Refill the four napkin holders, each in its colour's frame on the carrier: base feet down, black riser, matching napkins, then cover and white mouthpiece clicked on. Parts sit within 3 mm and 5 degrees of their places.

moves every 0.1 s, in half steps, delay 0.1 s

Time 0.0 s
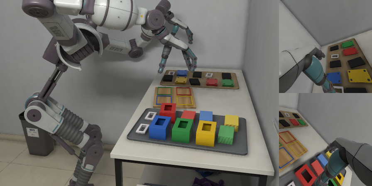C521 R537598576500600500598500517119t521486652i530630654m506630655e405518535 L565601748499600500402499482119t521514652i530370654m506370654e488623810

hold
B499498496
B496494485
B491487470
B487481455
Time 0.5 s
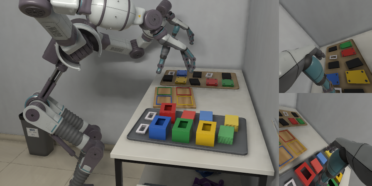C521 R531598567500600499599500513119t521486652i530630654m506630655e397518532 L567602739499600500401499487119t521514652i530370654m506370654e492623803

B483476444
B480473435
B478471430
B478470428
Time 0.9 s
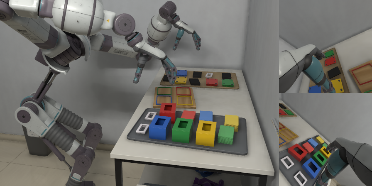C521 R499598529500600500600500494119t521486652i530630654m506630655e362518520 L567601690499600501400499506119t521514652i530370654m506370654e507623768

B479471429
B480473433
B482476441
B486480452
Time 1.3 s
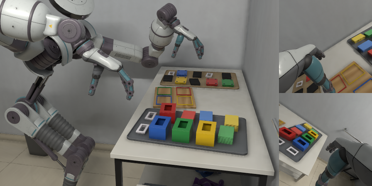C521 R459598496500600501597500474119t521486652i530630654m506630655e323518516 L557601640500600501403499525119t521514652i530370654m506370654e514623730

B490485466
B494492480
hold
hold
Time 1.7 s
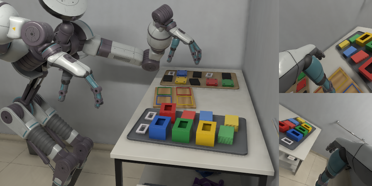C521 R443598487501600501594500467119t521486652i530630654m506630655e309518516 L551601624500600501405500532119t521514652i530370654m506370654e515623716

hold
hold
hold
hold
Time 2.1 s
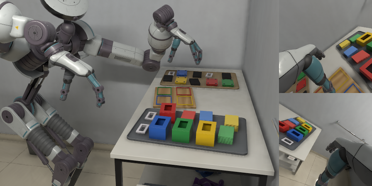C521 R444598488500600500595500468119t521486652i530630654m506630655e310518516 L552601625500600501405499532119t521514652i530370654m506370654e515623716

hold
hold
hold
Le504480518
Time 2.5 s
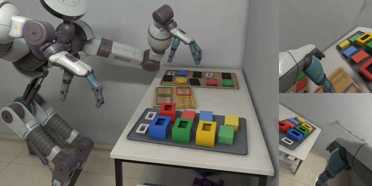C521 R444598488500600500595500467119t521486652i530630654m506630655e309518516 L552601625500600501405499532119t521514652i530370654m506370654e515623716

Le505456541
Le506442552
Le505440550
L500500500e502440549
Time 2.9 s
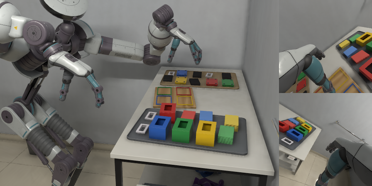C521 R444598488500600500595500467119t521486652i530630654m506630655e309518516 L552601625500600501405499532119t521514652i530370654m506370654e516612726

Le501438546
Le499438542
Le497438541
Le495436537
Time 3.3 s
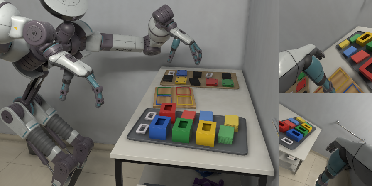C521 R444598487500600500595500467119t521486652i530630654m506630655e309518516 L552601625500600501405499532119t521514652i530370654m506370654e516599735

Le494436531
Le493438529
Le494454520
hold
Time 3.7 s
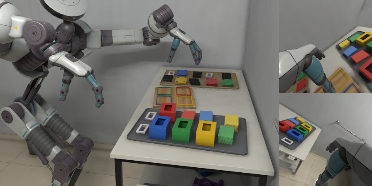C521 R444598488500600500595500467119t521486652i530630654m506630655e309518516 L552601625500600501405500532119t521514652i530370654m506370654e515586741

hold
hold
hold
hold
Re494516492
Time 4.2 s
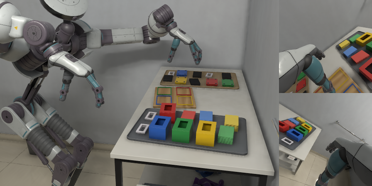C521 R444598488500600500595500467119t521486652i530630654m506630655e309518516 L552601625500600501405499532119t521514652i530370654m506370654e515586741

Re486540480
Re483554472
R499500498e485558472
Re487560471
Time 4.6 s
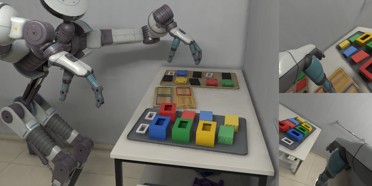C521 R444598487500600500595500467119t521486652i530630654m506630655e306528511 L552601625500600501405500532119t521514652i530370654m506370654e515586741

Re489560472
Re492558473
Re495558474
Re497558475
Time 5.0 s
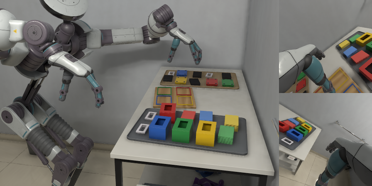C521 R444598488500600500595500467119t521486652i530630654m506630655e304541505 L552601625500600501405500532119t521514652i530370654m506370654e515586741

Re498556477
Re501554478
Re504552479
R500500500e504550480
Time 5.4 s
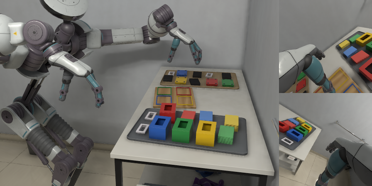C521 R444598487500600500595500467119t521486652i530630654m506630655e304553500 L552601625500600501405500532119t521514652i530370654m506370654e515586741

Re505548482
Re506546484
R500500500e507542486
Re507542486
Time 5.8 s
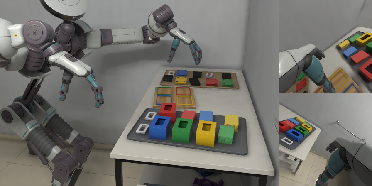C521 R444598488500600500595500468119t521486652i530630654m506630655e306563497 L552601625500600501405500532119t521514652i530370654m506370654e515586741

Re508536488
Re508538488
Re508534490
Re508534490
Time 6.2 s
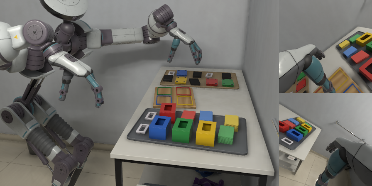C521 R444598487500600500595500467119t521486652i530630654m506630655e307569495 L552601625500600501405500532119t521514652i530370654m506370654e515586741

hold
hold
hold
hold
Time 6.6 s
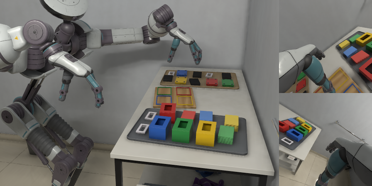C521 R444598488500600500595500467119t521486652i530630654m506630655e308573494 L552601625500600501405500532119t521514652i530370654m506370654e515586741

L508506512t500498501i500502501m500502500
L518514525t500495501i500506501m500506500
L535526543500498500500t500491501i500509501m500509500
L548534562t500490501i500510500m500511500
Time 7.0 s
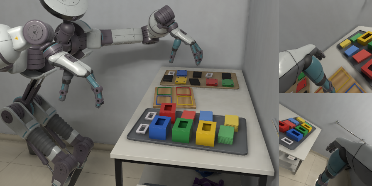C521 R444598487500600500595500467119t521486652i530630654m506630655e308573494 L556604630500600501405500532112t522508653i530377655m506375654e513588745

L557540573500496500500t500489500i500510500m500511500e470516560
L559542577t500489500i500510500m500511500e468514560
L558542575500496500500t500490500i500505500m500511500e468516556
L558542575t500488501i500508501m500505500e468516552
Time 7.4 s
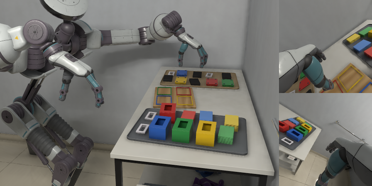C521 R444598488500600500595500468119t521486652i530630654m506630655e308573494 L568613646499600501404499529086t522495653i530389655m506389654e507592758

L561540576499498498500t500499500i500500499m500501500e469512547
L559544577499496498500t500499500i500503500m500501500
L559542577t500491500i500505500m500505500
L559542577499496498500t501471497i500518500m500512499
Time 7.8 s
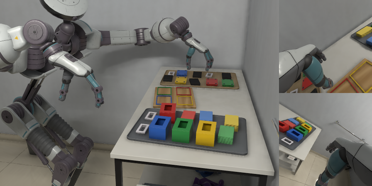C521 R444598488500600500595500468119t521486652i530630654m506630655e308573494 L581622663500600501404499527077t522490654i530393655m506392654e500595767

L558542575t500501500i500501500m500501500
L558542575500496500500m500497500e477506528
L559542577i500490500e483502521
L558542575501496497500e484506518
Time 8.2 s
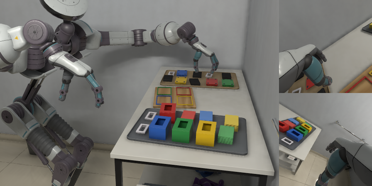C521 R444598488500600500595500468119t521486652i530630654m506630655e308573494 L594631679499600500403499525075t522489654i530394655m506394654e496597772

L557542573e487508515
L557540573499498498500
L550534563499498498500
L540528550
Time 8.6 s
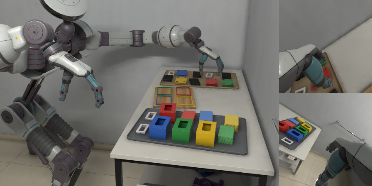C521 R444598488500600500595500468119t521486652i530630654m506630655e308573494 L606640695500600500403500523077t522491654i530393655m506393654e493599775

L526520532500498500500
L515510519
L506504508
hold
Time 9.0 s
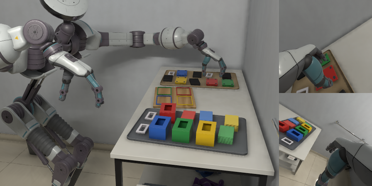C521 R444598487500600500595500467119t521486652i530630654m506630655e308573494 L610643700500600500403500523078t522491654i530393655m506393654e493600775

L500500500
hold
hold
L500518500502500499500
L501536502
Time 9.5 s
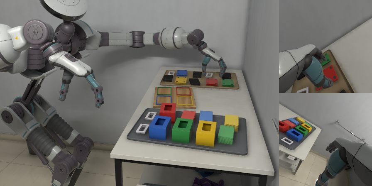C521 R444598487500600500595500468119t521486652i530630654m506630655e308573494 L610644700500600501403500523078t522491654i530393655m506393654e493600775

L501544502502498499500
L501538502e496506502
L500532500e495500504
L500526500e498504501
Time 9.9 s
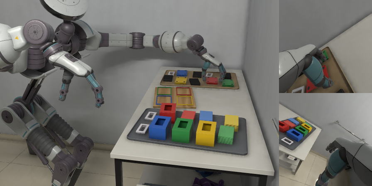C521 R444598488500600500595500468119t521486652i530630654m506630655e308573494 L610652700501600501402500522078t522491654i530393655m506393654e493602775

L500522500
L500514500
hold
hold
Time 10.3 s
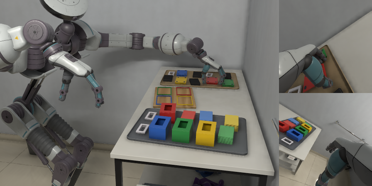C521 R444598488500600500595500468119t521486652i530630654m506630655e308573494 L610656700501600501402500522078t522491654i530393655m506393654e492603775

hold
hold
L502486504
L502476510
L506482528
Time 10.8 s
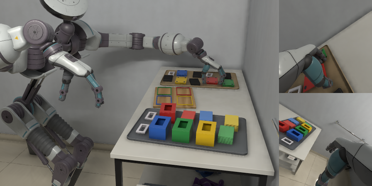C521 R444598488500600500595500468119t521486652i530630654m506630655e308573494 L610654701501600501402500522078t522491654i530393655m506393654e492602775

L511500543500502500500
L509512535
L505518515
L502516504
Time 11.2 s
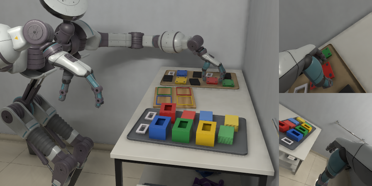C521 R444598488500600500595500468119t521486652i530630654m506630655e308573494 L612654708501600501403500523078t522491654i530393655m506393654e491602777

L500510500
L500506500
hold
hold
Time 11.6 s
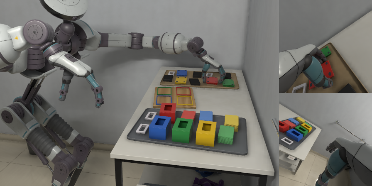C521 R444598487500600500595500467119t521486652i530630654m506630655e308573494 L612656708501600501403501523078t522491654i530393655m506393654e491603777

L500500500
hold
hold
R509500511504502500500t500502501i500499501m500498500 Lt500499499m500502500
R521498528509504500500t500505501i500495501m500495500 L500502500t500496499i500504499m500505500
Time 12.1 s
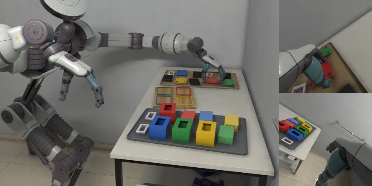C521 R444598488500600501594501467119t521487652i530630654m506630654e309573493 L612656708501600501403501523077t522490654i530393655m506393654e491603777

R539498548516506502500t500504501 Lt500492500i500507500m500508500
R554498566521510502500t500505501i500499500m500499500 Lt500494500i500510500m500505500
R565496576525512502500t500511502i500498500m500498500 Lt499500500i500505500m500499500
R567498580527512501500t500501500i500505498 L500500500t500495500i500502500m500501500
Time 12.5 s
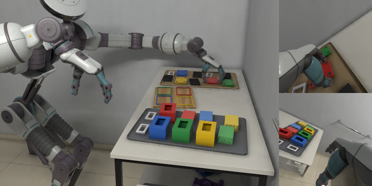C521 R455597502499599516592507461108t522494654i530620656m506626655e322576486 L612656708501600501403500523069t522488653i530399655m506398654e491603777

R565498580527512501500t500503501i500505499 L500488500498500501500t501485499i500506499m500504499
R566496582527512501500t500494499i500507498 L496472495496500502500t502475498i500512499m500508499
R566496582527512501500 L488454483489496509500t502475497i500515499
R565498580527510501500t500497499 L477446469481492515500t501475497i500516499m500510499
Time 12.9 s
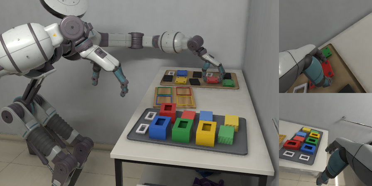C521 R470596521501594535588516455111t521493654i530624655m506625654e342581479 L611651706498600497402498521067t522485653i530398655m506398654e491602777

R565498580527510501500e589516484 L470444459474490520500e505482498
R563498581527512501500 L467446456473490523500i499517498m500510498
R564496583527512501500 L467446456471490524500
R564498583527512501500 L466450454470490522500
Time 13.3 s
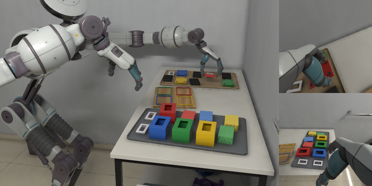C521 R484595540503585553583527452112t521492653i530624655m506625654e362585477 L603639696483596477402487515067t522485653i529399655m506399655e492599776

R566498582527512501500 L468454453470490522500
R565498580527512501500e585512503 L466454454469490525500
R565500580527512501500 L466454454469490525500
R564498583526512499500 L464454455471490524500
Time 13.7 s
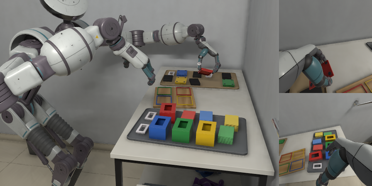C521 R498594558507573568579538451112t521492653i530624655m506625654e382589477 L595628685471584455404473512066t522485653i529399655m506399654e492599776

R562500584527514501500 L464456455471490524500
R564498583527514501500 L466456454470490522500
R564498583527512501500e579520519 L466458454470490522500e496500506
R564500583526512499500e576518523 L463460453469490525500e493500510
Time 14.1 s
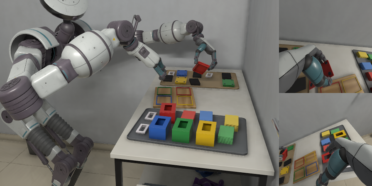C521 R513594577513558580573549453112t521492653i530624655m506624654e400594481 L587618673462567436409460512066t522485653i529399655m506399654e492599776

R564500583526512499500e574522524 L463458453469490525500
R564498583527514501500 L464458455470490522500
R564498583527514501500 L464460455470490522500
R562500584527512501500 L463462453471490524500
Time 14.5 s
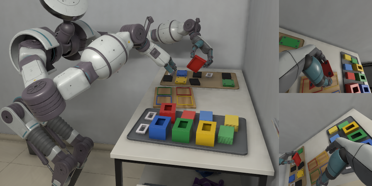C521 R525593594520543588569558456112t521492653i530624655m506624654e414597486 L580609664459547422415449515066t522485653i529399655m506399654e491600777

R562502584527512501500 L463460451471490524500
R560502580527514501500e571528545 L463460451469488523500
R554500570524512500500e557524538 L463462451469488523500
R543498557519510498500 L461462452470490522500
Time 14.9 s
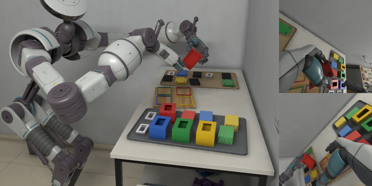C521 R539592612527526593564567462112t521492653i530624655m506624654e430604495 L572599652460521411423439520066t521485653i529399655m506399654e489603779

R529500540513508499500 L461460452470490522500
R519502522507506501500 L461464452470490522500e492508506
R509500509504502500500 L465466457474492520500e494504505
L472472467479494516500
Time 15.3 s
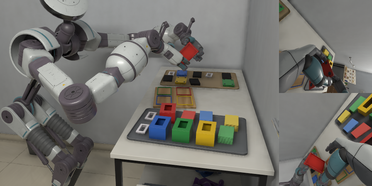C521 R545592620531518593563570465112t521492653i530624655m506624654e438608501 L564590641465495406432432529066t521485653i529399655m506399654e487605780

L480482476485494511500
L489490485492496506500
L495496494
L499498498498500501500
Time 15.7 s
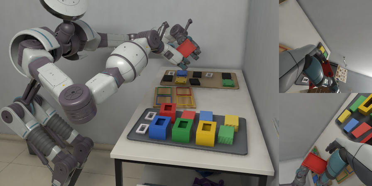C521 R545592620531518593563570466112t521492653i530624655m506624654e439608501 L560586637469484406436431533066t521485653i529399655m506399654e486606781

hold
hold
hold
R509504520498500501500t500505500i500498499m500496500
R515506539496498502500t500508500i500494499m500493500
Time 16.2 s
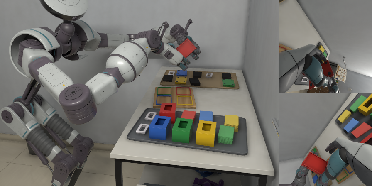C521 R545592620531518593563570466112t521492653i530624655m506624654e439608501 L560586637469484406436431533066t521485653i529399655m506399654e486606780

R518508545496498502500t500511500i500492500m500490500
R516506536t500511500i500491500m500489500
R512504526498500501500t500511500i500490500m500489500
R505502520t500511500i500489500m500489500e516494510
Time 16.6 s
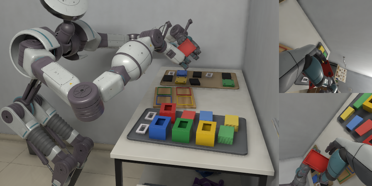C521 R549593629530520593563570465088t522504653i529614655m506613654e447608508 L561586637469484406436431533066t521485653i529399655m506399654e486606781

R502502510t500511500i500489500m500489500e506494504
Rt500511500i500489500m500489500
Rt500510500i500489500m500489500 L500500500
Rt500498500i500495500m500499500
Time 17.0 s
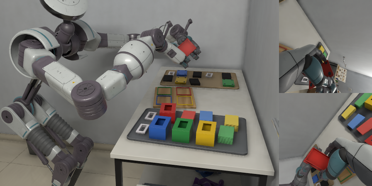C521 R549594631530521593563569465064t522516653i529601655m506600655e448607508 L560586637469484406436431533066t521485653i529399655m506399654e486606780

Rt500506499m500498499
Rt501516498i500493499m500496498
Rt501524497i500488499m500493499
Rt501522497i500487498
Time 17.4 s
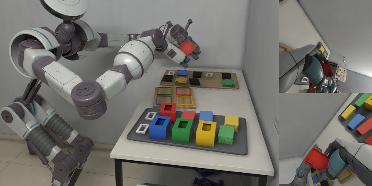C521 R549594631530521593563570465061t522517653i529599655m506599654e448607508 L560586637469484406436431533066t522485653i529399655m506399654e486606780

Rt501524497i500484498m500489499 Lt501481498i500512499m500506499
R500502500m500489498 L500502500t500494500i500504500m500502500
Lt500501500i500499500m500499500
hold
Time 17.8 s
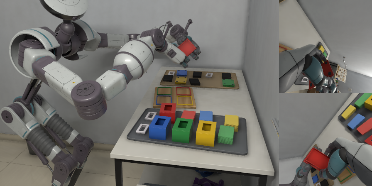C521 R549594631530521593563570465060t521518653i529598655m506599655e448608508 L560586637469484406436431533068t522486653i529399655m505398654e486606780

Li500499500m500499500
Lt500501500i500499500m500499500
R499500498 L501500502t500502500i500497500m500497500
R497498488 L505504515t500507500i500493500m500493500
R494498481497498499500 L508508533504502498500
R496504486489494496500 L512518560512504492500
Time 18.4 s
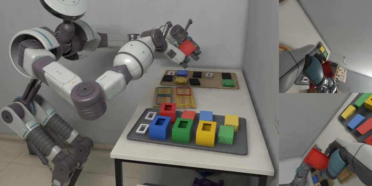C521 R549594629530521593563569465060t522518653i529598655m506598655e446607507 L561587639469484406436431533079t522492653i529392655m505393654e485606782

R501514497480490496500 L513526582519506485500t500501500
R507522510472486497500 L512534595526508480500
R510524517469484494500 L511536598530510478500e470472531
R509528520467482495500 L513536597530512478500e475470527
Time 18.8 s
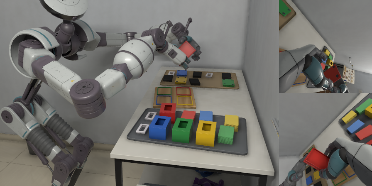C521 R549598629523535591568561460060t522518653i529598655m506598655e449603509 L563594657464503407429434525084t522494653i529390655m505390654e478602789

R510528522467482495500 L511534594530512478500
R511528524469484494500e530466524 L509534593530510478500
R512528526468484492500 L511534592530510478500
R511528524466484493500 L508534591531510477500
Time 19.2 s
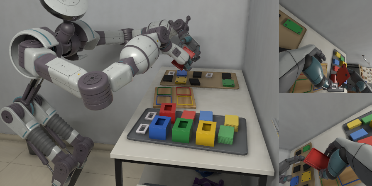C521 R551605634513555583576548456060t521518653i529598655m506598655e456596514 L565602678459529413421442518084t522494653i529390655m505390654e472596794

R510530526467484495500 L507536589532510479500
R512528526469484494500 L507536589530510480500
R511530528469482494500 L508536586530510478500
R511530528467484495500 L509536588530510478500
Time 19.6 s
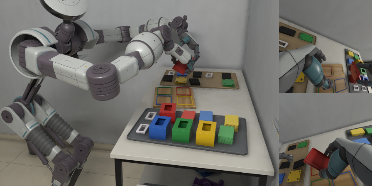C521 R552612638507571570583535456060t521518653i529598655m506598655e461592520 L567610696460551424414450512084t522494653i529390655m505390654e468594797

R509532529466484493500e534466542 L506536587530510478500
R510532531468484492500e532468542 L505536588530510478500
R510532531469484494500e531472545 L504536586530510478500
R509532529467482495500 L506534585530510478500
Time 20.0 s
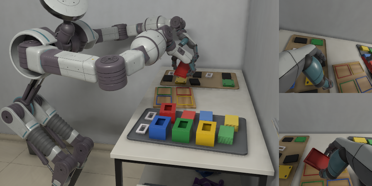C521 R555620644502587549590520461060t521518653i529598655m506598655e470584531 L569620718466574443407464510084t522494653i529390655m505390654e460589802

R509534529467482495500 L506538585530510478500
R510534531469484494500 L505538583530510478500
R510536533468484492500 L505538583530510478500
R510536533468482492500 L503538584530508478500
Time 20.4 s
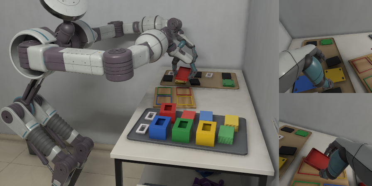C521 R556627649501596530595509469060t521518653i529598655m506598655e475581539 L570628735474588460403476510084t522494653i529390655m505390654e454585805

R508536532469484494500e525476557 L503538584530508478500
R507538530469484494500 L503538584530510478500
R508538532469484494500 L504538582530510478500
R508536527473486494500 L503534571527508481500
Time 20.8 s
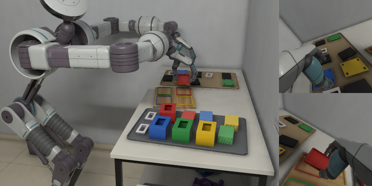C521 R559637656503600503598497482060t521518653i529598655m506598655e482576555 L572638757489598485401491515084t522494653i529390655m505390654e444578809

R505534522478488495500 L502528558521506484500e475488509
R505530511488494497500 L500520539515504489500e485496505
R502522505496498500500 L500510524508502494500e488492503
R500514500
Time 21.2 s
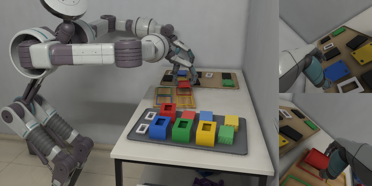C521 R560643659506599490599493489060t521517653i529598655m506598655e484577561 L572643769499600499402499518084t522494653i529390655m505390654e440575810

R499502498 L501498502502500499500
hold
hold
hold
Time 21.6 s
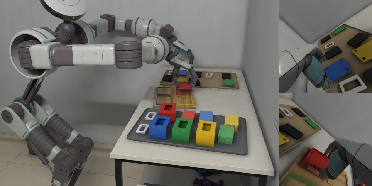C521 R560644659506599490599493490060t521517653i529598655m506598655e484577561 L572643770499600501402499518084t522494653i529390655m505390654e440575811

R499514503502498499500 L503518501
R500528504 L503536501499500498500
R499530503e502510504 L500542500
R499520503 L500534500
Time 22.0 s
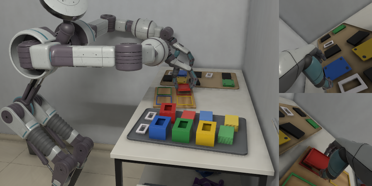C521 R560649659506599491599493490060t521517653i529598655m506598655e484580561 L573649770500600500402500518084t522494653i529390655m505390654e440576810

R498510501 L500528500
R500506500 L500526500
R498504501 L500520500
R496506502503500503500 L500514500
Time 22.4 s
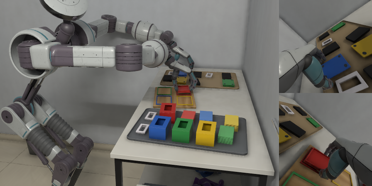C521 R559651660506599491599493490060t521517653i529598655m506598655e484580561 L573655770500600500402500518084t522494653i529390655m505390654e441577810

R499506503505500506500
R503504501506500508500
R504502498
R502500499501500502500
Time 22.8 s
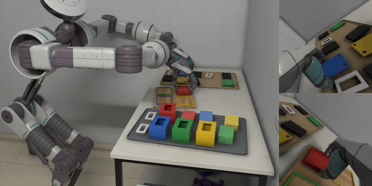C521 R559652660502600494599498490060t522517653i529598655m506598655e484582560 L573656770500600500402500518084t522494653i529390655m505390654e441577810

hold
hold
Rt501519498i500489499m501493499 L500502500t500499500i501501500m500502500
R500500500t500506500i500496500m500497500 Lt500495500i501504500m500505500
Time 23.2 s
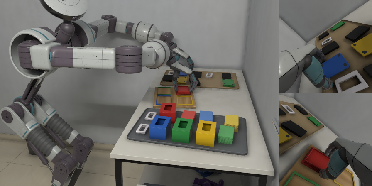C521 R559652660501600494599498490060t522517653i529598655m506598655e484582561 L573656770500600500402500518084t522494653i529390655m505390654e441577810

R501500502t500499500i500501500m500501500 L500502500t500492500i500508500m500509500
Lt500489500i500510500m500510500
Ri500501500m500501500 Lt500489500i500510500m500505500
R500498500t501500500i500501500m500501500 L500500500t500502500i500505500m501500500
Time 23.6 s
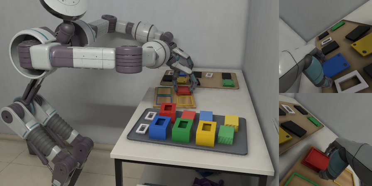C521 R559652660501600494599498490064t521515653i529600655m506600655e484582561 L573656770500600500402500518069t522488654i530399655m505399655e441577810

R500486500t500498500i500503500m500503500 L500488500t500493500m500502500
R500468496504502500500t500493500i500507500m500507500 L499474494498500501500t501484499i500509499m500506499
R502446484514508502500t500491500i500509500m500509500e490486469 L499458470490498507500t501474497i500513498m500508498
R504434470526516504500t500490500i500511500m500510500e481486449 L497450444482494513500
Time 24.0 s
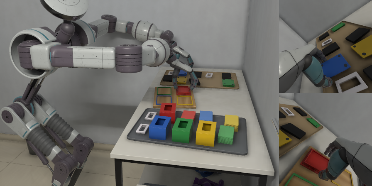C521 R559647660501600497599499489072t521511654i530604655m506604655e484581560 L573652769499600499402499518068t522487654i530400655m506399655e441576810

R504434461531518506500t500490500i500511500m500511500 L496448423478492519500t501475497i499516498m500510499
R505436458534518507500t500490500i500511500m500511500 L495446412474490520500
R504444461534518507500t500489500i500510500m500511500 L496450408470490522500
R505440463533518505500t500491500i500508500m500508500e472508442 L496448409469490523500m501510498
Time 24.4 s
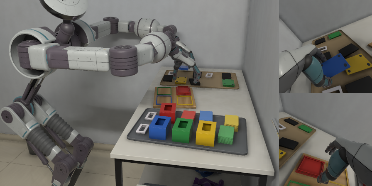C521 R560631652498597523596508475102t521497654i530620655m506619655e478581545 L571639748485596478402487512067t521486653i529400654m505399655e448581808

R505442463533518505500e474506446 L495450410469490525500
R502444462534518507500e473510451 L492452409469492525500
R502446460534518507500e472514451 L493454407470492522500
R504442461533518505500 L496452408470490522500
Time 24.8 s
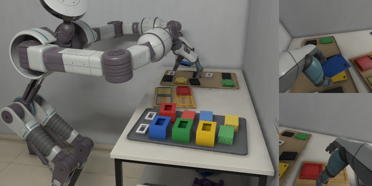C521 R561618645499588547592519465112t521492653i530625655m506624655e472583534 L569628727471585456404473509066t521486653i529400654m506400655e456587804

R502448462534518507500 L493458407469490523500
R503448463534518507500 L494456408469490523500
R502448462533518505500 L492456409470490522500
R501448464533518505500e473512464 L491456407470490522500e533514481
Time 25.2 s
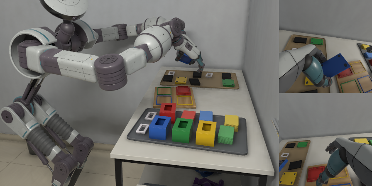C521 R562607638503576565586531460112t521492653i530625655m506624655e467586527 L567619709464569438409461510066t521486653i529400654m506400655e462591801

R501448462533518505500 L491458407469490523500e532514479
R501448462533518505500 L491458407469490523500e529514481
R501450464534518507500 L491460407470490522500
R504452465534518507500 L491460407470490522500
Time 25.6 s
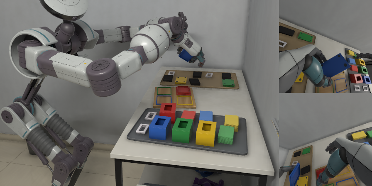C521 R563595631511558581579545457112t521492653i530625655m506624655e461589519 L565609688459547422415448513066t521486653i529400654m506400655e469594796

R501450464533518505500 L490460406468490521500
R501450464533518505500 L490462406469490523500
R500450467533518505500 L490460406469490523500
R500452467531518506500e477508478 L490460406470490522500
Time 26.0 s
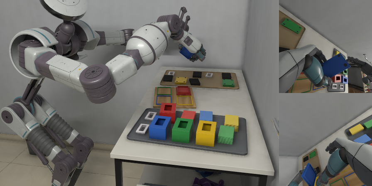C521 R564582623522535591570560460112t521492653i530625655m506624655e455594513 L563598664460518410425437521066t521486653i529400654m506400655e478600789

R500458471528516505500 L488462405470490522500
R500466476524512505500 L488462409470490520500e527518472
R500478485517508503500 L489466417473492519500e525516473
R500486491510506502500 L492472433479492516500
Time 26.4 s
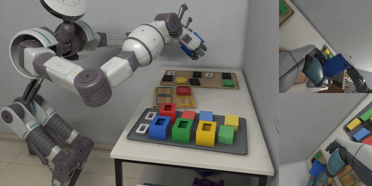C521 R564574618530519593564569465112t521492653i530625655m506624655e451595510 L561589644465493406433432530066t521486653i529400654m506400655e484605783

R501494497 L495484454485494511500
L497490473490496507500
R500498500 L500494489
hold
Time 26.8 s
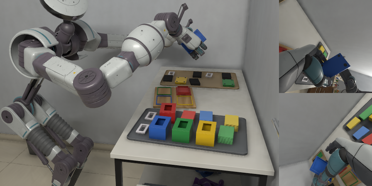C521 R564573617531518593563570466112t521492653i530625655m506624655e451596509 L560586637469483406437430533066t521486653i529400654m506400655e486607780

L500500500
hold
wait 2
R505504522504502498500t500502500i500497500m500498500
R510510542505506498500t500506500i500494500m500494500
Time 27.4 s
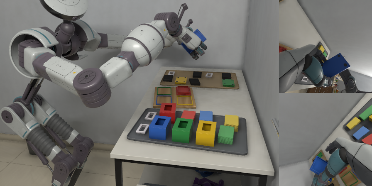C521 R565573618532517593563570466111t521492654i530624655m506624655e452596510 L560586636469483406436430533066t521486653i529400654m506400655e486607780

R512512547t500509500i500491500m500491500
R513508538502504499500t500510500i500490500m500489500
R510506526502502499500t500510500i500490500m500489500
R506504519t500510500i500490500m500489500
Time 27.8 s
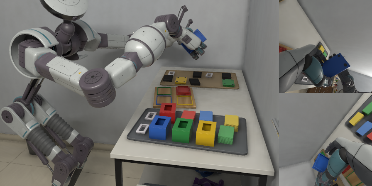C521 R567575627534515593563570466088t521503654i530612655m506612655e456598515 L561586637469483406437430533066t521486653i529400654m506400655e486607780

R504500509t500510500i500490500m500489500
Rt500509500i500490500m500489500
Rt500509500i500490500m500489500
Rt500508499i500490499m500499499
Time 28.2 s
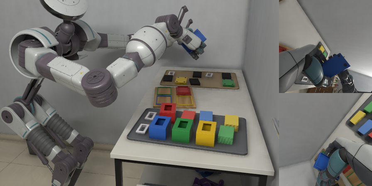C521 R568575628534515593563570466067t521513654i529601655m506601655e457598516 L560586637469483406436430533066t521486653i529400654m506400655e486607780

R498500501t500497499i500499499m500499499
Rt500505499i500496499m500496498
Rt501515499i500490499m500492499 L500500500
Rt501523497i500485498m500491498
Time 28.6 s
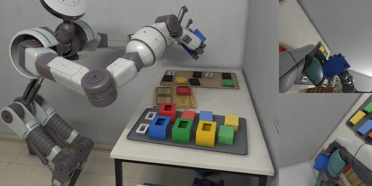C521 R568575628534515593563570466062t521516653i530598654m506599654e457598516 L560586637469483406436431533067t521487653i529400654m506400655e486607780

Rt501521498i500485498 Lt502481498i500511499m500507499
Rt501523497i500483498m500488499 L500502500t500494500i500504500m500502500
R500502500 Lt500501500i500499500m500499500
Rt502523497
Rm501490498 Li500499500m500499500
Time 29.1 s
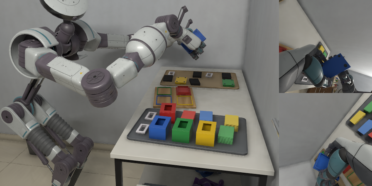C521 R568575628534515593563570466060t521516653i530596655m505597655e457598516 L560586637469483406436430533070t520489653i530399655m506399655e486607780

Lt501500500i500499500m500499500
R499500498 L501500502t500502500i500497500m500497500
R495498489 L506504513t500505500i500493500m500493500
R488500479497498499500 L514508527503502497500t501505500m500494500
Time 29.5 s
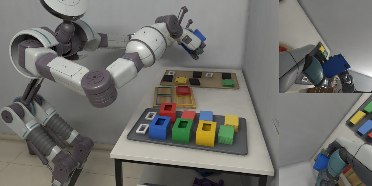C521 R567575627534515593563570466060t521516653i530596655m506597655e456598515 L561586638469483406437430533075t521491653i530396655m506395655e486607781

R482512480488494497500e482490480 L531518539511504491500t501502500i500496500
R477528488479490496500 L547528545521508484500t501499500m500499500
R475538498473484494500 L554534546526510480500t500498500
R472544502469482494500 L556536543528510479500
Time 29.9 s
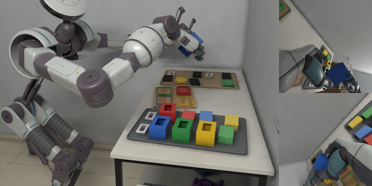C521 R562581624528526592568563462060t521516653i530596655m506597655e453597511 L569592647463499407431433528081t521493653i530392655m506392655e487606779

R472546506466482493500 L555536539530510478500e522484481
R473544508466482493500 L555534539531510475500
R472546511466482493500 L553534540531510475500
R472546511466482493500e498480496 L551536536530510478500
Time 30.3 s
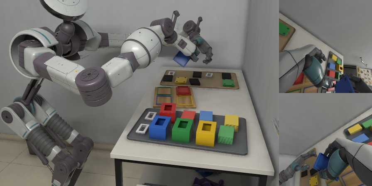C521 R556592626518548586576549457060t521516653i530596655m506597655e453594510 L581601656458526413422441520080t521492653i530392655m506392655e493604774

R474548512466482493500e502480499 L553534535530510478500
R474548512466482493500e506484504 L552534533529510476500
R473550512469482494500e507486506 L552536533529510476500
R473546512469482494500 L551536534531510475500
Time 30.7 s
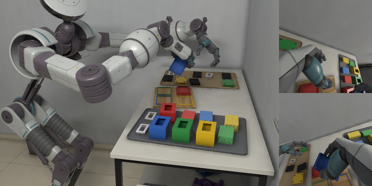C521 R549603628510567574584534458060t521516653i530596655m506597655e453591511 L593610665458550425414451515080t521492653i530392655m506392655e498602769

R472548515466482493500 L550534532531510475500
R472550515466482493500 L549536531529508476500
R472550517466482493500 L549536531529508476500
R472550517466482493500e516482515 L550538532531510477500
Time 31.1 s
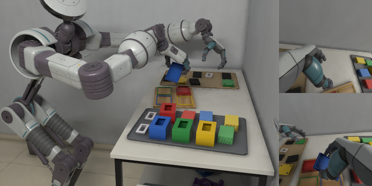C521 R543615630505583556591519463060t521516653i530596655m506597655e456588513 L603619673463572441408463513080t521492653i530392655m506392655e502600763

R472550517466482493500e516482515 L549536531531510475500e517486479
R472552515469482494500e516486517 L548538529529510476500e513488481
R471552518469482494500 L549536531529510476500e509492485
R472554517466484493500 L549538531529510476500
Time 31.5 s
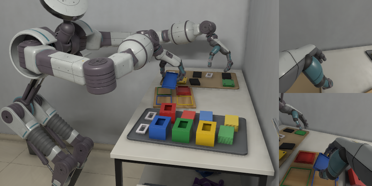C521 R538625632504593538596508471060t521516653i530596655m506597655e458586515 L613626680471586459404475514080t521492653i530392655m506392655e505598760

R471554519466484493500 L548540529531510475500
R473556519469482494500 L548540529531510475500
R476552515472484495500e520492526 L548540529529510476500
R479546512476488495500e519492522 L545538526526510475500
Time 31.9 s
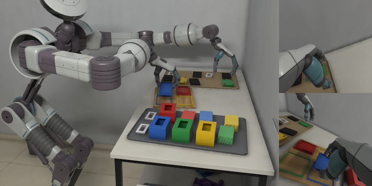C521 R532637635505599515599497484060t521516653i530596655m506597655e463585521 L624635688484597481402487517080t521492653i530392655m506392655e507597756

R486534508486494498500e512500512 L539534524525508478500
R494528505496496500500e505510506 L533530520520506482500
R500512500 L525516511514504487500
R501504497500500500500t503524496 L512514508509502491500
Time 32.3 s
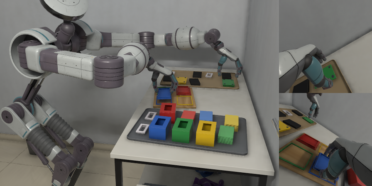C521 R529645636507600506599494489060t521516653i530596655m506597655e465585524 L634643694498600499403498522080t521492653i530392655m506392655e508599753

hold
L501502502
hold
R500500500
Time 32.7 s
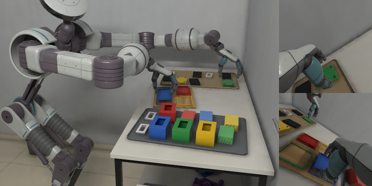C521 R530645636507600506599494489060t523516653i530596655m506597655e465585524 L634643695500600501403500522080t521492653i530392655m506392655e508599753

hold
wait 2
R500514500498498501500t500524496 L500518500500502500500
R500526500496496502500 L500536500
R503528501 L502544499
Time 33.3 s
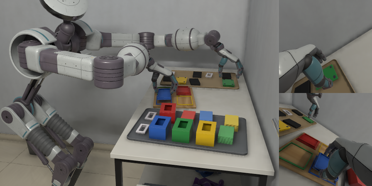C521 R529646636506600505599494490060t523516653i530596655m506597655e466586525 L634646695500600501403500523080t521492653i530392655m506392655e508601753

R501522502 L502538499
R498514501 L499530498e498506501
R497506499 L497526499
R497502499 L498520501
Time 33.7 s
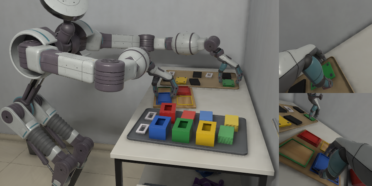C521 R530651636506600505599495490060t522516653i530596655m506597655e466588525 L634654694500600501403500523080t521492653i530392655m506392655e508603753

R497504497499500503500 L500516500
R499506498496500506500 L502508499
R504506498497500508500
R503504501499500507500
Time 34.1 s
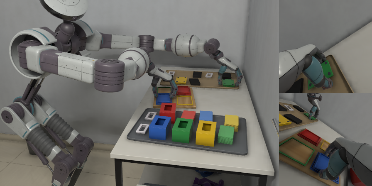C521 R529651636504600504599496490060t522516653i530596655m506597655e466588525 L634656694500600501403500523080t521492653i530392655m506392655e508604753

hold
hold
Rt500518498i499488498m500493498 L500502500t500499500i500502500m500502500
Rt500506500i500496500m500497500 Lt500495500i500505500m500505500
Rt500499500i500501500m500501500 Lt500492500i500508500m500509500
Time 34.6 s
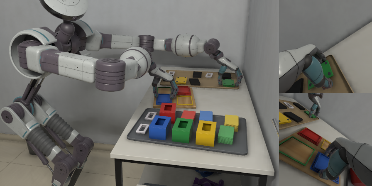C521 R529652636501600503600499490060t522516653i530596655m506597655e467588526 L634656694500600501403500523079t521492653i530393655m506393655e508604753

Lt500489500i500510500m500510500
Ri500501500m500501500 Lt500491500i500505500m500505500
R501498502t500499500m500501500 L500500500t500497500i500502500m500501500
R502486499t500497500i500503500m500503500e500484500 L499490498t501487499i500507499m500503499
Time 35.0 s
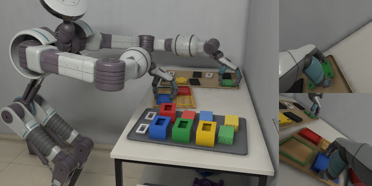C521 R529652636501600503600499490064t522514653i530598655m506599655e467588526 L634656694500600501403500523069t521488653i530399655m506399655e508604753

R503470497503502501500t500494500i500508500m500508500e497478493 L496474495498500501500t501478498i500513499m500506499
R505454491514508502500t499492500i500510500m500510500e485488482 L481454487489496509500t501476497i500514498m500508498
R507448486524514505500t499491500i500511500m500511500e478500470 L465446476481492515500t501475497i500517498m500510498
R511446482528518505500t499491500i500510500m500510500e474504466 L457442467474490520500
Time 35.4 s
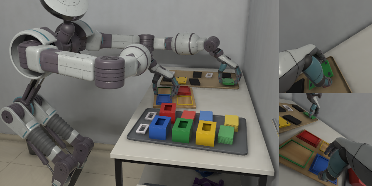C521 R530644635500600510599501486079t522507653i530607655m506607655e464585522 L632649692496600495402497521067t521486653i530400654m506399655e507601755

R511452482532518508500t500490500i500511500m500510500e472512467 L451450465473490523500
R516450482532518508500t500489500i500511499m500511499e468510464 L453442464471490524500
R511458482531518506500t500491500i500509499m500510499e471514469 L450448463469490525500
R511458482531518506500t500495500 L450450463469490525500
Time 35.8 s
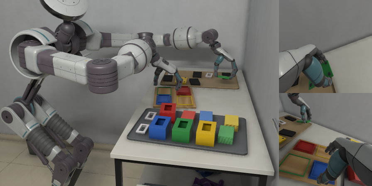C521 R533634632498595533596511474105t521494653i530620655m506620655e458588515 L620638683481595474402485515067t521486653i530400654m506399655e506599757

R511458482531518506500m500503500 L449452464471490524500
R512458483531520506500 L449454464471490524500
R512460483531520506500 L449454464469490525500
R512460483531518506500 L449456464469490525500
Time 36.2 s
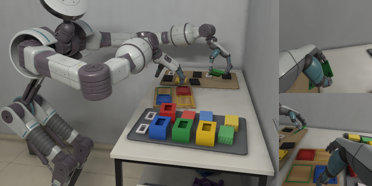C521 R535624629500584554591522465112t521491653i530624654m506625654e452592510 L609627674469583453405472512067t521486653i530400654m506399654e503600761

R512462483532518508500e475514478 L449456464469490525500e486502522
R510460484532518508500e478512481 L449456464469490525500
R509462485531518506500e476516480 L448456462469490525500
R510462484531518506500 L448458462469490525500
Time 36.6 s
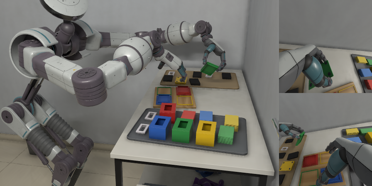C521 R538615627505569572584536460112t521491653i530624654m506625654e447595506 L597617665461564434410458513067t521486653i530400654m506399654e500601766

R510462484531518506500 L448458462471490524500
R510466484531518506500 L446460463471490524500
R509464487533518505500 L446460463469490525500
R509462487533520505500 L446460463469490525500
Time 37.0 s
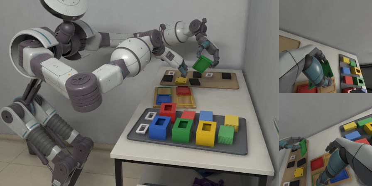C521 R541606624513551585576549459112t521491653i530624654m506625654e443599503 L585607656458541419417446516067t521486653i530400654m506399654e496604771

R509464487531520506500 L447460460469490525500
R509466487531518506500e484512490 L447460460469490523500e478506523
R509468487529516507500 L445462461470490522500
R507470490527514506500 L445460461471490524500
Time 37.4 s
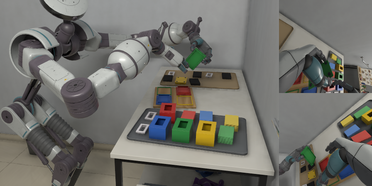C521 R543597621524531592568562461112t521491653i530624654m506625654e439603501 L574597647460514410426437523067t521486653i530400654m506399654e491605776

R506474493521514504500 L445464461471490524500
R504484494514510502500 L454468466474492520500
R503490497509506500500 L462474473479494516500
R502496499504502500500 L474480481485496511500
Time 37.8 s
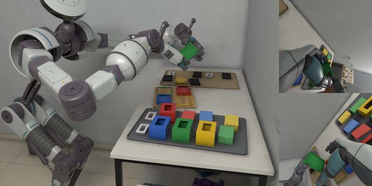C521 R545592620531519593563569465112t521491653i530624654m506625654e438605500 L563588639466490406434431531067t521486653i530400654m506399654e487608779

L483488488490496507500
hold
L497500499
hold
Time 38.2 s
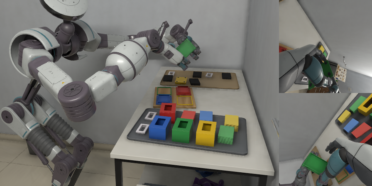C521 R545591620532518593563570466112t521491653i530624654m506625654e438605500 L560586637469483406436430533067t521486653i530400654m506399654e486608780

hold
hold
R507504521498498501500t500503500i500495500m500496500
R514508540t500506500i500491500m500493500
R514510546498498501500t500509500i500489500m500490500
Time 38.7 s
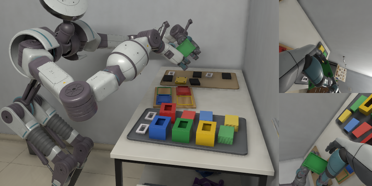C521 R546592624530519593563570466105t521494654i530619654m506621654e442606503 L560586636469483406436430533067t521486653i530400654m506399654e486608780

R513508538498498501500t500510500i500489500m500489500
R511504528t500511500i500489500m500489500
R506502519t500511500i500489500m500489500e513498509
R502502510t500510500i500489500m500489500e506494504 Lt503475497i499516498
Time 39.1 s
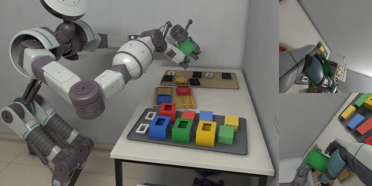C521 R548594631529519594563570466079t522507654i530605654m506608654e447606507 L560586637469483406436430533067t521486653i530400654m506399654e486608780

Rt500510500i500489500m500489500
Rt500509500i500495500m500489500
Rt500509500i500501500m500495500
Rt500498500i500499500m500501500
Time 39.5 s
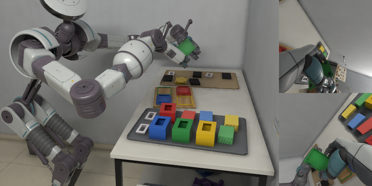C521 R549594631530519594563570466063t522515654i530599654m506598655e447605507 L560586637469483406437430533066t523486653i529400654m505400654e486608780

Rt500507499i500493499m500498499
Rt501515498i499486498m500494498
Rt501523497i499483498m500491498 Lt500475496
Lt500481498i500512499m501507499
Rt501524497i500482498m500490499 L500502500t500494500i500504500m500502500
R498502501 Lt500501500i500499500m500499500
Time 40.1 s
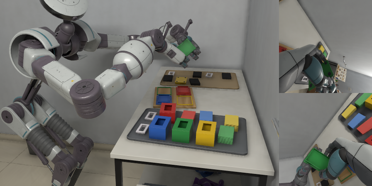C521 R549594631530519593563570466060t521516653i529597654m506597654e447605507 L560586637469483406437430533067t523487653i529400654m506400654e486608780

hold
Li500499500m500499500
Lt501500500i500499500m500499500
R499500498 L501502502t500502500i500497500m500497500
R497498488 L504504514t500505500i500494500m500493500
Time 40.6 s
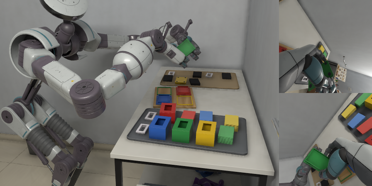C521 R548594631530519593563570466060t521516653i530596655m506596655e447606507 L560586637469483406436430533071t523490653i529398654m505398654e486608780

R494496481497498499500 L509508529504502498500t499504500m500494500
R490504487489494496500 L509518544513506490500t499502500i501497500
R489514500480488496500 L509528555522508481500t499499500i501499500
R490522511473486494500 L508534558528510479500e487476519
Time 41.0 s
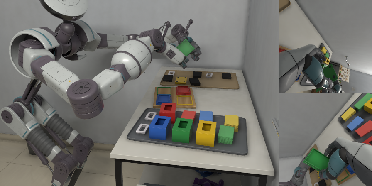C521 R546596629526526593566566463060t521515653i530596655m506596655e445604505 L562591645465494407433432529081t522493653i530393655m505392654e483607783

R489526520469484494500 L505534555528510479500
R488528523467482495500 L504534553530510478500
R491526524467482495500e524466515 L502536549530510478500
R491528524468482492500e526466519 L502534549529512476500
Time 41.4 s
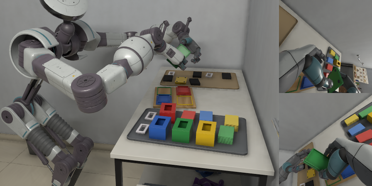C521 R544602633516547587574553458060t521515654i530596655m506596655e450598508 L562599657459520411424438521080t521492653i530393655m505392654e481602786

R490530526468482492500e528470523 L501534550529512476500
R491530528469484494500 L500536548530510478500
R491528528469484494500 L501534546530510478500
R490530531467482495500 L500534544530510478500
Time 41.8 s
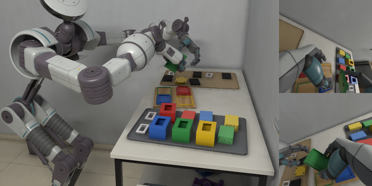C521 R541610638508565575582539457060t521515654i530596655m506596655e456592513 L562608669458545421416448515080t521492653i530393655m505392654e478599789

R492528530467482495500 L500534544530512478500
R492530530469482494500 L498536545530512478500
R490532531468484492500e532468536 L498536545529510476500
R490532531468484492500e530464537 L497536543529510476500
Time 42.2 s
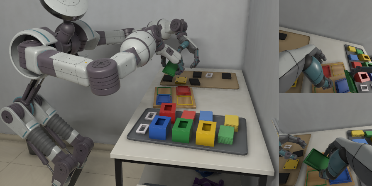C521 R539617644502581558588525461060t521515654i530596655m506596655e463586521 L563617679462568437409460513080t521492653i530393655m505392654e475597792

R489530534469482494500 L497536543530510478500
R491532533467482495500 L497536543530510478500
R491536533467482495500 L497538541530510478500
R491534533468482492500 L497536541529512476500
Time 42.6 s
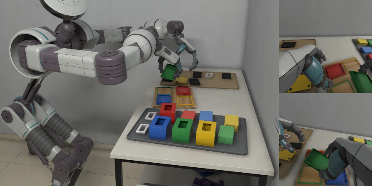C521 R537624649500592539594514468060t521515654i530596655m506596655e468581528 L562625688469583454405471512080t521492653i530393655m505392654e472595794

R489534534468484492500 L497536541529512476500
R487534534469484494500 L497538541528510479500
R487536534469482494500e530474557 L495538542528510479500
R489538534469482494500e530472561 L497540541530510478500e476488515
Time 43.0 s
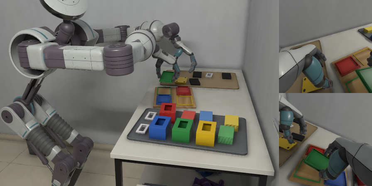C521 R534633656501599514598502480060t521515654i530596655m506596655e476575542 L562634699483596478402486516080t521492653i530393655m505392654e466593799

R489538534469484494500e527474565 L496538539528510479500
R491534528473486494500 L496530535524508480500
R491536524479488496500 L495530528521508484500
R495530513488492497500 L497522519515506489500
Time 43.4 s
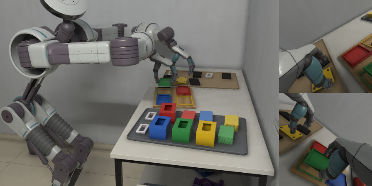C521 R532641662504600494599495491060t521515654i530595655m506596655e481572554 L562642708496600497402497522080t521492653i530393655m505392654e461590801

R500522504 L499510512507502492500
R500512500500500500500 L500504504
hold
L500500500
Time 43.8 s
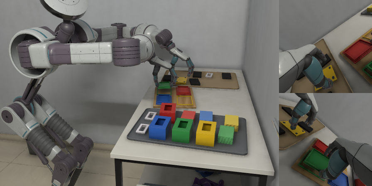C521 R532644662505600492600494492060t521515654i530595655m506596655e482573556 L562643710500600501403500522080t521492653i530393655m505392654e460589802

hold
R500500500
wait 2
R501514502 L498518501
R501528502497500499500 L498536501500502500500
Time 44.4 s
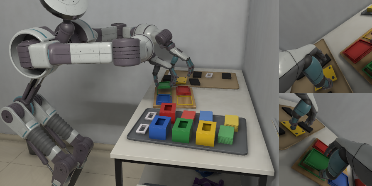C521 R532644662505600492600494492060t521515654i530595655m506596655e482574556 L562644710500600500403500522080t521492653i530393655m505392654e460589802

R501530502e504508509 L499542503
R503520501 L501536502
R499512498 L498532501
R499506498 L499524498
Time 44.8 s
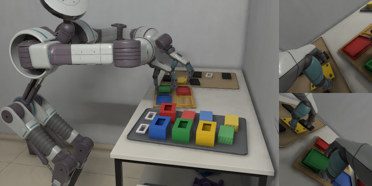C521 R532650663506599491600494492060t521515654i530595655m506596655e483576557 L562652710500600501403499523080t521492653i530393655m505392654e460591802

R498504501501500502500 L499518498
R497504503503500503500 L500514500
R499506503504500505500
R502506499506500508500 L500502500
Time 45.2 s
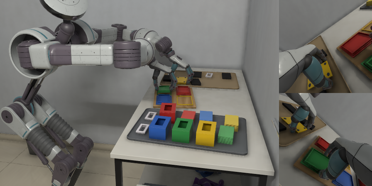C521 R532651663504600492600495492060t521515654i530596655m506596655e482577556 L561656710500600501403500523080t521492653i530393655m505392654e460591802

Lm501500500
R502500499
hold
hold
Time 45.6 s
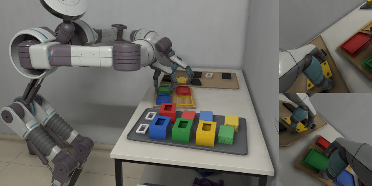C521 R532651663501600494600499492060t521515654i530596655m506596655e482578555 L561656710500600501403500523080t521492653i530393655m506392654e460591802

R499500503t502519498i500488498m500494498 L500502500t500498500i500502500m500502500
Rt501506500i500496500m500498500 Lt500495500i500506500m500505500
Rt500499500i500501500m500501500 L500502500t500491500i500509500m500509500
Lt500489500i500505500m500510500
Ri500501500m500501500 Lt500501500i500501500m500505500
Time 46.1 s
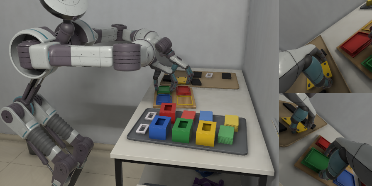C521 R532651663501600494600499492063t521513654i530597655m506597655e482578556 L561656710500600501403500523069t522488653i530399655m506399655e460591802

Rt500499500m500501500 L500500500t500496500i500503500m499500500
R500488500t500497500i500503500m500503500 L500488500t500487499i500509499m500503499
R501472497503502501500t500494500i500508500m500508500 L500472496497498503500t501476498i500514499m500506499
R505458487512508503500t500493500i500510500m500510500e489488472 L503456481489496509500t501475497i500515498m500507498
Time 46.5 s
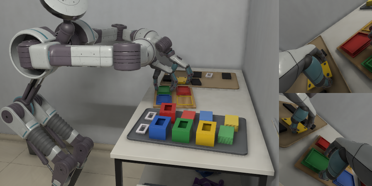C521 R532649663501600495600499492069t521511654i530601655m505601655e482577555 L561653709499600500403499523068t521487653i530400654m506399654e460591802

R508452474521514504500t500492500i500511500m500511500e481494454 L502446466481492515500t502475497i499517498m500509498
R510452463528516505500t500491500i500511500m500511500e473508435 L502444455474490520500
R509452461531518506500t501490500i500511500m500511500e470514433 L505444452473490523500
R510458463531518506500t500489500i500511500m500511500e469522435 L502450451471490524500i500517498
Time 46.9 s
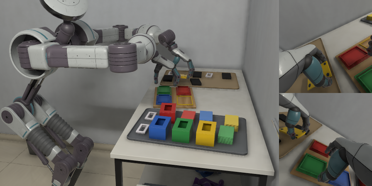C521 R534639657498599514598505480094t521500654i530615655m505615655e477578543 L561642700486597482402489517067t521486653i529400654m506399654e465593799

R510456465531518506500t500490499i500509499m500510499e467516442 L504448454471490524500
R509462465531518506500t500495499 L501454453471490524500
R508460464531518506500i500503500 L503452453472490521500
R508464464531516506500 L503456453472488521500
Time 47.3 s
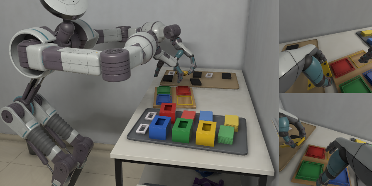C521 R536629651497593537594515469112t521492653i530624654m505624654e470582530 L561631689472587460404475514067t521486653i530400654m506399654e470594795

R508462464531516506500 L502456451471488524500
R508464464531518506500 L501456453471490524500
R508466464531518506500e465518457 L501456453470490522500
R508464464530518504500 L500456452470490522500
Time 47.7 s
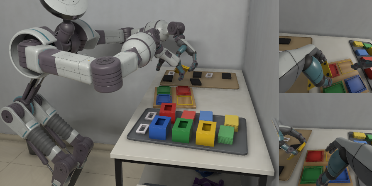C521 R538621644500581558589527462113t521491653i530625655m505625654e462587520 L561620677463571440408462512067t521486653i530400654m506399654e475597792

R507464466530518504500 L500458452470490522500
R507466466531518506500 L500460452471488524500
R507468466531518506500 L500460452471488524500e516506486
R507466466531516506500 L499460450470490522500e516504486
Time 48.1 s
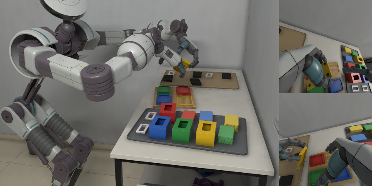C521 R539612637507566575582539458113t521491653i530625655m505625654e454593512 L561610666458549424415449515067t521486653i530400654m506399654e479600788

R506466464531516506500 L498460451470490522500
R506468464530518504500 L498462451471490524500
R507468466530518504500 L498462451471488524500
R508468468531518506500 L499460450470488522500
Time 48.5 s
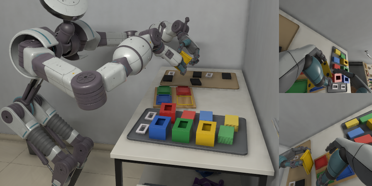C521 R541604630515548586575552458113t521491653i530625655m505625654e447598506 L560600654458524412423439520067t521486653i530400654m506399654e482602785

R506468469531518506500e467516475 L498462451470490522500
R506470469531518506500 L497462449470490522500
R504470470528516505500 L498462451472490521500
R504474474524514505500 L496468456476490520500
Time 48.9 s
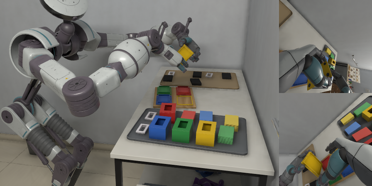C521 R543597623525528592567564462113t521491653i530625655m505625654e440602501 L560591643463498407432433528067t521486653i530400654m506399654e485606782

R504478480521512504500 L497474464480492518500
R502486486514508502500 L498482477485494511500
R502492490509504500500 L500490485492496506500
R501496497504502500500
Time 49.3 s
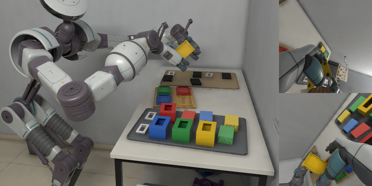C521 R544593620531518593563570466113t521491653i530625655m505625654e437605500 L560586637469484406437430533067t521486653i530400654m506399654e486609780

L499498498498500501500
R501500502
hold
hold
hold
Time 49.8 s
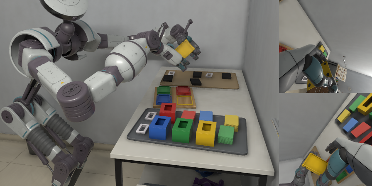C521 R544592620531518593563570466113t521491653i530625655m505625654e437605500 L560586637469483406437430533067t521486653i530400654m506399654e486609779

R505504520t500505501i500497500m500496501
R512508541t500509501i500494500m500492501
R514510546498498501500t500512500i500491499m500489500
R514510540t500511500i500490500m500489500e530496522
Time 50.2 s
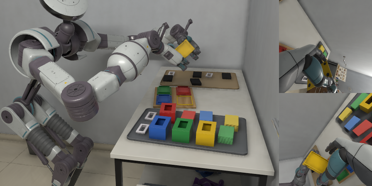C521 R546594627530518594563570466097t521500654i530618655m505617655e442606504 L560586637469484406437430533067t521486653i530400654m506399654e486609779

R511506528t500510500i500490500m500489500
R506504519t500509500i500490500m500489500
Rt500511500i500489500m500489500
Rt500510500i500489500m500489500
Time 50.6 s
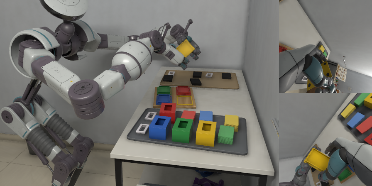C521 R547595631530518594563570466072t521512653i530605655m505604655e446606506 L560586637469484406437430533067t521486653i530400654m506399654e487609779

R500500500t500509500i500489500m500489500
Rt500502500i500500499m500499500
Rt500506500i500498500m500498499
Rt501515498i500492499m501496498
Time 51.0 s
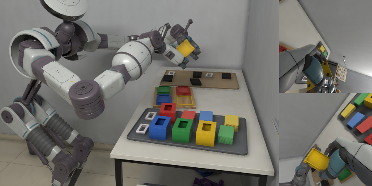C521 R547595631530518594563570466063t521515654i530600654m505599655e446606506 L560586637469484406437430533067t522486653i530400654m506399654e487609779

Rt501522497i500486499m501492498
hold
Rt501524496i499483498m500488498 Lt501481498i500513499m500506499
Lt500494500i500504500m500502500
R500502500 L500502500t500501500i500499500m500499500
hold
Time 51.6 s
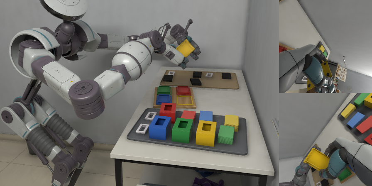C521 R547595631530518594563570466059t521518653i529597655m506598655e446606506 L560586637469483406437430534068t522487653i530399655m506399654e486609779

Li500499500m500499500
Lt500501500i500499500m500499500
R499498498 L501500502t500502500i500497500m500497500
R495498489 L504504514t500505500i500494500m500494500
R493498479497498499500 L511508528504500498500m500495500e489490514
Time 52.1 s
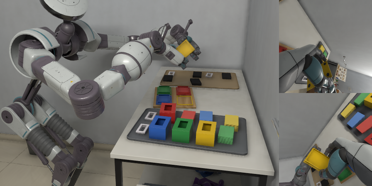C521 R547595631530518594563570466059t521517653i529597655m505597655e445606506 L560586637469483406437430534073t522490653i530396655m506396654e486609780

R496504476488494497500 L516518545514504492500t500502500i500497500
R500512480479488496500 L521528556524506485500
R505522487472484495500 L523534560529506482500
R509526491469484494500 L523536556530508480500
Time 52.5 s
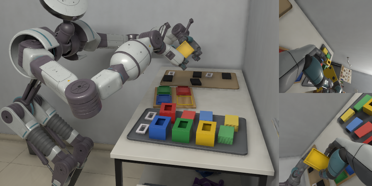C521 R546597626525528593567564462059t521517653i529597655m505597655e444602504 L564591647465497406432431527080t522493653i530392655m506392654e484605783

R508526494469484494500 L521536552530508480500
R509528496467482495500e517468508 L520534550531508482500
R509526496467482495500 L519534551531508482500
R510526498467484495500 L518534549530508480500
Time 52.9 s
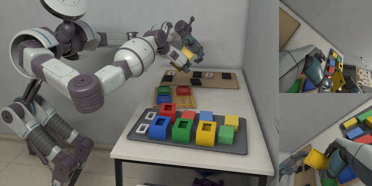C521 R548604625515549586575552458059t521517653i529597655m505597655e447596506 L568600659461524411424437516080t522493653i530392655m506392654e483602784

R509528500469484494500 L517534547530508480500e498480505
R509530500469482494500 L517534547532508479500
R508528499468482492500 L517534547532506479500
R507530501468484492500 L516536545531506482500
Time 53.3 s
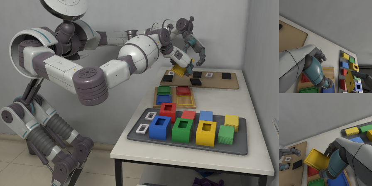C521 R550611624507568573582538458059t521517653i529597655m505597655e452592509 L572609670462549422416446507080t522493653i530392655m506392654e483599785

R510530502467484495500 L516534545531508482500
R510528502467484495500 L518534545530508480500
R508530503467484495500e522472521 L517536543530508480500
R508530503469484494500e520472520 L515536544532508479500
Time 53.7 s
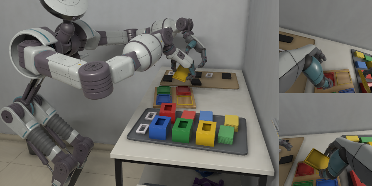C521 R551619623502583555589524461059t521517653i529597655m505597655e457587514 L576618681467570437409458501080t522493653i530392655m506392654e482598786

R508532503469482494500 L513534543532508479500
R509532505468482492500 L514534542530506480500
R509534505468484492500 L514540542531506482500
R509534505469484494500 L515538544531508482500
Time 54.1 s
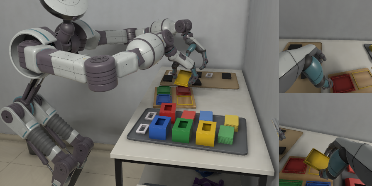C521 R553626623500594534594511469059t521517653i529597655m505597655e461583519 L579626691476587457404472498080t522492653i530392655m506392654e481597787

R509534505467482495500 L513536544530508480500
R507536506467482495500e521478528 L513538543530508480500
R506536504469484494500 L512538541530506480500
R507536506471484493500 L513538538529506481500
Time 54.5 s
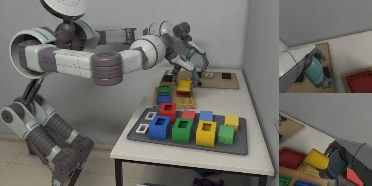C521 R555634623501599510598501480059t521517653i529597655m505597655e466579525 L583635702487597480401487499080t522492653i530392655m506392654e478597789

R504538505473486494500 L511536534526506484500
R504534505479488496500 L509528529522506486500
R503528501488494497500 L506518519516504491500
R500522500495498498500 L503510512508502494500
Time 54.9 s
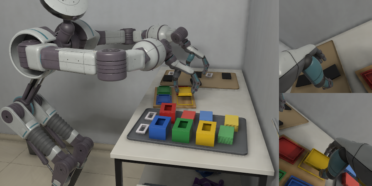C521 R556642623504600493599495490059t521517653i529597655m506597655e469580529 L586642710498600498400498502080t522492653i530392655m506392654e476597791

R500512500 L502504504
L500502500502500499500
Rt502525496i500484498m500489498
Rt499488503i501508502m500503502
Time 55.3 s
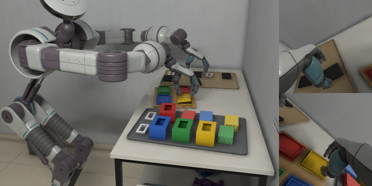C521 R556644623505600491599494490026t522539650i529583653m506588653e469581529 L586643711500600501400500503080t522492653i530392655m506392654e476597791

Rm500505502
Rt499484503
Ri500503500
hold
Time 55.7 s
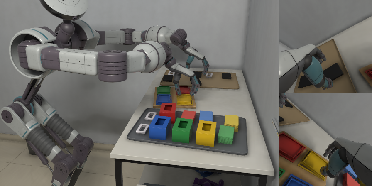C521 R556644623505600492599494490046t521525654i530592655m506592655e469581529 L586643711500600501400500503080t522492653i530392655m506392654e476597791

hold
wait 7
R499496498503502501500 Lt500499500i500501500m500501500
R497490499505506502500t500497500i500503500m500503500 Lt500496500i500504500m500504500
R497482497509510505500t500493500i500507500m500507500 Li500502500m500501500
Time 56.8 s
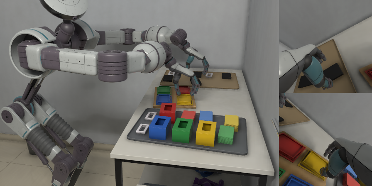C521 R556643623504600493599495489048t522524653i530592655m506592655e469581529 L586643711500600501400500503080t522492653i530393655m506392654e476597791

R497480497510512507500t500490500i500510500m500510500 Lt500489500i500507500m500503500
R497484497509510505500t500489500i500511500m500511500 Lt500499500i500502500
R497490499505506502500t500489500i500511500m500511500 Lt500496500i500504500m500502500
R500496500t500491500i500508500m500508500 Lt500503500i500499500
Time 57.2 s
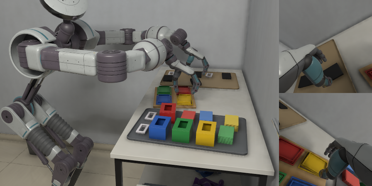C521 R555640623501600499598499481070t521513654i530604655m506604655e468581528 L586643711500600501400500503069t522485653i530398655m506395654e476597791

Lm500501500
Lt500502500
hold
hold
R500516500 L498516501
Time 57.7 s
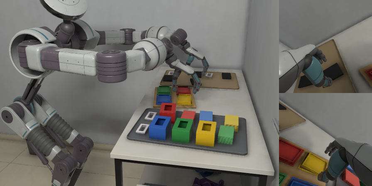C521 R555640623500600499598500481083t521506654i530610655m506610655e468580528 L586643711500600501400500503070t521487653i530397655m506396654e476597791

R500534500 L498534501
R500542500501498502500e500518500 L500540500
R500536500e500512500 L500536500
R500528500500500500500 L500530500
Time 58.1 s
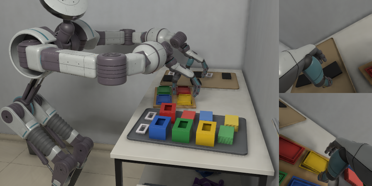C521 R555646623500600500598500482083t521506654i530610655m506610655e468584528 L586649711500600501400500503070t521487653i530397655m506396654e476599791

R500526500 L501524502
R500520500 L500518500
R500514500 L500516500
R500506500
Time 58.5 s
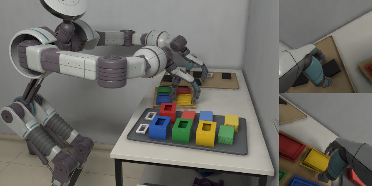C521 R555651623500600500598500481083t521506654i530610655m506610655e468587529 L586654711500600501400500503070t521487653i530397655m506396654e475600791

R500502500
hold
hold
R500502500t500501500i500499500m500498500
Rt500504500i500495500m500495500
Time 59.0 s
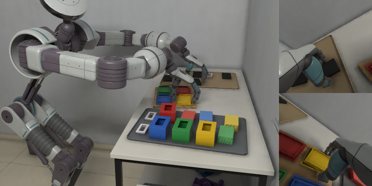C521 R555652623500600500598500481083t521506654i530610655m506610655e468587529 L586655711500600501400500503070t521487653i530397655m506396654e475600791

R500502500t500508500i500492500m500491500
Rt500511500i500490500m500490500
Rt500510500i500489500m500489500
Rt500510500i500490500m500495500
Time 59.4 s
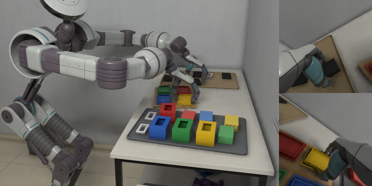C521 R555652623500600500598500481066t521514654i530601655m506600655e468587529 L586655711500600501400500503070t521487653i530397655m506396654e475600791

Rt500501500i500499500m500499500
Rt500504499i500499499m500500499
hold
Rt500506499i500496499m500497499
Rt500506500i500496500m500496500
R500498500
R500488500t500507500i500496500
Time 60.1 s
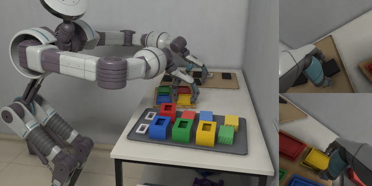C521 R555652623500600500598500481063t521515653i530598654m506598655e468587529 L586655711500600501400500503070t521487653i530397655m506396654e475600791

R500474500t501509500i500495500
R501454502495494498500t501510499i500494499m500496499e499468498
R502444504491490495500e501456502
R501460506491488495500t500512499i500493499m500494499
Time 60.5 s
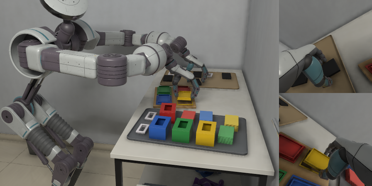C521 R556643623502600496599498485062t522516653i530598654m506598655e468581529 L586655711500600501400500503070t521487653i530397655m506396654e475600791

R501492506489488496500
R502510504t500514499i500492500
R503514501
R502510499t501516499i499491500m500494499
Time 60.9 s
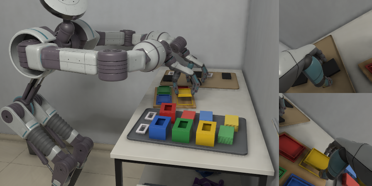C521 R556643624504600492599495491061t521516653i530597655m506598655e469580530 L586655711500600501400500503070t521487653i530397655m506396654e475600791

Ri499490499
Rt501517498i500489498m500493498
hold
Rt501519497i500488498
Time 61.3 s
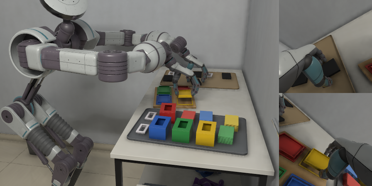C521 R556644624504600492599495491061t521516653i530597654m505597654e469581530 L586655711500600501400500503070t521487653i530397655m506396654e475600791

Rt501521498m501493499
hold
Rt501522497i500487499m501492499
R500502500t501523496i500486498
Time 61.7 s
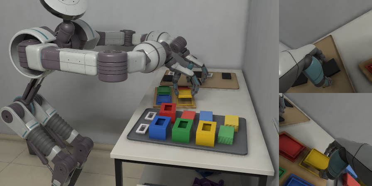C521 R556644624504600492599495490060t521516654i530597654m506597655e469581530 L586655711500600501400500503070t521487653i530397655m506396654e475600791

R500516500502498499500t501524496m500491498
R502530499
R501530497
R500522500
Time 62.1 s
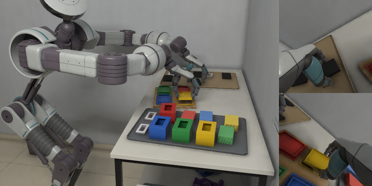C521 R556649623504600493600495491060t521517653i530597655m506597655e469584529 L586655711500600501400500503070t521487653i530397655m506396654e475600791

R501512502
R501506502
R498504501e499494498
R496504502501500502500
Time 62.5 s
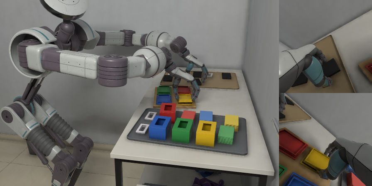C521 R556651624504600493600495491060t521516653i530597655m506597655e469585529 L586655711500600501400500503070t521487653i530397655m506396654e475600791

R498504501502500505500
R503504501506500508500
R503504501
Rt502524497i499485498
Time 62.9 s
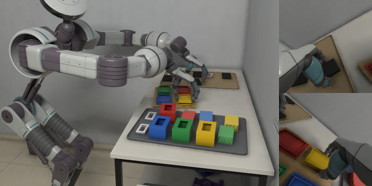C521 R556652624500600495600500491060t521517653i530597655m506597655e469585529 L586655711500600501400500503070t521487653i530397655m506396654e475600791

hold
hold
Rt501512499i500492499m500495499 L500502500t500497500i500504500m500503500
R501502502t500500499i501500500m501500500 L500504500t500493500i500507500m500507500
Rt500499500i500501500m500501500 Lt500490500i500510500m500510500
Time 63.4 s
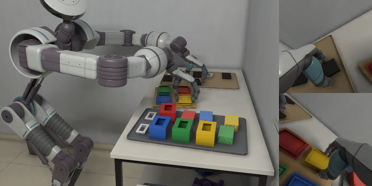C521 R556652624500600495600499491061t521515653i530597655m506598655e469585529 L586655711500600501400500503065t522485653i530400655m506399654e475600791

Ri500501500m500501500 Lt500489500i500510500m500511500
Rt501500500i500501500m500501500 Lt500498500i500502500m500501500
R500496500i500501500m500502500 L500498500t501489498i500506499m500501499
R500486500t500496500i500505500m500505500 L499488498t501478496i500512498m500503498
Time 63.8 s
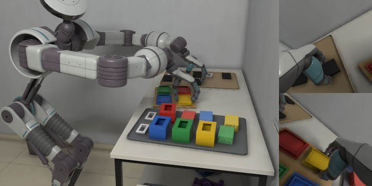C521 R556652624500600496600499491064t521514653i530599655m506599655e469585530 L586655711500600501400500503056t522481654i530405655m506404654e475600791

R501474497t500496500i500506500m500506500 L497474493t502475495i500515497m500506498
R510464482t500497500m500504500 L488466468t502474495i499519496m500510498
R522462462501504502500i500502500e492476488 L477466440501502497500
R537468437501506502500e486480480 L468470415e529506476
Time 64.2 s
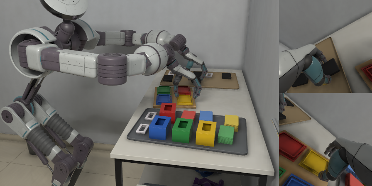C521 R558645620500600496600500490073t521511653i530605655m506604655e468582528 L583649705501600501400501503053t521479653i530406654m505405654e478600789

R547480420502508499500e481490473 L465474404502502499500i500518497e539508465
R553486413502508499500e480494474 L463476398502504499500e543514459
R553490413502508499500e483500477 L463482398502504499500e545518453
R553492413502508499500e485502481 L463484398502502499500e549518447
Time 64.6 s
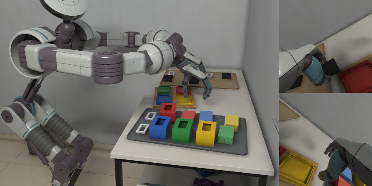C521 R569641602499600497599500484073t521511653i530605655m506604655e464580523 L576644683502600502400502505053t521479653i530406655m505405654e486603781

R553496413502508499500e486502484 L461484399502502499500e551518442
R552496411501508497500e490502487 L460484397502504499500e551516438
R552496411501510497500e491504491 L462486396502504499500e551516433
R552498411502510499500e496506495 L462488396e550516427
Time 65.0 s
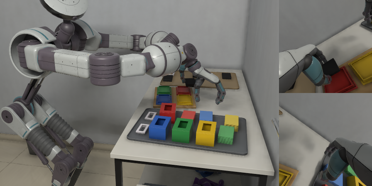C521 R581640583499600498598500478073t521511653i530605655m506604655e462581520 L567641661503600503400503507053t521479653i530406655m505405654e497607768

R553500413502508499500e499506498 L463488398501502497500e549514423
R551502413501508497500e501506502 L461492399e547514420
R549502419501508497500e504506505 L463494403502504499500e544512417
R542502428499506498500 L468498415502504499500e535510427
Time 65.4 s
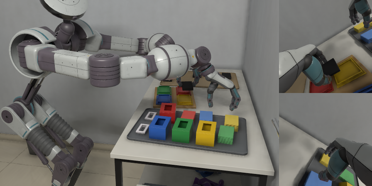C521 R592640564499600500596501472073t521511653i530605655m506604655e462582521 L559638639505600504401505509053t521479653i530406655m505405654e507610750

R534504443499504498500 L475504435e526510440
R524502461499504498500 L485510463
R514500478 L493516485
R506498493 L499512498
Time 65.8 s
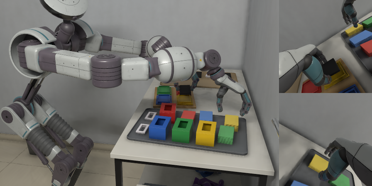C521 R597641555499600500595501470073t521511653i530605655m506604655e464583522 L556640630505600504401505510053t521479653i530406655m505405654e511611742

hold
hold
hold
hold
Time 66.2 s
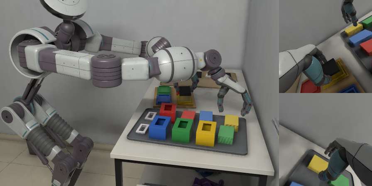C521 R598641555500600500595500470073t521511653i530605655m506604655e464583522 L556641629505600504401505510053t521479653i530406655m505405654e511612742

hold
R500500500 L500522500501500497500
L500540500501498497500
L500538500
L502520499
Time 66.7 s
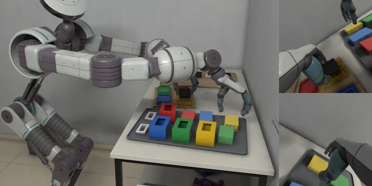C521 R598641555500600500595500470073t521511653i530605655m506604655e464583522 L556646629506600505401506509053t521479653i530406655m505405654e510615742

L500512500
L498506501
L497502499
L496500495498500501500
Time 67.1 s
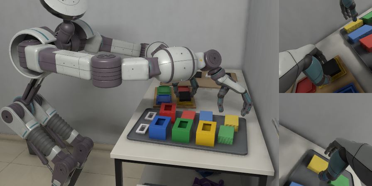C521 R598641555500600500595500470073t521511653i530605655m506604655e464583522 L556649629506600505401506509053t521479653i530406655m505405654e510616742

L498504496497500503500
L503506501495500509500
L503508503495500509500e497498508
L503508503496500506500e498496510
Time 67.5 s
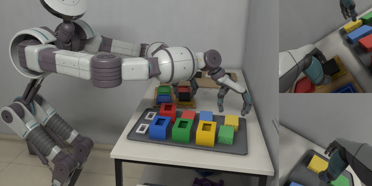C521 R598641555500600500595500470073t521511653i530605655m506604655e464583522 L556650629502600502400502509053t521479653i530406655m505405654e509616743

hold
hold
hold
Lt500487498i500509499m500504499
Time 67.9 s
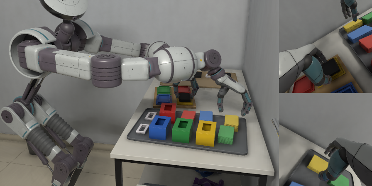C521 R598641555500600500595500470073t521511653i530605655m506604655e464583522 L556650629500600501400500509056t522480653i530404655m505404655e509616743

L500502500t500499500i500500501m500500501
Lt500501500i500499500m500499500
hold
Lt500501500i500499500m500499500
L500498500i500499500m500499500
L500484500t500504500i500495500m500495500
L500470500498502501500t500505500
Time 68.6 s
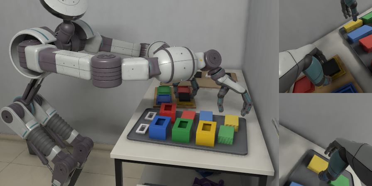C521 R598641555500600500595500470073t521511653i530605655m506604655e464583522 L556649629500600501400500509060t521482653i530402655m505402654e509616743

L500476500t500503500i500497500
Lm501500500
Lm500501500
Lt500499500m500501500
R500504500 Lt500497500i500502500m500501500
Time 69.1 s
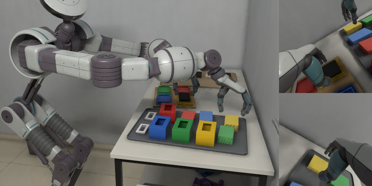C521 R598641555500600500595500470073t521511653i530605655m506604655e464583522 L556646629500600500400500510065t521485653i530399655m506400654e509615744

R500516500 Lt500494500i500505500m500504500
R502532499500502500500 L500498500t500491500i500508500m500508500
R502538499 Lt500489500i500510500m500510500
R502536499 Lt500489500i500511500m500511500
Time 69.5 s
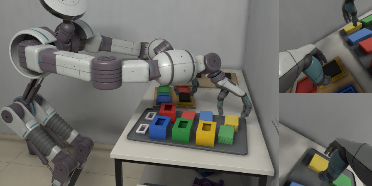C521 R598646555500600500595500469073t521511653i530605655m506604655e464586523 L556646629500600500400500510050t522477653i530407655m506407654e509615743

R500530500 Lt500490500i500506500m500511500
R500524500 Lt500498500i500506500m500505500
R500518500e497502499 Lt500497500i500505500m500504500
R500514500 L500502500t500497499i500504499m500501500
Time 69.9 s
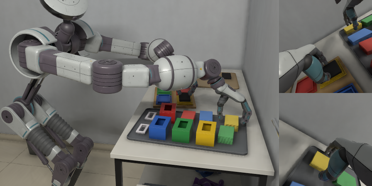C521 R598651554500600499595500469073t521511653i530605655m506604655e464589523 L556646629500600500400500510034t522469653i530415655m506416654e509615743

R500506500 L499508498t501483496i500511497m500506498
R500502500 L499516498t500499500i500501500m500501500
L500520500t500494499i500505499m500502499
L499522503t499507502i500495501m500498501
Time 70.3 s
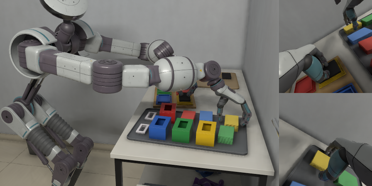C521 R598653554500600500595500469073t521511653i530605655m506604655e464589523 L556647629500600500400500510019t522460652i530422654m506420653e509616743

L499528503t499508502i500494501m500497502
L500530500t499510502
L500532500t499511503i500494502
L500530500t499513503i500494502
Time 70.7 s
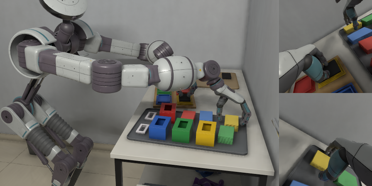C521 R597652555500600499595500469073t521511653i530605655m506604655e464589523 L556648629501600499400501509020t522460651i530420654m506419654e509617744

L501518502503500501500t499514503i500493502
L501506502t498515503e502492499
L500504500t498514502
Lt498511502i500496501
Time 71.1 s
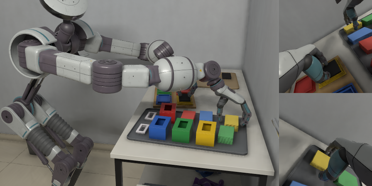C521 R598653554500600500595500469073t521511653i530605655m506604655e464589523 L556648629500600500400500509036t521472654i530416655m506417655e509615744

Lt500498500
Lt501493499i500498501
Rt500503500i500498500m500498500 L501504502i500498500
R502504499t500506500i500495500m500495500 L502496505t501499499i500495500m500496500
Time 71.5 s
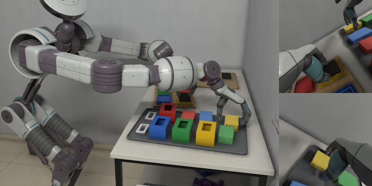C521 R598653554500600499595500469072t521511653i530604655m506604655e464589523 L556648629501600500400501509033t521469654i530415656m506417655e509615744

Rt500510500i500492500m500491500 L507486515t500505499i500490499m500492499
R500502500t500511500i500490500m500489500 L515482544500502500500t500509500i500490499m500490500
Rt500510500i500489500m500494500 L524486573t500511500i500492499m500489500
Rt500501500i500499500m500500499 L530490596500502500500t500512500i500492500m500489500e462478581
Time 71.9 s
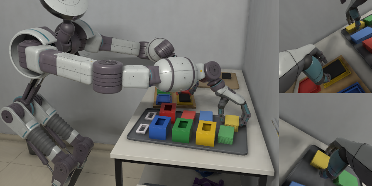C521 R598653554500600500595500469056t521520653i530596655m506596655e464589523 L558645636501600500401501510048t521475653i530405655m506409655e508614747

R499498503t500505499i500499499m500500499 L533492603500504500500t500511500i500493500m500490500e455472586
R500486500t501508499i500498499m500499499 L536494604e451472586
R497470503 L536498604500502500500e448476580
R487458524500498500500t500508499i500493499m500495499 L534498605500504500500e446478575
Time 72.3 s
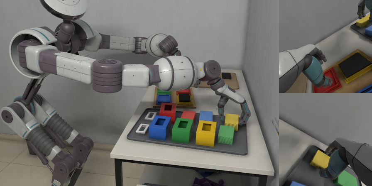C521 R598651555500600500595500469054t522521653i530596654m506596654e464588523 L565644658501600501401501512069t521487654i530398655m506398655e498609765

R473454547500496500500 L534496605m500499500e447474568
R460458571500494500500 L534496605500502500500e447472563
R452468583500492500500t500508499m500496500 L534498605500502500500e448474559
R449476591501492502500 L535498603500504500500e451478551
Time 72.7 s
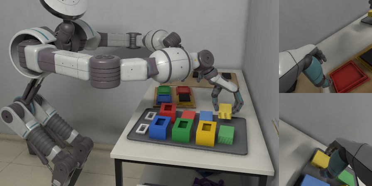C521 R590641569501600499596499473051t521522653i530594654m506594654e462583520 L574643684500600501401500515071t521488653i530397655m506397655e484602783

R448480594501492502500 L535498603e453476546
R448480594501492502500 L536500604500502500500e454474543
R446484595501492502500 L534500605500502500500
R447486596501492502500 L534498605500504500500
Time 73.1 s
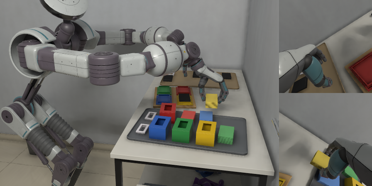C521 R578637589501600499598499479051t521522653i530594654m506594654e462580520 L581643706500600501402500518071t521488653i530397655m506397655e474597792

R447486596501492502500t501509499i500494500m500496499e511488515 L536498604
R448488594501492502500e516486521 L536502604500502500500
R448492594501492502500e517486523 L535500603499502498500
R448494594501492502500 L533500603501502497500
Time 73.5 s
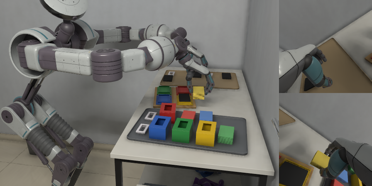C521 R567634610501600500599499484050t521522653i530593655m506594654e465577524 L589643729500600500402500520071t521488653i530397655m506397655e468593797

R448496589501492502500 L533500602502504499500
R457500579501494502500 L530500590
R468506560501496502500e519500527 L526500572
R481512535e512502517 L518500549
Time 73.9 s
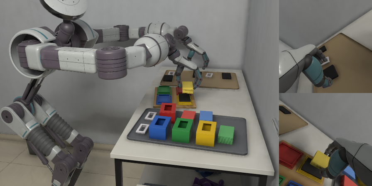C521 R557634627501600500599499489050t521522653i530593655m506593654e469577530 L595643748500600501402500522071t521488653i530397655m506397655e465592799

R492516512e506506508 L511500528
R498512501e501504502 L505500511
L501500502500502500500
hold
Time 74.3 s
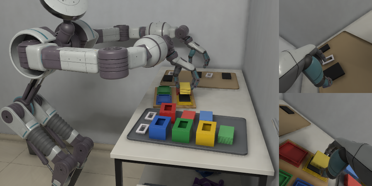C521 R556637628500600500599500489050t521522653i530593655m506593654e470578531 L596643752500600501403500523071t521488653i530397655m506397655e465592799

hold
hold
hold
R500516500500498500500 L500516500
R501530502 L500534500500498500500
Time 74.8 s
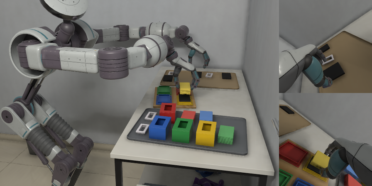C521 R556637628500600500599500489050t521522653i530593655m506593654e470579531 L596643752500600500403500523071t521488653i530397655m506397655e465592799

R503534501498498501500 L499540498
R503526501 L499536498
R500520500 L500532500
R498514501 L500526500
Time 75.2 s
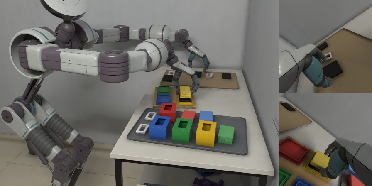C521 R556644628500600499600500490050t521522653i530593655m506593654e470582531 L596651752500600500402500522071t521488653i530397655m506397655e465594799

L500520500
R500502500 L500514500
hold
hold
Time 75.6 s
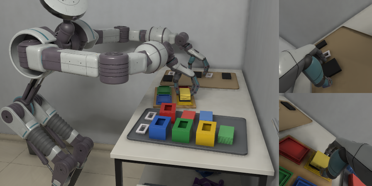C521 R556645628500600499600500491050t521522653i530593655m506593654e470583531 L596655752500600500402500522071t521488653i530397655m506397655e465594799

hold
Rt500505500i500498500m500498500 L500502500t500497500i500503500m500504500
R498498501t499500500i500499500m500499500 L500506500t500493500i500507500m500507500
Rt500499500i500501500m500501500 Lt500490500i500510500m500510500
Lt500489500i500511500m500511500
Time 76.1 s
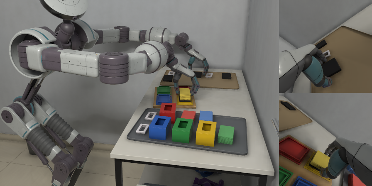C521 R556645628500600499600500491052t521521653i530593655m506594655e470583531 L596656752500600501402500522062t521484654i530402655m506401655e465594799

Rt501500500i500501500m500502500 Lt500491500i500505500m500505500
R500498500t500499500i500501500 L500498500t500497499m500501499
R502488499t500496500i500505500m500505500 L500488500t501486497i500508498m500503498
R500476496500496500500t500491500i500510500m500508500e494482492 L498476495t502477495i500514497m500507497
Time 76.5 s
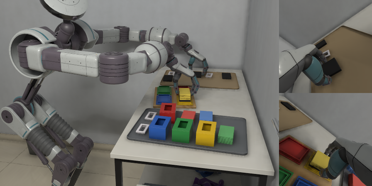C521 R556644628500600499600500490056t521519653i530595655m506596655e470582531 L596655752500600501402500522056t521481654i530406655m506405655e465594799

R498474481500486500500t500488500i500512500m500510500e482480475 L488470473t502474495i499516497m500508498
R496480462500476500500t500488500i500511500m500511500e470486457 L476468447501498497500t502473495i499518497m500510498
R495488450500470500500t500489500i500510500m500511500 L466472425502496499500
R494492443500466500500t500490500i500510500m500512500 L462476410502496499500m501510498e505496498
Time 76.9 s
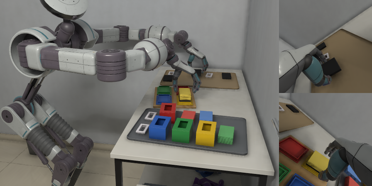C521 R556640623500600499600500503081t521507653i530609655m506608655e465579523 L593649744501600501402501521053t521479653i529407655m505406654e464593800

R496494443503464501500t500489500i500511500m500511500 L460478406501496497500e507494497
R497498444503462501500t500489500i499511500m500511500 L460480406501496497500
R496500443500462500500t500492500i499508500m500508500 L457484405500496500500
R496498443500464500500m500505500 L459486404500496500500
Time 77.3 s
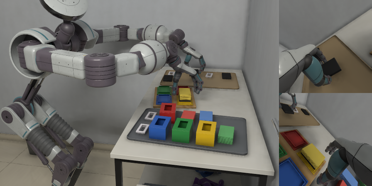C521 R555639611500600499595500531109t521493653i530623655m506622655e455581512 L584644724503600502402502517053t521480653i530407655m506406654e467593798

R496500443503464501500i500501500e462506464 L459486404500496500500
R497502444503464501500 L459486404500496500500
R496502443500464500500 L457488405502496499500
R494506443500462500500 L457492405502496499500
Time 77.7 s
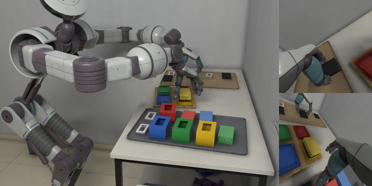C521 R554638600500600500585500553114t521491653i530625655m506625655e449582507 L576641706504600502401503514053t521480653i530407655m506406654e471595795

R497502444500462500500 L459492404
R496504443501464502500 L460492406502498499500
R497502444501464502500e490516492 L461494408502496499500e552520450
R496504443498464501500 L462496410502496499500e553518448
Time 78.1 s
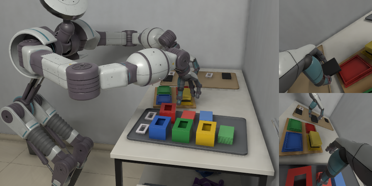C521 R553639586500600500564500576114t521491653i530625655m506625655e444588502 L566640683505600504401505511053t521480653i530407655m506406654e484602784

R497504444498464501500 L467500423502496499500
R496506447498464501500 L476506441
R497504455500468500500 L485512467
R497504464500474500500 L495516489
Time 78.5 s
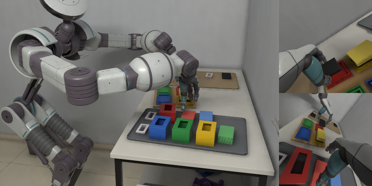C521 R552640574500600500542500591114t521491653i530625655m506625655e443592502 L560640667506600505401505509053t521480653i530407655m506406654e491606775

R497500475498482501500
R498500486498490501500 L500504500
R499500492499496503500
hold
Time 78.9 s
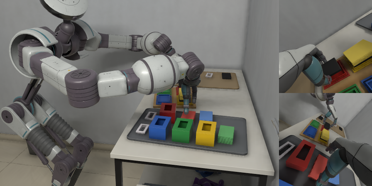C521 R551641570500600500530500595114t521491653i530625655m506625655e444593503 L560642667506600505401505509053t521480653i530407655m506406654e492607775

hold
hold
hold
L501518502497500499500
L502534504
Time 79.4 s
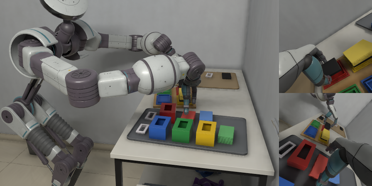C521 R551641569499600499530501595114t521491653i530625655m506625655e444593503 L560642667506600505401505509053t521480653i530407655m506406654e491607775

L502532504
L500520500
L499512498
L499506498
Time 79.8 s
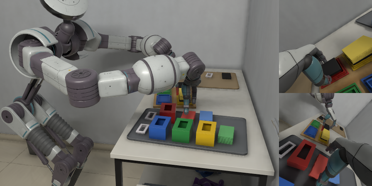C521 R551641569499600499530501595114t521491653i530625655m506625655e444593503 L560648667506600503401505509053t521480653i530407655m506406654e490609776

L497502497
L496500495
L499502498498500505500
L503506501495500509500
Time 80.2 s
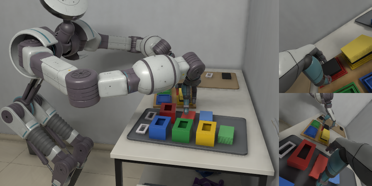C521 R551641569499600499530501595114t521491653i530625655m506625655e444593503 L559649667506600503401505509053t521480653i530407655m506406654e490609776

L503508503494500507500
L503508503495500504500
L501506502497502503500
Lt501473495m500509498
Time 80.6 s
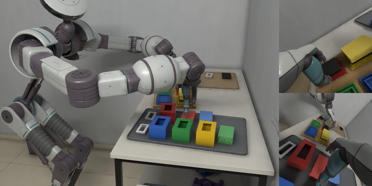C521 R551641569499600499530501595114t521491653i530625655m506625655e444593503 L560650667501600500400501509053t521480653i530407655m506406654e489609776

hold
hold
L501502502t500486498i500509498m500505499
L501500502t501500500i500501500m501500500e501492502
Re500494500 Lt500501500i500499500m500499500
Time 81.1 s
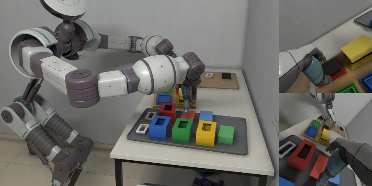C521 R551641569499600499530501595114t521491653i530625655m506625655e444593503 L560650667500600500400500510054t522480653i530407655m505406654e489609777

hold
Lt499500500i500499500m500499500
R500502500 L499498498i500499500m500499500
L498484495t500504500i500495500m500495500
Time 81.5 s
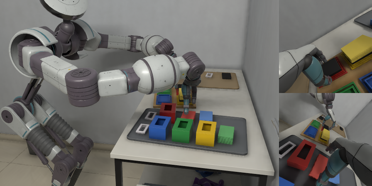C521 R551641569499600499530501595114t521491653i530625655m506625655e444592503 L560650667500600500400500510058t522482653i530405655m506405654e489608777

L496470491t500504500i500493500m500494500
L497476493t500503500i500495500m500496500
Lt500501500i500499500
Lt500499500
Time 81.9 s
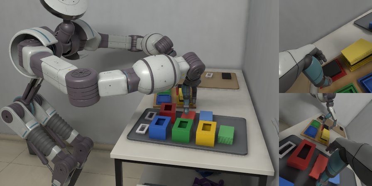C521 R551641569499600499530501595114t521491653i530625655m506625655e444592503 L559646666500600500400500510067t521486653i530399655m506399654e490607776

hold
R500502500 Lt500497500i500501500m500502500
R500518500 L500498500t500494500i500505500m500505500
R500534500 Lt500491500i500508500m500508500
R500540500 L500498500t500489500i500511500m500510500
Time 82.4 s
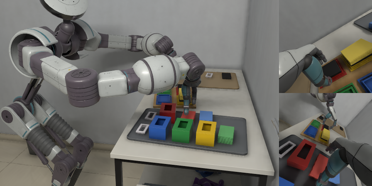C521 R551642569499600499531501595114t521491653i530625655m506625655e444593503 L559646666500600500400500510062t521483653i530401655m506401654e490607776

R502534499 Lt500489500i500511500m500511500
R500530500e497508499 Lt500490500i500511500m500511500
R500526500 L500500500t500497500i500506500m500505500
R500518500 Lt500498500i500504500m500504500
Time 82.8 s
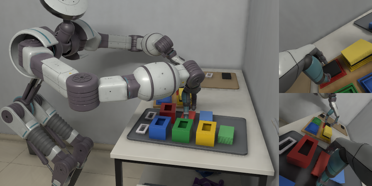C521 R551651569499600499530501595114t521491653i530625655m506625655e444597503 L559646666500600500400500510034t522469653i530416655m506416654e491607776

R500512500 Lt500501500m500501500
R500506500 L499508498t500492498i500507498m500503499
R500502500 L499518498t500499500i501500500m500501500
L500522500t500498500i500501500
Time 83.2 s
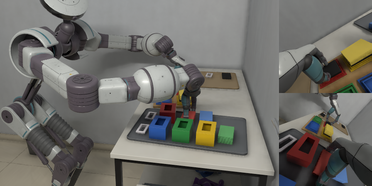C521 R551653569499600499530501595114t521491653i530625655m506625655e444598503 L559647665500600500400500510027t522466653i530421654m506418654e490608775

L500524500t501492498i500504499m500503499
L500530500t501486497i500507498m500504499
R502502499 L500532500t501489497i500506498m500503499
L501532502t501494499i500502500m500501500
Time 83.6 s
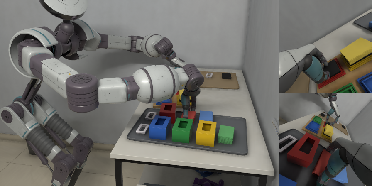C521 R551653569500600499530501595114t521491653i530625655m506625655e443598503 L559648665501600499400501510017t522460651i530425653m506422653e490609776

R504504500500500500500 L503528503t500499501i500497501m500498501
R506504499 L505516502t500502501i500495501
L505502502t500504501i500495501m500497501
L504500500t500504501i500495501
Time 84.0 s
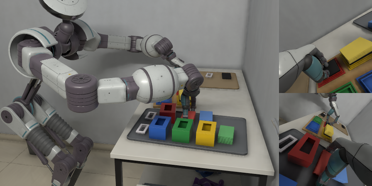C521 R551653569500600499530501595114t521491653i530625655m506625655e443598503 L559648665500600499401500510016t522459651i530424653m506421653e490609775

Lt499504501
Li500497501m500498501
L498502501
Rt500501500m500499500 Lt500503501i500498501
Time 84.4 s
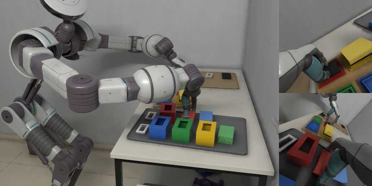C521 R551653569500600499530501595114t521491653i530625655m506625655e443598503 L559648666500600500400500510023t522463652i530420654m506419654e490609775

Rt500505500i500496500m500495500 L503494503t500507501i500493501m500494501
R502502499t500508500i500493500m500492500 L511484510t500517501i500484501m500485501
Rt500510500i500490500m500490500 L533482529500502500500t500522500i500479500m500480500e494482511
Rt500509500i500490500m500495500 L554484548t500518500m500484499e489478518
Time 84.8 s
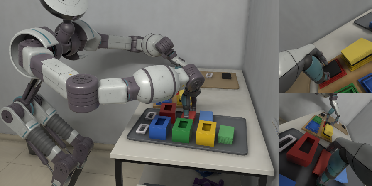C521 R552653569500600499530501595102t521497653i530619655m506619655e444598503 L561646667500600500401500510044t522473653i530410655m506409655e490607777

Rt500501500i500502500m500501500 L569488561500502500500e485482520
R501498502t500505501i500501500m500501500 L577492568500504500500i500497500m500497500e483488521
R500486500t500508502i500499501m500499500 L580496569e488488517
R499468503i500495501m500497500 L582496570499502498500
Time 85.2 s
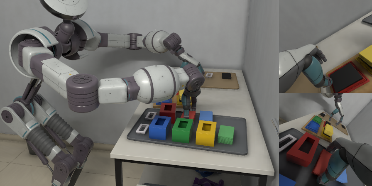C521 R552653569500600499530501595099t521499653i530619655m506619655e444598503 L576644681499600500401499513070t521487653i530397655m506397654e487604780

R500442515t500508501i500494501m500495500 L580494571501504497500
R501430537500498500500e518464510 L580496569
R506438567500494500500e530464522 L580498569499502498500
R510456594500494500500e542474534 L580498571499504498500
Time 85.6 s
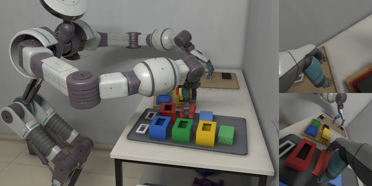C521 R552640574500600499530501596095t522501654i530617655m506617655e447591505 L594643696499600500401499515071t521488653i530397655m506397655e487602780

R511472607500494500500e550484543 L580498571
R510478610500494500500e549488546 L581500569501502497500
R510484610500492500500e549492550 L580500569501502497500
R510488610500492500500e551492556 L580498569501504497500
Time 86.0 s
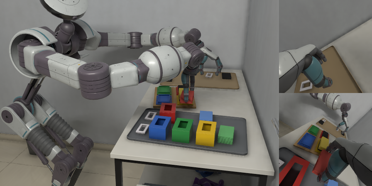C521 R554634598500600499525501597094t522502654i530616655m506617655e458588515 L611643711499600500402499518071t521488653i530397655m506397655e491602777

R510492610500494500500e550492558 L580496569
R510494610502494499500e546496558 L581500569502502499500
R510496610502494499500e549496566 L581500567502502499500
R510498610502492499500e546496567 L577500564501504497500
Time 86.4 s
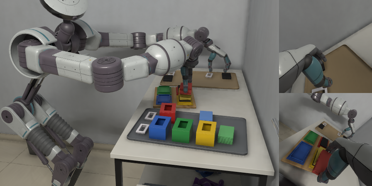C521 R556632622500600499520501598094t521502654i530616655m506617655e469587529 L628642727499600500402499520071t521488653i530397655m506397655e498602768

R511500611502492499500e546496573 L567500555
R511502611500494500500 L554500546
R508506610499494498500 L538498531
R507508604501494497500e537502578 L523500518
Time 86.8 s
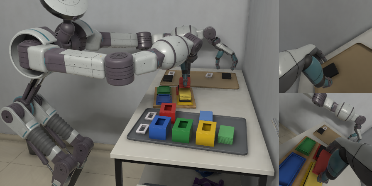C521 R558633646499600499514501599094t521502654i530616655m506616655e478587546 L642642738499600499402499522071t521488653i530397655m506397655e506600757

R507510589502494499500e529500568 L510500507502502499500
R507512569 L503500501
R505516540501498497500
R500518515
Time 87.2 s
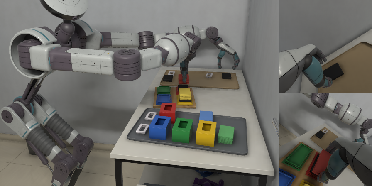C521 R560635663499600499511501599094t521502654i530616655m506616655e483587557 L644642740500600500403500523071t521488653i530397655m506397655e507599755

R499512503
hold
R500500500
hold
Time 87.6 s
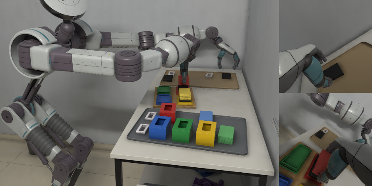C521 R560637665500600499511501599094t521502654i530616655m506616655e483589558 L644642740500600500403500523071t521488653i530397655m506397655e507599755

hold
hold
R499514498501498502500 L499518498
R501528497 L499534498502500499500
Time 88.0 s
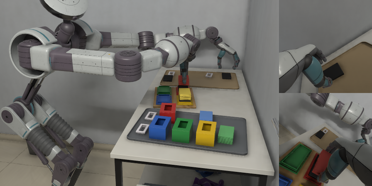C521 R560637665500600499510500599094t521502654i530616655m506616655e483589558 L644643740500600500403500523071t521488653i530397655m506397655e507600755

R502534499499498503500 L499542498
R503526501 L500538500
R500520500 L500532500
R500514500 L500526500
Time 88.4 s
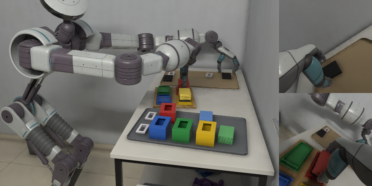C521 R560644665499600499509501600094t521502654i530616655m506616655e483593559 L644651740500600501403500523071t521488653i530397655m506397655e506603755

L499518498
R500502500 L500512500
L500508500
hold
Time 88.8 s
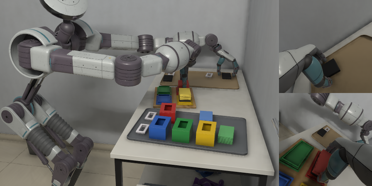C521 R560645664499600499509501600093t521502654i530616655m506616655e483594559 L644655740500600501403500523071t521488653i530397655m506397655e506605755

hold
hold
Rt500503500i500498500m500498500 L500502500t500495500i500503500m500504500
R500500500t500499500i500499500m500499500 L501504502t500491500i500507500m500507500
Ri500501500m500501500 Lt500489500i500510500m500510500
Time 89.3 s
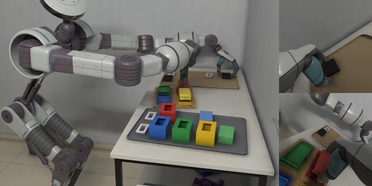C521 R560645664499600499509501600094t521502654i530616655m506616655e483594559 L643655740500600501403500523064t522484653i530400655m506400655e506605755

Rt500499500 Lt500490500i500511500m500510500
Ri500502500m500502500 Lt500496500i500503500m500501500
R500498500t500499500m500502500e499490498 L499498498t501486498i500507499m500502499
R500484500t500497500i500503500m500504500 L499486498t502476496i500512498m500505498
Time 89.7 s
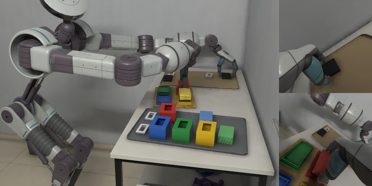C521 R560645664499600499509501600098t521500654i530618655m506618655e483593559 L644655740500600501403500523055t521480653i530405655m506404655e506605755

R501470497t500496500 L497472497t502475495i499514497m500507498
R502460484500508500500t500498500 L482464484500498500500t502473495i499518497m500511498
R503456468500518500500t500498500i500501500m500502500 L464462468e472494545
R506464449500526500500t500498500i500501500 L444464449499498498500i500518497e463492563
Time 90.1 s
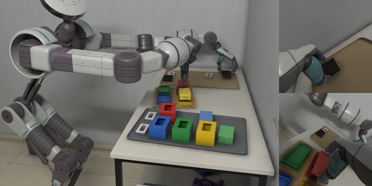C521 R561637661499600499516501599104t521496654i530621655m506622655e482588555 L640649736500600501402500522053t522478653i529405655m505405655e503603760

R505480434500532500500t500497500i500501500 L429468435
R509490428500536500500i500501500e469474431 L421476428500498500500
R509494428500536500500e469472435 L422478425
R509498428500536500500e468476440 L422482425500498500500
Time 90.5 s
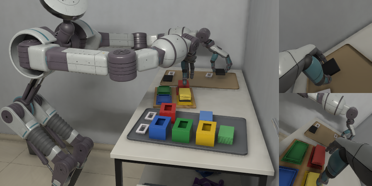C521 R563634646499600499540501592109t521493654i530623655m505623655e476583542 L624643721502600502402502520053t522478653i530405655m505405655e494602773

R509500428500536500500e464480439 L421482428
R507500429500536500500e467478447 L421482428498498501500
R507502429500536500500 L421484426499498503500
R509504428499536498500 L421486426499498503500
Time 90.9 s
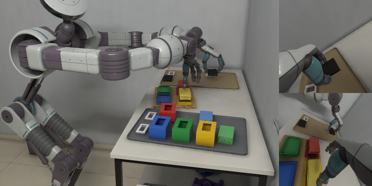C521 R564634631499600500564501577109t521493654i530623655m505623655e469578530 L607639706503600502402503518053t522478653i530405655m505405655e489601779

R509506428499536498500 L422486423500498500500
R509504428500536500500e469480461 L421488426500498500500
R507504429500536500500e471478465 L421488426501498502500
R507504429500536500500e473482468 L421488426501498502500e509496491
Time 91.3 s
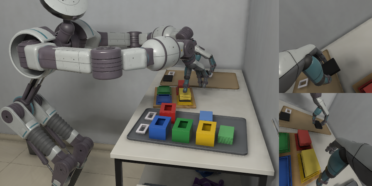C521 R566635615499600500582501557109t521493654i530623655m505623655e462574521 L590636690504600503401504516053t522478653i530405655m505405655e488602780

R507508429498536501500 L422488425501498502500
R509506428497536499500 L422488425500498500500
R509510428497536499500 L420492424500498500500t501473494
R510508430499536498500e479492479 L420492424501498502500
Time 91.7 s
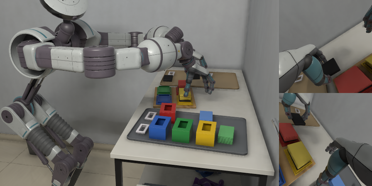C521 R568637599499600500595501532109t521493654i530623655m505623655e457573515 L573634674505600503401505514053t522478653i530405655m505405655e491603776

R509508428500536500500e480490480 L422492425501496502500e530506465
R507508429498536501500e482492484 L422494425e532506459
R507506429497536499500e484494485 L422494425500498500500e534508454
R508510431497536499500e485496487 L421498426
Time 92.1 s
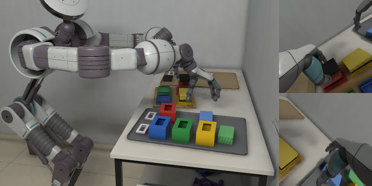C521 R570638585499600500600501508109t521493654i530623655m505623655e454571512 L558632660505600503401505512053t521478653i530405655m505405655e495604771

R509510432500534500500e489498490 L420498424503498501500
R508508439500530500500 L420500424503498501500
R506510449498526501500 L422506425502498499500
R505504467497518499500 L427512430500498500500
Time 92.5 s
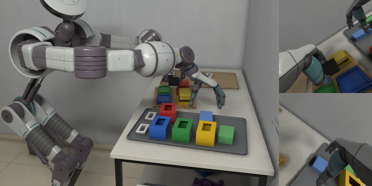C521 R572640570499600500598501481109t521493654i530623655m505623655e451572509 L538632641506600504401506510053t521478653i530405655m505405655e506608754

R503502483497510499500 L435518439501498502500
R499502494 L455530459501498502500e519520450
R499500498 L476540476
R500500500500500500500 L490536492500500500500
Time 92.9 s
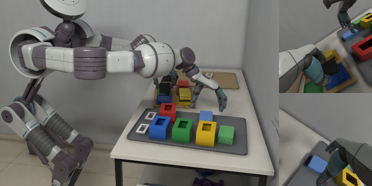C521 R572641567499600499597500477109t521493654i530623655m505623655e451572509 L528639632506600504401506509053t521478653i530405655m505405655e510613743

R501498502 L497526497
L500514500
hold
hold
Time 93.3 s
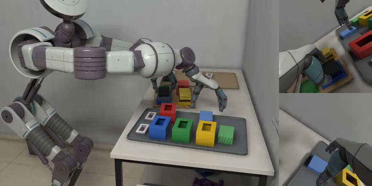C521 R572640567499600499597500477109t521493654i530623655m505623655e451572509 L528642631506600504401506509053t521478653i530405655m505405655e509615743

hold
hold
L501516502
L503530503501502502500
L503530503
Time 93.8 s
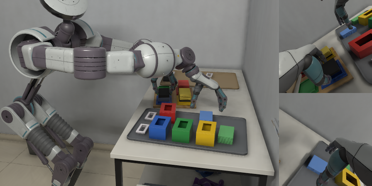C521 R572640567499600499597500477109t521493654i530623655m505623655e451572509 L528645632506600505401505509053t521478653i530405655m505405655e509616744

L501520502
L498512501
L497506499
L497502497
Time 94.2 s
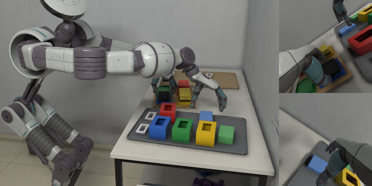C521 R572640567499600499597500477109t521493654i530623655m505623655e451572509 L528649632505600505401505510053t521478653i530405655m505405655e508618745

L496502495
L498504496497500503500
L502506499494500507500e496498511
L503508503494500507500
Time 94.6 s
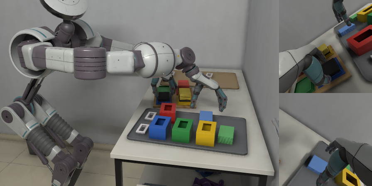C521 R572641568499600499597500477109t521493654i530623655m505623655e451572509 L528649632503600503400503510053t521478653i530405655m505405655e507618745

L503508503496500506500
L503508501
hold
hold
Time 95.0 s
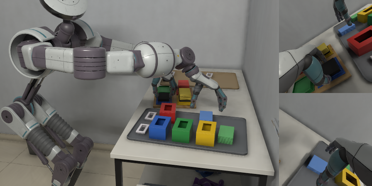C521 R572640568499600499597500477109t521493654i530623655m505623655e451572509 L528650632501600501400501510053t521478653i530405655m505405655e507618747

L502504499t501480497i500513498m501508498
L502500499t500493499i500504499m500503499
Lt500501500i500499500m500499500
L500500500
Li500499500m500499500
L500496500t500500499i500499500m500499500
L502484499t500502500i500497500m500497500
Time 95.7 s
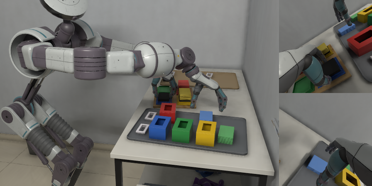C521 R572640567499600499597500477109t521493654i530623655m505623655e451572509 L528650632500600501400500510057t521480653i530403655m505403655e507618747

L502474499498498501500t500506500i500495500m500495500
L502480499t501505501i500496500m500496500
Lt501503500i500499500m501499500
Lt501500500
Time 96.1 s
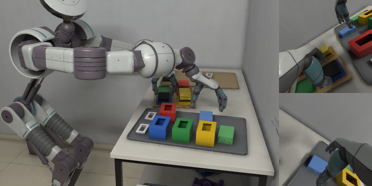C521 R572640567499600499597500477109t521493654i530623655m505623655e451572509 L528646631500600500400500509067t521485653i530399655m505399655e507617746

L500500500t500499500
Rm500499500 Lt500498500i500502500m500502500
Rt500503500i500497500m500495500 L500498500t500494500i500505500m500505500
R500498500t500506500i500493500m500492500 Lt500491500i500508500m500509500
Rt500509499i500491499m500489500 Lt500489500i500510500m500511500
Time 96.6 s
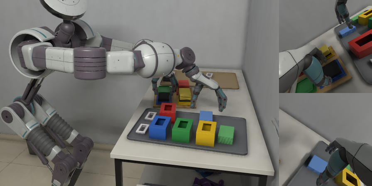C521 R572640567499600499597500477105t521495654i530621655m506620655e451572509 L528645631500600500400500509059t522482653i530402655m506402655e508617746

Rt500509499i500491499m500489500 Lt500489500i500511500m500511500
Rt500509500i500491500m500489500 Lt500490500i500511500m500506500
R500502500t500509500i500495500m500495500 Lt500497500i500506500m500506500
R500518500t500504500i500495500m500495500 Lt500497500i500504500
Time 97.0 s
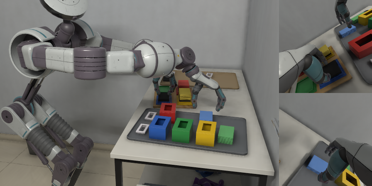C521 R572640567499600499597500477079t521507654i530608655m506606655e451572509 L528645631500600500400500509033t522469653i530417655m506414655e508617746

R498536501t500503500i500496500e503512501 Lt500498499i500503499m500502499
R498542501t500503500i500496500e503514501 L500508500t501486497i500510498m500505498
R501536502t500510500i500493500m500497499e503516501 L500518500t500498500i501500500m500501500
R500530500t500499500i500499500m500500499e499516498 L500522500t500495499i500503499m500503499
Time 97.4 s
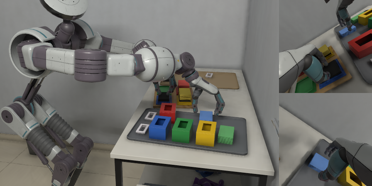C521 R572647568499600499597501477072t521511653i530604655m506603655e451574509 L528646631500600500400500509022t522462652i530422654m506419654e507617746

R500526500t500500499i500499500e503512501 L498526501t499505502i500495501m500498501
R502520499t500497500i500502500m500501501 L500532500t499506502i500494502
R502516499 L500534500t499507502i500493502
R504510498 L501532502t499509502i500493502
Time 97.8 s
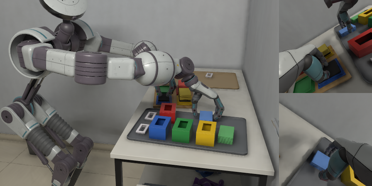C521 R571652568500600499597500477070t521512653i530603655m506603655e452577509 L528648631500600500400500509021t522461652i530421654m506418654e507619746

R504508498500502500500 L501530502t499510502i500492501
L500518500t499512502m499498501
L500506500t499513503i500491502e503494501
L500504500t499513502
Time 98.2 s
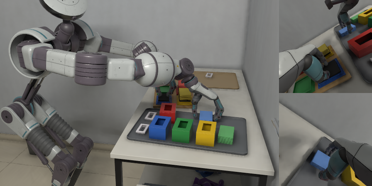C521 R572653568500600499597500476070t521512653i530603655m506603655e452578509 L528648631500600500400500509029t521466653i530416655m505418655e507618746

hold
L498506501i500502500
L498504501t501497500i500505499m501500500
Rt500502500i500498500m500498500 L499502503t501496499i500502499m501498500
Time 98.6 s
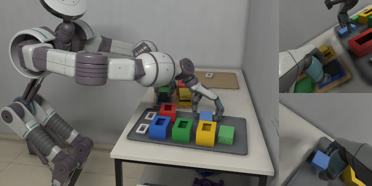C521 R572653568500600499597500476070t521512653i530603655m506603655e452577509 L528648631500600500400500509038t521474654i530415656m505416655e507618746

R501500502t500505500i500495500m500494500 L500494504t501499499i500497499m501494500
R501500502t500509500i500492500m500491500 L502484514m500493500
Rt500511500i500490500m500489500 L506480543500502500500m500496500
Rt500510500i500495500m500494500 L511482574
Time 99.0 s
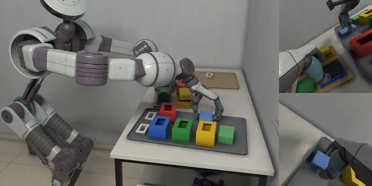C521 R572653568500600499597500476058t521518654i530597655m506596655e452577509 L529646634500600500400500509040t521472653i530412655m506411655e507617748

Rt500499500i500499500m500499500 L514486595500502500500m500501500e449466602
R499498503t500503499i500498499m500499499 L516490604e437460609
R500486500t500506498i500496499m500497498 L517490606500502500500e427458610
R498470501t500509499i500495500 L517492606498504501500e417454608
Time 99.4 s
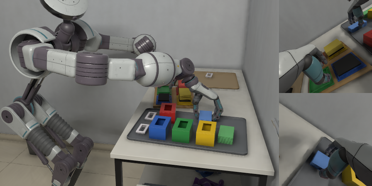C521 R572652568500600499597500476054t521519653i530594654m506594655e452577509 L532643657500600501401500511041t521472653i530412655m506411654e492608773

R493446510i500496500 L517494606
R484430523500498500500t500509499i500494499m500496499e492462497 L517492606500502500500
R469430547500496500500t501509499i500493499m500495500e493460499 L515492607
R452450568500496500500e500468504 L515494607500502500500
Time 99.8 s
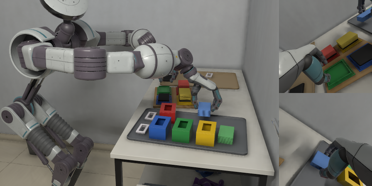C521 R568639573500600500597500477051t521521653i530593654m505593654e450570509 L536641681500600501401500513041t521472653i530412655m506411654e473597794

R447468581500494500500e503474507 L517496606
R444478585499494503500e507478510 L517498606500502500500
R442484585499494503500e513486514 L517496606500504500500
R442490585501494502500e515486518 L517496606
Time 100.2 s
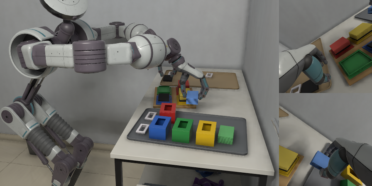C521 R556633591500600499598499481050t522521653i530592654m505592655e451566511 L539640704500600501401500515041t521472653i530412655m506411654e452584806

R442494585501494502500e519486522 L517496606500502500500
R443494587e521490523 L517496602
R443498587501496502500e527494530 L514498590500502500500
R442504585501494502500e527492532 L512498576
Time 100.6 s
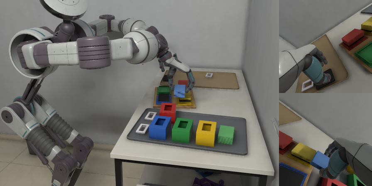C521 R543632610500600499599500485050t522521653i530592654m505592655e456563515 L543640725500600501401500517041t521472653i530412655m506411654e436574812

R444506585501494502500e528492533 L510498551e468482508
R446508579501494502500e530494537 L507500530
R453516567499494503500e528504533 L503502512
R467512552500496500500e523502527 L502496504
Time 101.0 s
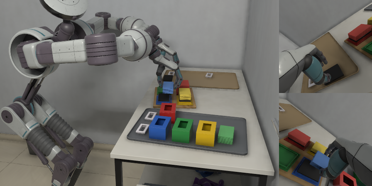C521 R532633627500600499599500489050t522521653i530592654m505592655e462562523 L544639733500600501401500517041t521472653i530412655m506411654e431571813

R480520529e514506516 Le498498501
R493516510
R497514499
hold
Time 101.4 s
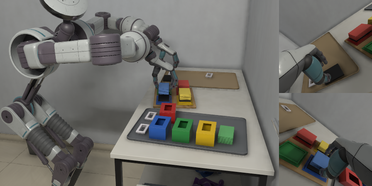C521 R529637631500600499599500490050t522521653i530592654m505592655e464564525 L544639733500600501401500517041t521472653i530412655m506411654e431571812

R500500500
hold
Rt499509499
hold
hold
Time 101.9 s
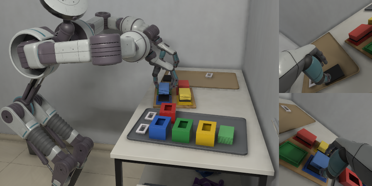C521 R529637631500600500599500490050t521521653i530592654m505592655e464564525 L544639733500600501401500517041t521472653i530412655m506411654e431571813

R501516502500498500500 Lt500497500i500503500m500503500
R501530502498498501500 L500502500t500495500i500505500m500505500
R501534502498498501500 L500516500i500505500
R499526503 L500534500500502500500t500499500i500501500m500501500
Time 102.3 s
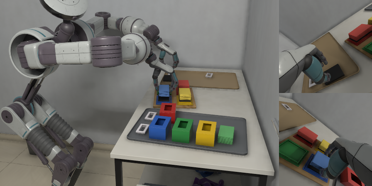C521 R529642631499600499600500491050t521521653i530592654m505592655e465567526 L544641733500600501401500517033t522468653i530416655m506416654e431571812

R499520503 L498540501t500497500i500502500m500501500
R500514500 L498536501t499500500m500501500
R500508500 L498530501t500499500i500501500m500501500
L499526498t500496499i500503499m500502499
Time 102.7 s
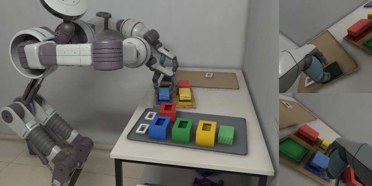C521 R529645631500600499600500491050t521521653i530592654m505592655e465569526 L544648733500600501402500518030t521467653i530417655m506417654e432571812

L499522498t500499500i500501500m499500500
L500516500t500496499i500503499m500501499
Rt501509499 L500510500t500494499i500504500m500502500
L502508499t500501500i500499500m500501500
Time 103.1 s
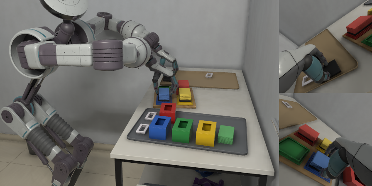C521 R529645631500600499600500491050t521521653i530592654m505592655e465569526 L543652733500600501402500518024t521464652i530420654m506418654e433572812

L510506498t500503501m500500501
L518506496i500496501
L531506495t500503501i500497501
L539506494i500499500
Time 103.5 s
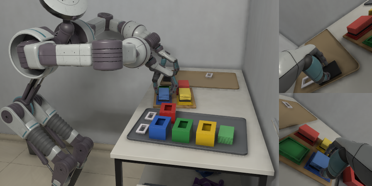C521 R529645631500600499600500491050t521521653i530592654m505592655e465569526 L547652732500600501402499518031t521468653i530417655m506418655e436574811

L534506493
L527506497t501498500
L516506497499500498500t501497500
L507504501t501496500
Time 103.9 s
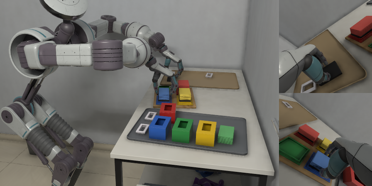C521 R529645631500600499600500491050t521521653i530592654m505592655e465569526 L552652731499600500402499518032t521470654i530417654m506418655e441577810

hold
Lt501496499
Lt501496499
hold
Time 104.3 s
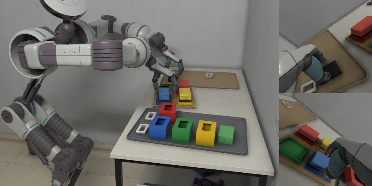C521 R529645631500600499600500491050t521521653i530592654m505592655e465569526 L553652731499600500402499518029t522467654i530417654m506418655e441577810

hold
Lt500498500
hold
R502502499
Rt502509499
Lt499499499
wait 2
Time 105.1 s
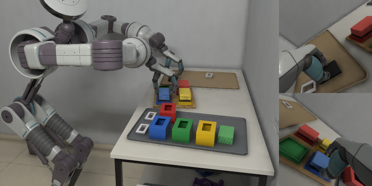C521 R529645631500600499600500491050t522521653i530592654m505592655e465569526 L553652731500600500402500518027t521465653i530418654m506418655e441577810

Lt499500500
Rt500504500i500498500m500498500 L500496500t500505501i500496501m500495500
Rt499500500i500499500m500499500 L500486500t500510501i500491501m500491500
R498500501t500499500i500501500m500501500 L500474500t500513500i500489500m500489499
L496462502500498500500t500512500i500489500m500489500
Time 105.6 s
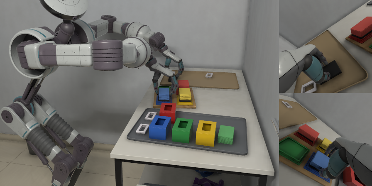C521 R529645631500600499600500491052t521520653i530592655m505592655e465569526 L553650731500600500402500518039t521471653i530412655m506412655e440577810

Rt501500500i500501500m500502500 L496460502t500511500i500490500m500490500
Rt500499500i500501500 L496472500500498500500t500511500i500490500m500490500
R502494499t500496500i500505500m500506500e500486504 L496486500m500493500
R503478501t500491500i500510500m500510500 Le498504501
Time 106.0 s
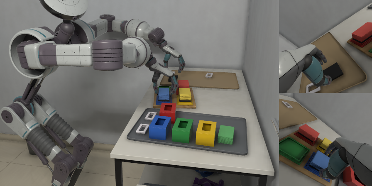C521 R529645631499600499600500491055t522518653i530594655m505595655e465568526 L552643732500600500401500517066t521485653i530399655m506399654e439575811

R505462491t500489500i500513500m500511500
R508456470500502500500t500492500i500509500m500508500
R518454443500504500500t500497500e467474465
R526468416500504500500e454480451
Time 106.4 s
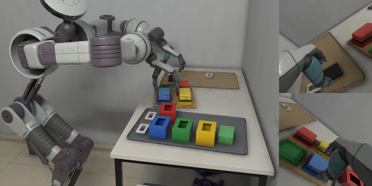C521 R530638629500600499600500491077t521509653i530606655m505605655e463565524 L552643732500600500401500517071t521487653i530397655m506397654e439576811

R532480400500506500500e448494442
R535488397500506500500e449504446
R536490396500506500500e448500449
R533498397500506500500e453508455
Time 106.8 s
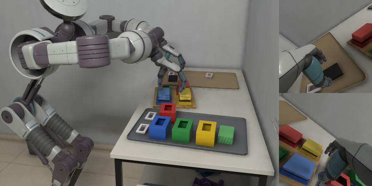C521 R538632606500600499599500486078t521508653i530607655m505607655e450563510 L552643732500600500401500517071t521487653i530397655m506397654e439576811

R533498397500508500500e455510459
R535498397500508500500e457508462
R534504395500506500500e458512464
R535498397501506497500e459510468 L502498499
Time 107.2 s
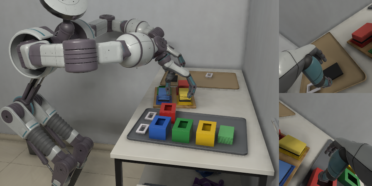C521 R545632583499600499598501481078t521508653i530607655m505607655e440565501 L552643732500600500401500517071t521487653i530397655m506397654e439576811

R533502397499506498500e464508473
R532504396500506500500e470510478
R535504397500506500500e471508480
R535506397499508498500e477510482
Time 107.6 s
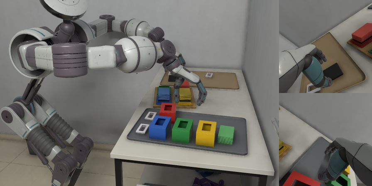C521 R551632563499600500597501477078t521508653i530607655m505607655e435566497 L552643731500600500401500517071t521487653i530397655m506397654e439576811

R533506397499508498500e480510485
R533504397499506498500e484510490
R530504405499506498500e487512491
R527504420499506498500e493512494
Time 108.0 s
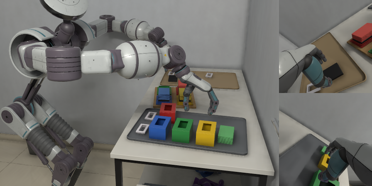C521 R559634538499600500596501472078t521508653i530607655m505607655e430569494 L552643731500600500401500517071t521487653i530397655m506397654e439576811

R519508441e499508498
R514502463
R506500480499502498500
hold
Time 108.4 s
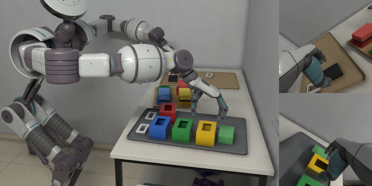C521 R563634527499600500595500470078t521508653i530607655m505607655e430570494 L552643731500600500401500517071t521487653i530397655m506397654e439576811

hold
hold
hold
hold
hold
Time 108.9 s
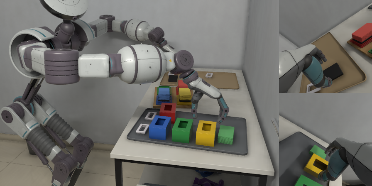C521 R563635526500600499595500469078t521508653i530607655m505607655e430570493 L552643731500600500401500517071t521487653i530397655m506397654e439576811

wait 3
R498516501 L500518500
R498532501 L500534500
R500540500501500502500 L500540500
R500534500 L500536500
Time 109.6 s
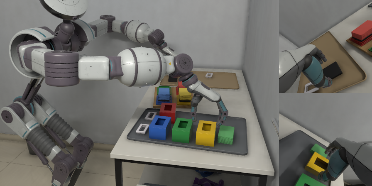C521 R563640526500600500595500469078t521508653i530607655m505607655e430573493 L552648731500600500401500517071t521487653i530397655m506397654e440577811

R500530500 L500530500
R500524500e500504500 L498524501
R500518500 L498518501
R498512501 L500514500
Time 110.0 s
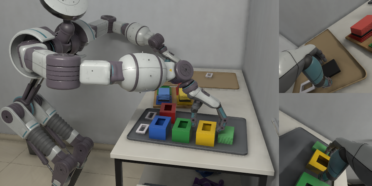C521 R563645526499600500595501469078t521508653i530607655m505607655e431575493 L552654732500600500401500517071t521487653i530397655m506397654e440577810

R500508500
L500502500
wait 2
R498502501t500504500i500497500m500496500
R500504500t500508500i500493500m500493500
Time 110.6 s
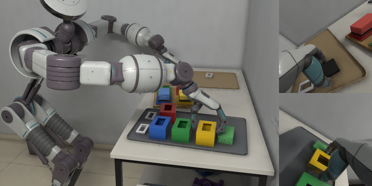C521 R563646526499600500595500469078t521509653i530607655m505607655e431575493 L552655731500600500401500517071t521487653i530397655m506397654e441577810

Rt500511500i500490500m500494499
Rt500505500i500495500m500494499
Rt500505500m500498499
R500498500t501518498i500490499m501494499
R498486501t502531495i500482498m501490498
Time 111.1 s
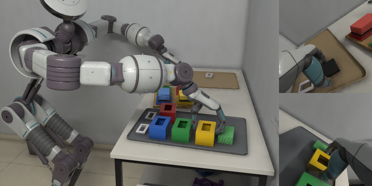C521 R563647526499600500595501469068t521513653i530602655m505602654e431575493 L552655731500600500401500517071t521487653i530397655m506397654e441577810

R499468503t502534494i500479497m501488498
R499444513t502534494i499477497m500486498
R497428532500498500500e505466506
R495434562500496500500e511464510
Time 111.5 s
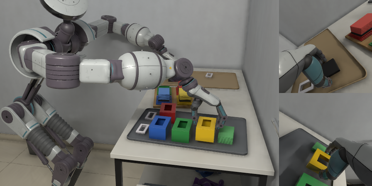C521 R563638528500600500595500470065t522515653i530601655m506601655e430571494 L552655731500600500401500517071t521487653i530397655m506397654e441577810

R495450586500494500500e521470517
R492470600501494502500e527476521
R497468605500494500500
R492480604500494500500
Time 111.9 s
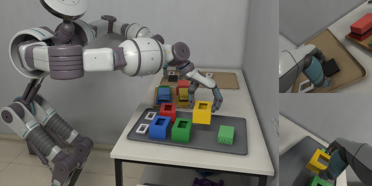C521 R562628547500600500596500474065t522515653i529601655m505601655e436565498 L552655731500600500401500517071t521487653i530397655m506397654e441577810

R493482606500494500500e537486529
R493484606501494502500e539480533
R494486608501492502500e540482535
R493490606501492502500e544486539
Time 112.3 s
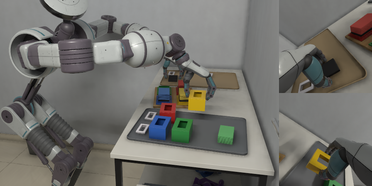C521 R560624570499600500598501478065t522515653i529601655m505601655e444562505 L552655731500600500401500517071t521487653i530397655m506397654e441577810

R493492606500494500500e542486540
R493494606500494500500e547490547
R493496606501494502500e549492550
R494494608500494500500e548490553
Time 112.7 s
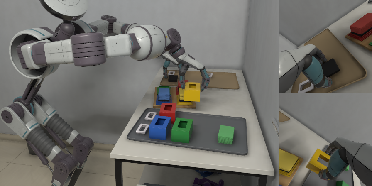C521 R558623590499600499598501482065t522515653i529601655m505601655e452560512 L552655731500600500401500517071t521487653i530397655m506397654e441578810

R493498606500494500500e547490556
R492502604502492499500e545494556
R493500602502492499500e543496557
R493508587e539502553
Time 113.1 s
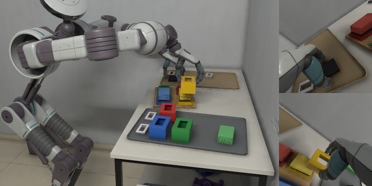C521 R557623617499600500599501488065t522515653i529601655m505601655e464558527 L552655732500600500401500517071t521487653i530397655m506397654e441577810

R495510566500496500500e530502543
R497514537e517506523
R499516513e509510509
R501512502e503508501
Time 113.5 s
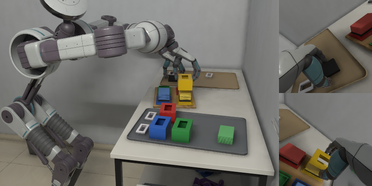C521 R556625629499600499600501490065t522515653i529601655m505601655e468559533 L552655732500600500401500517071t521487653i530397655m506397654e441577810

hold
hold
hold
hold
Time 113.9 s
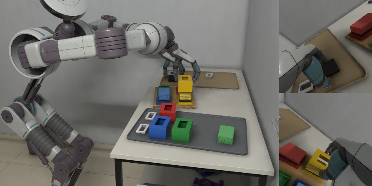C521 R556626629499600500600501490065t522515653i529601655m505601655e468559533 L552655731500600500401500517071t521487653i530397655m506397654e441577810

hold
R502522499
R502546499
R502554499498500501500e508524503
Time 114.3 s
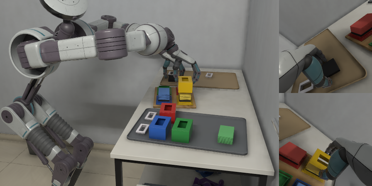C521 R556631629499600500600501490065t522515653i529601655m505601655e469562533 L552655732500600500401500517071t521487653i530397655m506397654e441577810

R502544499e507512506
R500532500
R500522500
R504512494
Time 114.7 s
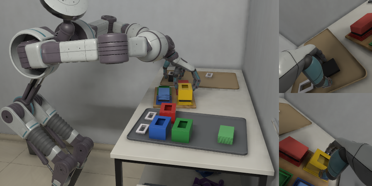C521 R557638629499600499600501490065t522515653i529601655m505601655e470565534 L552655732500600500401500517071t521487653i530397655m506397654e441577810

R507506490
R505502491
R501500497
R493500508
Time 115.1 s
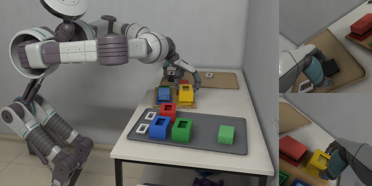C521 R557639627499600499600501490065t522515653i529601655m505601655e470566533 L552655731500600500401500517071t521487653i530397655m506397654e441577810

R487500515
R491500513
hold
R500500500498500496500
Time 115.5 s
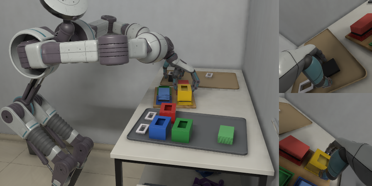C521 R556639630499600499600501490065t522515653i529601655m505601655e470566534 L552655732500600500401500517071t521487653i530397655m506397654e441577810

R499502498494500492500t501535494i500478497
hold
R500502500
R501502497
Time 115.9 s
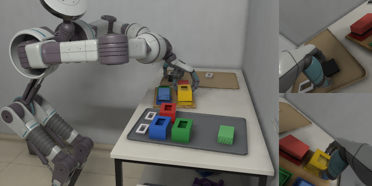C521 R556640629503600496599497490065t521515653i530600655m505601655e470566534 L552655731500600500401500517071t521487653i530397655m506397654e441577810

R504502494
R505504496502500504500
R504506498504500505500
R502506499504498505500
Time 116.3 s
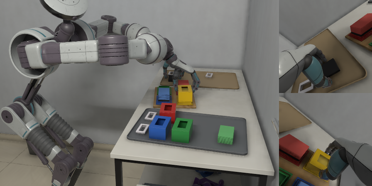C521 R556641629501600498600499490065t521515653i530601655m505601655e470567533 L552655731500600500401500517071t521487653i530397655m506397654e441577810

hold
R502502499501500502500
R500500500e502496504
Re498492501
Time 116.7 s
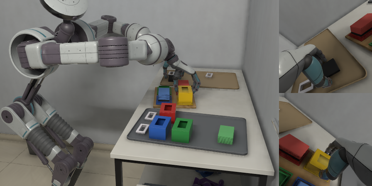C521 R556641629499600499600501491065t521515653i530601655m505601655e470567533 L552655731500600500401500517071t521487653i530397655m506397654e441577810

Le502504499
Re501496502
hold
hold
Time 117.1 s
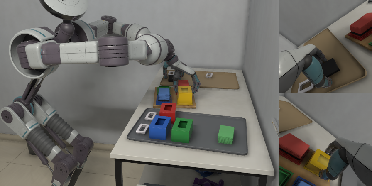C521 R557641628499600499600501491065t521515653i530601655m505601655e470566533 L552655731500600500401500517071t521488653i530397655m506397654e440578810

hold
hold
R500508500
R502514499
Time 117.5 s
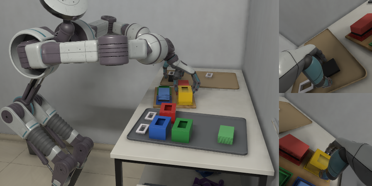C521 R556642629499600499600501491065t521515653i530601655m505601655e470567533 L552655731500600500401500517071t521488653i530397655m506397654e441578810

R502518499
R500520500
R500526500
R502532499501500502500
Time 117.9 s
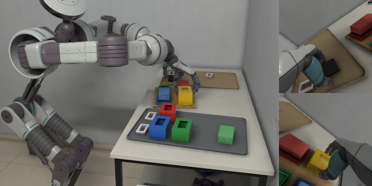C521 R556643629500600499600500491065t520515653i530600655m505601655e470568533 L551654731500600500401500517071t521488653i530397655m506397654e441578810

hold
hold
R500514500 L504504500
R500500500
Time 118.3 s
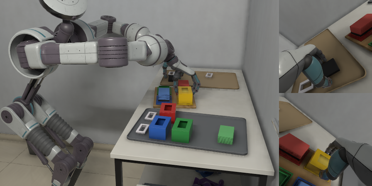C521 R556643629499600499600500491065t520515653i529601655m505601655e470568533 L551655732500600500401500517071t521488653i530397655m506397654e441578810

R500498500
hold
hold
hold
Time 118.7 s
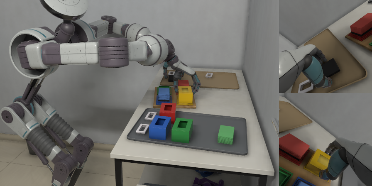C521 R556642629499600499600501491065t520515653i530601655m505601655e470568533 L552655732500600500401500517071t521488653i530397655m506397654e441578810

hold
Rt502526496i500483498m500490498 Lt500496500i500501500m500502500
R500498500t501509500i500494500m500497500 L499502498t500492500i500505500m500505500
Rt500499500i500501500m500501500 Lt500489500i500508500m500508500
Lt500489500i500511500m500510500
Ri500501500m500501500 Lt500499500i500501500m500501500
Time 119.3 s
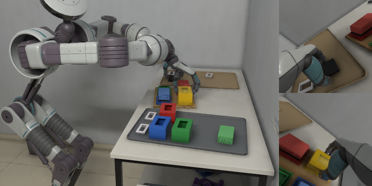C521 R556642629499600499600501491069t521513653i530602655m505602655e470568533 L552655731500600500401500517057t521480653i530402655m506402654e441578810

R500496500t499500500i500501500m500501500 L500498500t501491499i500505499m500502499
R502484499t500498500i500503500m500503500e498484501 L500488500t502480496i500511498m500504498
R503470497t500494500i500507500m500507500 L498476496t502475495i500515497m500507498
R503458483t501494500i500506500m500505500 L490468474500498500500
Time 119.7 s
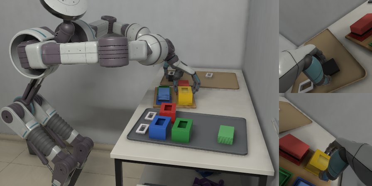C521 R557640628499600499600501491073t520511653i530604655m505604655e470566533 L552653731500600500401500517054t521477653i530404655m506403654e440578811

R508458464500502500500t501496500i500502500 L481466449502498499500t502475495i500518497m500510498
R518468433500506500500t501500500e474484466 L475468426501498497500
R525482410500508500500m500499500e468490458 L471472412501498497500
R529492399500508500500e466502454 L471476406502498499500
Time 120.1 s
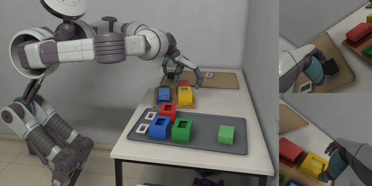C521 R559632618499600499599501488081t521507653i530608655m505609655e465562526 L547646719501600501401501515053t521477653i530404654m506404654e446581809

R529500399500508500500t500501500e466510454 L468480405502498499500
R529504399500508500500e465508457 L468482405502496499500
R527506400500508500500e470508463 L468484405501496497500
R526506398500508500500e471510465 L468486405503498497500
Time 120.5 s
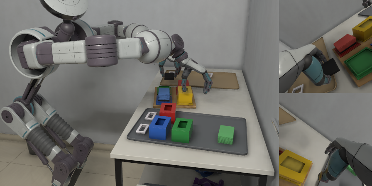C521 R566632596499600499598501482080t521507653i530608655m505608655e458564517 L541642698503600502401503512053t521477653i530405654m506404654e460589802

R526508398499508498500e473508468 L468488405504498498500
R526510398499508498500e473512470 L469490407502498499500
R527512400500508500500e478514475 L471494412502498499500
R527512400500508500500e479516477 L473502426502498499500
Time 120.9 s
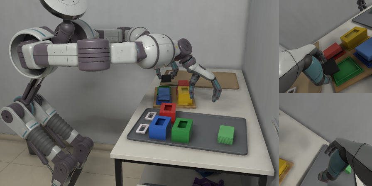C521 R572634574499600499597501476080t522508653i530608655m505608655e452567511 L534639678505600503401505510053t521477653i530405654m506404654e478599789

R527512400499508498500e479514479 L481506443
R527512400499508498500e484512483 L490512467
R525512401499508498500e487514486 L495516489
R526510403499508498500e488516488
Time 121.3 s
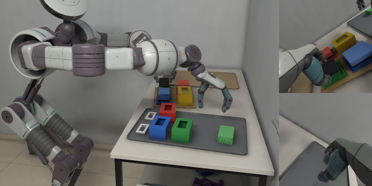C521 R578637552499600500596501471080t522508653i530608655m505608655e449570507 L531641668506600504401505510053t521477653i530405654m506404654e485603782

R525514405499508498500e491518491
R522514418499506498500e496510495
R518512433500504500500 Le499508498
R513504455499504498500
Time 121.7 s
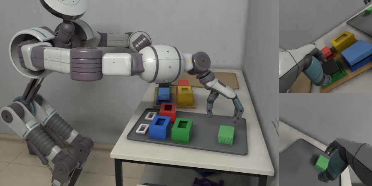C521 R583640532499600500594501466080t522508653i530608655m505608655e448573506 L531642668505600504401505510053t521477653i530405654m506404654e485604782

R506506475 L501502502
R504500489
hold
R500500500500500500500
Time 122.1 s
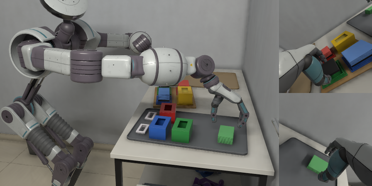C521 R584640527500600500594500465080t522508653i530608655m505608655e448574506 L531642668505600504401505510053t521477653i530405654m506404654e484604782

hold
hold
hold
L500516500
L503532501
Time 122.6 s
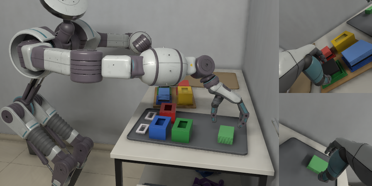C521 R584640527500600500594500465080t522508653i530608655m505608655e448574506 L531643668505600504401505510053t521477653i530405654m506404654e484605783

L503532501
L502520499
L500512500
L500506500
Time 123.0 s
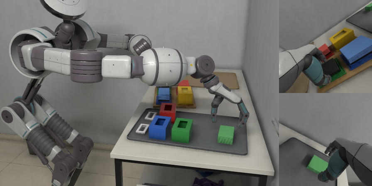C521 R584640527500600500594500465080t522508653i530608655m505608655e448574506 L531648668505600504401505510053t521477653i530405654m506404654e483607783

L497502497
L496502495
L498504496499500503500
L503506501496500506500
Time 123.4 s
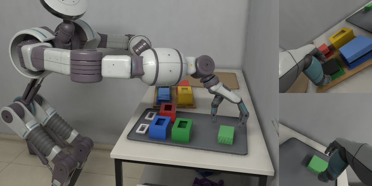C521 R584640527500600500594500465080t522508653i530608655m505608655e448574506 L531649668505600504401504510053t521477653i530405654m506404654e484607782

L503508503494500507500
L502508504494500507500
L501508502
hold
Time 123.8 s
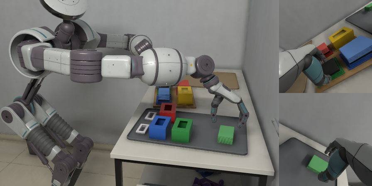C521 R584640527500600500594500465080t522508653i530608655m505608655e448574506 L531650668500600500400500510053t521477653i530405654m506404654e482607784

hold
L500502500t501481496i499513498m501507499
L500498500t500493499i500504500m500502500
Lt500501500i500499500m500499500
hold
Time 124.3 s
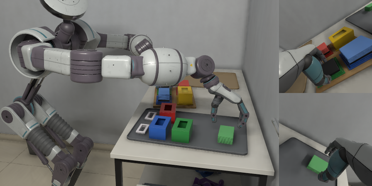C521 R584640527500600500594500465080t522508653i530608655m505608655e448574506 L531650668500600500400500510056t521479653i530403655m506403654e482606784

Li500499500m500499500
L500496500t500501500m500499500
L501486502t500503500i500497500m500497500e503486501
L503476501500498500500t500504500i500496500m500496500
L502480499i500497500m500498500
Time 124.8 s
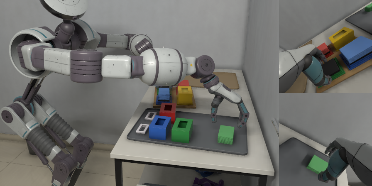C521 R584640527500600500594500465080t522508653i530608655m505608655e448574506 L531649668500600500400500510059t521480653i530402655m506401654e482605784

L500492500t500503500i500499500
Li500501500
Lt500501500
R500504500t500501500i500499500m500498499 Lt500497500i500502500m500501500
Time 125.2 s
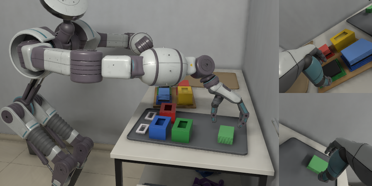C521 R584640527500600500594500465080t522508653i530608655m505608655e448574506 L531646668500600500400500509065t521484653i530400655m506399654e483604784

R500518500t500504500i500496500m500496499 L500498500t500494500i500505500m500505500
R500534500 Lt500490500i500508500m500508500
R500540500t499500500i500501500m501500500 Lt500489500i500510500m500511500
R501534502t500511500i500494500m501496500e503512501 Lt500490500i500511500m500511500
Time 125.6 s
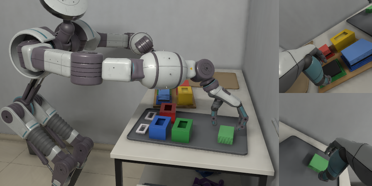C521 R584646527500600500594500465073t522511653i530605655m505604654e448577506 L531646668500600500400500509049t521476653i530407655m506407654e483604784

R501528502t500501500i500499500m500499500e503506503 Lt500491500i500511500m500511500
R500526500t500504500i500497500m500498500e501506502 Lt501491498i500507499m500503499
R500520500t500497500i500501500m500501500 Lt500502500i500501500m500500501
R500516500 Lt500501500i500501500m500502500
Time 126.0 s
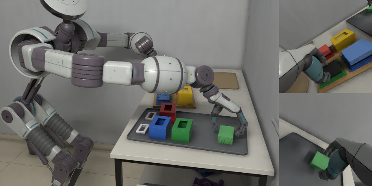C521 R584652527500600500594500465068t521514653i530602655m506603654e449579507 L531646668500600500400500509030t522466652i530417654m506415654e483604784

R500506500 L502508499t500501500m500500501
L502516499t502479495i499514497m500507498
R499500498 L500522500t500500501i500501500m500501500
L500526500t500500501i500501500
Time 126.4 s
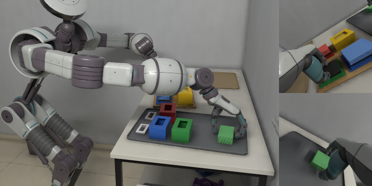C521 R584653527500600500594500465069t521513654i530603655m506603654e449579507 L531647668500600500400500509016t523458651i530425653m506419653e483605784

L500530500t500495499i500503499m500504499
L500532500t501488496i500508497m500506498
L501534502t500493498i500505499m500504499
L503530503t501499501i500499501m500500501
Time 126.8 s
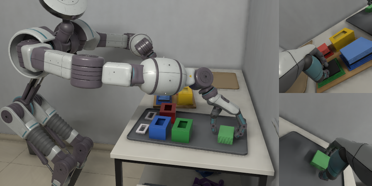C521 R583652527500600500594500465069t521513654i530603655m506603654e449579507 L531649668500600500400500509007t522453649i530429651m506424652e482605784

L505514502t500505503i500494502m500497502
L503502501t500507503i500492502m500496502
L503500501t499508502i500492502m500495501
Lt499508502m500496501
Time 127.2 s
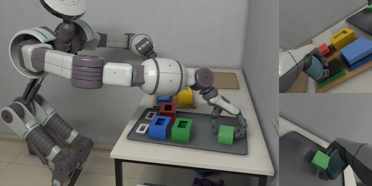C521 R584653527500600500594500465069t521513654i530603655m506603654e449579507 L532648668500600500400500509014t523456651i530423653m506421653e483605784

Lt499507502
Li500497501
Rt500501500i500499500m500499500 L500502500t499504501
R501502502t500505500i500495500m500495500 L500490500t499507501i500495501m500496501
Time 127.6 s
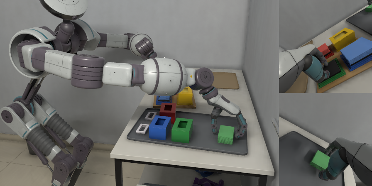C521 R584653527500600500594500465069t521513654i530603655m506603654e449579507 L531648668500600500400500509021t522461652i530420654m506419654e483605784

R501502502t500508500i500492500m500492500 L501474502t500513501i500490501m500491501
Rt500511500i500489500m500489500 L509456511t500515500i500487500m500488500
Rt500500499i500499500m499500500 L524448524500502500500t500512500i500489500m500490500
Rt500503499i500498499m500501500 L548456544500504500500
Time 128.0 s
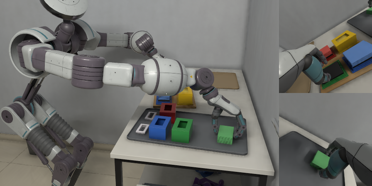C521 R584653527500600500594500465056t521519654i530595655m506595655e449579507 L534640671500600500400500509048t521476653i530408655m506407654e482602785

R501498502t500507499i500497499m500501499 L566474563500506500500
R501484502t500509499i500495499m500498499 L576488571500508500500
R499466503t501507500 L579494574500508500500e461470535
R498440505t501508499i500493499m500496500 L577498573500506500500
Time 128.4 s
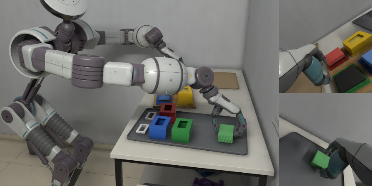C521 R584649528500600499594500465054t521521653i530595654m506597654e449578506 L549636685499600501401499515053t521479653i530405655m506405655e474596793

R492422517e495462498 L577500573499506498500
R483424545500498500500i500493499m500496500e493454499 L577502573499506498500
R473442576500496500500t501508500i500493500 L578504575499506498500
R466462594500494500500 L579508572499506498500
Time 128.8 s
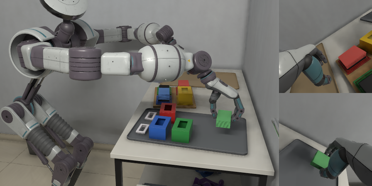C521 R581634537501600500594499466052t521522653i530593654m506595654e447570506 L566636701499600500402499520053t521479653i530405655m506405655e469593796

R463476598501494502500e502478504 L579510572501506497500
R463482598501494502500e506476508 L579510572501506497500
R464486600501494502500e510480513 L577508573502506499500
R463488602501494502500e513486514 L576508571500506500500
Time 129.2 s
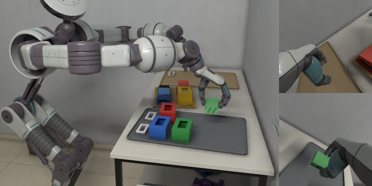C521 R573630558501600499595499470051t522522654i530593655m506594654e447565507 L583638717499600501403499525053t521479653i530405655m506405655e470594796

R462494605501494502500e516490517 L576512571499506498500
R463494602501496502500e521488521 L578512570501506497500
R464496600501496502500e521486523 L578512570501508497500
R465498602500494500500t500508499i500494499e527484530 L577512568501508497500
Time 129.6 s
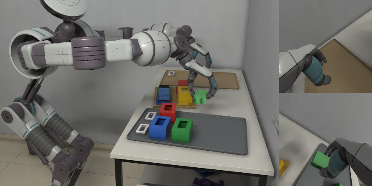C521 R564628581500600500596499474051t522522654i530593655m506594654e451562511 L600640732499600500405499530053t521479653i530405655m506405655e475596792

R462502601501494502500 L574512567501506497500
R461502603501494502500 L564512559502504499500
R463500602501494502500e532492538 L552510547502504499500e528504474
R463502602501494502500e534488542 L535508530
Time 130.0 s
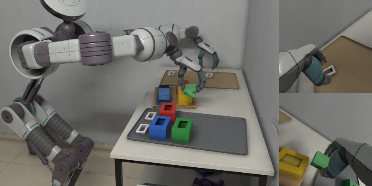C521 R557628601500600500597500477051t521522654i530593655m506594654e456561516 L612643744499600500406499534053t521479653i530405655m506405655e480599787

R462502601500494500500e536492545 L522502519
R462506601500494500500e537496549 L508502507
R462508601501494502500e536494552
R463506602e540496559
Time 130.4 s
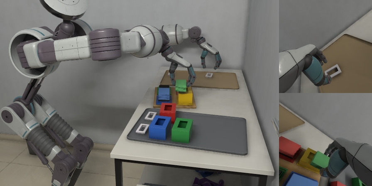C521 R548629625500600500598500482050t521522654i530593655m506594654e466559529 L616643748500600501406499534053t521479653i530405655m506405655e484599784

R461508603500496500500e540496563 L500500500
R463506602500494500500e539496566
R461514599501494502500e537500567
R466510599502494499500
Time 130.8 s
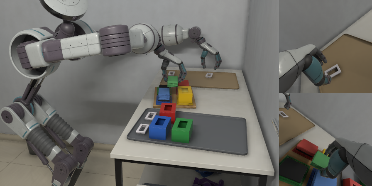C521 R540631648500600500599500486050t521522654i530593655m506594654e474558543 L617643748500600501406500534053t521479653i530405655m506405655e484599784

R464516595500494500500
R470514584500494500500
R477514565e520502550
R486516537
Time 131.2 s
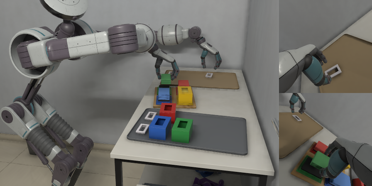C521 R533634666500600499599500489050t521522654i530593655m506594654e480559557 L617644748500600501406499534053t521479653i530405655m506405655e484599784

R493518514
R498514501
hold
hold
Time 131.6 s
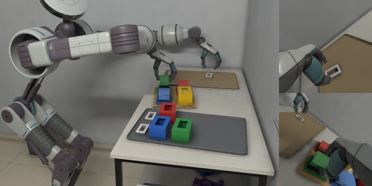C521 R532637667500600500599500489050t521522654i530593655m506594654e481561558 L617643748500600501406499534053t521479653i530405655m506405655e484599784

Rt502509499
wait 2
R500500500
hold
R500506500 L500510500
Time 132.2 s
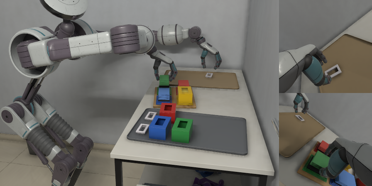C521 R532637667500600500599500489050t522522654i530593655m506594654e481561558 L616643748500600501406500534053t521479653i530405655m506405655e483599784

R500520500501500502500 L500528500500502500500
R501530502 L500540500
R501528502 L500540500
R500520500502500499500 L500534500
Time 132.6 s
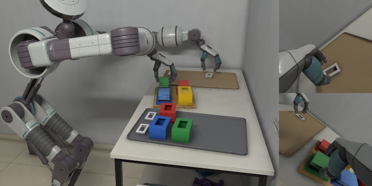C521 R532641668499600500599501489050t522522654i530593655m506594654e482564559 L616649748500600501406499535053t521479653i530405655m506405655e483601784

R498514501 L498528501
R500510500 L497522499
Rt500508498 L499518498
L502512499
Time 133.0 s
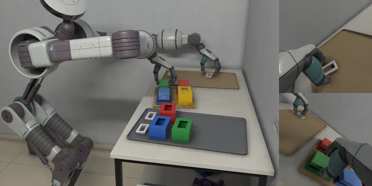C521 R532644668500600501599500489050t522522654i530593655m506594654e482566558 L616655748500600501406499535053t521479653i530405655m506405655e483603784

hold
hold
R500498500t500506500i500496500 L500502500t500498500i500502500m500502500
Rt500502500i500499500m500499500 L501500502t500494500i500505500m500505500
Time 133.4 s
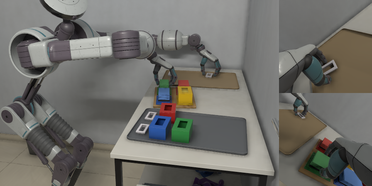C521 R532644668500600501599500489050t521522653i530593655m506594654e482566558 L616656748500600501406500535053t521479653i530405655m506405655e483603784

Rt500499500i500501500m500501500 Lt500491500i500509500m500509500
Lt500489500i500511500m500511500
Rt500499500i500501500m500501500 Lt500498500i500502500m500501500
R500498500i500501500m500501500 L499498498t501489498i500506499m500502499
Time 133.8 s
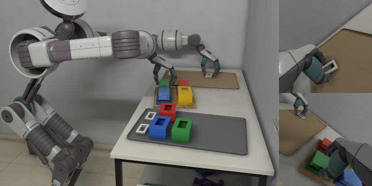C521 R532644668500600501599500489054t521520653i530595655m506595654e482566558 L616656748500600501406500535039t521472654i530413655m506413655e483603784

R500486500t500498500i500503500m500503500e498486501 L499490498t502480495i500510497m500504498
R500472496t500494500i500508500m500507500e496478495 L498476495t502478494i500513496m500507497
R498464477t500489500i500510500m500510500e488476479 L485468472499498498500t502477494i500516496m500510497e500496504
R496464451t500488500i500511500m500511500e480478456 L469466446501496497500e486484517
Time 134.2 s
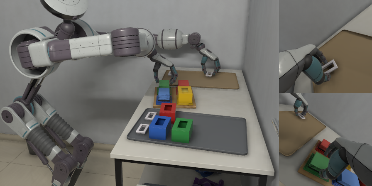C521 R532639666500600501599500489066t521515653i530602655m506602654e481562556 L615652745500600501406500535037t522470653i530413654m506413654e482602785

R496470423500502500500i500508500m500508500e468478433 L458468422503496497500
R494480404e460490415 L451470410503496497500
R495486397500502500500e454494413 L450472404501494497500
R494490395e448492414 L451472406501494497500
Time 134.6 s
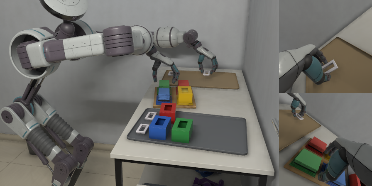C521 R531634647500600501599500488082t521507653i530609655m506610654e472559539 L606645727504600503405503531037t522470653i530413654m506413654e479598788

R493498396499502503500e446502415 L449482407503494497500
R495494397e442498419 L451478406503494497500
R497496396498502501500e440498422 L451476406501494497500
R493502396498504501500e437504423 L448482405502494499500
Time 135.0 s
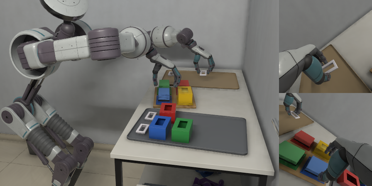C521 R530634624499600500599501487082t521507653i530610655m506610654e460559521 L595641706506600505404505526037t522470653i530413654m506413654e481599787

R495496397e431500426 L451476406503494497500
R493504396e432512432 L448488405504496498500
R497496396499502498500e426506433 L453478405503494497500
R495500397e426510437 L450480404503494497500
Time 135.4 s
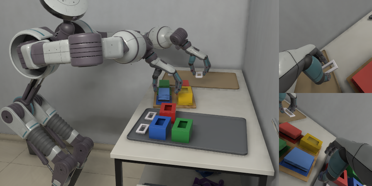C521 R529633604500600500599500485082t521507653i530610655m506610654e448560509 L586636689509599507403507522037t522470653i530413654m506413654e485600783

R493502398498502501500e430510446 L450484404504494498500
R497500401e429508449 L451480406503494497500
R496506414500502500500e437512458 L448488405504494498500
R497502431e448506468 L450486404504494498500
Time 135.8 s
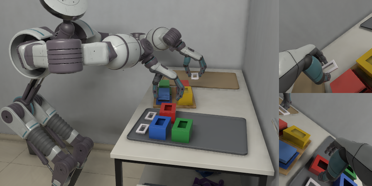C521 R527634580500600500599500484082t521507653i530610655m506610654e429563494 L573632666512599510402510517037t522470653i530413654m506413654e497603769

R497500453500502500500 L452484403503494497500
R498502472 L450486404505494496500
R500502489 L451488406505494496500
R501500497 L453490409503496497500
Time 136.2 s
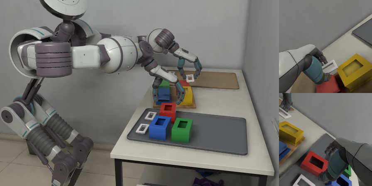C521 R527634573500600500599500483082t521507653i530610655m506610654e424564491 L563629645515598513402513513037t522470653i530413654m506413654e508606751

L458494422504496498500e537506422
L467500440502496499500e528502435
L482508464e514504463
L493514485
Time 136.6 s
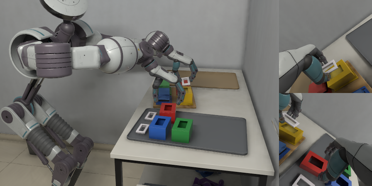C521 R527634573500600500599500483082t521507653i530610655m506610654e424564491 L556629631516598514402514510036t522470653i530413654m506413654e513608738

L499512498500500500500
hold
Lt501478494
hold
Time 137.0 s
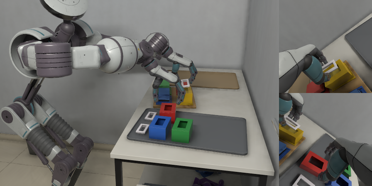C521 R527634573500600500599500483082t521507653i530610655m506610654e424564491 L556630631516598514402514510037t522470653i530413654m506413654e513608738

hold
hold
R504504514 L500514500
R507510525 L500528500
R509512529 L501530502
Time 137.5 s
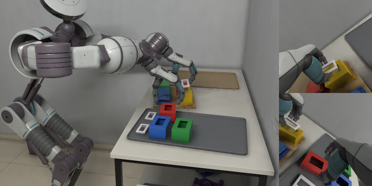C521 R527634575500600500599500483082t521507653i530610655m506610654e426564492 L555632631515598514402514510037t521470653i530414654m506413654e513610738

R506508524 L501520502
R503504512 L498512501
L497506499
R500500500 L497502497
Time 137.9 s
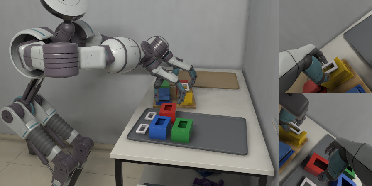C521 R529636579500600500599500483082t521507653i530610655m506610654e429565494 L556636631516598514402514510037t521470653i530414654m506413654e512612739

L494502496501500502500
L498502496500500509500
L505504496498500516500
L508504499497500519500
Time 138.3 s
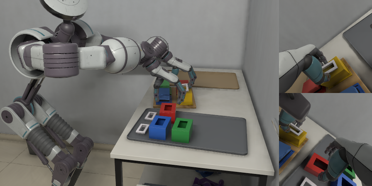C521 R529636579500600500599500483082t521507653i530610655m506610654e429565494 L555637631511598514401510510037t521470653i530414654m506413654e513612737

L506504499497500517500
L504502500498500510500
hold
hold
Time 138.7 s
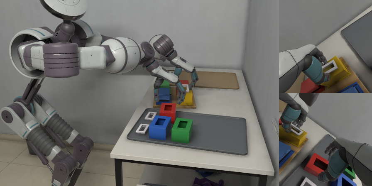C521 R529636579500600500599500483082t521507653i530610655m506610654e429565494 L556637631501599513401500510037t521470653i530414654m506413654e513612737

Lt501483496i499512497m501506498
L501500497t500494499i500504499m500502499
Lt500501500i500499500m500499500
hold
Li500499500m500499500
L499498498498500501500t501500500i500499500m500499500
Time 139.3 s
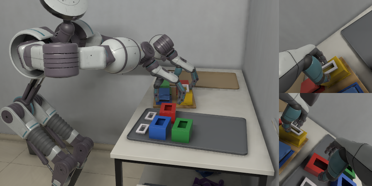C521 R529636579500600500599500483082t521507653i530610655m506610654e429565494 L556637630502599513401500510040t521472653i530412654m506412654e513612737

L498490496487498501500t500502500i500497500m500497500e494498516
L500480496477498504500t501503500i500497500m500497500
L500484500481498502500t500503500
L499496503492500501500
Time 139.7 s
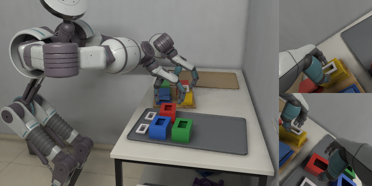C521 R529636579500600500599500483082t521507653i530610655m506610654e429565494 L556635629500600502400500509045t521474653i530409655m506409654e511613740

hold
L501500497
hold
hold
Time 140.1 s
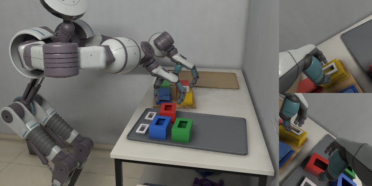C521 R529636579500600500599500483082t521507653i530610655m506610654e429565494 L556635629500600501400500509047t521475653i530408655m506408654e511613741

R500518500 Lt500496500i500503500m500504500
R500536500e504514500 L500498500t500493500i500507500m500507500
R499542498500502500500e508514503 Lt500490500i500510500m500510500
R499534498e502514499 Lt500489500i500511500m500511500
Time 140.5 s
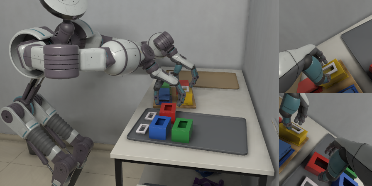C521 R529641579500600500599500483083t521507653i530610655m506610654e430567494 L556634629500600501400500509038t521471653i530413655m506413655e511613741

R498530501e505514502 Lt500490500i500511500m500511500
R498526501 Lt500492500i500505500m500505500
R500518500 Lt500498500i500505500m500504500
R502514499 L500502500t500502500i500501500m500501500
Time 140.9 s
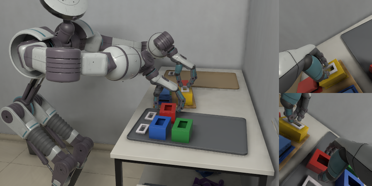C521 R528647579500600500598500482083t521507653i530610655m506610654e431570494 L556634629500600501400500509016t521459653i530424655m506424655e511613741

L500508500t501494498i500507498m500504499
L500516500t500499500i500501500m500501500
R498500501 L500518500t500497499i500503499m500502499
L500522500t501489497i500507498m500504498
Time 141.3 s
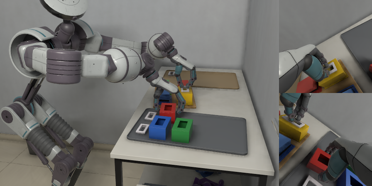C521 R529648579500600500598500482083t521507653i530610655m506610654e431570494 L556636629500600500400500509010t522457652i530428654m506426654e511614741

L503528501t502481494i499512496m501507497
L503534501t502482494
Lt502485495i500505498m500503499
Lt500507503i501489504m500493503
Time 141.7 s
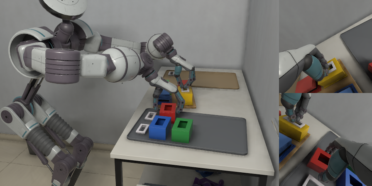C521 R528648579500600500598499482083t521507653i530610655m506610654e431571494 L554636629500600500400500510000t521452650i529437651m506433651e510615741

L512522501t500509504
Lt500510504
Lt500509503i500495501
Lt500509502i500493501m499497501
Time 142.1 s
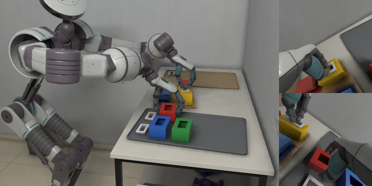C521 R528648579500600500598500482083t521507653i530610655m506610654e431571494 L555636629499600500400499509006t522455653i530431653m506428653e511614741

L504504498500500500500i500492502m499496502
Lt500510502i500492502
L502506499t500508502
R500500500 Lt500498500i500498501m500499501
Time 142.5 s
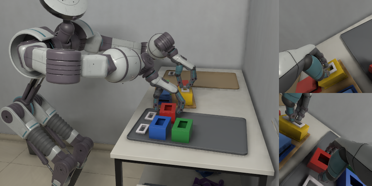C521 R529648579500600500598500482083t521507653i530610655m506610654e431571494 L556636629499600500400499509017t522463654i530426654m506426654e511614741

Lt500495499i500498501
L501510502
L501518502t500497499
L500526500503500501500m500499500
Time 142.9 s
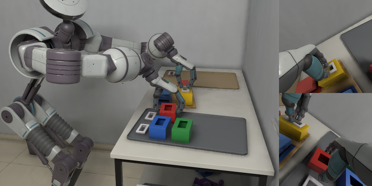C521 R528648579500600500598500482083t521507653i530610655m506610654e431571494 L556636629500600499400500509014t522460654i530426655m506426655e511614741

L500534500
L500540500t500498500
L500548500t500497499
L500554500
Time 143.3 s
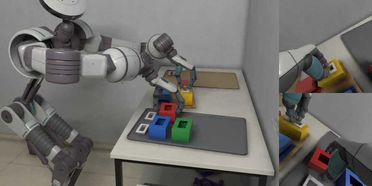C521 R528648579500600500598500482083t521507653i530610655m506610654e431571494 L556636629502600499400502509014t521460654i530427654m506426654e510615741

L500554500i500496501
L500548500505502506500t500496499
L500528500i500496502
L500512500t500495499m501498502e504492498
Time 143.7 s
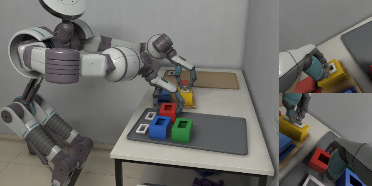C521 R528648579500600500598500482083t521507653i530610655m506610654e431571494 L556636629503600499400503509014t521460653i530426654m506426654e510615741

L503510501
hold
L500512500m500499501
Lt500496499m500500501
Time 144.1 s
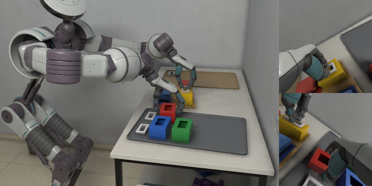C521 R528648579500600500598500482083t521507653i530610655m506610654e431571494 L556636629501600500400501510013t521458653i530426655m506425655e511614741

Li501497501
R502504499t500505500i500499499m500498500 L503508501t500500499i501495501m500498500
Rt500508500i500496499m500494500 L501496502t500504500i501490501m499493500
R502504499t500511500i500492500m500491500 L500486509t500510500i500485500m499488499
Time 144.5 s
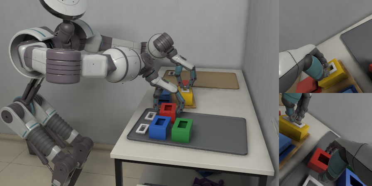C521 R528648579500600500598500482080t521508653i530609654m506609654e431571494 L556636629500600500400500510012t521457652i530425655m506424655e511614741

Rt500505500i500490500m500489500 L500480533t500513501i500487499m499489499
Rt500499500i500494500m500499500 L499482562500502500500t500514501i499491499m500490500
Rt500502500i500499500 L498490589t500511500m500493500
R499496503t501517499i500494500m500498499 L499500604500502500500t500507500e449482602
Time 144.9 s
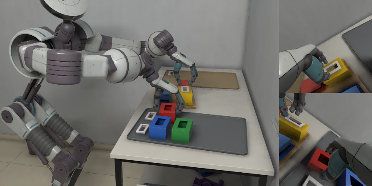C521 R529649579500600500598500482070t521512653i530601654m506602655e431571494 L555632638500600501401500511041t521471653i530409655m506411654e506612752

R501482502t502530496i499485499m500491499 L500506607500504500500e440478606
R501460502t503534494i499479497m500488498 L498506608e434478602
R501428508 L498506606501502502500e432474597
R505412522t502533494i500477497m501486498 L498508606501502502500
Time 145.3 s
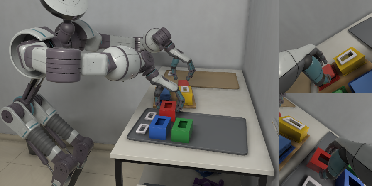C521 R529643579500600500598500482066t522516653i529602654m505603654e430566494 L555633661500600501401500513048t521476653i530408655m506408654e492607774

R517418552e536454532 L498510606500504500500
R527436580500498500500e560454550 L500510607498504501500
R535456596498496501500e574464561 L501512609
R537470602e579476568 L500512607500502500500
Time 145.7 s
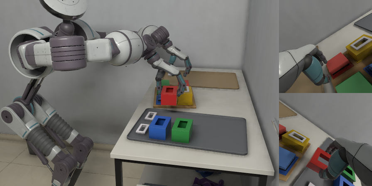C521 R533626592500600500599499483066t522516653i530602655m506602655e441557504 L555635685500600501401500515048t521476653i530408655m506408654e474598792

R537480602500498500500e579484574 L499512604500504500500
R537484602e573484575 L497510605
R535492603500498500500e571488580 L498510606500502500500
R536494604500496500500e567494581 L499512606500502500500
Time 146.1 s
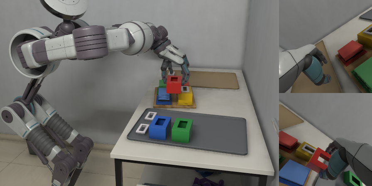C521 R541622614500600500599500485065t522516653i530602655m506602655e458554521 L554638708500600501402500518048t521476653i530408655m506408654e455586805

R539496605e565498585 L499512606500502500500
R538500604501498497500e560496589 L498514606500504500500
R536504604501498497500e556502591 L498512606
R536506604499496498500e552508591 L498512606498502501500
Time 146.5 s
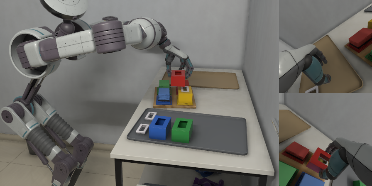C521 R549622637500600500599500487065t522516653i530602655m506602655e471554540 L554640731500600501402499520048t521476653i530408655m506408654e439574811

R535510603e546506593 L499514606498502501500
R535514596502498499500e541508591 L499514599500502500500
R530514581 L499510586
R522516558501498497500 L499508566500502500500
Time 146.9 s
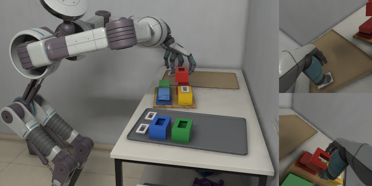C521 R556624659499600499599501489065t522516653i530602655m506602655e480556559 L553643753499600501402499522048t521476653i530408655m506408654e428566813

R511520530 L499506542
R504518509 L500504524
R500510500
L499500503
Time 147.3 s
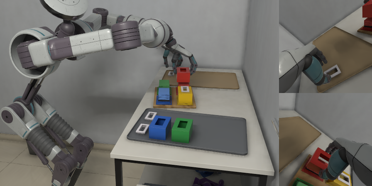C521 R559628665500600499599500489065t522516653i530602655m506602655e482558563 L553644761499600500403499523048t521476653i530408655m506408654e426564813

hold
hold
hold
hold
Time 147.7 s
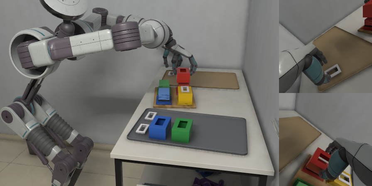C521 R559628665501600500599499489065t522516653i530602655m506602655e482558563 L553644761499600501403499523048t521476653i530408655m506408654e426564813

R500500500
hold
R504518500
R509540500499498503500e506518508
R508552499e507524506
R504546498e507522501
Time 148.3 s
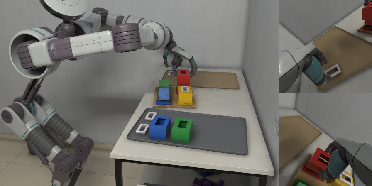C521 R560634665499600499600501490065t522516653i530602655m506602655e483562564 L553644761499600501403499523048t521476653i530408655m506408654e426565813

R502532499
R497530499
R501514497
R506508493
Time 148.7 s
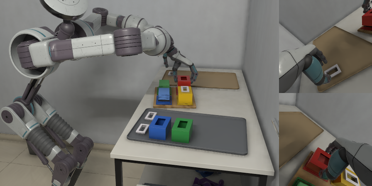C521 R560641665499600499600501490065t522516653i530602655m506602655e484565564 L553644761499600501403499523048t521476653i530408655m506408654e426564813

R506502493
R503500497
R496498506
R489500514
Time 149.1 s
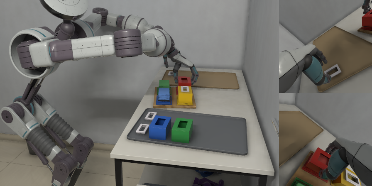C521 R561641664499600499600501490065t522516653i530602655m506602655e484566564 L553644761499600501403499523048t521476653i530408655m506408654e426564813

R489500514
hold
R500500500498500496500
R499502498495500494500
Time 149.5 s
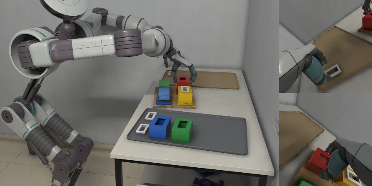C521 R559641666500600499600500490065t521516653i530602655m506602655e484566565 L553644761499600501403499523048t521476653i530408655m506408654e426564813

R497504499495500494500
hold
R502502499
R505502496
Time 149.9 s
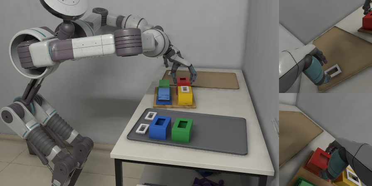C521 R559642666504600497599496490065t521516653i530602655m506602655e484565565 L553644761499600501403499523048t521476653i530408655m506408654e426564813

R505502496502500504500e499498498
R503504497504500505500e499498498
R502504499504500505500e500504496 Le496502502
R502504499504500505500
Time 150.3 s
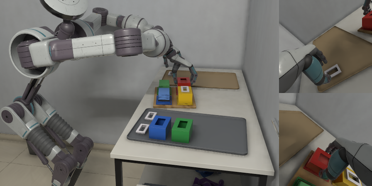C521 R560642665501600498600499490065t521516653i530602655m506602655e484565565 L553644761499600501403499523048t521476653i530408655m506408654e426564813

hold
hold
R500500500
L500500500
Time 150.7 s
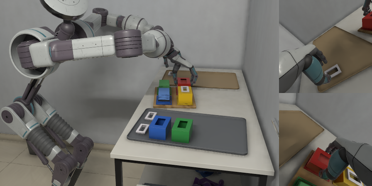C521 R560643665499600500600501490065t521516653i530602655m506602655e484566564 L553644761499600501403499523048t521476653i530408655m506408654e426565813

hold
R498506501 L500512500
R499512503 L499528498
R501516502 L499536498499502498500
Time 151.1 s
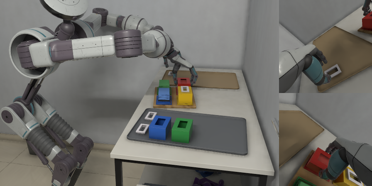C521 R560644665499600500600501490065t521516653i530602655m506602655e484567564 L553646761499600501403499523048t521476653i530408655m506408654e427565813

R501518502 L498536501
R500524500 L501532502
R500530500 L502528499
R501532502 L502524499
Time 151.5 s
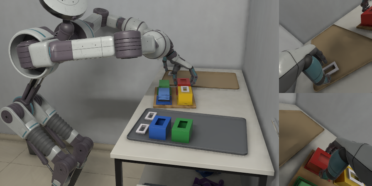C521 R560644665500600500600500490065t521516653i530601654m506602654e484568564 L552652761500600500403500524048t521476653i530408655m506408654e428566813

L504520500
R501518502
R501502502e500490504 L504506500
R500498500e499490503 Le498504501
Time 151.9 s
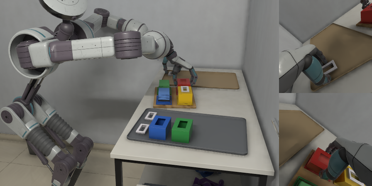C521 R560645665500600500599500490065t521515653i530601654m506602654e484568564 L552656761500600500403500523048t521476653i530408655m506408654e429566812

hold
R498500501
hold
Rt502531495i500480498m500489498 Lt500498500i500501500
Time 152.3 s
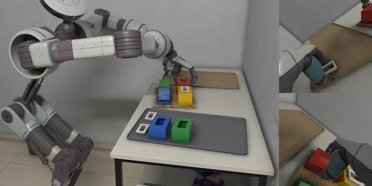C521 R560644665500600500599500490066t521515653i530601654m506602654e484567564 L553656761500600500403500523048t521476653i530408655m506408654e428567813

Rt501514499i500491500m500495500 Lt500495500i500505500m500504500
R501498502t500499500i500501500m500500501 L500502500t500494500i500508500m500508500
Rm500501500 Li500505500m500510500
Ri500501500 Lt500501500i500501500m500505500
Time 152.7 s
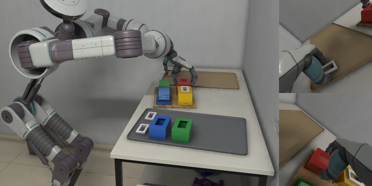C521 R560644665500600500600500490069t521513653i530603655m506603655e484567565 L553656761500600500403500523039t521473653i530413655m505414655e428567813

Rt501500500m500501499 Lt501494499i500504499m500500499
R500498500t500499500i500502500m500502500 Lt501484497i500510498m500502499
R500488500t501494500i500505500m500506500 L500494500t502475494i500515496m501505498
R499474498t500493500i500507500 L500480500t502476494m501507498
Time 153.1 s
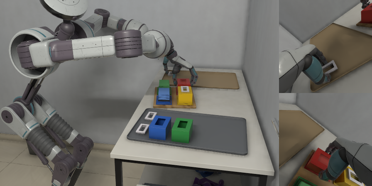C521 R560644665499600500600501490072t521512653i530604655m505605655e484567565 L553656761500600500403500523038t521472653i530414655m505413655e428567813

R498462486t500495500i500504500m500503500 L502468479502498499500t502476494i500516496m501509497
R496456467498502501500t500499500i500500499 L503462448503498497500m500509497
R491462436500504500500i500498500m500499500e478474446 L503462420503498497500
R486472410500504500500t500501500e468476424 L506462405505496496500e535528495
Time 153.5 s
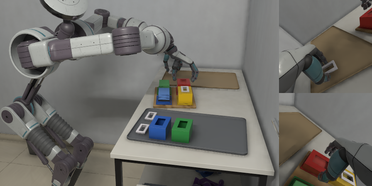C521 R559635658500600499599500489081t521507653i530608654m505609655e481562558 L553648752502600502402501522037t521471653i530414655m506414654e430567812

R485482395500504500500e460480415 L506464396504496494500e543542494
R483492394501506502500e460494415 L505468395504496494500e554550489
R485490395e455494415 L508468396505496496500e563546485
R485496393500504500500e451498415 L508472396505496496500
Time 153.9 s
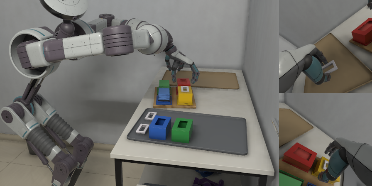C521 R555632635500600500599500485080t521507653i530608655m505608655e472559539 L555640729506600505402505519037t521471653i530414655m506414654e442577810

R484498391500506500500e449496422 L505476395505496496500
R482500392499506503500e446498424 L505474395504496494500
R483500394499506503500e445504426 L507474394504496494500
R483500394e441506428 L507476394505496496500
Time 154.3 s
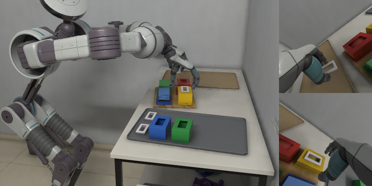C521 R551632611499600499598501481080t521508653i530608655m505608655e460559521 L556635707510599508402508516037t521471653i530414655m506414654e460590802

R485498395500504500500e439500433 L507474394506496495500
R485506393500506500500e438508436 L504480393506496495500
R485502393500506500500e434508437 L507480394506496495500
R482506392500506500500e434510442 L506484396505496496500
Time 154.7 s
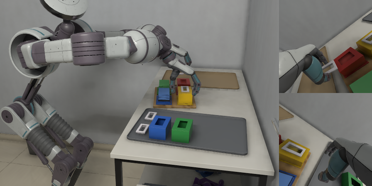C521 R548632588500600500597500478080t521508653i530608655m505608655e446561507 L558630684513598512401512513037t521471653i530414655m506414654e482602786

R485502393500504500500e434510446 L505488408505498496500
R485502393500504500500e434508451 L503492424505498496500
R483506394500506500500e436510456 L502504451503498497500
R484502396500506500500e435510459 L502514479
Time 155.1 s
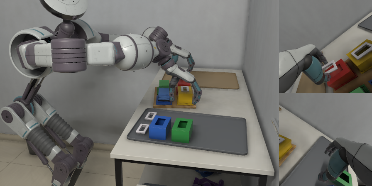C521 R545632567500600500597500475080t521508653i530608655m505608655e435562498 L559628668516598515402514511037t521471653i530414655m506414654e493607773

R482504396500506500500e437514463 L500516496
R484504397500504500500e439512466
R486504405500504500500e446512472
R488506420500504500500e455510479
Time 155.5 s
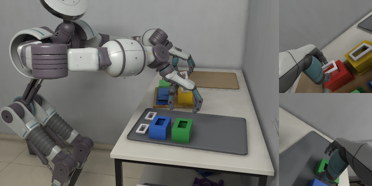C521 R542633545500600500596500471080t521508653i530608655m505608655e421565490 L559630667516598515402514511037t521471653i530414655m506414654e495609770

R492504442
R495500465498502501500 L501500502
R497500484
hold
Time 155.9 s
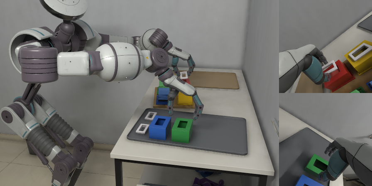C521 R540634534499600500595501469080t521508653i530608655m505608655e413567486 L559630667516598515402514511037t521471653i530414655m506414654e495609770

hold
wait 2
L500514504498498501500
L501528506496498502500
L502528504t503476494i499516496
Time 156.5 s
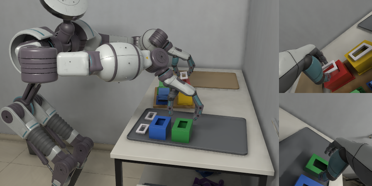C521 R540634533499600500595500469080t521508653i530608655m505608655e413567486 L559632667515598514401514510037t521471653i530414655m506414654e494610771

L500520500
L500514500
L500508500
L495502498
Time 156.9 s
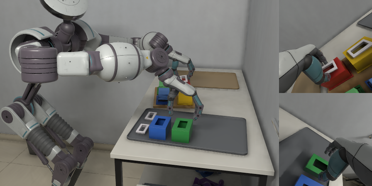C521 R540634533499600500595500469080t521508653i530608655m505608655e413567486 L559636667515598514401514510037t521471653i530414655m506414654e493611771

L494502496
L498504496500500509500
L505504496499498518500e512492488
L508506499497498519500
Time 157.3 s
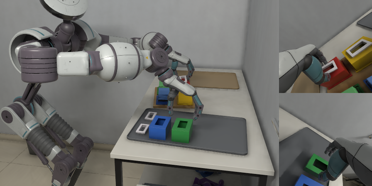C521 R540634534499600500595500469080t521508653i530608655m505608655e413566486 L559637667511599513401509510037t521471653i530414655m506414654e494610770

L509504500496498515500
L504502500496500511500
hold
L500502500500500500500
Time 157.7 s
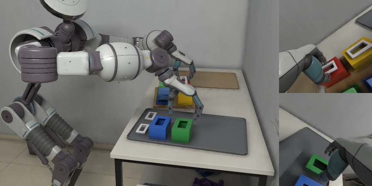C521 R540634534499600500595500469080t521508653i530608655m505608655e413566486 L559637667501599511400500509037t521471653i529415655m506414654e495610769

hold
Lt502482496i500512497m500506498
Lt501494499i500504499m500502499
L500500500t500501500i500499500m500499500
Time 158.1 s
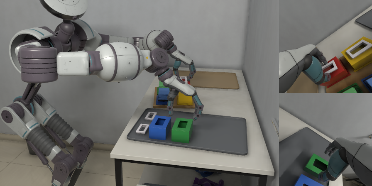C521 R540634533499600500595500469080t521508653i530608655m505608655e413566486 L559637667501599511400500509037t521471653i529414655m506414654e495610769

hold
Lt500501500i500499500m500499500
Li500499500m500499500
L500498500498500501500t500502500i500497500m500497500
L499488498487500501500t500504500i500496500m500496500
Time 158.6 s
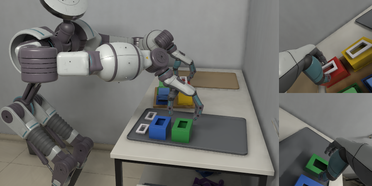C521 R540634533499600500595500469080t521508653i530608655m505608655e413566486 L559637667501599511400500509041t521473653i529412655m506412654e495610769

L498480496479500503500m500497500
L499484498485500500500t500502500i500498500
L499496498494500501500
Lt500499500
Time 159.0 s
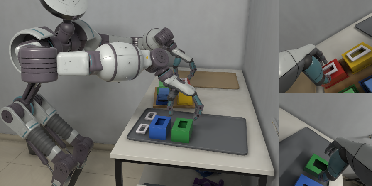C521 R540634534499600500595500469080t521508653i530608655m505608655e413566486 L559634666500600501400500509048t521477653i529409655m506408654e493610772

hold
hold
hold
R500518500 L501498502t500496500i500504500m500503500
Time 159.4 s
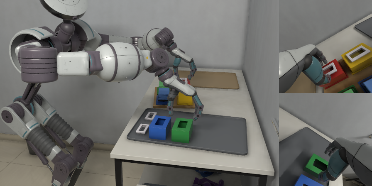C521 R540634533499600500595500469080t521508653i530608655m505608655e413566486 L559635666500600500400500509047t521476653i529408655m506408654e493610772

R500536500 Lt500493500i500507500m500507500
R499542498 Lt500490500i500510500m500510500
R499536498499500498500 Lt500489500i500511500m500511500
R498530501e502508499 Lt500489500i500511500m500511500
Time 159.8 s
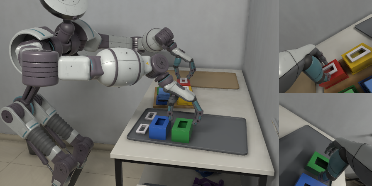C521 R540642533500600499595500469080t521508653i530608655m505608655e414570486 L559634666500600500400500509028t521466653i529418655m506418654e493610772

R498526501e503504501 Lt500495500i500506500m500505500
R500518500 Lt500497500i500504500m500504500
R500514500 Lt500498499i500503499
R500508500 L500508500t501487496i500510497m500505498
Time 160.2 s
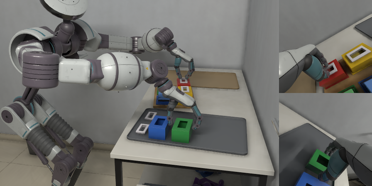C521 R540646533500600499595500469080t521508653i530608655m505608655e414571486 L559634666500600500400500509015t521460653i529425655m506425655e493610772

L500514500t500498500i501500500m500501500
L500518500t501494499i500504499m500502499
L500520500t499506502i500495502m500498501
L500528500t500503501i500498501m500500501
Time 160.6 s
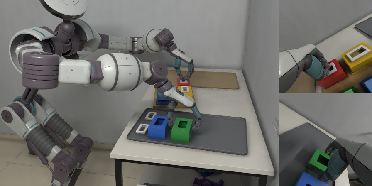C521 R539646533500600499595500469080t521508653i530608655m505608655e414571486 L559636666500600500400500509004t522453651i530430653m506427654e492610772

L500536500t500498500i500501500m500502500
L500542500t500496499i500502499
L500548500t500498500i500501500m500501500
L502548499t500500501i500499500
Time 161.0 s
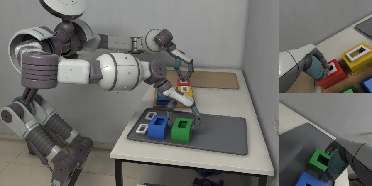C521 R539646533501600499595499469080t521508653i530608655m505608655e414571486 L559636666501600499400501509003t522452651i530430653m506429654e492611773

L502546499t500502501m500499500
L502526499t500503501i500499500m500498500
L502508499t500504502i500499501
L502504499t500505502i500498501
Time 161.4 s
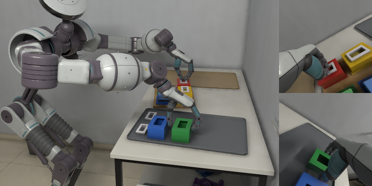C521 R539647533500600499595500469080t521508653i530608655m505608655e414571486 L559636666500600500400500509004t522452651i530430653m506427653e492611772

Lt500504501m500499501
L498504501
hold
Rt500501500i500499500m500498500 L500504500t500503501i500498501m500499500
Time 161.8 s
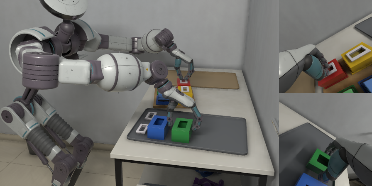C521 R539646533500600499595500469080t521508653i530608655m505608655e414571486 L559636665500600500400500509008t522455652i530428654m506426654e492611772

R503502501t500505500i500495500m500495500 L502494504t500513502i500488502m500489501
Rt500508500i500492500m500491500 L503480512t499532503i500469503m500470502e499484507
Rt500511500i500490500m500490500 L510464537t500543500i500459500m500464501e487472525
R498500501t500504500i500495500m500495500 L516456565t500535499i500466498e472466541
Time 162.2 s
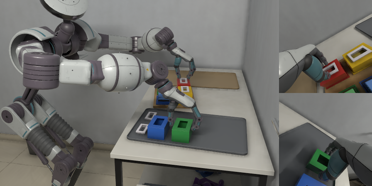C521 R540647533500600499595500469068t521512653i530601655m505601655e414572486 L560632669500600501400500509062t521482655i530400657m505401656e491608775

Rt500506500m500499500 L521454585m500481498e459464551
R501498502t501519499i500490499m500496499 L525454594e454462554
R500486500t502532496i500482498m501491498 L526456596e453464552
R499470503t502534494i499480497m501489497 L526456596e453466547
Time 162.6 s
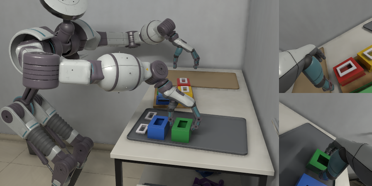C521 R540646534500600499595500469066t521514654i530601655m506601655e414571486 L565622689500600500400499509100t521502653i530382654m505382655e482600786

R499450512t502535493i499477496m501487497 L526456596e454468543
R497438528 L526456596e455466540
R497442556500498500500 L526460596
R496456583500496500500t503534494e530470517 L525462594
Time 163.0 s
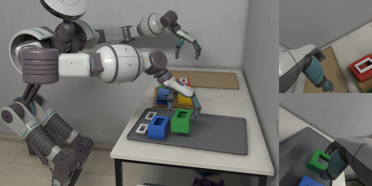C521 R539634540501600499595499470065t521515653i530600655m506601655e415566487 L571612709499600500400499509101t521502653i530382654m505382655e472593794

R496466598500494500500e538470522 L524468582
R496474603e547476527 L520474568
R494482604501496502500e550482528 L512482547
R496482603501494502500e552478532 L507488525
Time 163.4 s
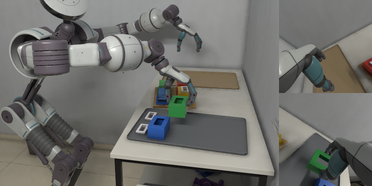C521 R538628562501600500596499473065t521515653i530600655m506601655e425561492 L575606724499600500400499509101t521502653i530382654m505382655e467589798

R494486604500494500500e557480538 L503496512
R494488604500494500500e558482542
R494488604e559486544
R494490604501496502500e562486549
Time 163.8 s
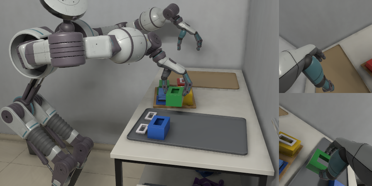C521 R537625585501600499597499477065t521515653i530600655m506601654e437557501 L575606726499600500400499509101t521502653i530382654m505382655e466589799

R494494604501494502500e561484553
R495492605500494500500e560482556
R493492606500494500500e559484559
R495494605502494499500e558490561
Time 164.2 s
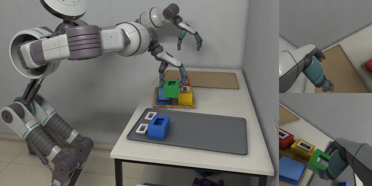C521 R535623608500600499598500481065t521515653i530600655m506601654e451553513 L575606726499600500400499509101t521502653i530382654m505382655e466589799

R494496604e557492564
R494498604500496500500e556486571 L500500500
R494498604500494500500e553486575
R494498604500494500500e552492575
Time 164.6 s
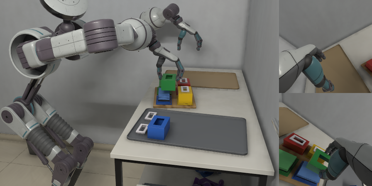C521 R534623630500600499599500484065t521515653i530600655m506601654e463551528 L575606726499600501400499509101t521502653i530382654m505382655e466589798

R495496605e551496578
R494500604502496499500e547498580
R493504602500494500500e543500581
R496504598500494500500e539500581
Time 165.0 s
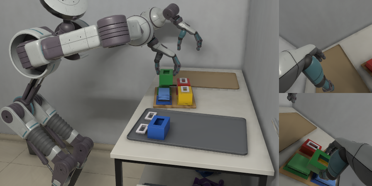C521 R533622650500600500599500487065t521515653i530600655m506601654e471550542 L575606726499600501400499509101t521502653i530382654m505382655e466589799

R496506583502496499500e531504569
R496508563e523504556
R497514537500498500500
R498518514
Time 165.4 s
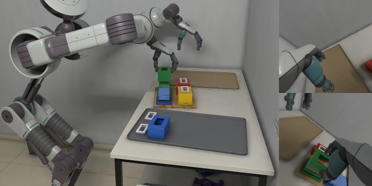C521 R532625668500600499599500490065t521515653i530600655m506601654e479551559 L575606726499600500400499509101t521502653i530382654m505382655e466589799

R500510500
R501502497
hold
hold
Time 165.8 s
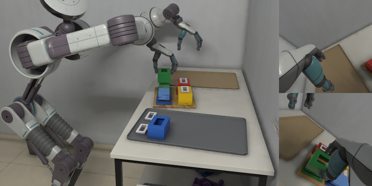C521 R532626668500600499599500490065t521515653i530600655m506601654e479552559 L575606726499600500400499509101t521502653i530382654m505382655e466589799

hold
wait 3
R500524500
R503548501499498498500
R503554501e508526503
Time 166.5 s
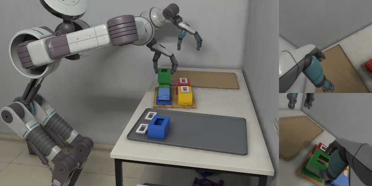C521 R532629668500600499599500490065t521515653i530600655m506601654e480555559 L575606726500600500400499509101t521502653i530382654m505382655e466589799

R502544499e505518502
R498532501e504518500
R498524501e503512503
R503514497
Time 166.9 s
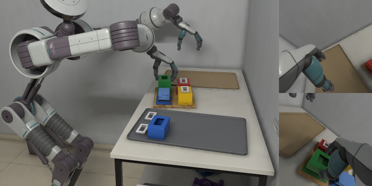C521 R532638668501600499600499491065t521515653i530600655m506601654e481558560 L575606726499600500400499509101t521502653i530382654m505382655e466589799

R509504491
hold
hold
R494500507
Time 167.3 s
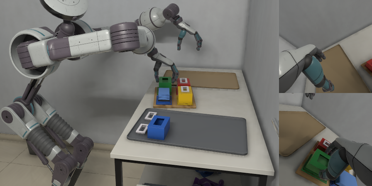C521 R533640666501600499600499491065t521514653i530600655m506601654e481559559 L575606726499600500400499509101t521502653i530382654m505382655e466589799

R489500514
R491500513
hold
R498500501498500495500
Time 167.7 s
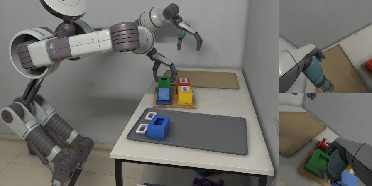C521 R532640669501600499600499491065t521514653i530600655m506601654e481559560 L575606726499600500400499509101t521502653i530382654m505382655e466589799

R497502499494500492500
R497504499
hold
R503502497
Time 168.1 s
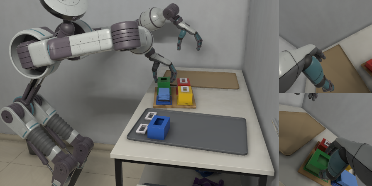C521 R532640668505600497599495491065t521514653i530600655m506601654e482558562 L575606726499600500400499509101t521502653i530382654m505382655e466589799

R505502496
R505504496502500504500
R503504497504500505500
R504504498504500505500
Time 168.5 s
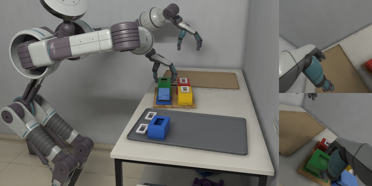C521 R532641668503600497600497491065t521514653i530600655m506601654e481560560 L575606726499600500400499509101t521502653i530382654m505382655e466589799

R502504499503500503500
hold
hold
hold
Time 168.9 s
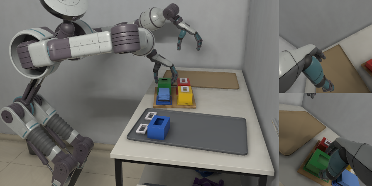C521 R532642668501600499600499491065t521514653i530600655m506601654e481561559 L575606726499600500400499509101t521502653i530382654m505382655e466589799

R502508499
R502516499501500502500e501502502
R502518499e502504504
R500524500
R500530500
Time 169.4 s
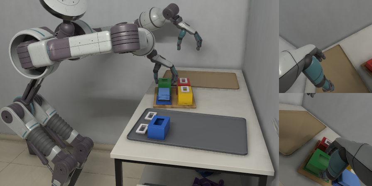C521 R533642667501600500600499490065t521514653i530600654m506601654e481561559 L575606726500600500400500509101t521502653i530382654m505382655e466589798

R502536499
hold
R500532500
R500518500
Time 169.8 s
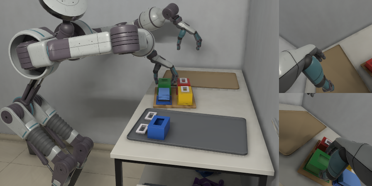C521 R533643667501600500600499490065t521514653i530599654m506600654e481561559 L574605726500600500400500509101t521502653i530382654m505382655e466589798

R500504500
R500502500
hold
hold
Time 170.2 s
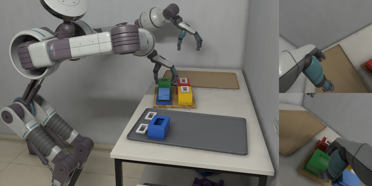C521 R533643667501600500600499490065t521514653i530599654m506600654e481561559 L575606726499600500400499509101t521502653i530382654m505382655e467589798

hold
R500502500t502527496i500484498m500491498
R500500500t500509500i500495500m500497500
Rt500499500i500501500m500501500
hold
Ri500501500m500501500
R500498500t500499500m500501500
R500486500t500498500i500503500m500503500
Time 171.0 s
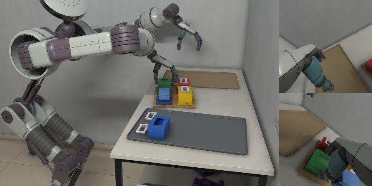C521 R533643667501600500600499491070t522511653i530602654m506602654e481561559 L575606726499600500400499509101t521502653i530382654m505382655e466589798

R498472496t500494500i500507500m500507500e494476496
R495466474500502500500t500494500i500509500m500508500
R492468444t500496500i500506500m500505500
R488478415500504500500t500499500i500502500e465486423
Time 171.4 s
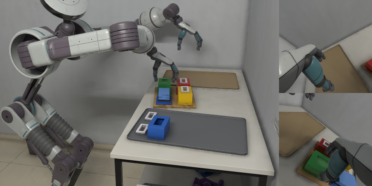C521 R532637664501600500599499490083t521506653i530609655m506609654e478557554 L575606726500600500400500509101t521502653i530382654m505382655e466588799

R486484397500506500500e455484410
R485492388500506500500e448490405
R485494388501506502500e444498405
R484496391499506503500e441500408
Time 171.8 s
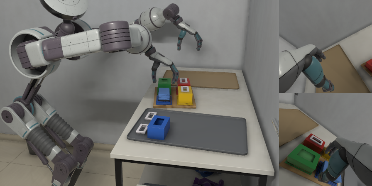C521 R529634641501600500599499486084t521505653i530610654m506610654e467555533 L575606726500600500400499509101t521502653i530382654m505382655e466589799

R486498390498506501500e437498414
R486500390498506501500e434504416
R485502388499506503500e428504418
R486502390501506502500e423502421
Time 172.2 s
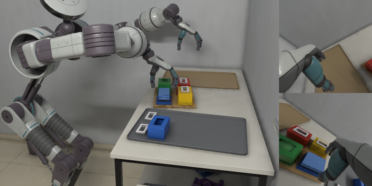C521 R526633617501600500598499482084t521506653i530610654m506610654e453556515 L575606726500600500400500509101t521502653i530382654m505382655e466589799

R486502390500506500500e421506426
R484502391498506501500e421510432
R484504391498506501500e418514436
R486504390500506500500e413516438
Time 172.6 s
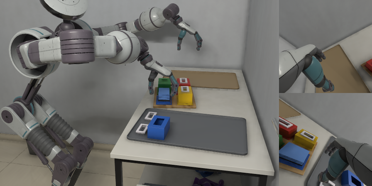C521 R522634593500600500597499478084t521506653i530610654m506610654e435558499 L575606726500600500400500509101t521502653i530382654m505382655e466588799

R486504390500506500500e411512444
R485504388500506500500e412514452
R486504390500506500500e415518457
R486504390498506501500e417522461
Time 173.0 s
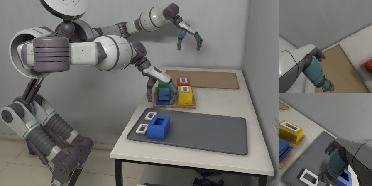C521 R519635569501600500596499473084t521506653i530610654m506610654e415561488 L575606726500600500400500509101t521502653i530382654m505382655e466589799

R485504393498506501500e420516468
R486506405500506500500e429516475
R490504423500504500500e443512482
R493502446
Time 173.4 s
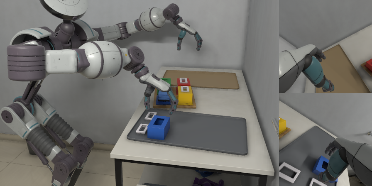C521 R516636547501600500595500469084t521506653i530610654m506610654e400565482 L575606726500600500400500509101t521502653i530382654m505382655e466589799

R497502469500502500500
R501500487
hold
R500500500
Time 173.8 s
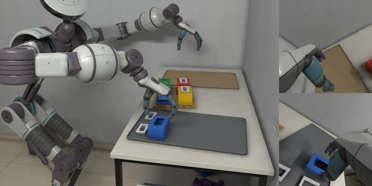C521 R515636541500600500595500469084t521506653i530610654m506610654e397566481 L575606726499600500400499509101t521502653i530382654m505382655e466589799

hold
hold
R500518500498500501500
R498534501
R500540500
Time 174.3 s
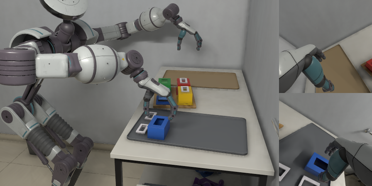C521 R515640541500600499595500469084t521506653i530610654m506610654e397567481 L575606726499600500400499509101t521502653i530382654m505382655e466589799

R500536500
R500530500e504504500
R498524501
R501518502
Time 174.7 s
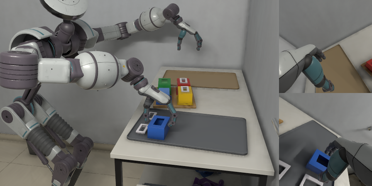C521 R515646541500600499595500469084t521506653i530610654m506610654e398569481 L575606726500600500400500509101t521502653i530382654m505382655e466588799

R500516500
hold
hold
hold
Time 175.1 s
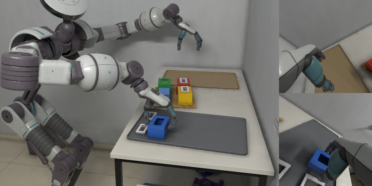C521 R515648541500600499595500469084t521506653i530610654m506610654e399570481 L575606726499600500400499509101t521502653i530382654m505382655e466588799

R500502500t500502500i500498500m500498500
R500504500t500506500i500494500m500495500
Rt500509500i500491500m500491500
Rt500511500i500489500m500490500
Rt500502500i500498500m500499500
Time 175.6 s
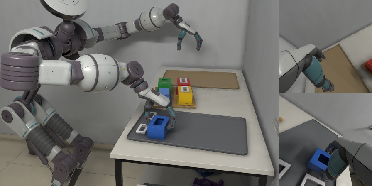C521 R515649541500600499595500469069t522512653i530602655m506602654e399570481 L575606726499600500400499509101t521502653i530382654m505382655e466588799

R500498500t500512500i500493500m500498500
R500488500t501525497i500486499m500494499
R501476506t502534495i499479498m500490498
R504468529500498500500t502531495i499479497m500489498
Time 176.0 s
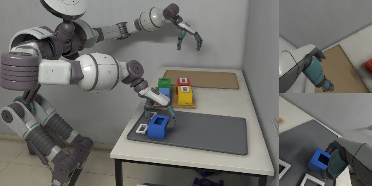C521 R515646541500600499595500468066t521515653i530602655m506603654e399570481 L575606726499600500400499509101t521502653i530382654m505382655e466588799

R508464556500496500500t503533494i499476497m500486498e537478514
R511466578498494501500e556470521
R513468593498494501500e566474525
R516470598501494502500i500477496e573474531
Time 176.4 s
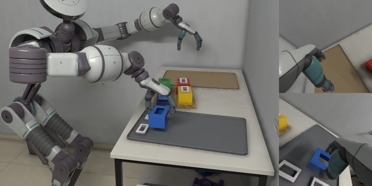C521 R517639557500600499596500472065t522515653i529601655m505601655e409564485 L575606726499600500400499509101t521502653i530382654m505382655e466589799

R515474601501492502500e575474534
R514476599500492500500e575474539
R514478599500492500500e574474543
R517476600502492499500e574476548
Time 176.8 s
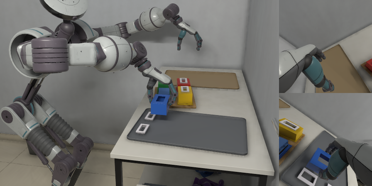C521 R520634579499600499597500477065t522515654i530600655m505601655e426559493 L575606726499600501400499509101t521502653i530382654m505382655e466589799

R517478602502494499500e577478553
R515480601500494500500e576480556
R515480601500492500500e573482559
R515482601502492499500e567478562
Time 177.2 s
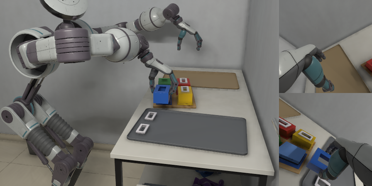C521 R524630598500600499598500482065t522515654i530600655m505601655e438555502 L575606726499600501400499509101t521502653i530382654m505382655e466589799

R514484599502492499500
R514484599500492500500
R514488595500494500500e562490569
R512494580500494500500e549490561
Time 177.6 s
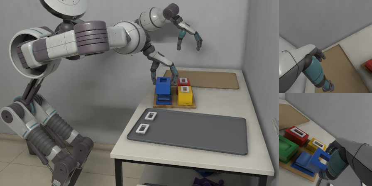C521 R527626620499600499599500487065t522515654i530600655m505601655e453552516 L575606726499600501400499509101t521502653i530382654m505382655e466589799

R510500561e537494547
R505508535502498499500
R501512513
R500512500t501535493
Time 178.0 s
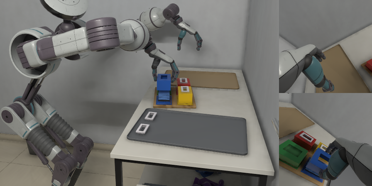C521 R528627631500600499599500490065t522515654i530600655m505601655e462551527 L575606726499600500400499509101t521502653i530382654m505382655e466589799

hold
R500500500
hold
hold
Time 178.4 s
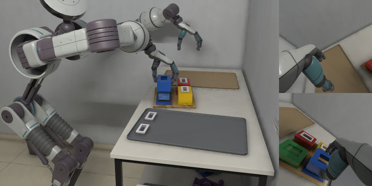C521 R528628631500600500599500490065t521515653i530600655m505601655e462551527 L575606726499600500400499509101t521502653i530382654m505382655e466589799

hold
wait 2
R500524500
R502548499
R502554499e510526502
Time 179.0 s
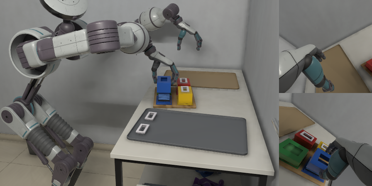C521 R528633631500600500599500490065t521515653i530600655m505601655e463555527 L575606726500600500400499509101t521502653i530382654m505382655e466589799

R502542499e507518501
R498532501e505516502 Le498500501
R500522500
R502514495
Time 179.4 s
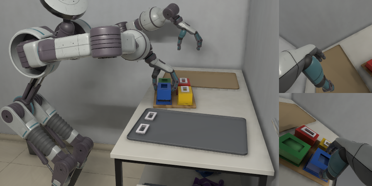C521 R528641631500600500599500490065t521515653i530600655m505601655e464559527 L575606726499600500400499509101t521502653i530382654m505382655e466589799

R509502491499500498500
R506502493
hold
R493500508
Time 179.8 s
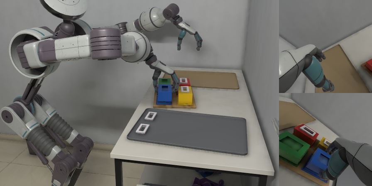C521 R530641630500600499599500490065t521515653i530600655m505601655e464559526 L575606726499600500400499509101t521502653i530382654m505382655e466589799

R487500515
R491500513t503535494
hold
R500500500497500497500
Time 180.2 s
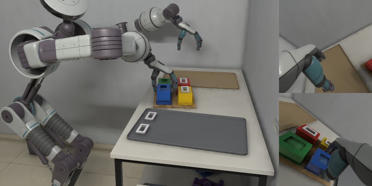C521 R528641632501600499599499490065t521514653i530600655m505601655e465559528 L575606726499600500400499509101t521502653i530382654m505382655e466589799

R499502498495500494500
R499504498495500494500
hold
R502502499
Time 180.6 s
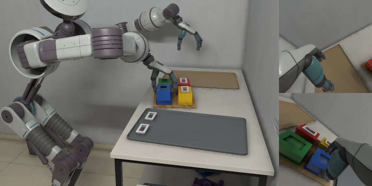C521 R528642632504600496599496490065t521514653i530600655m505601655e465559529 L575606726499600500400499509101t521502653i530382654m505382655e466589799

R503500497
R505502496503500503500
R504504498505500506500e496498495
R502506499504500505500e498500495
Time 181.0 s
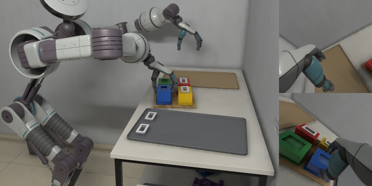C521 R529643631502600498599498490065t521514653i530600655m505601655e465559528 L575606726499600500400499509101t521502653i530382654m505382655e466589799

R502504499503500503500 Le500496500
hold
hold
hold
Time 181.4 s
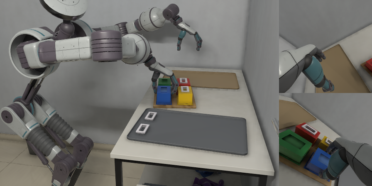C521 R529643631501600499599499490065t521514653i530600655m505601655e465561527 L575606726500600500400499509101t521502653i530381654m505382655e466589799

hold
R500508500e502496504
R500514500
R502516499
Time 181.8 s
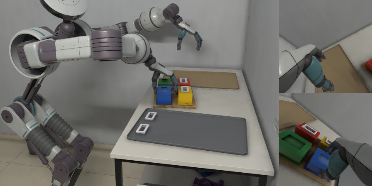C521 R529644631501600499599499490065t521514653i530600655m505601655e465560527 L575606726500600500400500509101t521502653i530382654m505382655e466588799

R502522499
R502528499
R502532499
R502532499499500503500
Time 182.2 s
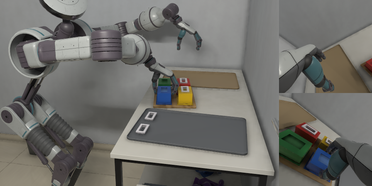C521 R529645631501600500599499490065t521514653i530600654m505600654e465561527 L574605726500600500400500509101t521502653i530382654m505382655e466588799

R502530499
R501516497
R499502498
R500500500
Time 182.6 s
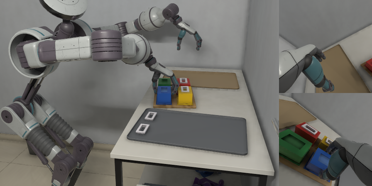C521 R529644631500600499599500490065t521514653i530599654m505600654e465561527 L575606726499600500400499509101t521502653i530382654m505382655e466588799

R500500500
hold
hold
Rt502527496i500484498m500492498
R500498500t501509500i500495500m500497500
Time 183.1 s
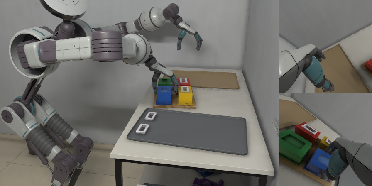C521 R529644631500600499599500490067t521513653i530600654m505601655e465561527 L575606726499600500400499509101t521502653i530382654m505382655e466588799

Rt500499500i500501500m500501500
hold
Ri500501500m500501500
R500498500t500500499m500501500
R500486500t500498500i500503500m500503500e497482503
R501472497t500494500i500507500m500507500
R493456485500502500500m500505500
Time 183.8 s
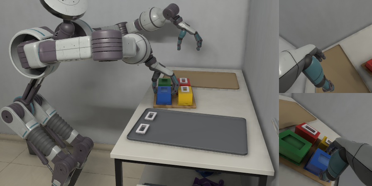C521 R529642631500600499599500490073t521510653i530603654m505604655e464559527 L575606726499600500400499509101t521502653i530382654m505382655e467590798

R488450468500504500500t500498500i500504500
R474468442500506500500t500501500e457480454
R465488417500510500500i500499500e443488438
R462502405500512500500e436500430
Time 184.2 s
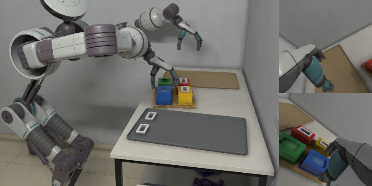C521 R525634622500600499599499486081t521507653i530608654m505608655e455554518 L575606726500600500400500509101t521502653i530381654m505382655e466588799

R462514405500510500500e432510432
R463518407500510500500e432516436
R462520410499510503500e430518437
R462522412499510503500e427514441
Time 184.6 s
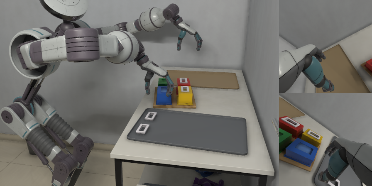C521 R518637604501600500598499479079t521508653i530608654m505608655e444557506 L575606726499600500400499509101t521502653i530382654m505382655e466589799

R462526416500510500500e428520447
R472520427500510500500e436518454
R476518441498508501500e450516468
R485514461498504501500e467510480
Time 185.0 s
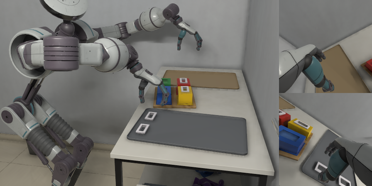C521 R510642584501600500596499471079t521508653i530608654m505608655e426561493 L575606726500600500400500509101t521502653i530382654m505382655e466589799

R490508478
R496502491
hold
R502500499500502500500
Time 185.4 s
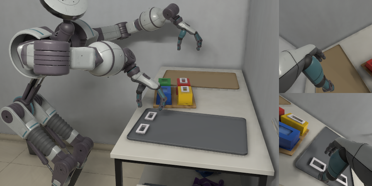C521 R508643580500600499595499470079t521508653i530608654m505608655e423562491 L575606726499600500400499509101t521502653i530382654m505382655e466588799

hold
hold
hold
Rt500504500i500496500m501496500
R500498500t500507500i500493500m501493500
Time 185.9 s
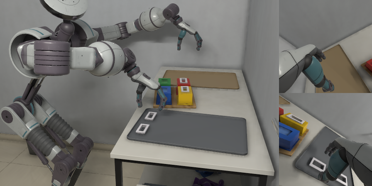C521 R508643579500600499595499469078t521508653i530607654m505607655e423562491 L575606726499600500400499509101t521502653i530382654m505382655e466588799

Rt500510500i500490500m500490500
R500502500t500511500i500489500m500489500
R500520500t501500500i500499500m500499500
R500536500t501508499i500495499m500498499
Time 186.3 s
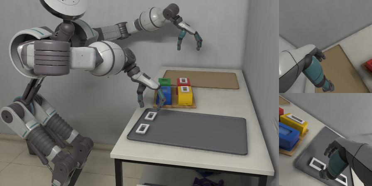C521 R508644579500600499595499469057t521519653i530596655m506596655e423563491 L575606726500600500400499509101t521502653i530382654m505382655e466588799

R500542500t500499500i500499500m500498500
R500538500t500503500i500495500m500495500e506516499
R501532502t500503500m500496500e506510499
R501526502t500511499i500494499
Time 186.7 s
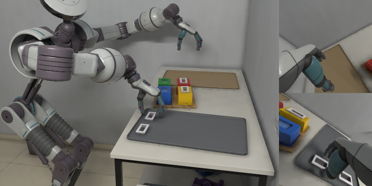C521 R508653579500600499595499469052t522520653i530593654m506594654e425567491 L575606726499600500400499509101t521502653i530382654m505382655e466588799

R500520500501500502500t500501500i500499500m500499500
R500514500t500501500m500499500
hold
hold
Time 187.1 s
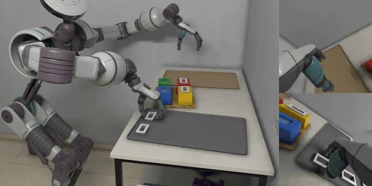C521 R508656580500600500595500469047t522524653i530591654m506592654e426569491 L575606726499600500400499509101t521502653i530382654m505382655e466588799

hold
R500502500t500502500i500497500m500497500
Rt500506500i500494500m500493500
Rt500509500i500490500m500491500
Rt500501500i500499500m499500500
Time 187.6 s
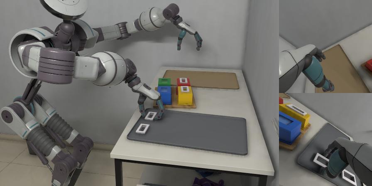C521 R508656580500600500595500469039t522528653i530587655m506587655e426569491 L575606726499600500400499509101t521502653i530382654m505382655e466588799

R498502501500500500500t500508499i500496499m500499499
R498500501t501517496i500491497m500497498
R500488500t502522495i500487497m501493498
R503470501
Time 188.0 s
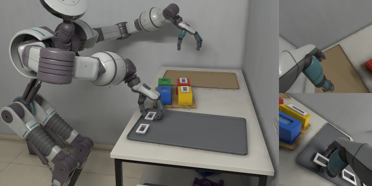C521 R508655580500600500595500469037t522530653i530587654m506588654e425569491 L575606726499600500400499509101t521502653i530382654m505382655e466588799

R507446516497498499500t502521495i500485497m500491498e509462509
R512430536497496497500e526450523
R523430562494494496500t502522495e550450539
R534440579492490497500e571456556
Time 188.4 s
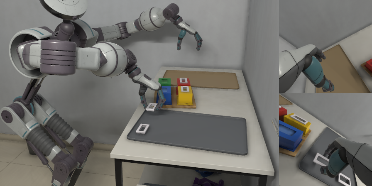C521 R511642587502600497596497472036t522530653i530586654m506587654e431560496 L575606726500600500400499509101t521502653i530382654m505382655e466589799

R538452588489490496500e582460566
R538458590489490496500e583464572
R537464593491488495500e577464577
R538468595490488493500e574468581
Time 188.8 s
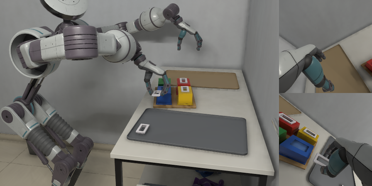C521 R519632606505599490598493480036t522530653i530586654m506587654e448552512 L575606726499600501400499509101t521502653i530381654m505382655e466588799

R536474594490488493500e569478581
R536478589490490493500e563478581
R532488576493492494500e552488571
R524496559494492496500e538494555
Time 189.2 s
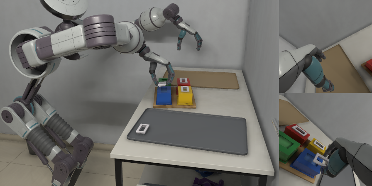C521 R527628625510598484599488488036t522530653i530586654m506587654e462547529 L575606726499600500400499509101t521502653i530382654m505382655e466588799

R513508534e523502531
R505516511e510504513
R500512500e503506503
hold
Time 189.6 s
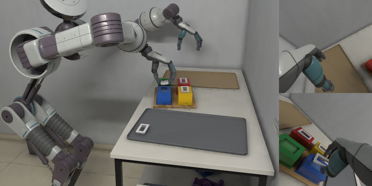C521 R529630629511598482599487491036t522530653i530586654m506587654e465548534 L575606726499600500400499509101t521502653i530382654m505382655e466589799

hold
hold
hold
hold
hold
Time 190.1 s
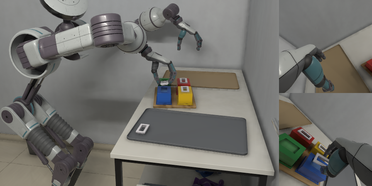C521 R529630629511598483599487491036t522530653i530586654m506587654e465548534 L575606726499600500400499509101t521502653i530382654m505382655e466589799

hold
R498516501499500498500
R496530502
R498530501
R499520498
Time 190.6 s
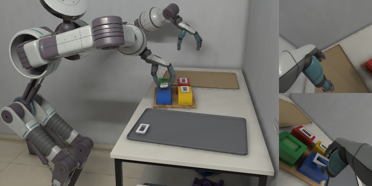C521 R528634630512598482599486491036t522530653i530586654m506587654e467551534 L575606726499600500400499509101t521502653i530382654m505382655e466589799

R499512498
R498508501
R497504503
R495502504
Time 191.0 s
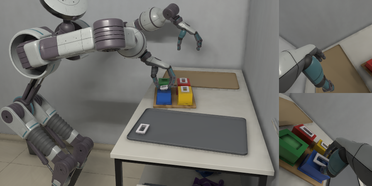C521 R528636630512598482599486491036t522530653i530586654m506587654e467552534 L575606726499600500400499509101t521502653i530382654m505382655e466589799

R498502505501500508500e502498504
R503504503503502516500e502498504
R509504500506502517500
R508504499507500516500
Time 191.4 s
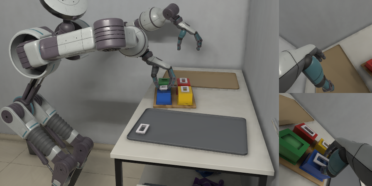C521 R528637630503599484599495489036t521530653i530586654m506587654e467552534 L575606726499600500400499509101t521502653i530382654m505382655e466589799

R505502498
hold
hold
hold
Rt502517496i499489497m501494498
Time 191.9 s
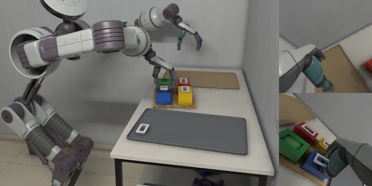C521 R528637630499599486599499490036t521530653i530586654m506587654e467554533 L575606726499600500400499509101t521502653i530382654m505382655e466589799

R500500500t501506499i500496499m500498499
Rt500499500i500501500m500501500
hold
Ri500501500m500501500
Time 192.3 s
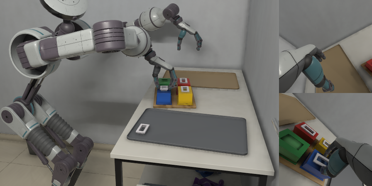C521 R528637630499599486599499490040t521528653i530587654m506588654e467553533 L575606726499600500400499509101t521502653i530382654m505382655e466589799

R500498500503500501500t500499500i500501500m500501500
R499488503515500500500t500498500i500503500m500503500
R500480504527500497500t500496500i500504500m500504500e473514455
R500486500521500497500i500503500m500503500e478510466
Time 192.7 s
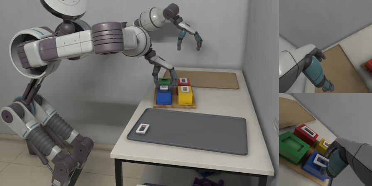C521 R528635631500600497599499490044t521526653i530590655m506591655e464555528 L575606726499600500400499509101t521502653i530382654m505382655e466588799

Rt500498500m500501500e492506488
R501500502
hold
hold
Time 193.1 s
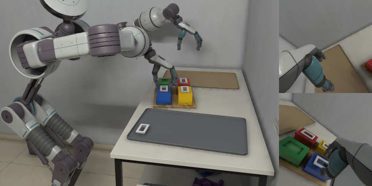C521 R529634632500600500599500490047t521524653i530592655m506592655e463556526 L575606726499600500400499509101t521502653i530382654m505382655e466589799

hold
R499500498
R499500498
hold
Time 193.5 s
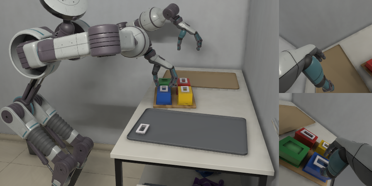C521 R528634631500600500599499490047t521524653i530592655m506592655e463556526 L575606726499600500400499509101t521502653i530381654m505382655e466589799

hold
Rt500502500i500498500m500498500
R500498500t500506500i500495500m500495500
Rt500509500i500492500m500491500
Rt500511500i500490500m500489500
Rt500511500i500489500m500489500
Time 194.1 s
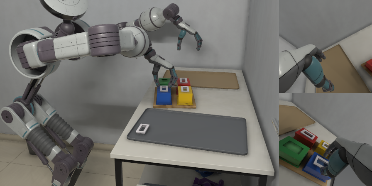C521 R528634631501600500599499490035t521530653i530586655m506586655e463556526 L575606726499600500400499509101t521502653i530382654m505382655e466589799

Rt500510500i500493500m500495500
Rt500503500i500495500m500495500
R500502500t500503500i500496500m500496500
R500508500t501508497i499493498m500495498
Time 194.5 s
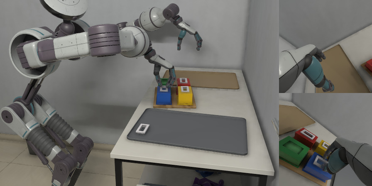C521 R528634631500600500599499490016t521540653i530577655m506577655e463556526 L575606726499600500400499509101t521502653i530382654m505382655e466589799

R500514500t500501500i500499500m500499500
R500518500t500504499i500497499m500498499
R500520500t501512497i500492498m500495499
R499528498t502518494i500488496m501493497
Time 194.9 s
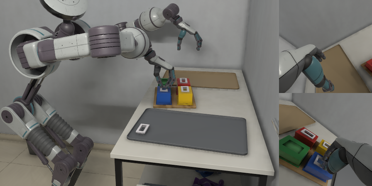C521 R528635631501600500599499490007t522545652i530572654m506574654e463557526 L575606726500600500400500509101t521502653i530382654m505382655e466589799

R501534497t502515495i500490497
R507538497t500493503i500508503m500505502
R509544496t500490504i500510503
Rt500488504
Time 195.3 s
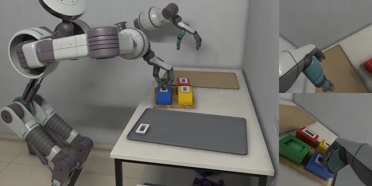C521 R527636632500600501600500490000t521550650i530566652m506568652e463558526 L574605726500600500400500509101t521502653i530382654m505382655e466589799

R506506499500500500500t500488504
Rt500487503i500505501
Rt500488502
Rt500499500i500503501
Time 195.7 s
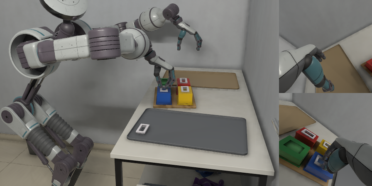C521 R529636632500600501600500490013t521538654i530572653m506572654e463559526 L575606726499600500400499509101t521502653i530381654m505382655e466589799

Rt500502500i500504502m500503501
R500504500t500501500i500507502m500505501
R502492499t500497499i500511501m500509501
R498482490t500493499i500516501m500512500e490484492
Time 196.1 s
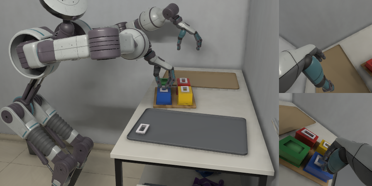C521 R528636632501600501600499490017t521538654i530574655m506576655e463558526 L575606726500600500400500509101t521502653i530382654m505382655e466589799

R486478465499502503500t500491499i500513500m500511500e473478475
R475482435498504501500t500490500i500509500m500509500e454484453
R466494410500506500500t500492500i500505499m500506500e438502431
R461504399500508500500m500504500e426510419
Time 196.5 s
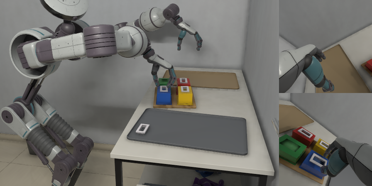C521 R525632622500600500599500488042t521528653i530591655m506589655e454556516 L575606726499600500400499509101t521502653i530382654m505382655e466589799

R461510395500508500500e420506424
R460516397499508503500e417510428
R463512398499508503500e414516431
R462514396498508501500e409520434
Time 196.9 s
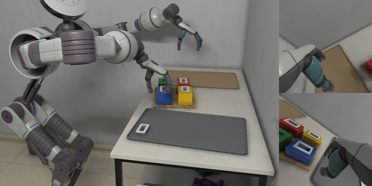C521 R516634599500600500598500482047t521525653i530592654m506592655e436559499 L575606726499600500400499509101t521502653i530382654m505382655e466588799

R460518397498508501500e404516438
R460520397498508501500e402524443
R463516398498508501500e401522450
R463518398498506501500e396522455
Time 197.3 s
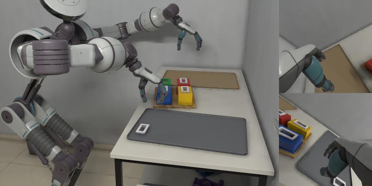C521 R508638576500600500597500476047t521525653i530592654m506592655e414564487 L575606726500600500400500509101t521502653i530381654m505382655e466588799

R463518398500506500500e392524461
R463518403501508502500e397528467
R468516415498508501500e415524477
R474516433498506501500e432518485
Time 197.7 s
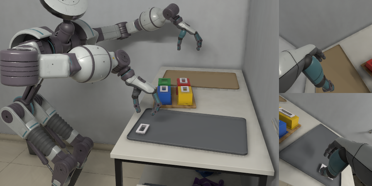C521 R500641555500600500596500471047t521524653i530592654m506592655e392569479 L575606726500600500400500509101t521502653i530382654m505382655e466588799

R482510455e452512491
R491504475
R498502490
hold
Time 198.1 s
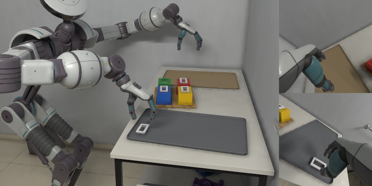C521 R496644546500600500595500470047t521524653i530592654m506592655e385571478 L575606726500600500400499509101t521502653i530382654m505382655e466588799

hold
hold
hold
R502518499
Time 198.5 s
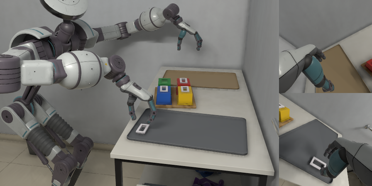C521 R496644546500600499595500470047t521524653i530592654m506592655e385571478 L575606726499600500400499509101t521502653i530382654m505382655e466588799

R504534498
R504540498500502500500
R502536499
R500532500
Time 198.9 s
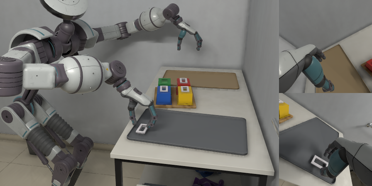C521 R497651546499600499595500469047t521524653i530592654m506592655e387574478 L575606726499600500400499509101t521502653i530382654m505382655e466588799

R500526500
R500520500e504502500
R500514500
R500506500
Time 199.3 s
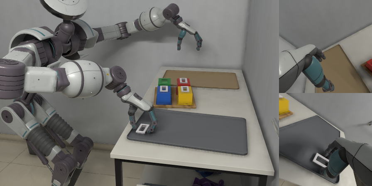C521 R497656546500600499595500469047t521524653i530592654m506592655e388575478 L575606726499600500400499509101t521502653i530382654m505382655e466588799

R500502500
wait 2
Rt500505500i500497500m500496500
R501500502t500506500i500494500m500492500
Rt500506500i500491500m500490500
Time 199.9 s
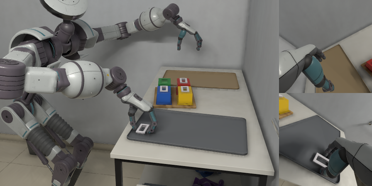C521 R497656546500600499595500469044t521526653i530591654m506590655e388575478 L575606726499600500400499509101t521502653i530382654m505382655e466588799

Rt500501500i500491501m500498500
Rt501509498i500498499m500499498
R500500500t502519496i500495498m500497498
R500488500t503527493i500491496m500494497
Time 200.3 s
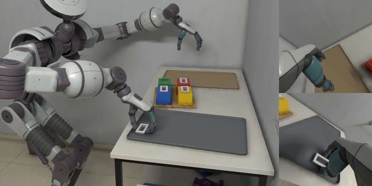C521 R497656546500600499595500469038t521528653i530586655m506587654e388575478 L575606726499600500400499509101t521502653i530382654m505382655e466588799

R502470504t502523494i500488497m500492498
R504456518499498498500t501522494i500485496m500490497
R510448537e527472507
R518452564497498499500i499485497e561462514
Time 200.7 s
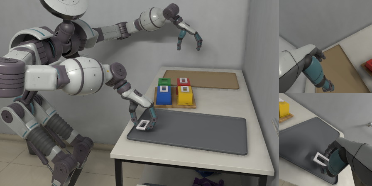C521 R498649549501600499595499470036t522531653i530588654m505588654e390572479 L575606726500600500400499509101t521502653i530382654m505382655e466589799

R525460585495496498500e590464525
R528468597495494498500e602468531
R529474599497494497500e606470540
R529476599497496497500e609474547
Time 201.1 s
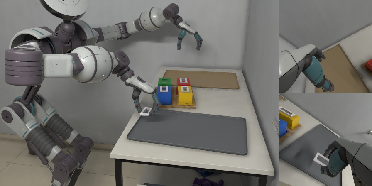C521 R503640567502600496596497473036t522531653i529588654m505587654e411565485 L575606726499600500400499509101t521502653i530381654m505382655e466589799

R529478599495496498500e610472554
R528480601495494498500e606472560
R528482601497494497500e599474563
R528482601497494497500e595476569
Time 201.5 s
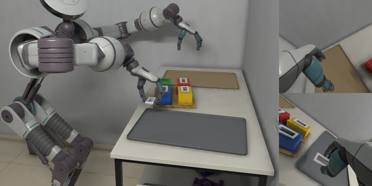C521 R509636589504600493597494476036t522531653i529588654m505587654e434559498 L575606726499600501400499509101t521502653i530382654m505382655e466589799

R530482601497494497500e594480578
R529486599497496497500e589484581
R529486599497496497500e582480584
R528488601497494497500e577484588
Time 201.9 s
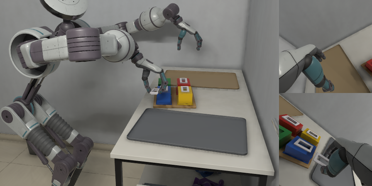C521 R516632610506599490598492480036t521531653i529588654m505587654e453554516 L575606726499600501400499509101t521502653i530382654m505382655e466589799

R530486601497494497500e572486591
R528488601497494497500e567488595
R528492601497494497500e561490596
R528490601496494495500e555496594
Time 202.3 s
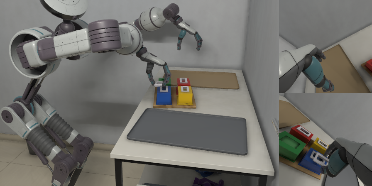C521 R522630633508599487598490484036t521531653i529588654m505587654e468551536 L575606726499600501400499509101t521502653i530382654m505382655e466589799

R528492601496494495500e551498598
R529494599497496497500e544492597
R527496593497496497500t500522494
R523498580497496497500
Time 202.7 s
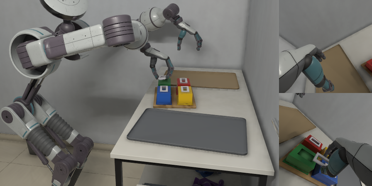C521 R529628654511598484598487488036t521531653i529588654m505587654e478550557 L575606726499600501400499509101t521502653i530382654m505382655e466588799

R517504562498496496500
R511510534e511504534
R503516512
R500510500
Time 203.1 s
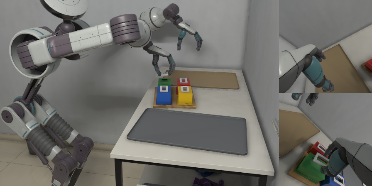C521 R532630666512598482598486490036t521531653i529587654m505587654e481552566 L575606726499600500400499509101t521502653i530382654m505382655e466589799

hold
hold
hold
hold
hold
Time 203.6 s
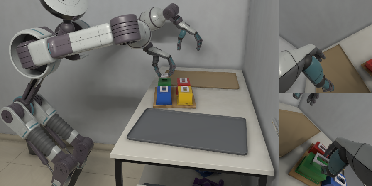C521 R532630666513598483598485490036t521531653i529587654m505587654e481552566 L575606726499600500400499509101t521502653i530382654m505382655e466589799

R498512501498498501500
R497524503496496500500
R497526503
R499520503
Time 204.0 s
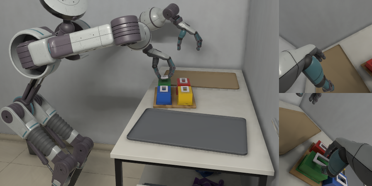C521 R532634666513597481599485492036t521531653i529587654m505587654e482554567 L575606726499600500400499509101t521502653i530382654m505382655e466589799

R500514500
R498508501
R496504502
R495502504499500503500
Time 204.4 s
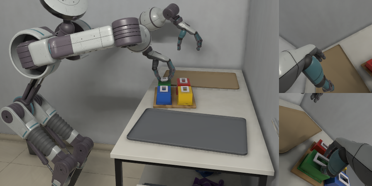C521 R531636666513597481599485492036t521531653i529587654m505587654e483555568 L575606726499600500400499509101t521502653i530382654m505382655e466589799

R498502505500500509500
R503502503503500516500e500506496
R509504500508500518500
R508504499509502516500
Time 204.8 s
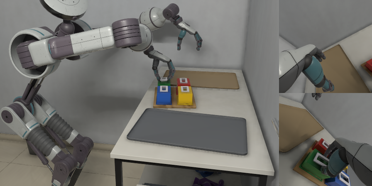C521 R531637667505598482599493492036t520531653i529587654m505588654e483556567 L575606726500600500400499509101t521502653i530382654m505382655e466589799

hold
R500500500501500502500
hold
hold
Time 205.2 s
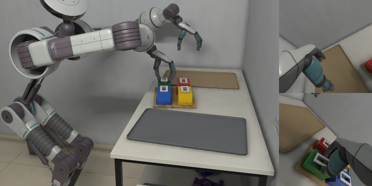C521 R532637667500599485600499491036t520531653i529587654m505587654e483558565 L575606726499600500400499509101t521502653i530382654m505382655e466589799

R502500499t501517496i500489497m501493498
Rt500506499i500496499m500498499
Rt500499500i500501500m500501500
hold
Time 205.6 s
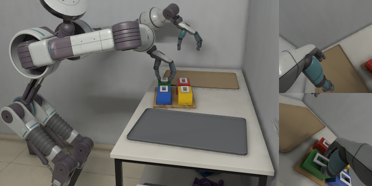C521 R532637666500599485600499491039t520529653i529588654m505589654e483558565 L575606726499600500400499509101t521502653i530382654m505382655e466589799

Ri500501500m500501500
R500498500503500501500t500500499i500501500m500501500
R501488502515500500500t500498500i500503500m500503500e493508470
R503480503528502498500t500497500i500504500m500503500e488514455
R503486501522502499500i500502500 Le500500500
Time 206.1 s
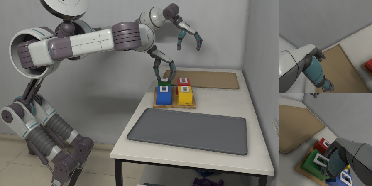C521 R532635667500600493600499491042t520528653i529591654m505591655e481560560 L575606726499600500400499509101t521502653i530382654m505382655e466589799

R500494500t501497500
Rm501500500
R499504503
Rt501499500
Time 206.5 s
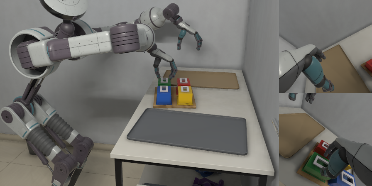C521 R532634668500600499600500490047t520525653i529592654m506592655e481560558 L575606726499600500400499509101t521502653i530382654m505382655e466589799

hold
Rt501503500i501497500m500496500
R500498500t500507500i501493500m500493500
Rt500510500i500490500m500490500
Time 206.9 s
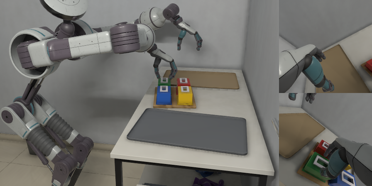C521 R532634668500600499600500490047t521524653i529592654m506592655e481560558 L575606726499600500400499509101t521502653i530382654m505382655e466589799

Rt500510500i500489500m500489500
Rt500509501i500489500m500489500
Rt500508501i500495500m500495500
Rt500502500i500495500m500495500
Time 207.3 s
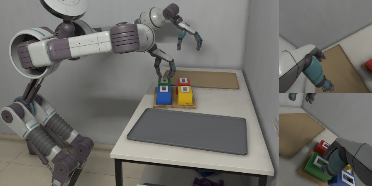C521 R532634668500600499600500490020t521537653i530578655m506577655e481560558 L575606726499600500400499509101t521502653i530381654m505382655e466589799

Rt500503500
R498504501t500504498i500497499m500498499
R497514503t501513496i500493497m500496498
R497520503t500501500i500499500m500499500
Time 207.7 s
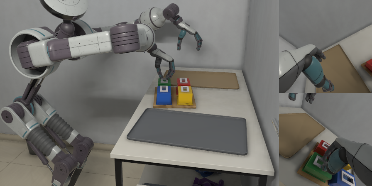C521 R532635668500600499600500490012t521542653i530574654m506574654e481561559 L575606726499600500400499509101t521502653i530382654m505382655e466589799

R499520503t501505499i500496500m500498500
R500526500t502512496i500492497m500496498
R500534500t503518493i499488495m500493497
R502540499t502513496i500492497m500496498
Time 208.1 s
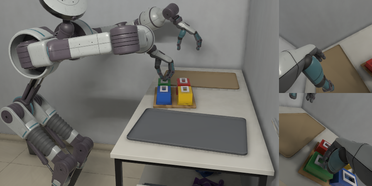C521 R531636668500600500600500490000t521549650i530566652m506570653e481562559 L574605726500600500400500509101t521502653i530381654m505382655e466589799

R508542499t501490504i500509504m500505503
R512546497t501487505m500507503
Rt502485506
R507506501500500500500t503485506i500504501m500504501
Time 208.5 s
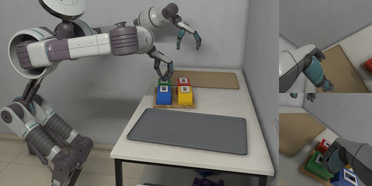C521 R531636669500600500600500490001t520549650i530570654m506571653e481563559 L574605726500600500400500509101t521502653i530382654m505382655e466589799

R504508500t503484505i500505501
Rt502486504
Rt500499500
R498510501498500501500t499503499i501506502
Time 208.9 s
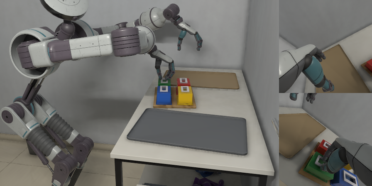C521 R532636669500600501600500490018t523534656i530571654m506574654e481563558 L575606726499600500400499509101t521502653i530381654m505382655e466589799

R500508500t499506498i501506502m500502501
R500498496t499501498i501509501m499505501
R497486484t499496499i500514501m500508500e492484488
R490470458t499492499i500517500m500510500e481476463
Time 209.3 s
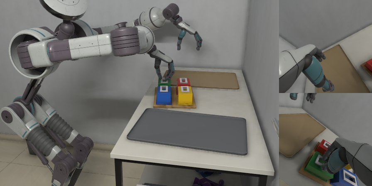C521 R531635668500600500600500490019t522538654i530578655m506577655e481562557 L575606726499600500400499509101t521502653i530382654m505382655e466588799

R482460431t500490500i499510500m500510500e468474433
R477458414t500489500i500507500m500511500e458476416
R476456408t500488500i500506500m500511500e451476410
R475462406t500488500i500509500m500511500e446478415
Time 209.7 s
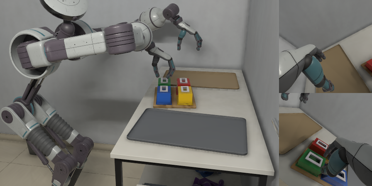C521 R528627653500600500600500490043t521527654i530591655m506590655e472556540 L575606726500600500400500509101t521502653i530382654m505382655e466588799

R475464406t500488500i500510500m500511500e442484414
R475464406t500488500i500511500m500511500e437488414
R477462405t500488500i500511500m500511500e433486420
R477464405t500488500i500511500m500511500e430490422
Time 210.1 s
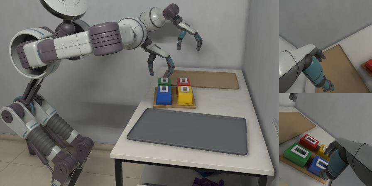C521 R522619632500600501600500490071t521512654i530604655m506604655e458553522 L575606726500600500400500509101t521502653i530382654m505382655e466588799

R475464406t500489500i500511500m500511500e424490424
R475464406t500491500i500509500m500509500e420488429
R478468411
R482472425 L500500500
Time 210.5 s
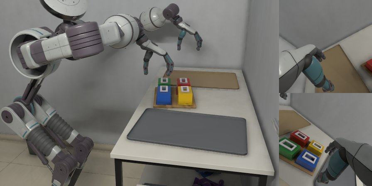C521 R517611612500600501600500490097t521499654i530617655m506616655e441552506 L575606726500600500400499509101t521502653i530382654m505382655e466589799

R484480441
R489488461
R495492478
R498498490
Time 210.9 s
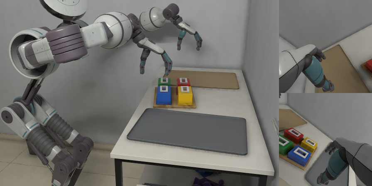C521 R514607600500600501600500490099t521498654i530618655m506618655e433553499 L575606726500600500400499509101t521502653i530382654m505382655e466589799

R501500497
hold
hold
hold
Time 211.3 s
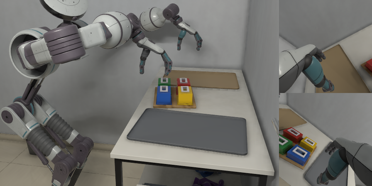C521 R514607600499600500600501490099t521498654i530618655m506618655e433553499 L575606726499600500400499509101t521502653i530381654m505382655e466589799

hold
hold
hold
R501500502
Re498490501
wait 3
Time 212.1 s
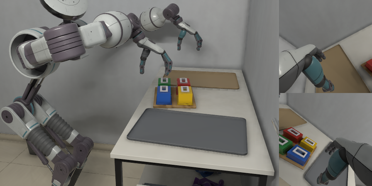C521 R514607600499600500600501490099t521498654i530618655m506618655e433552499 L575606726499600500400499509101t521502653i530382654m505382655e466589799

hold
hold
hold
hold
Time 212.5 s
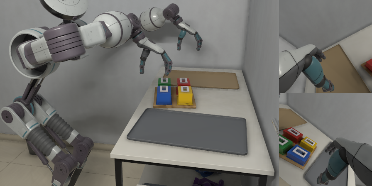C521 R514607600499600500600501490099t521498654i530618655m506618655e433552499 L575606726499600500400499509101t521502653i530382654m505382655e466589799

hold
hold
hold
hold
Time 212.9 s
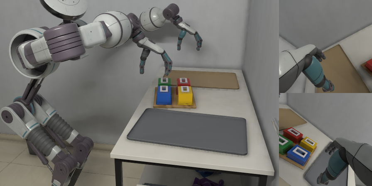C521 R514607600499600500600501490099t521498654i530618655m506618655e433552499 L575606726499600500400499509101t521502653i530382654m505382655e466589799

done
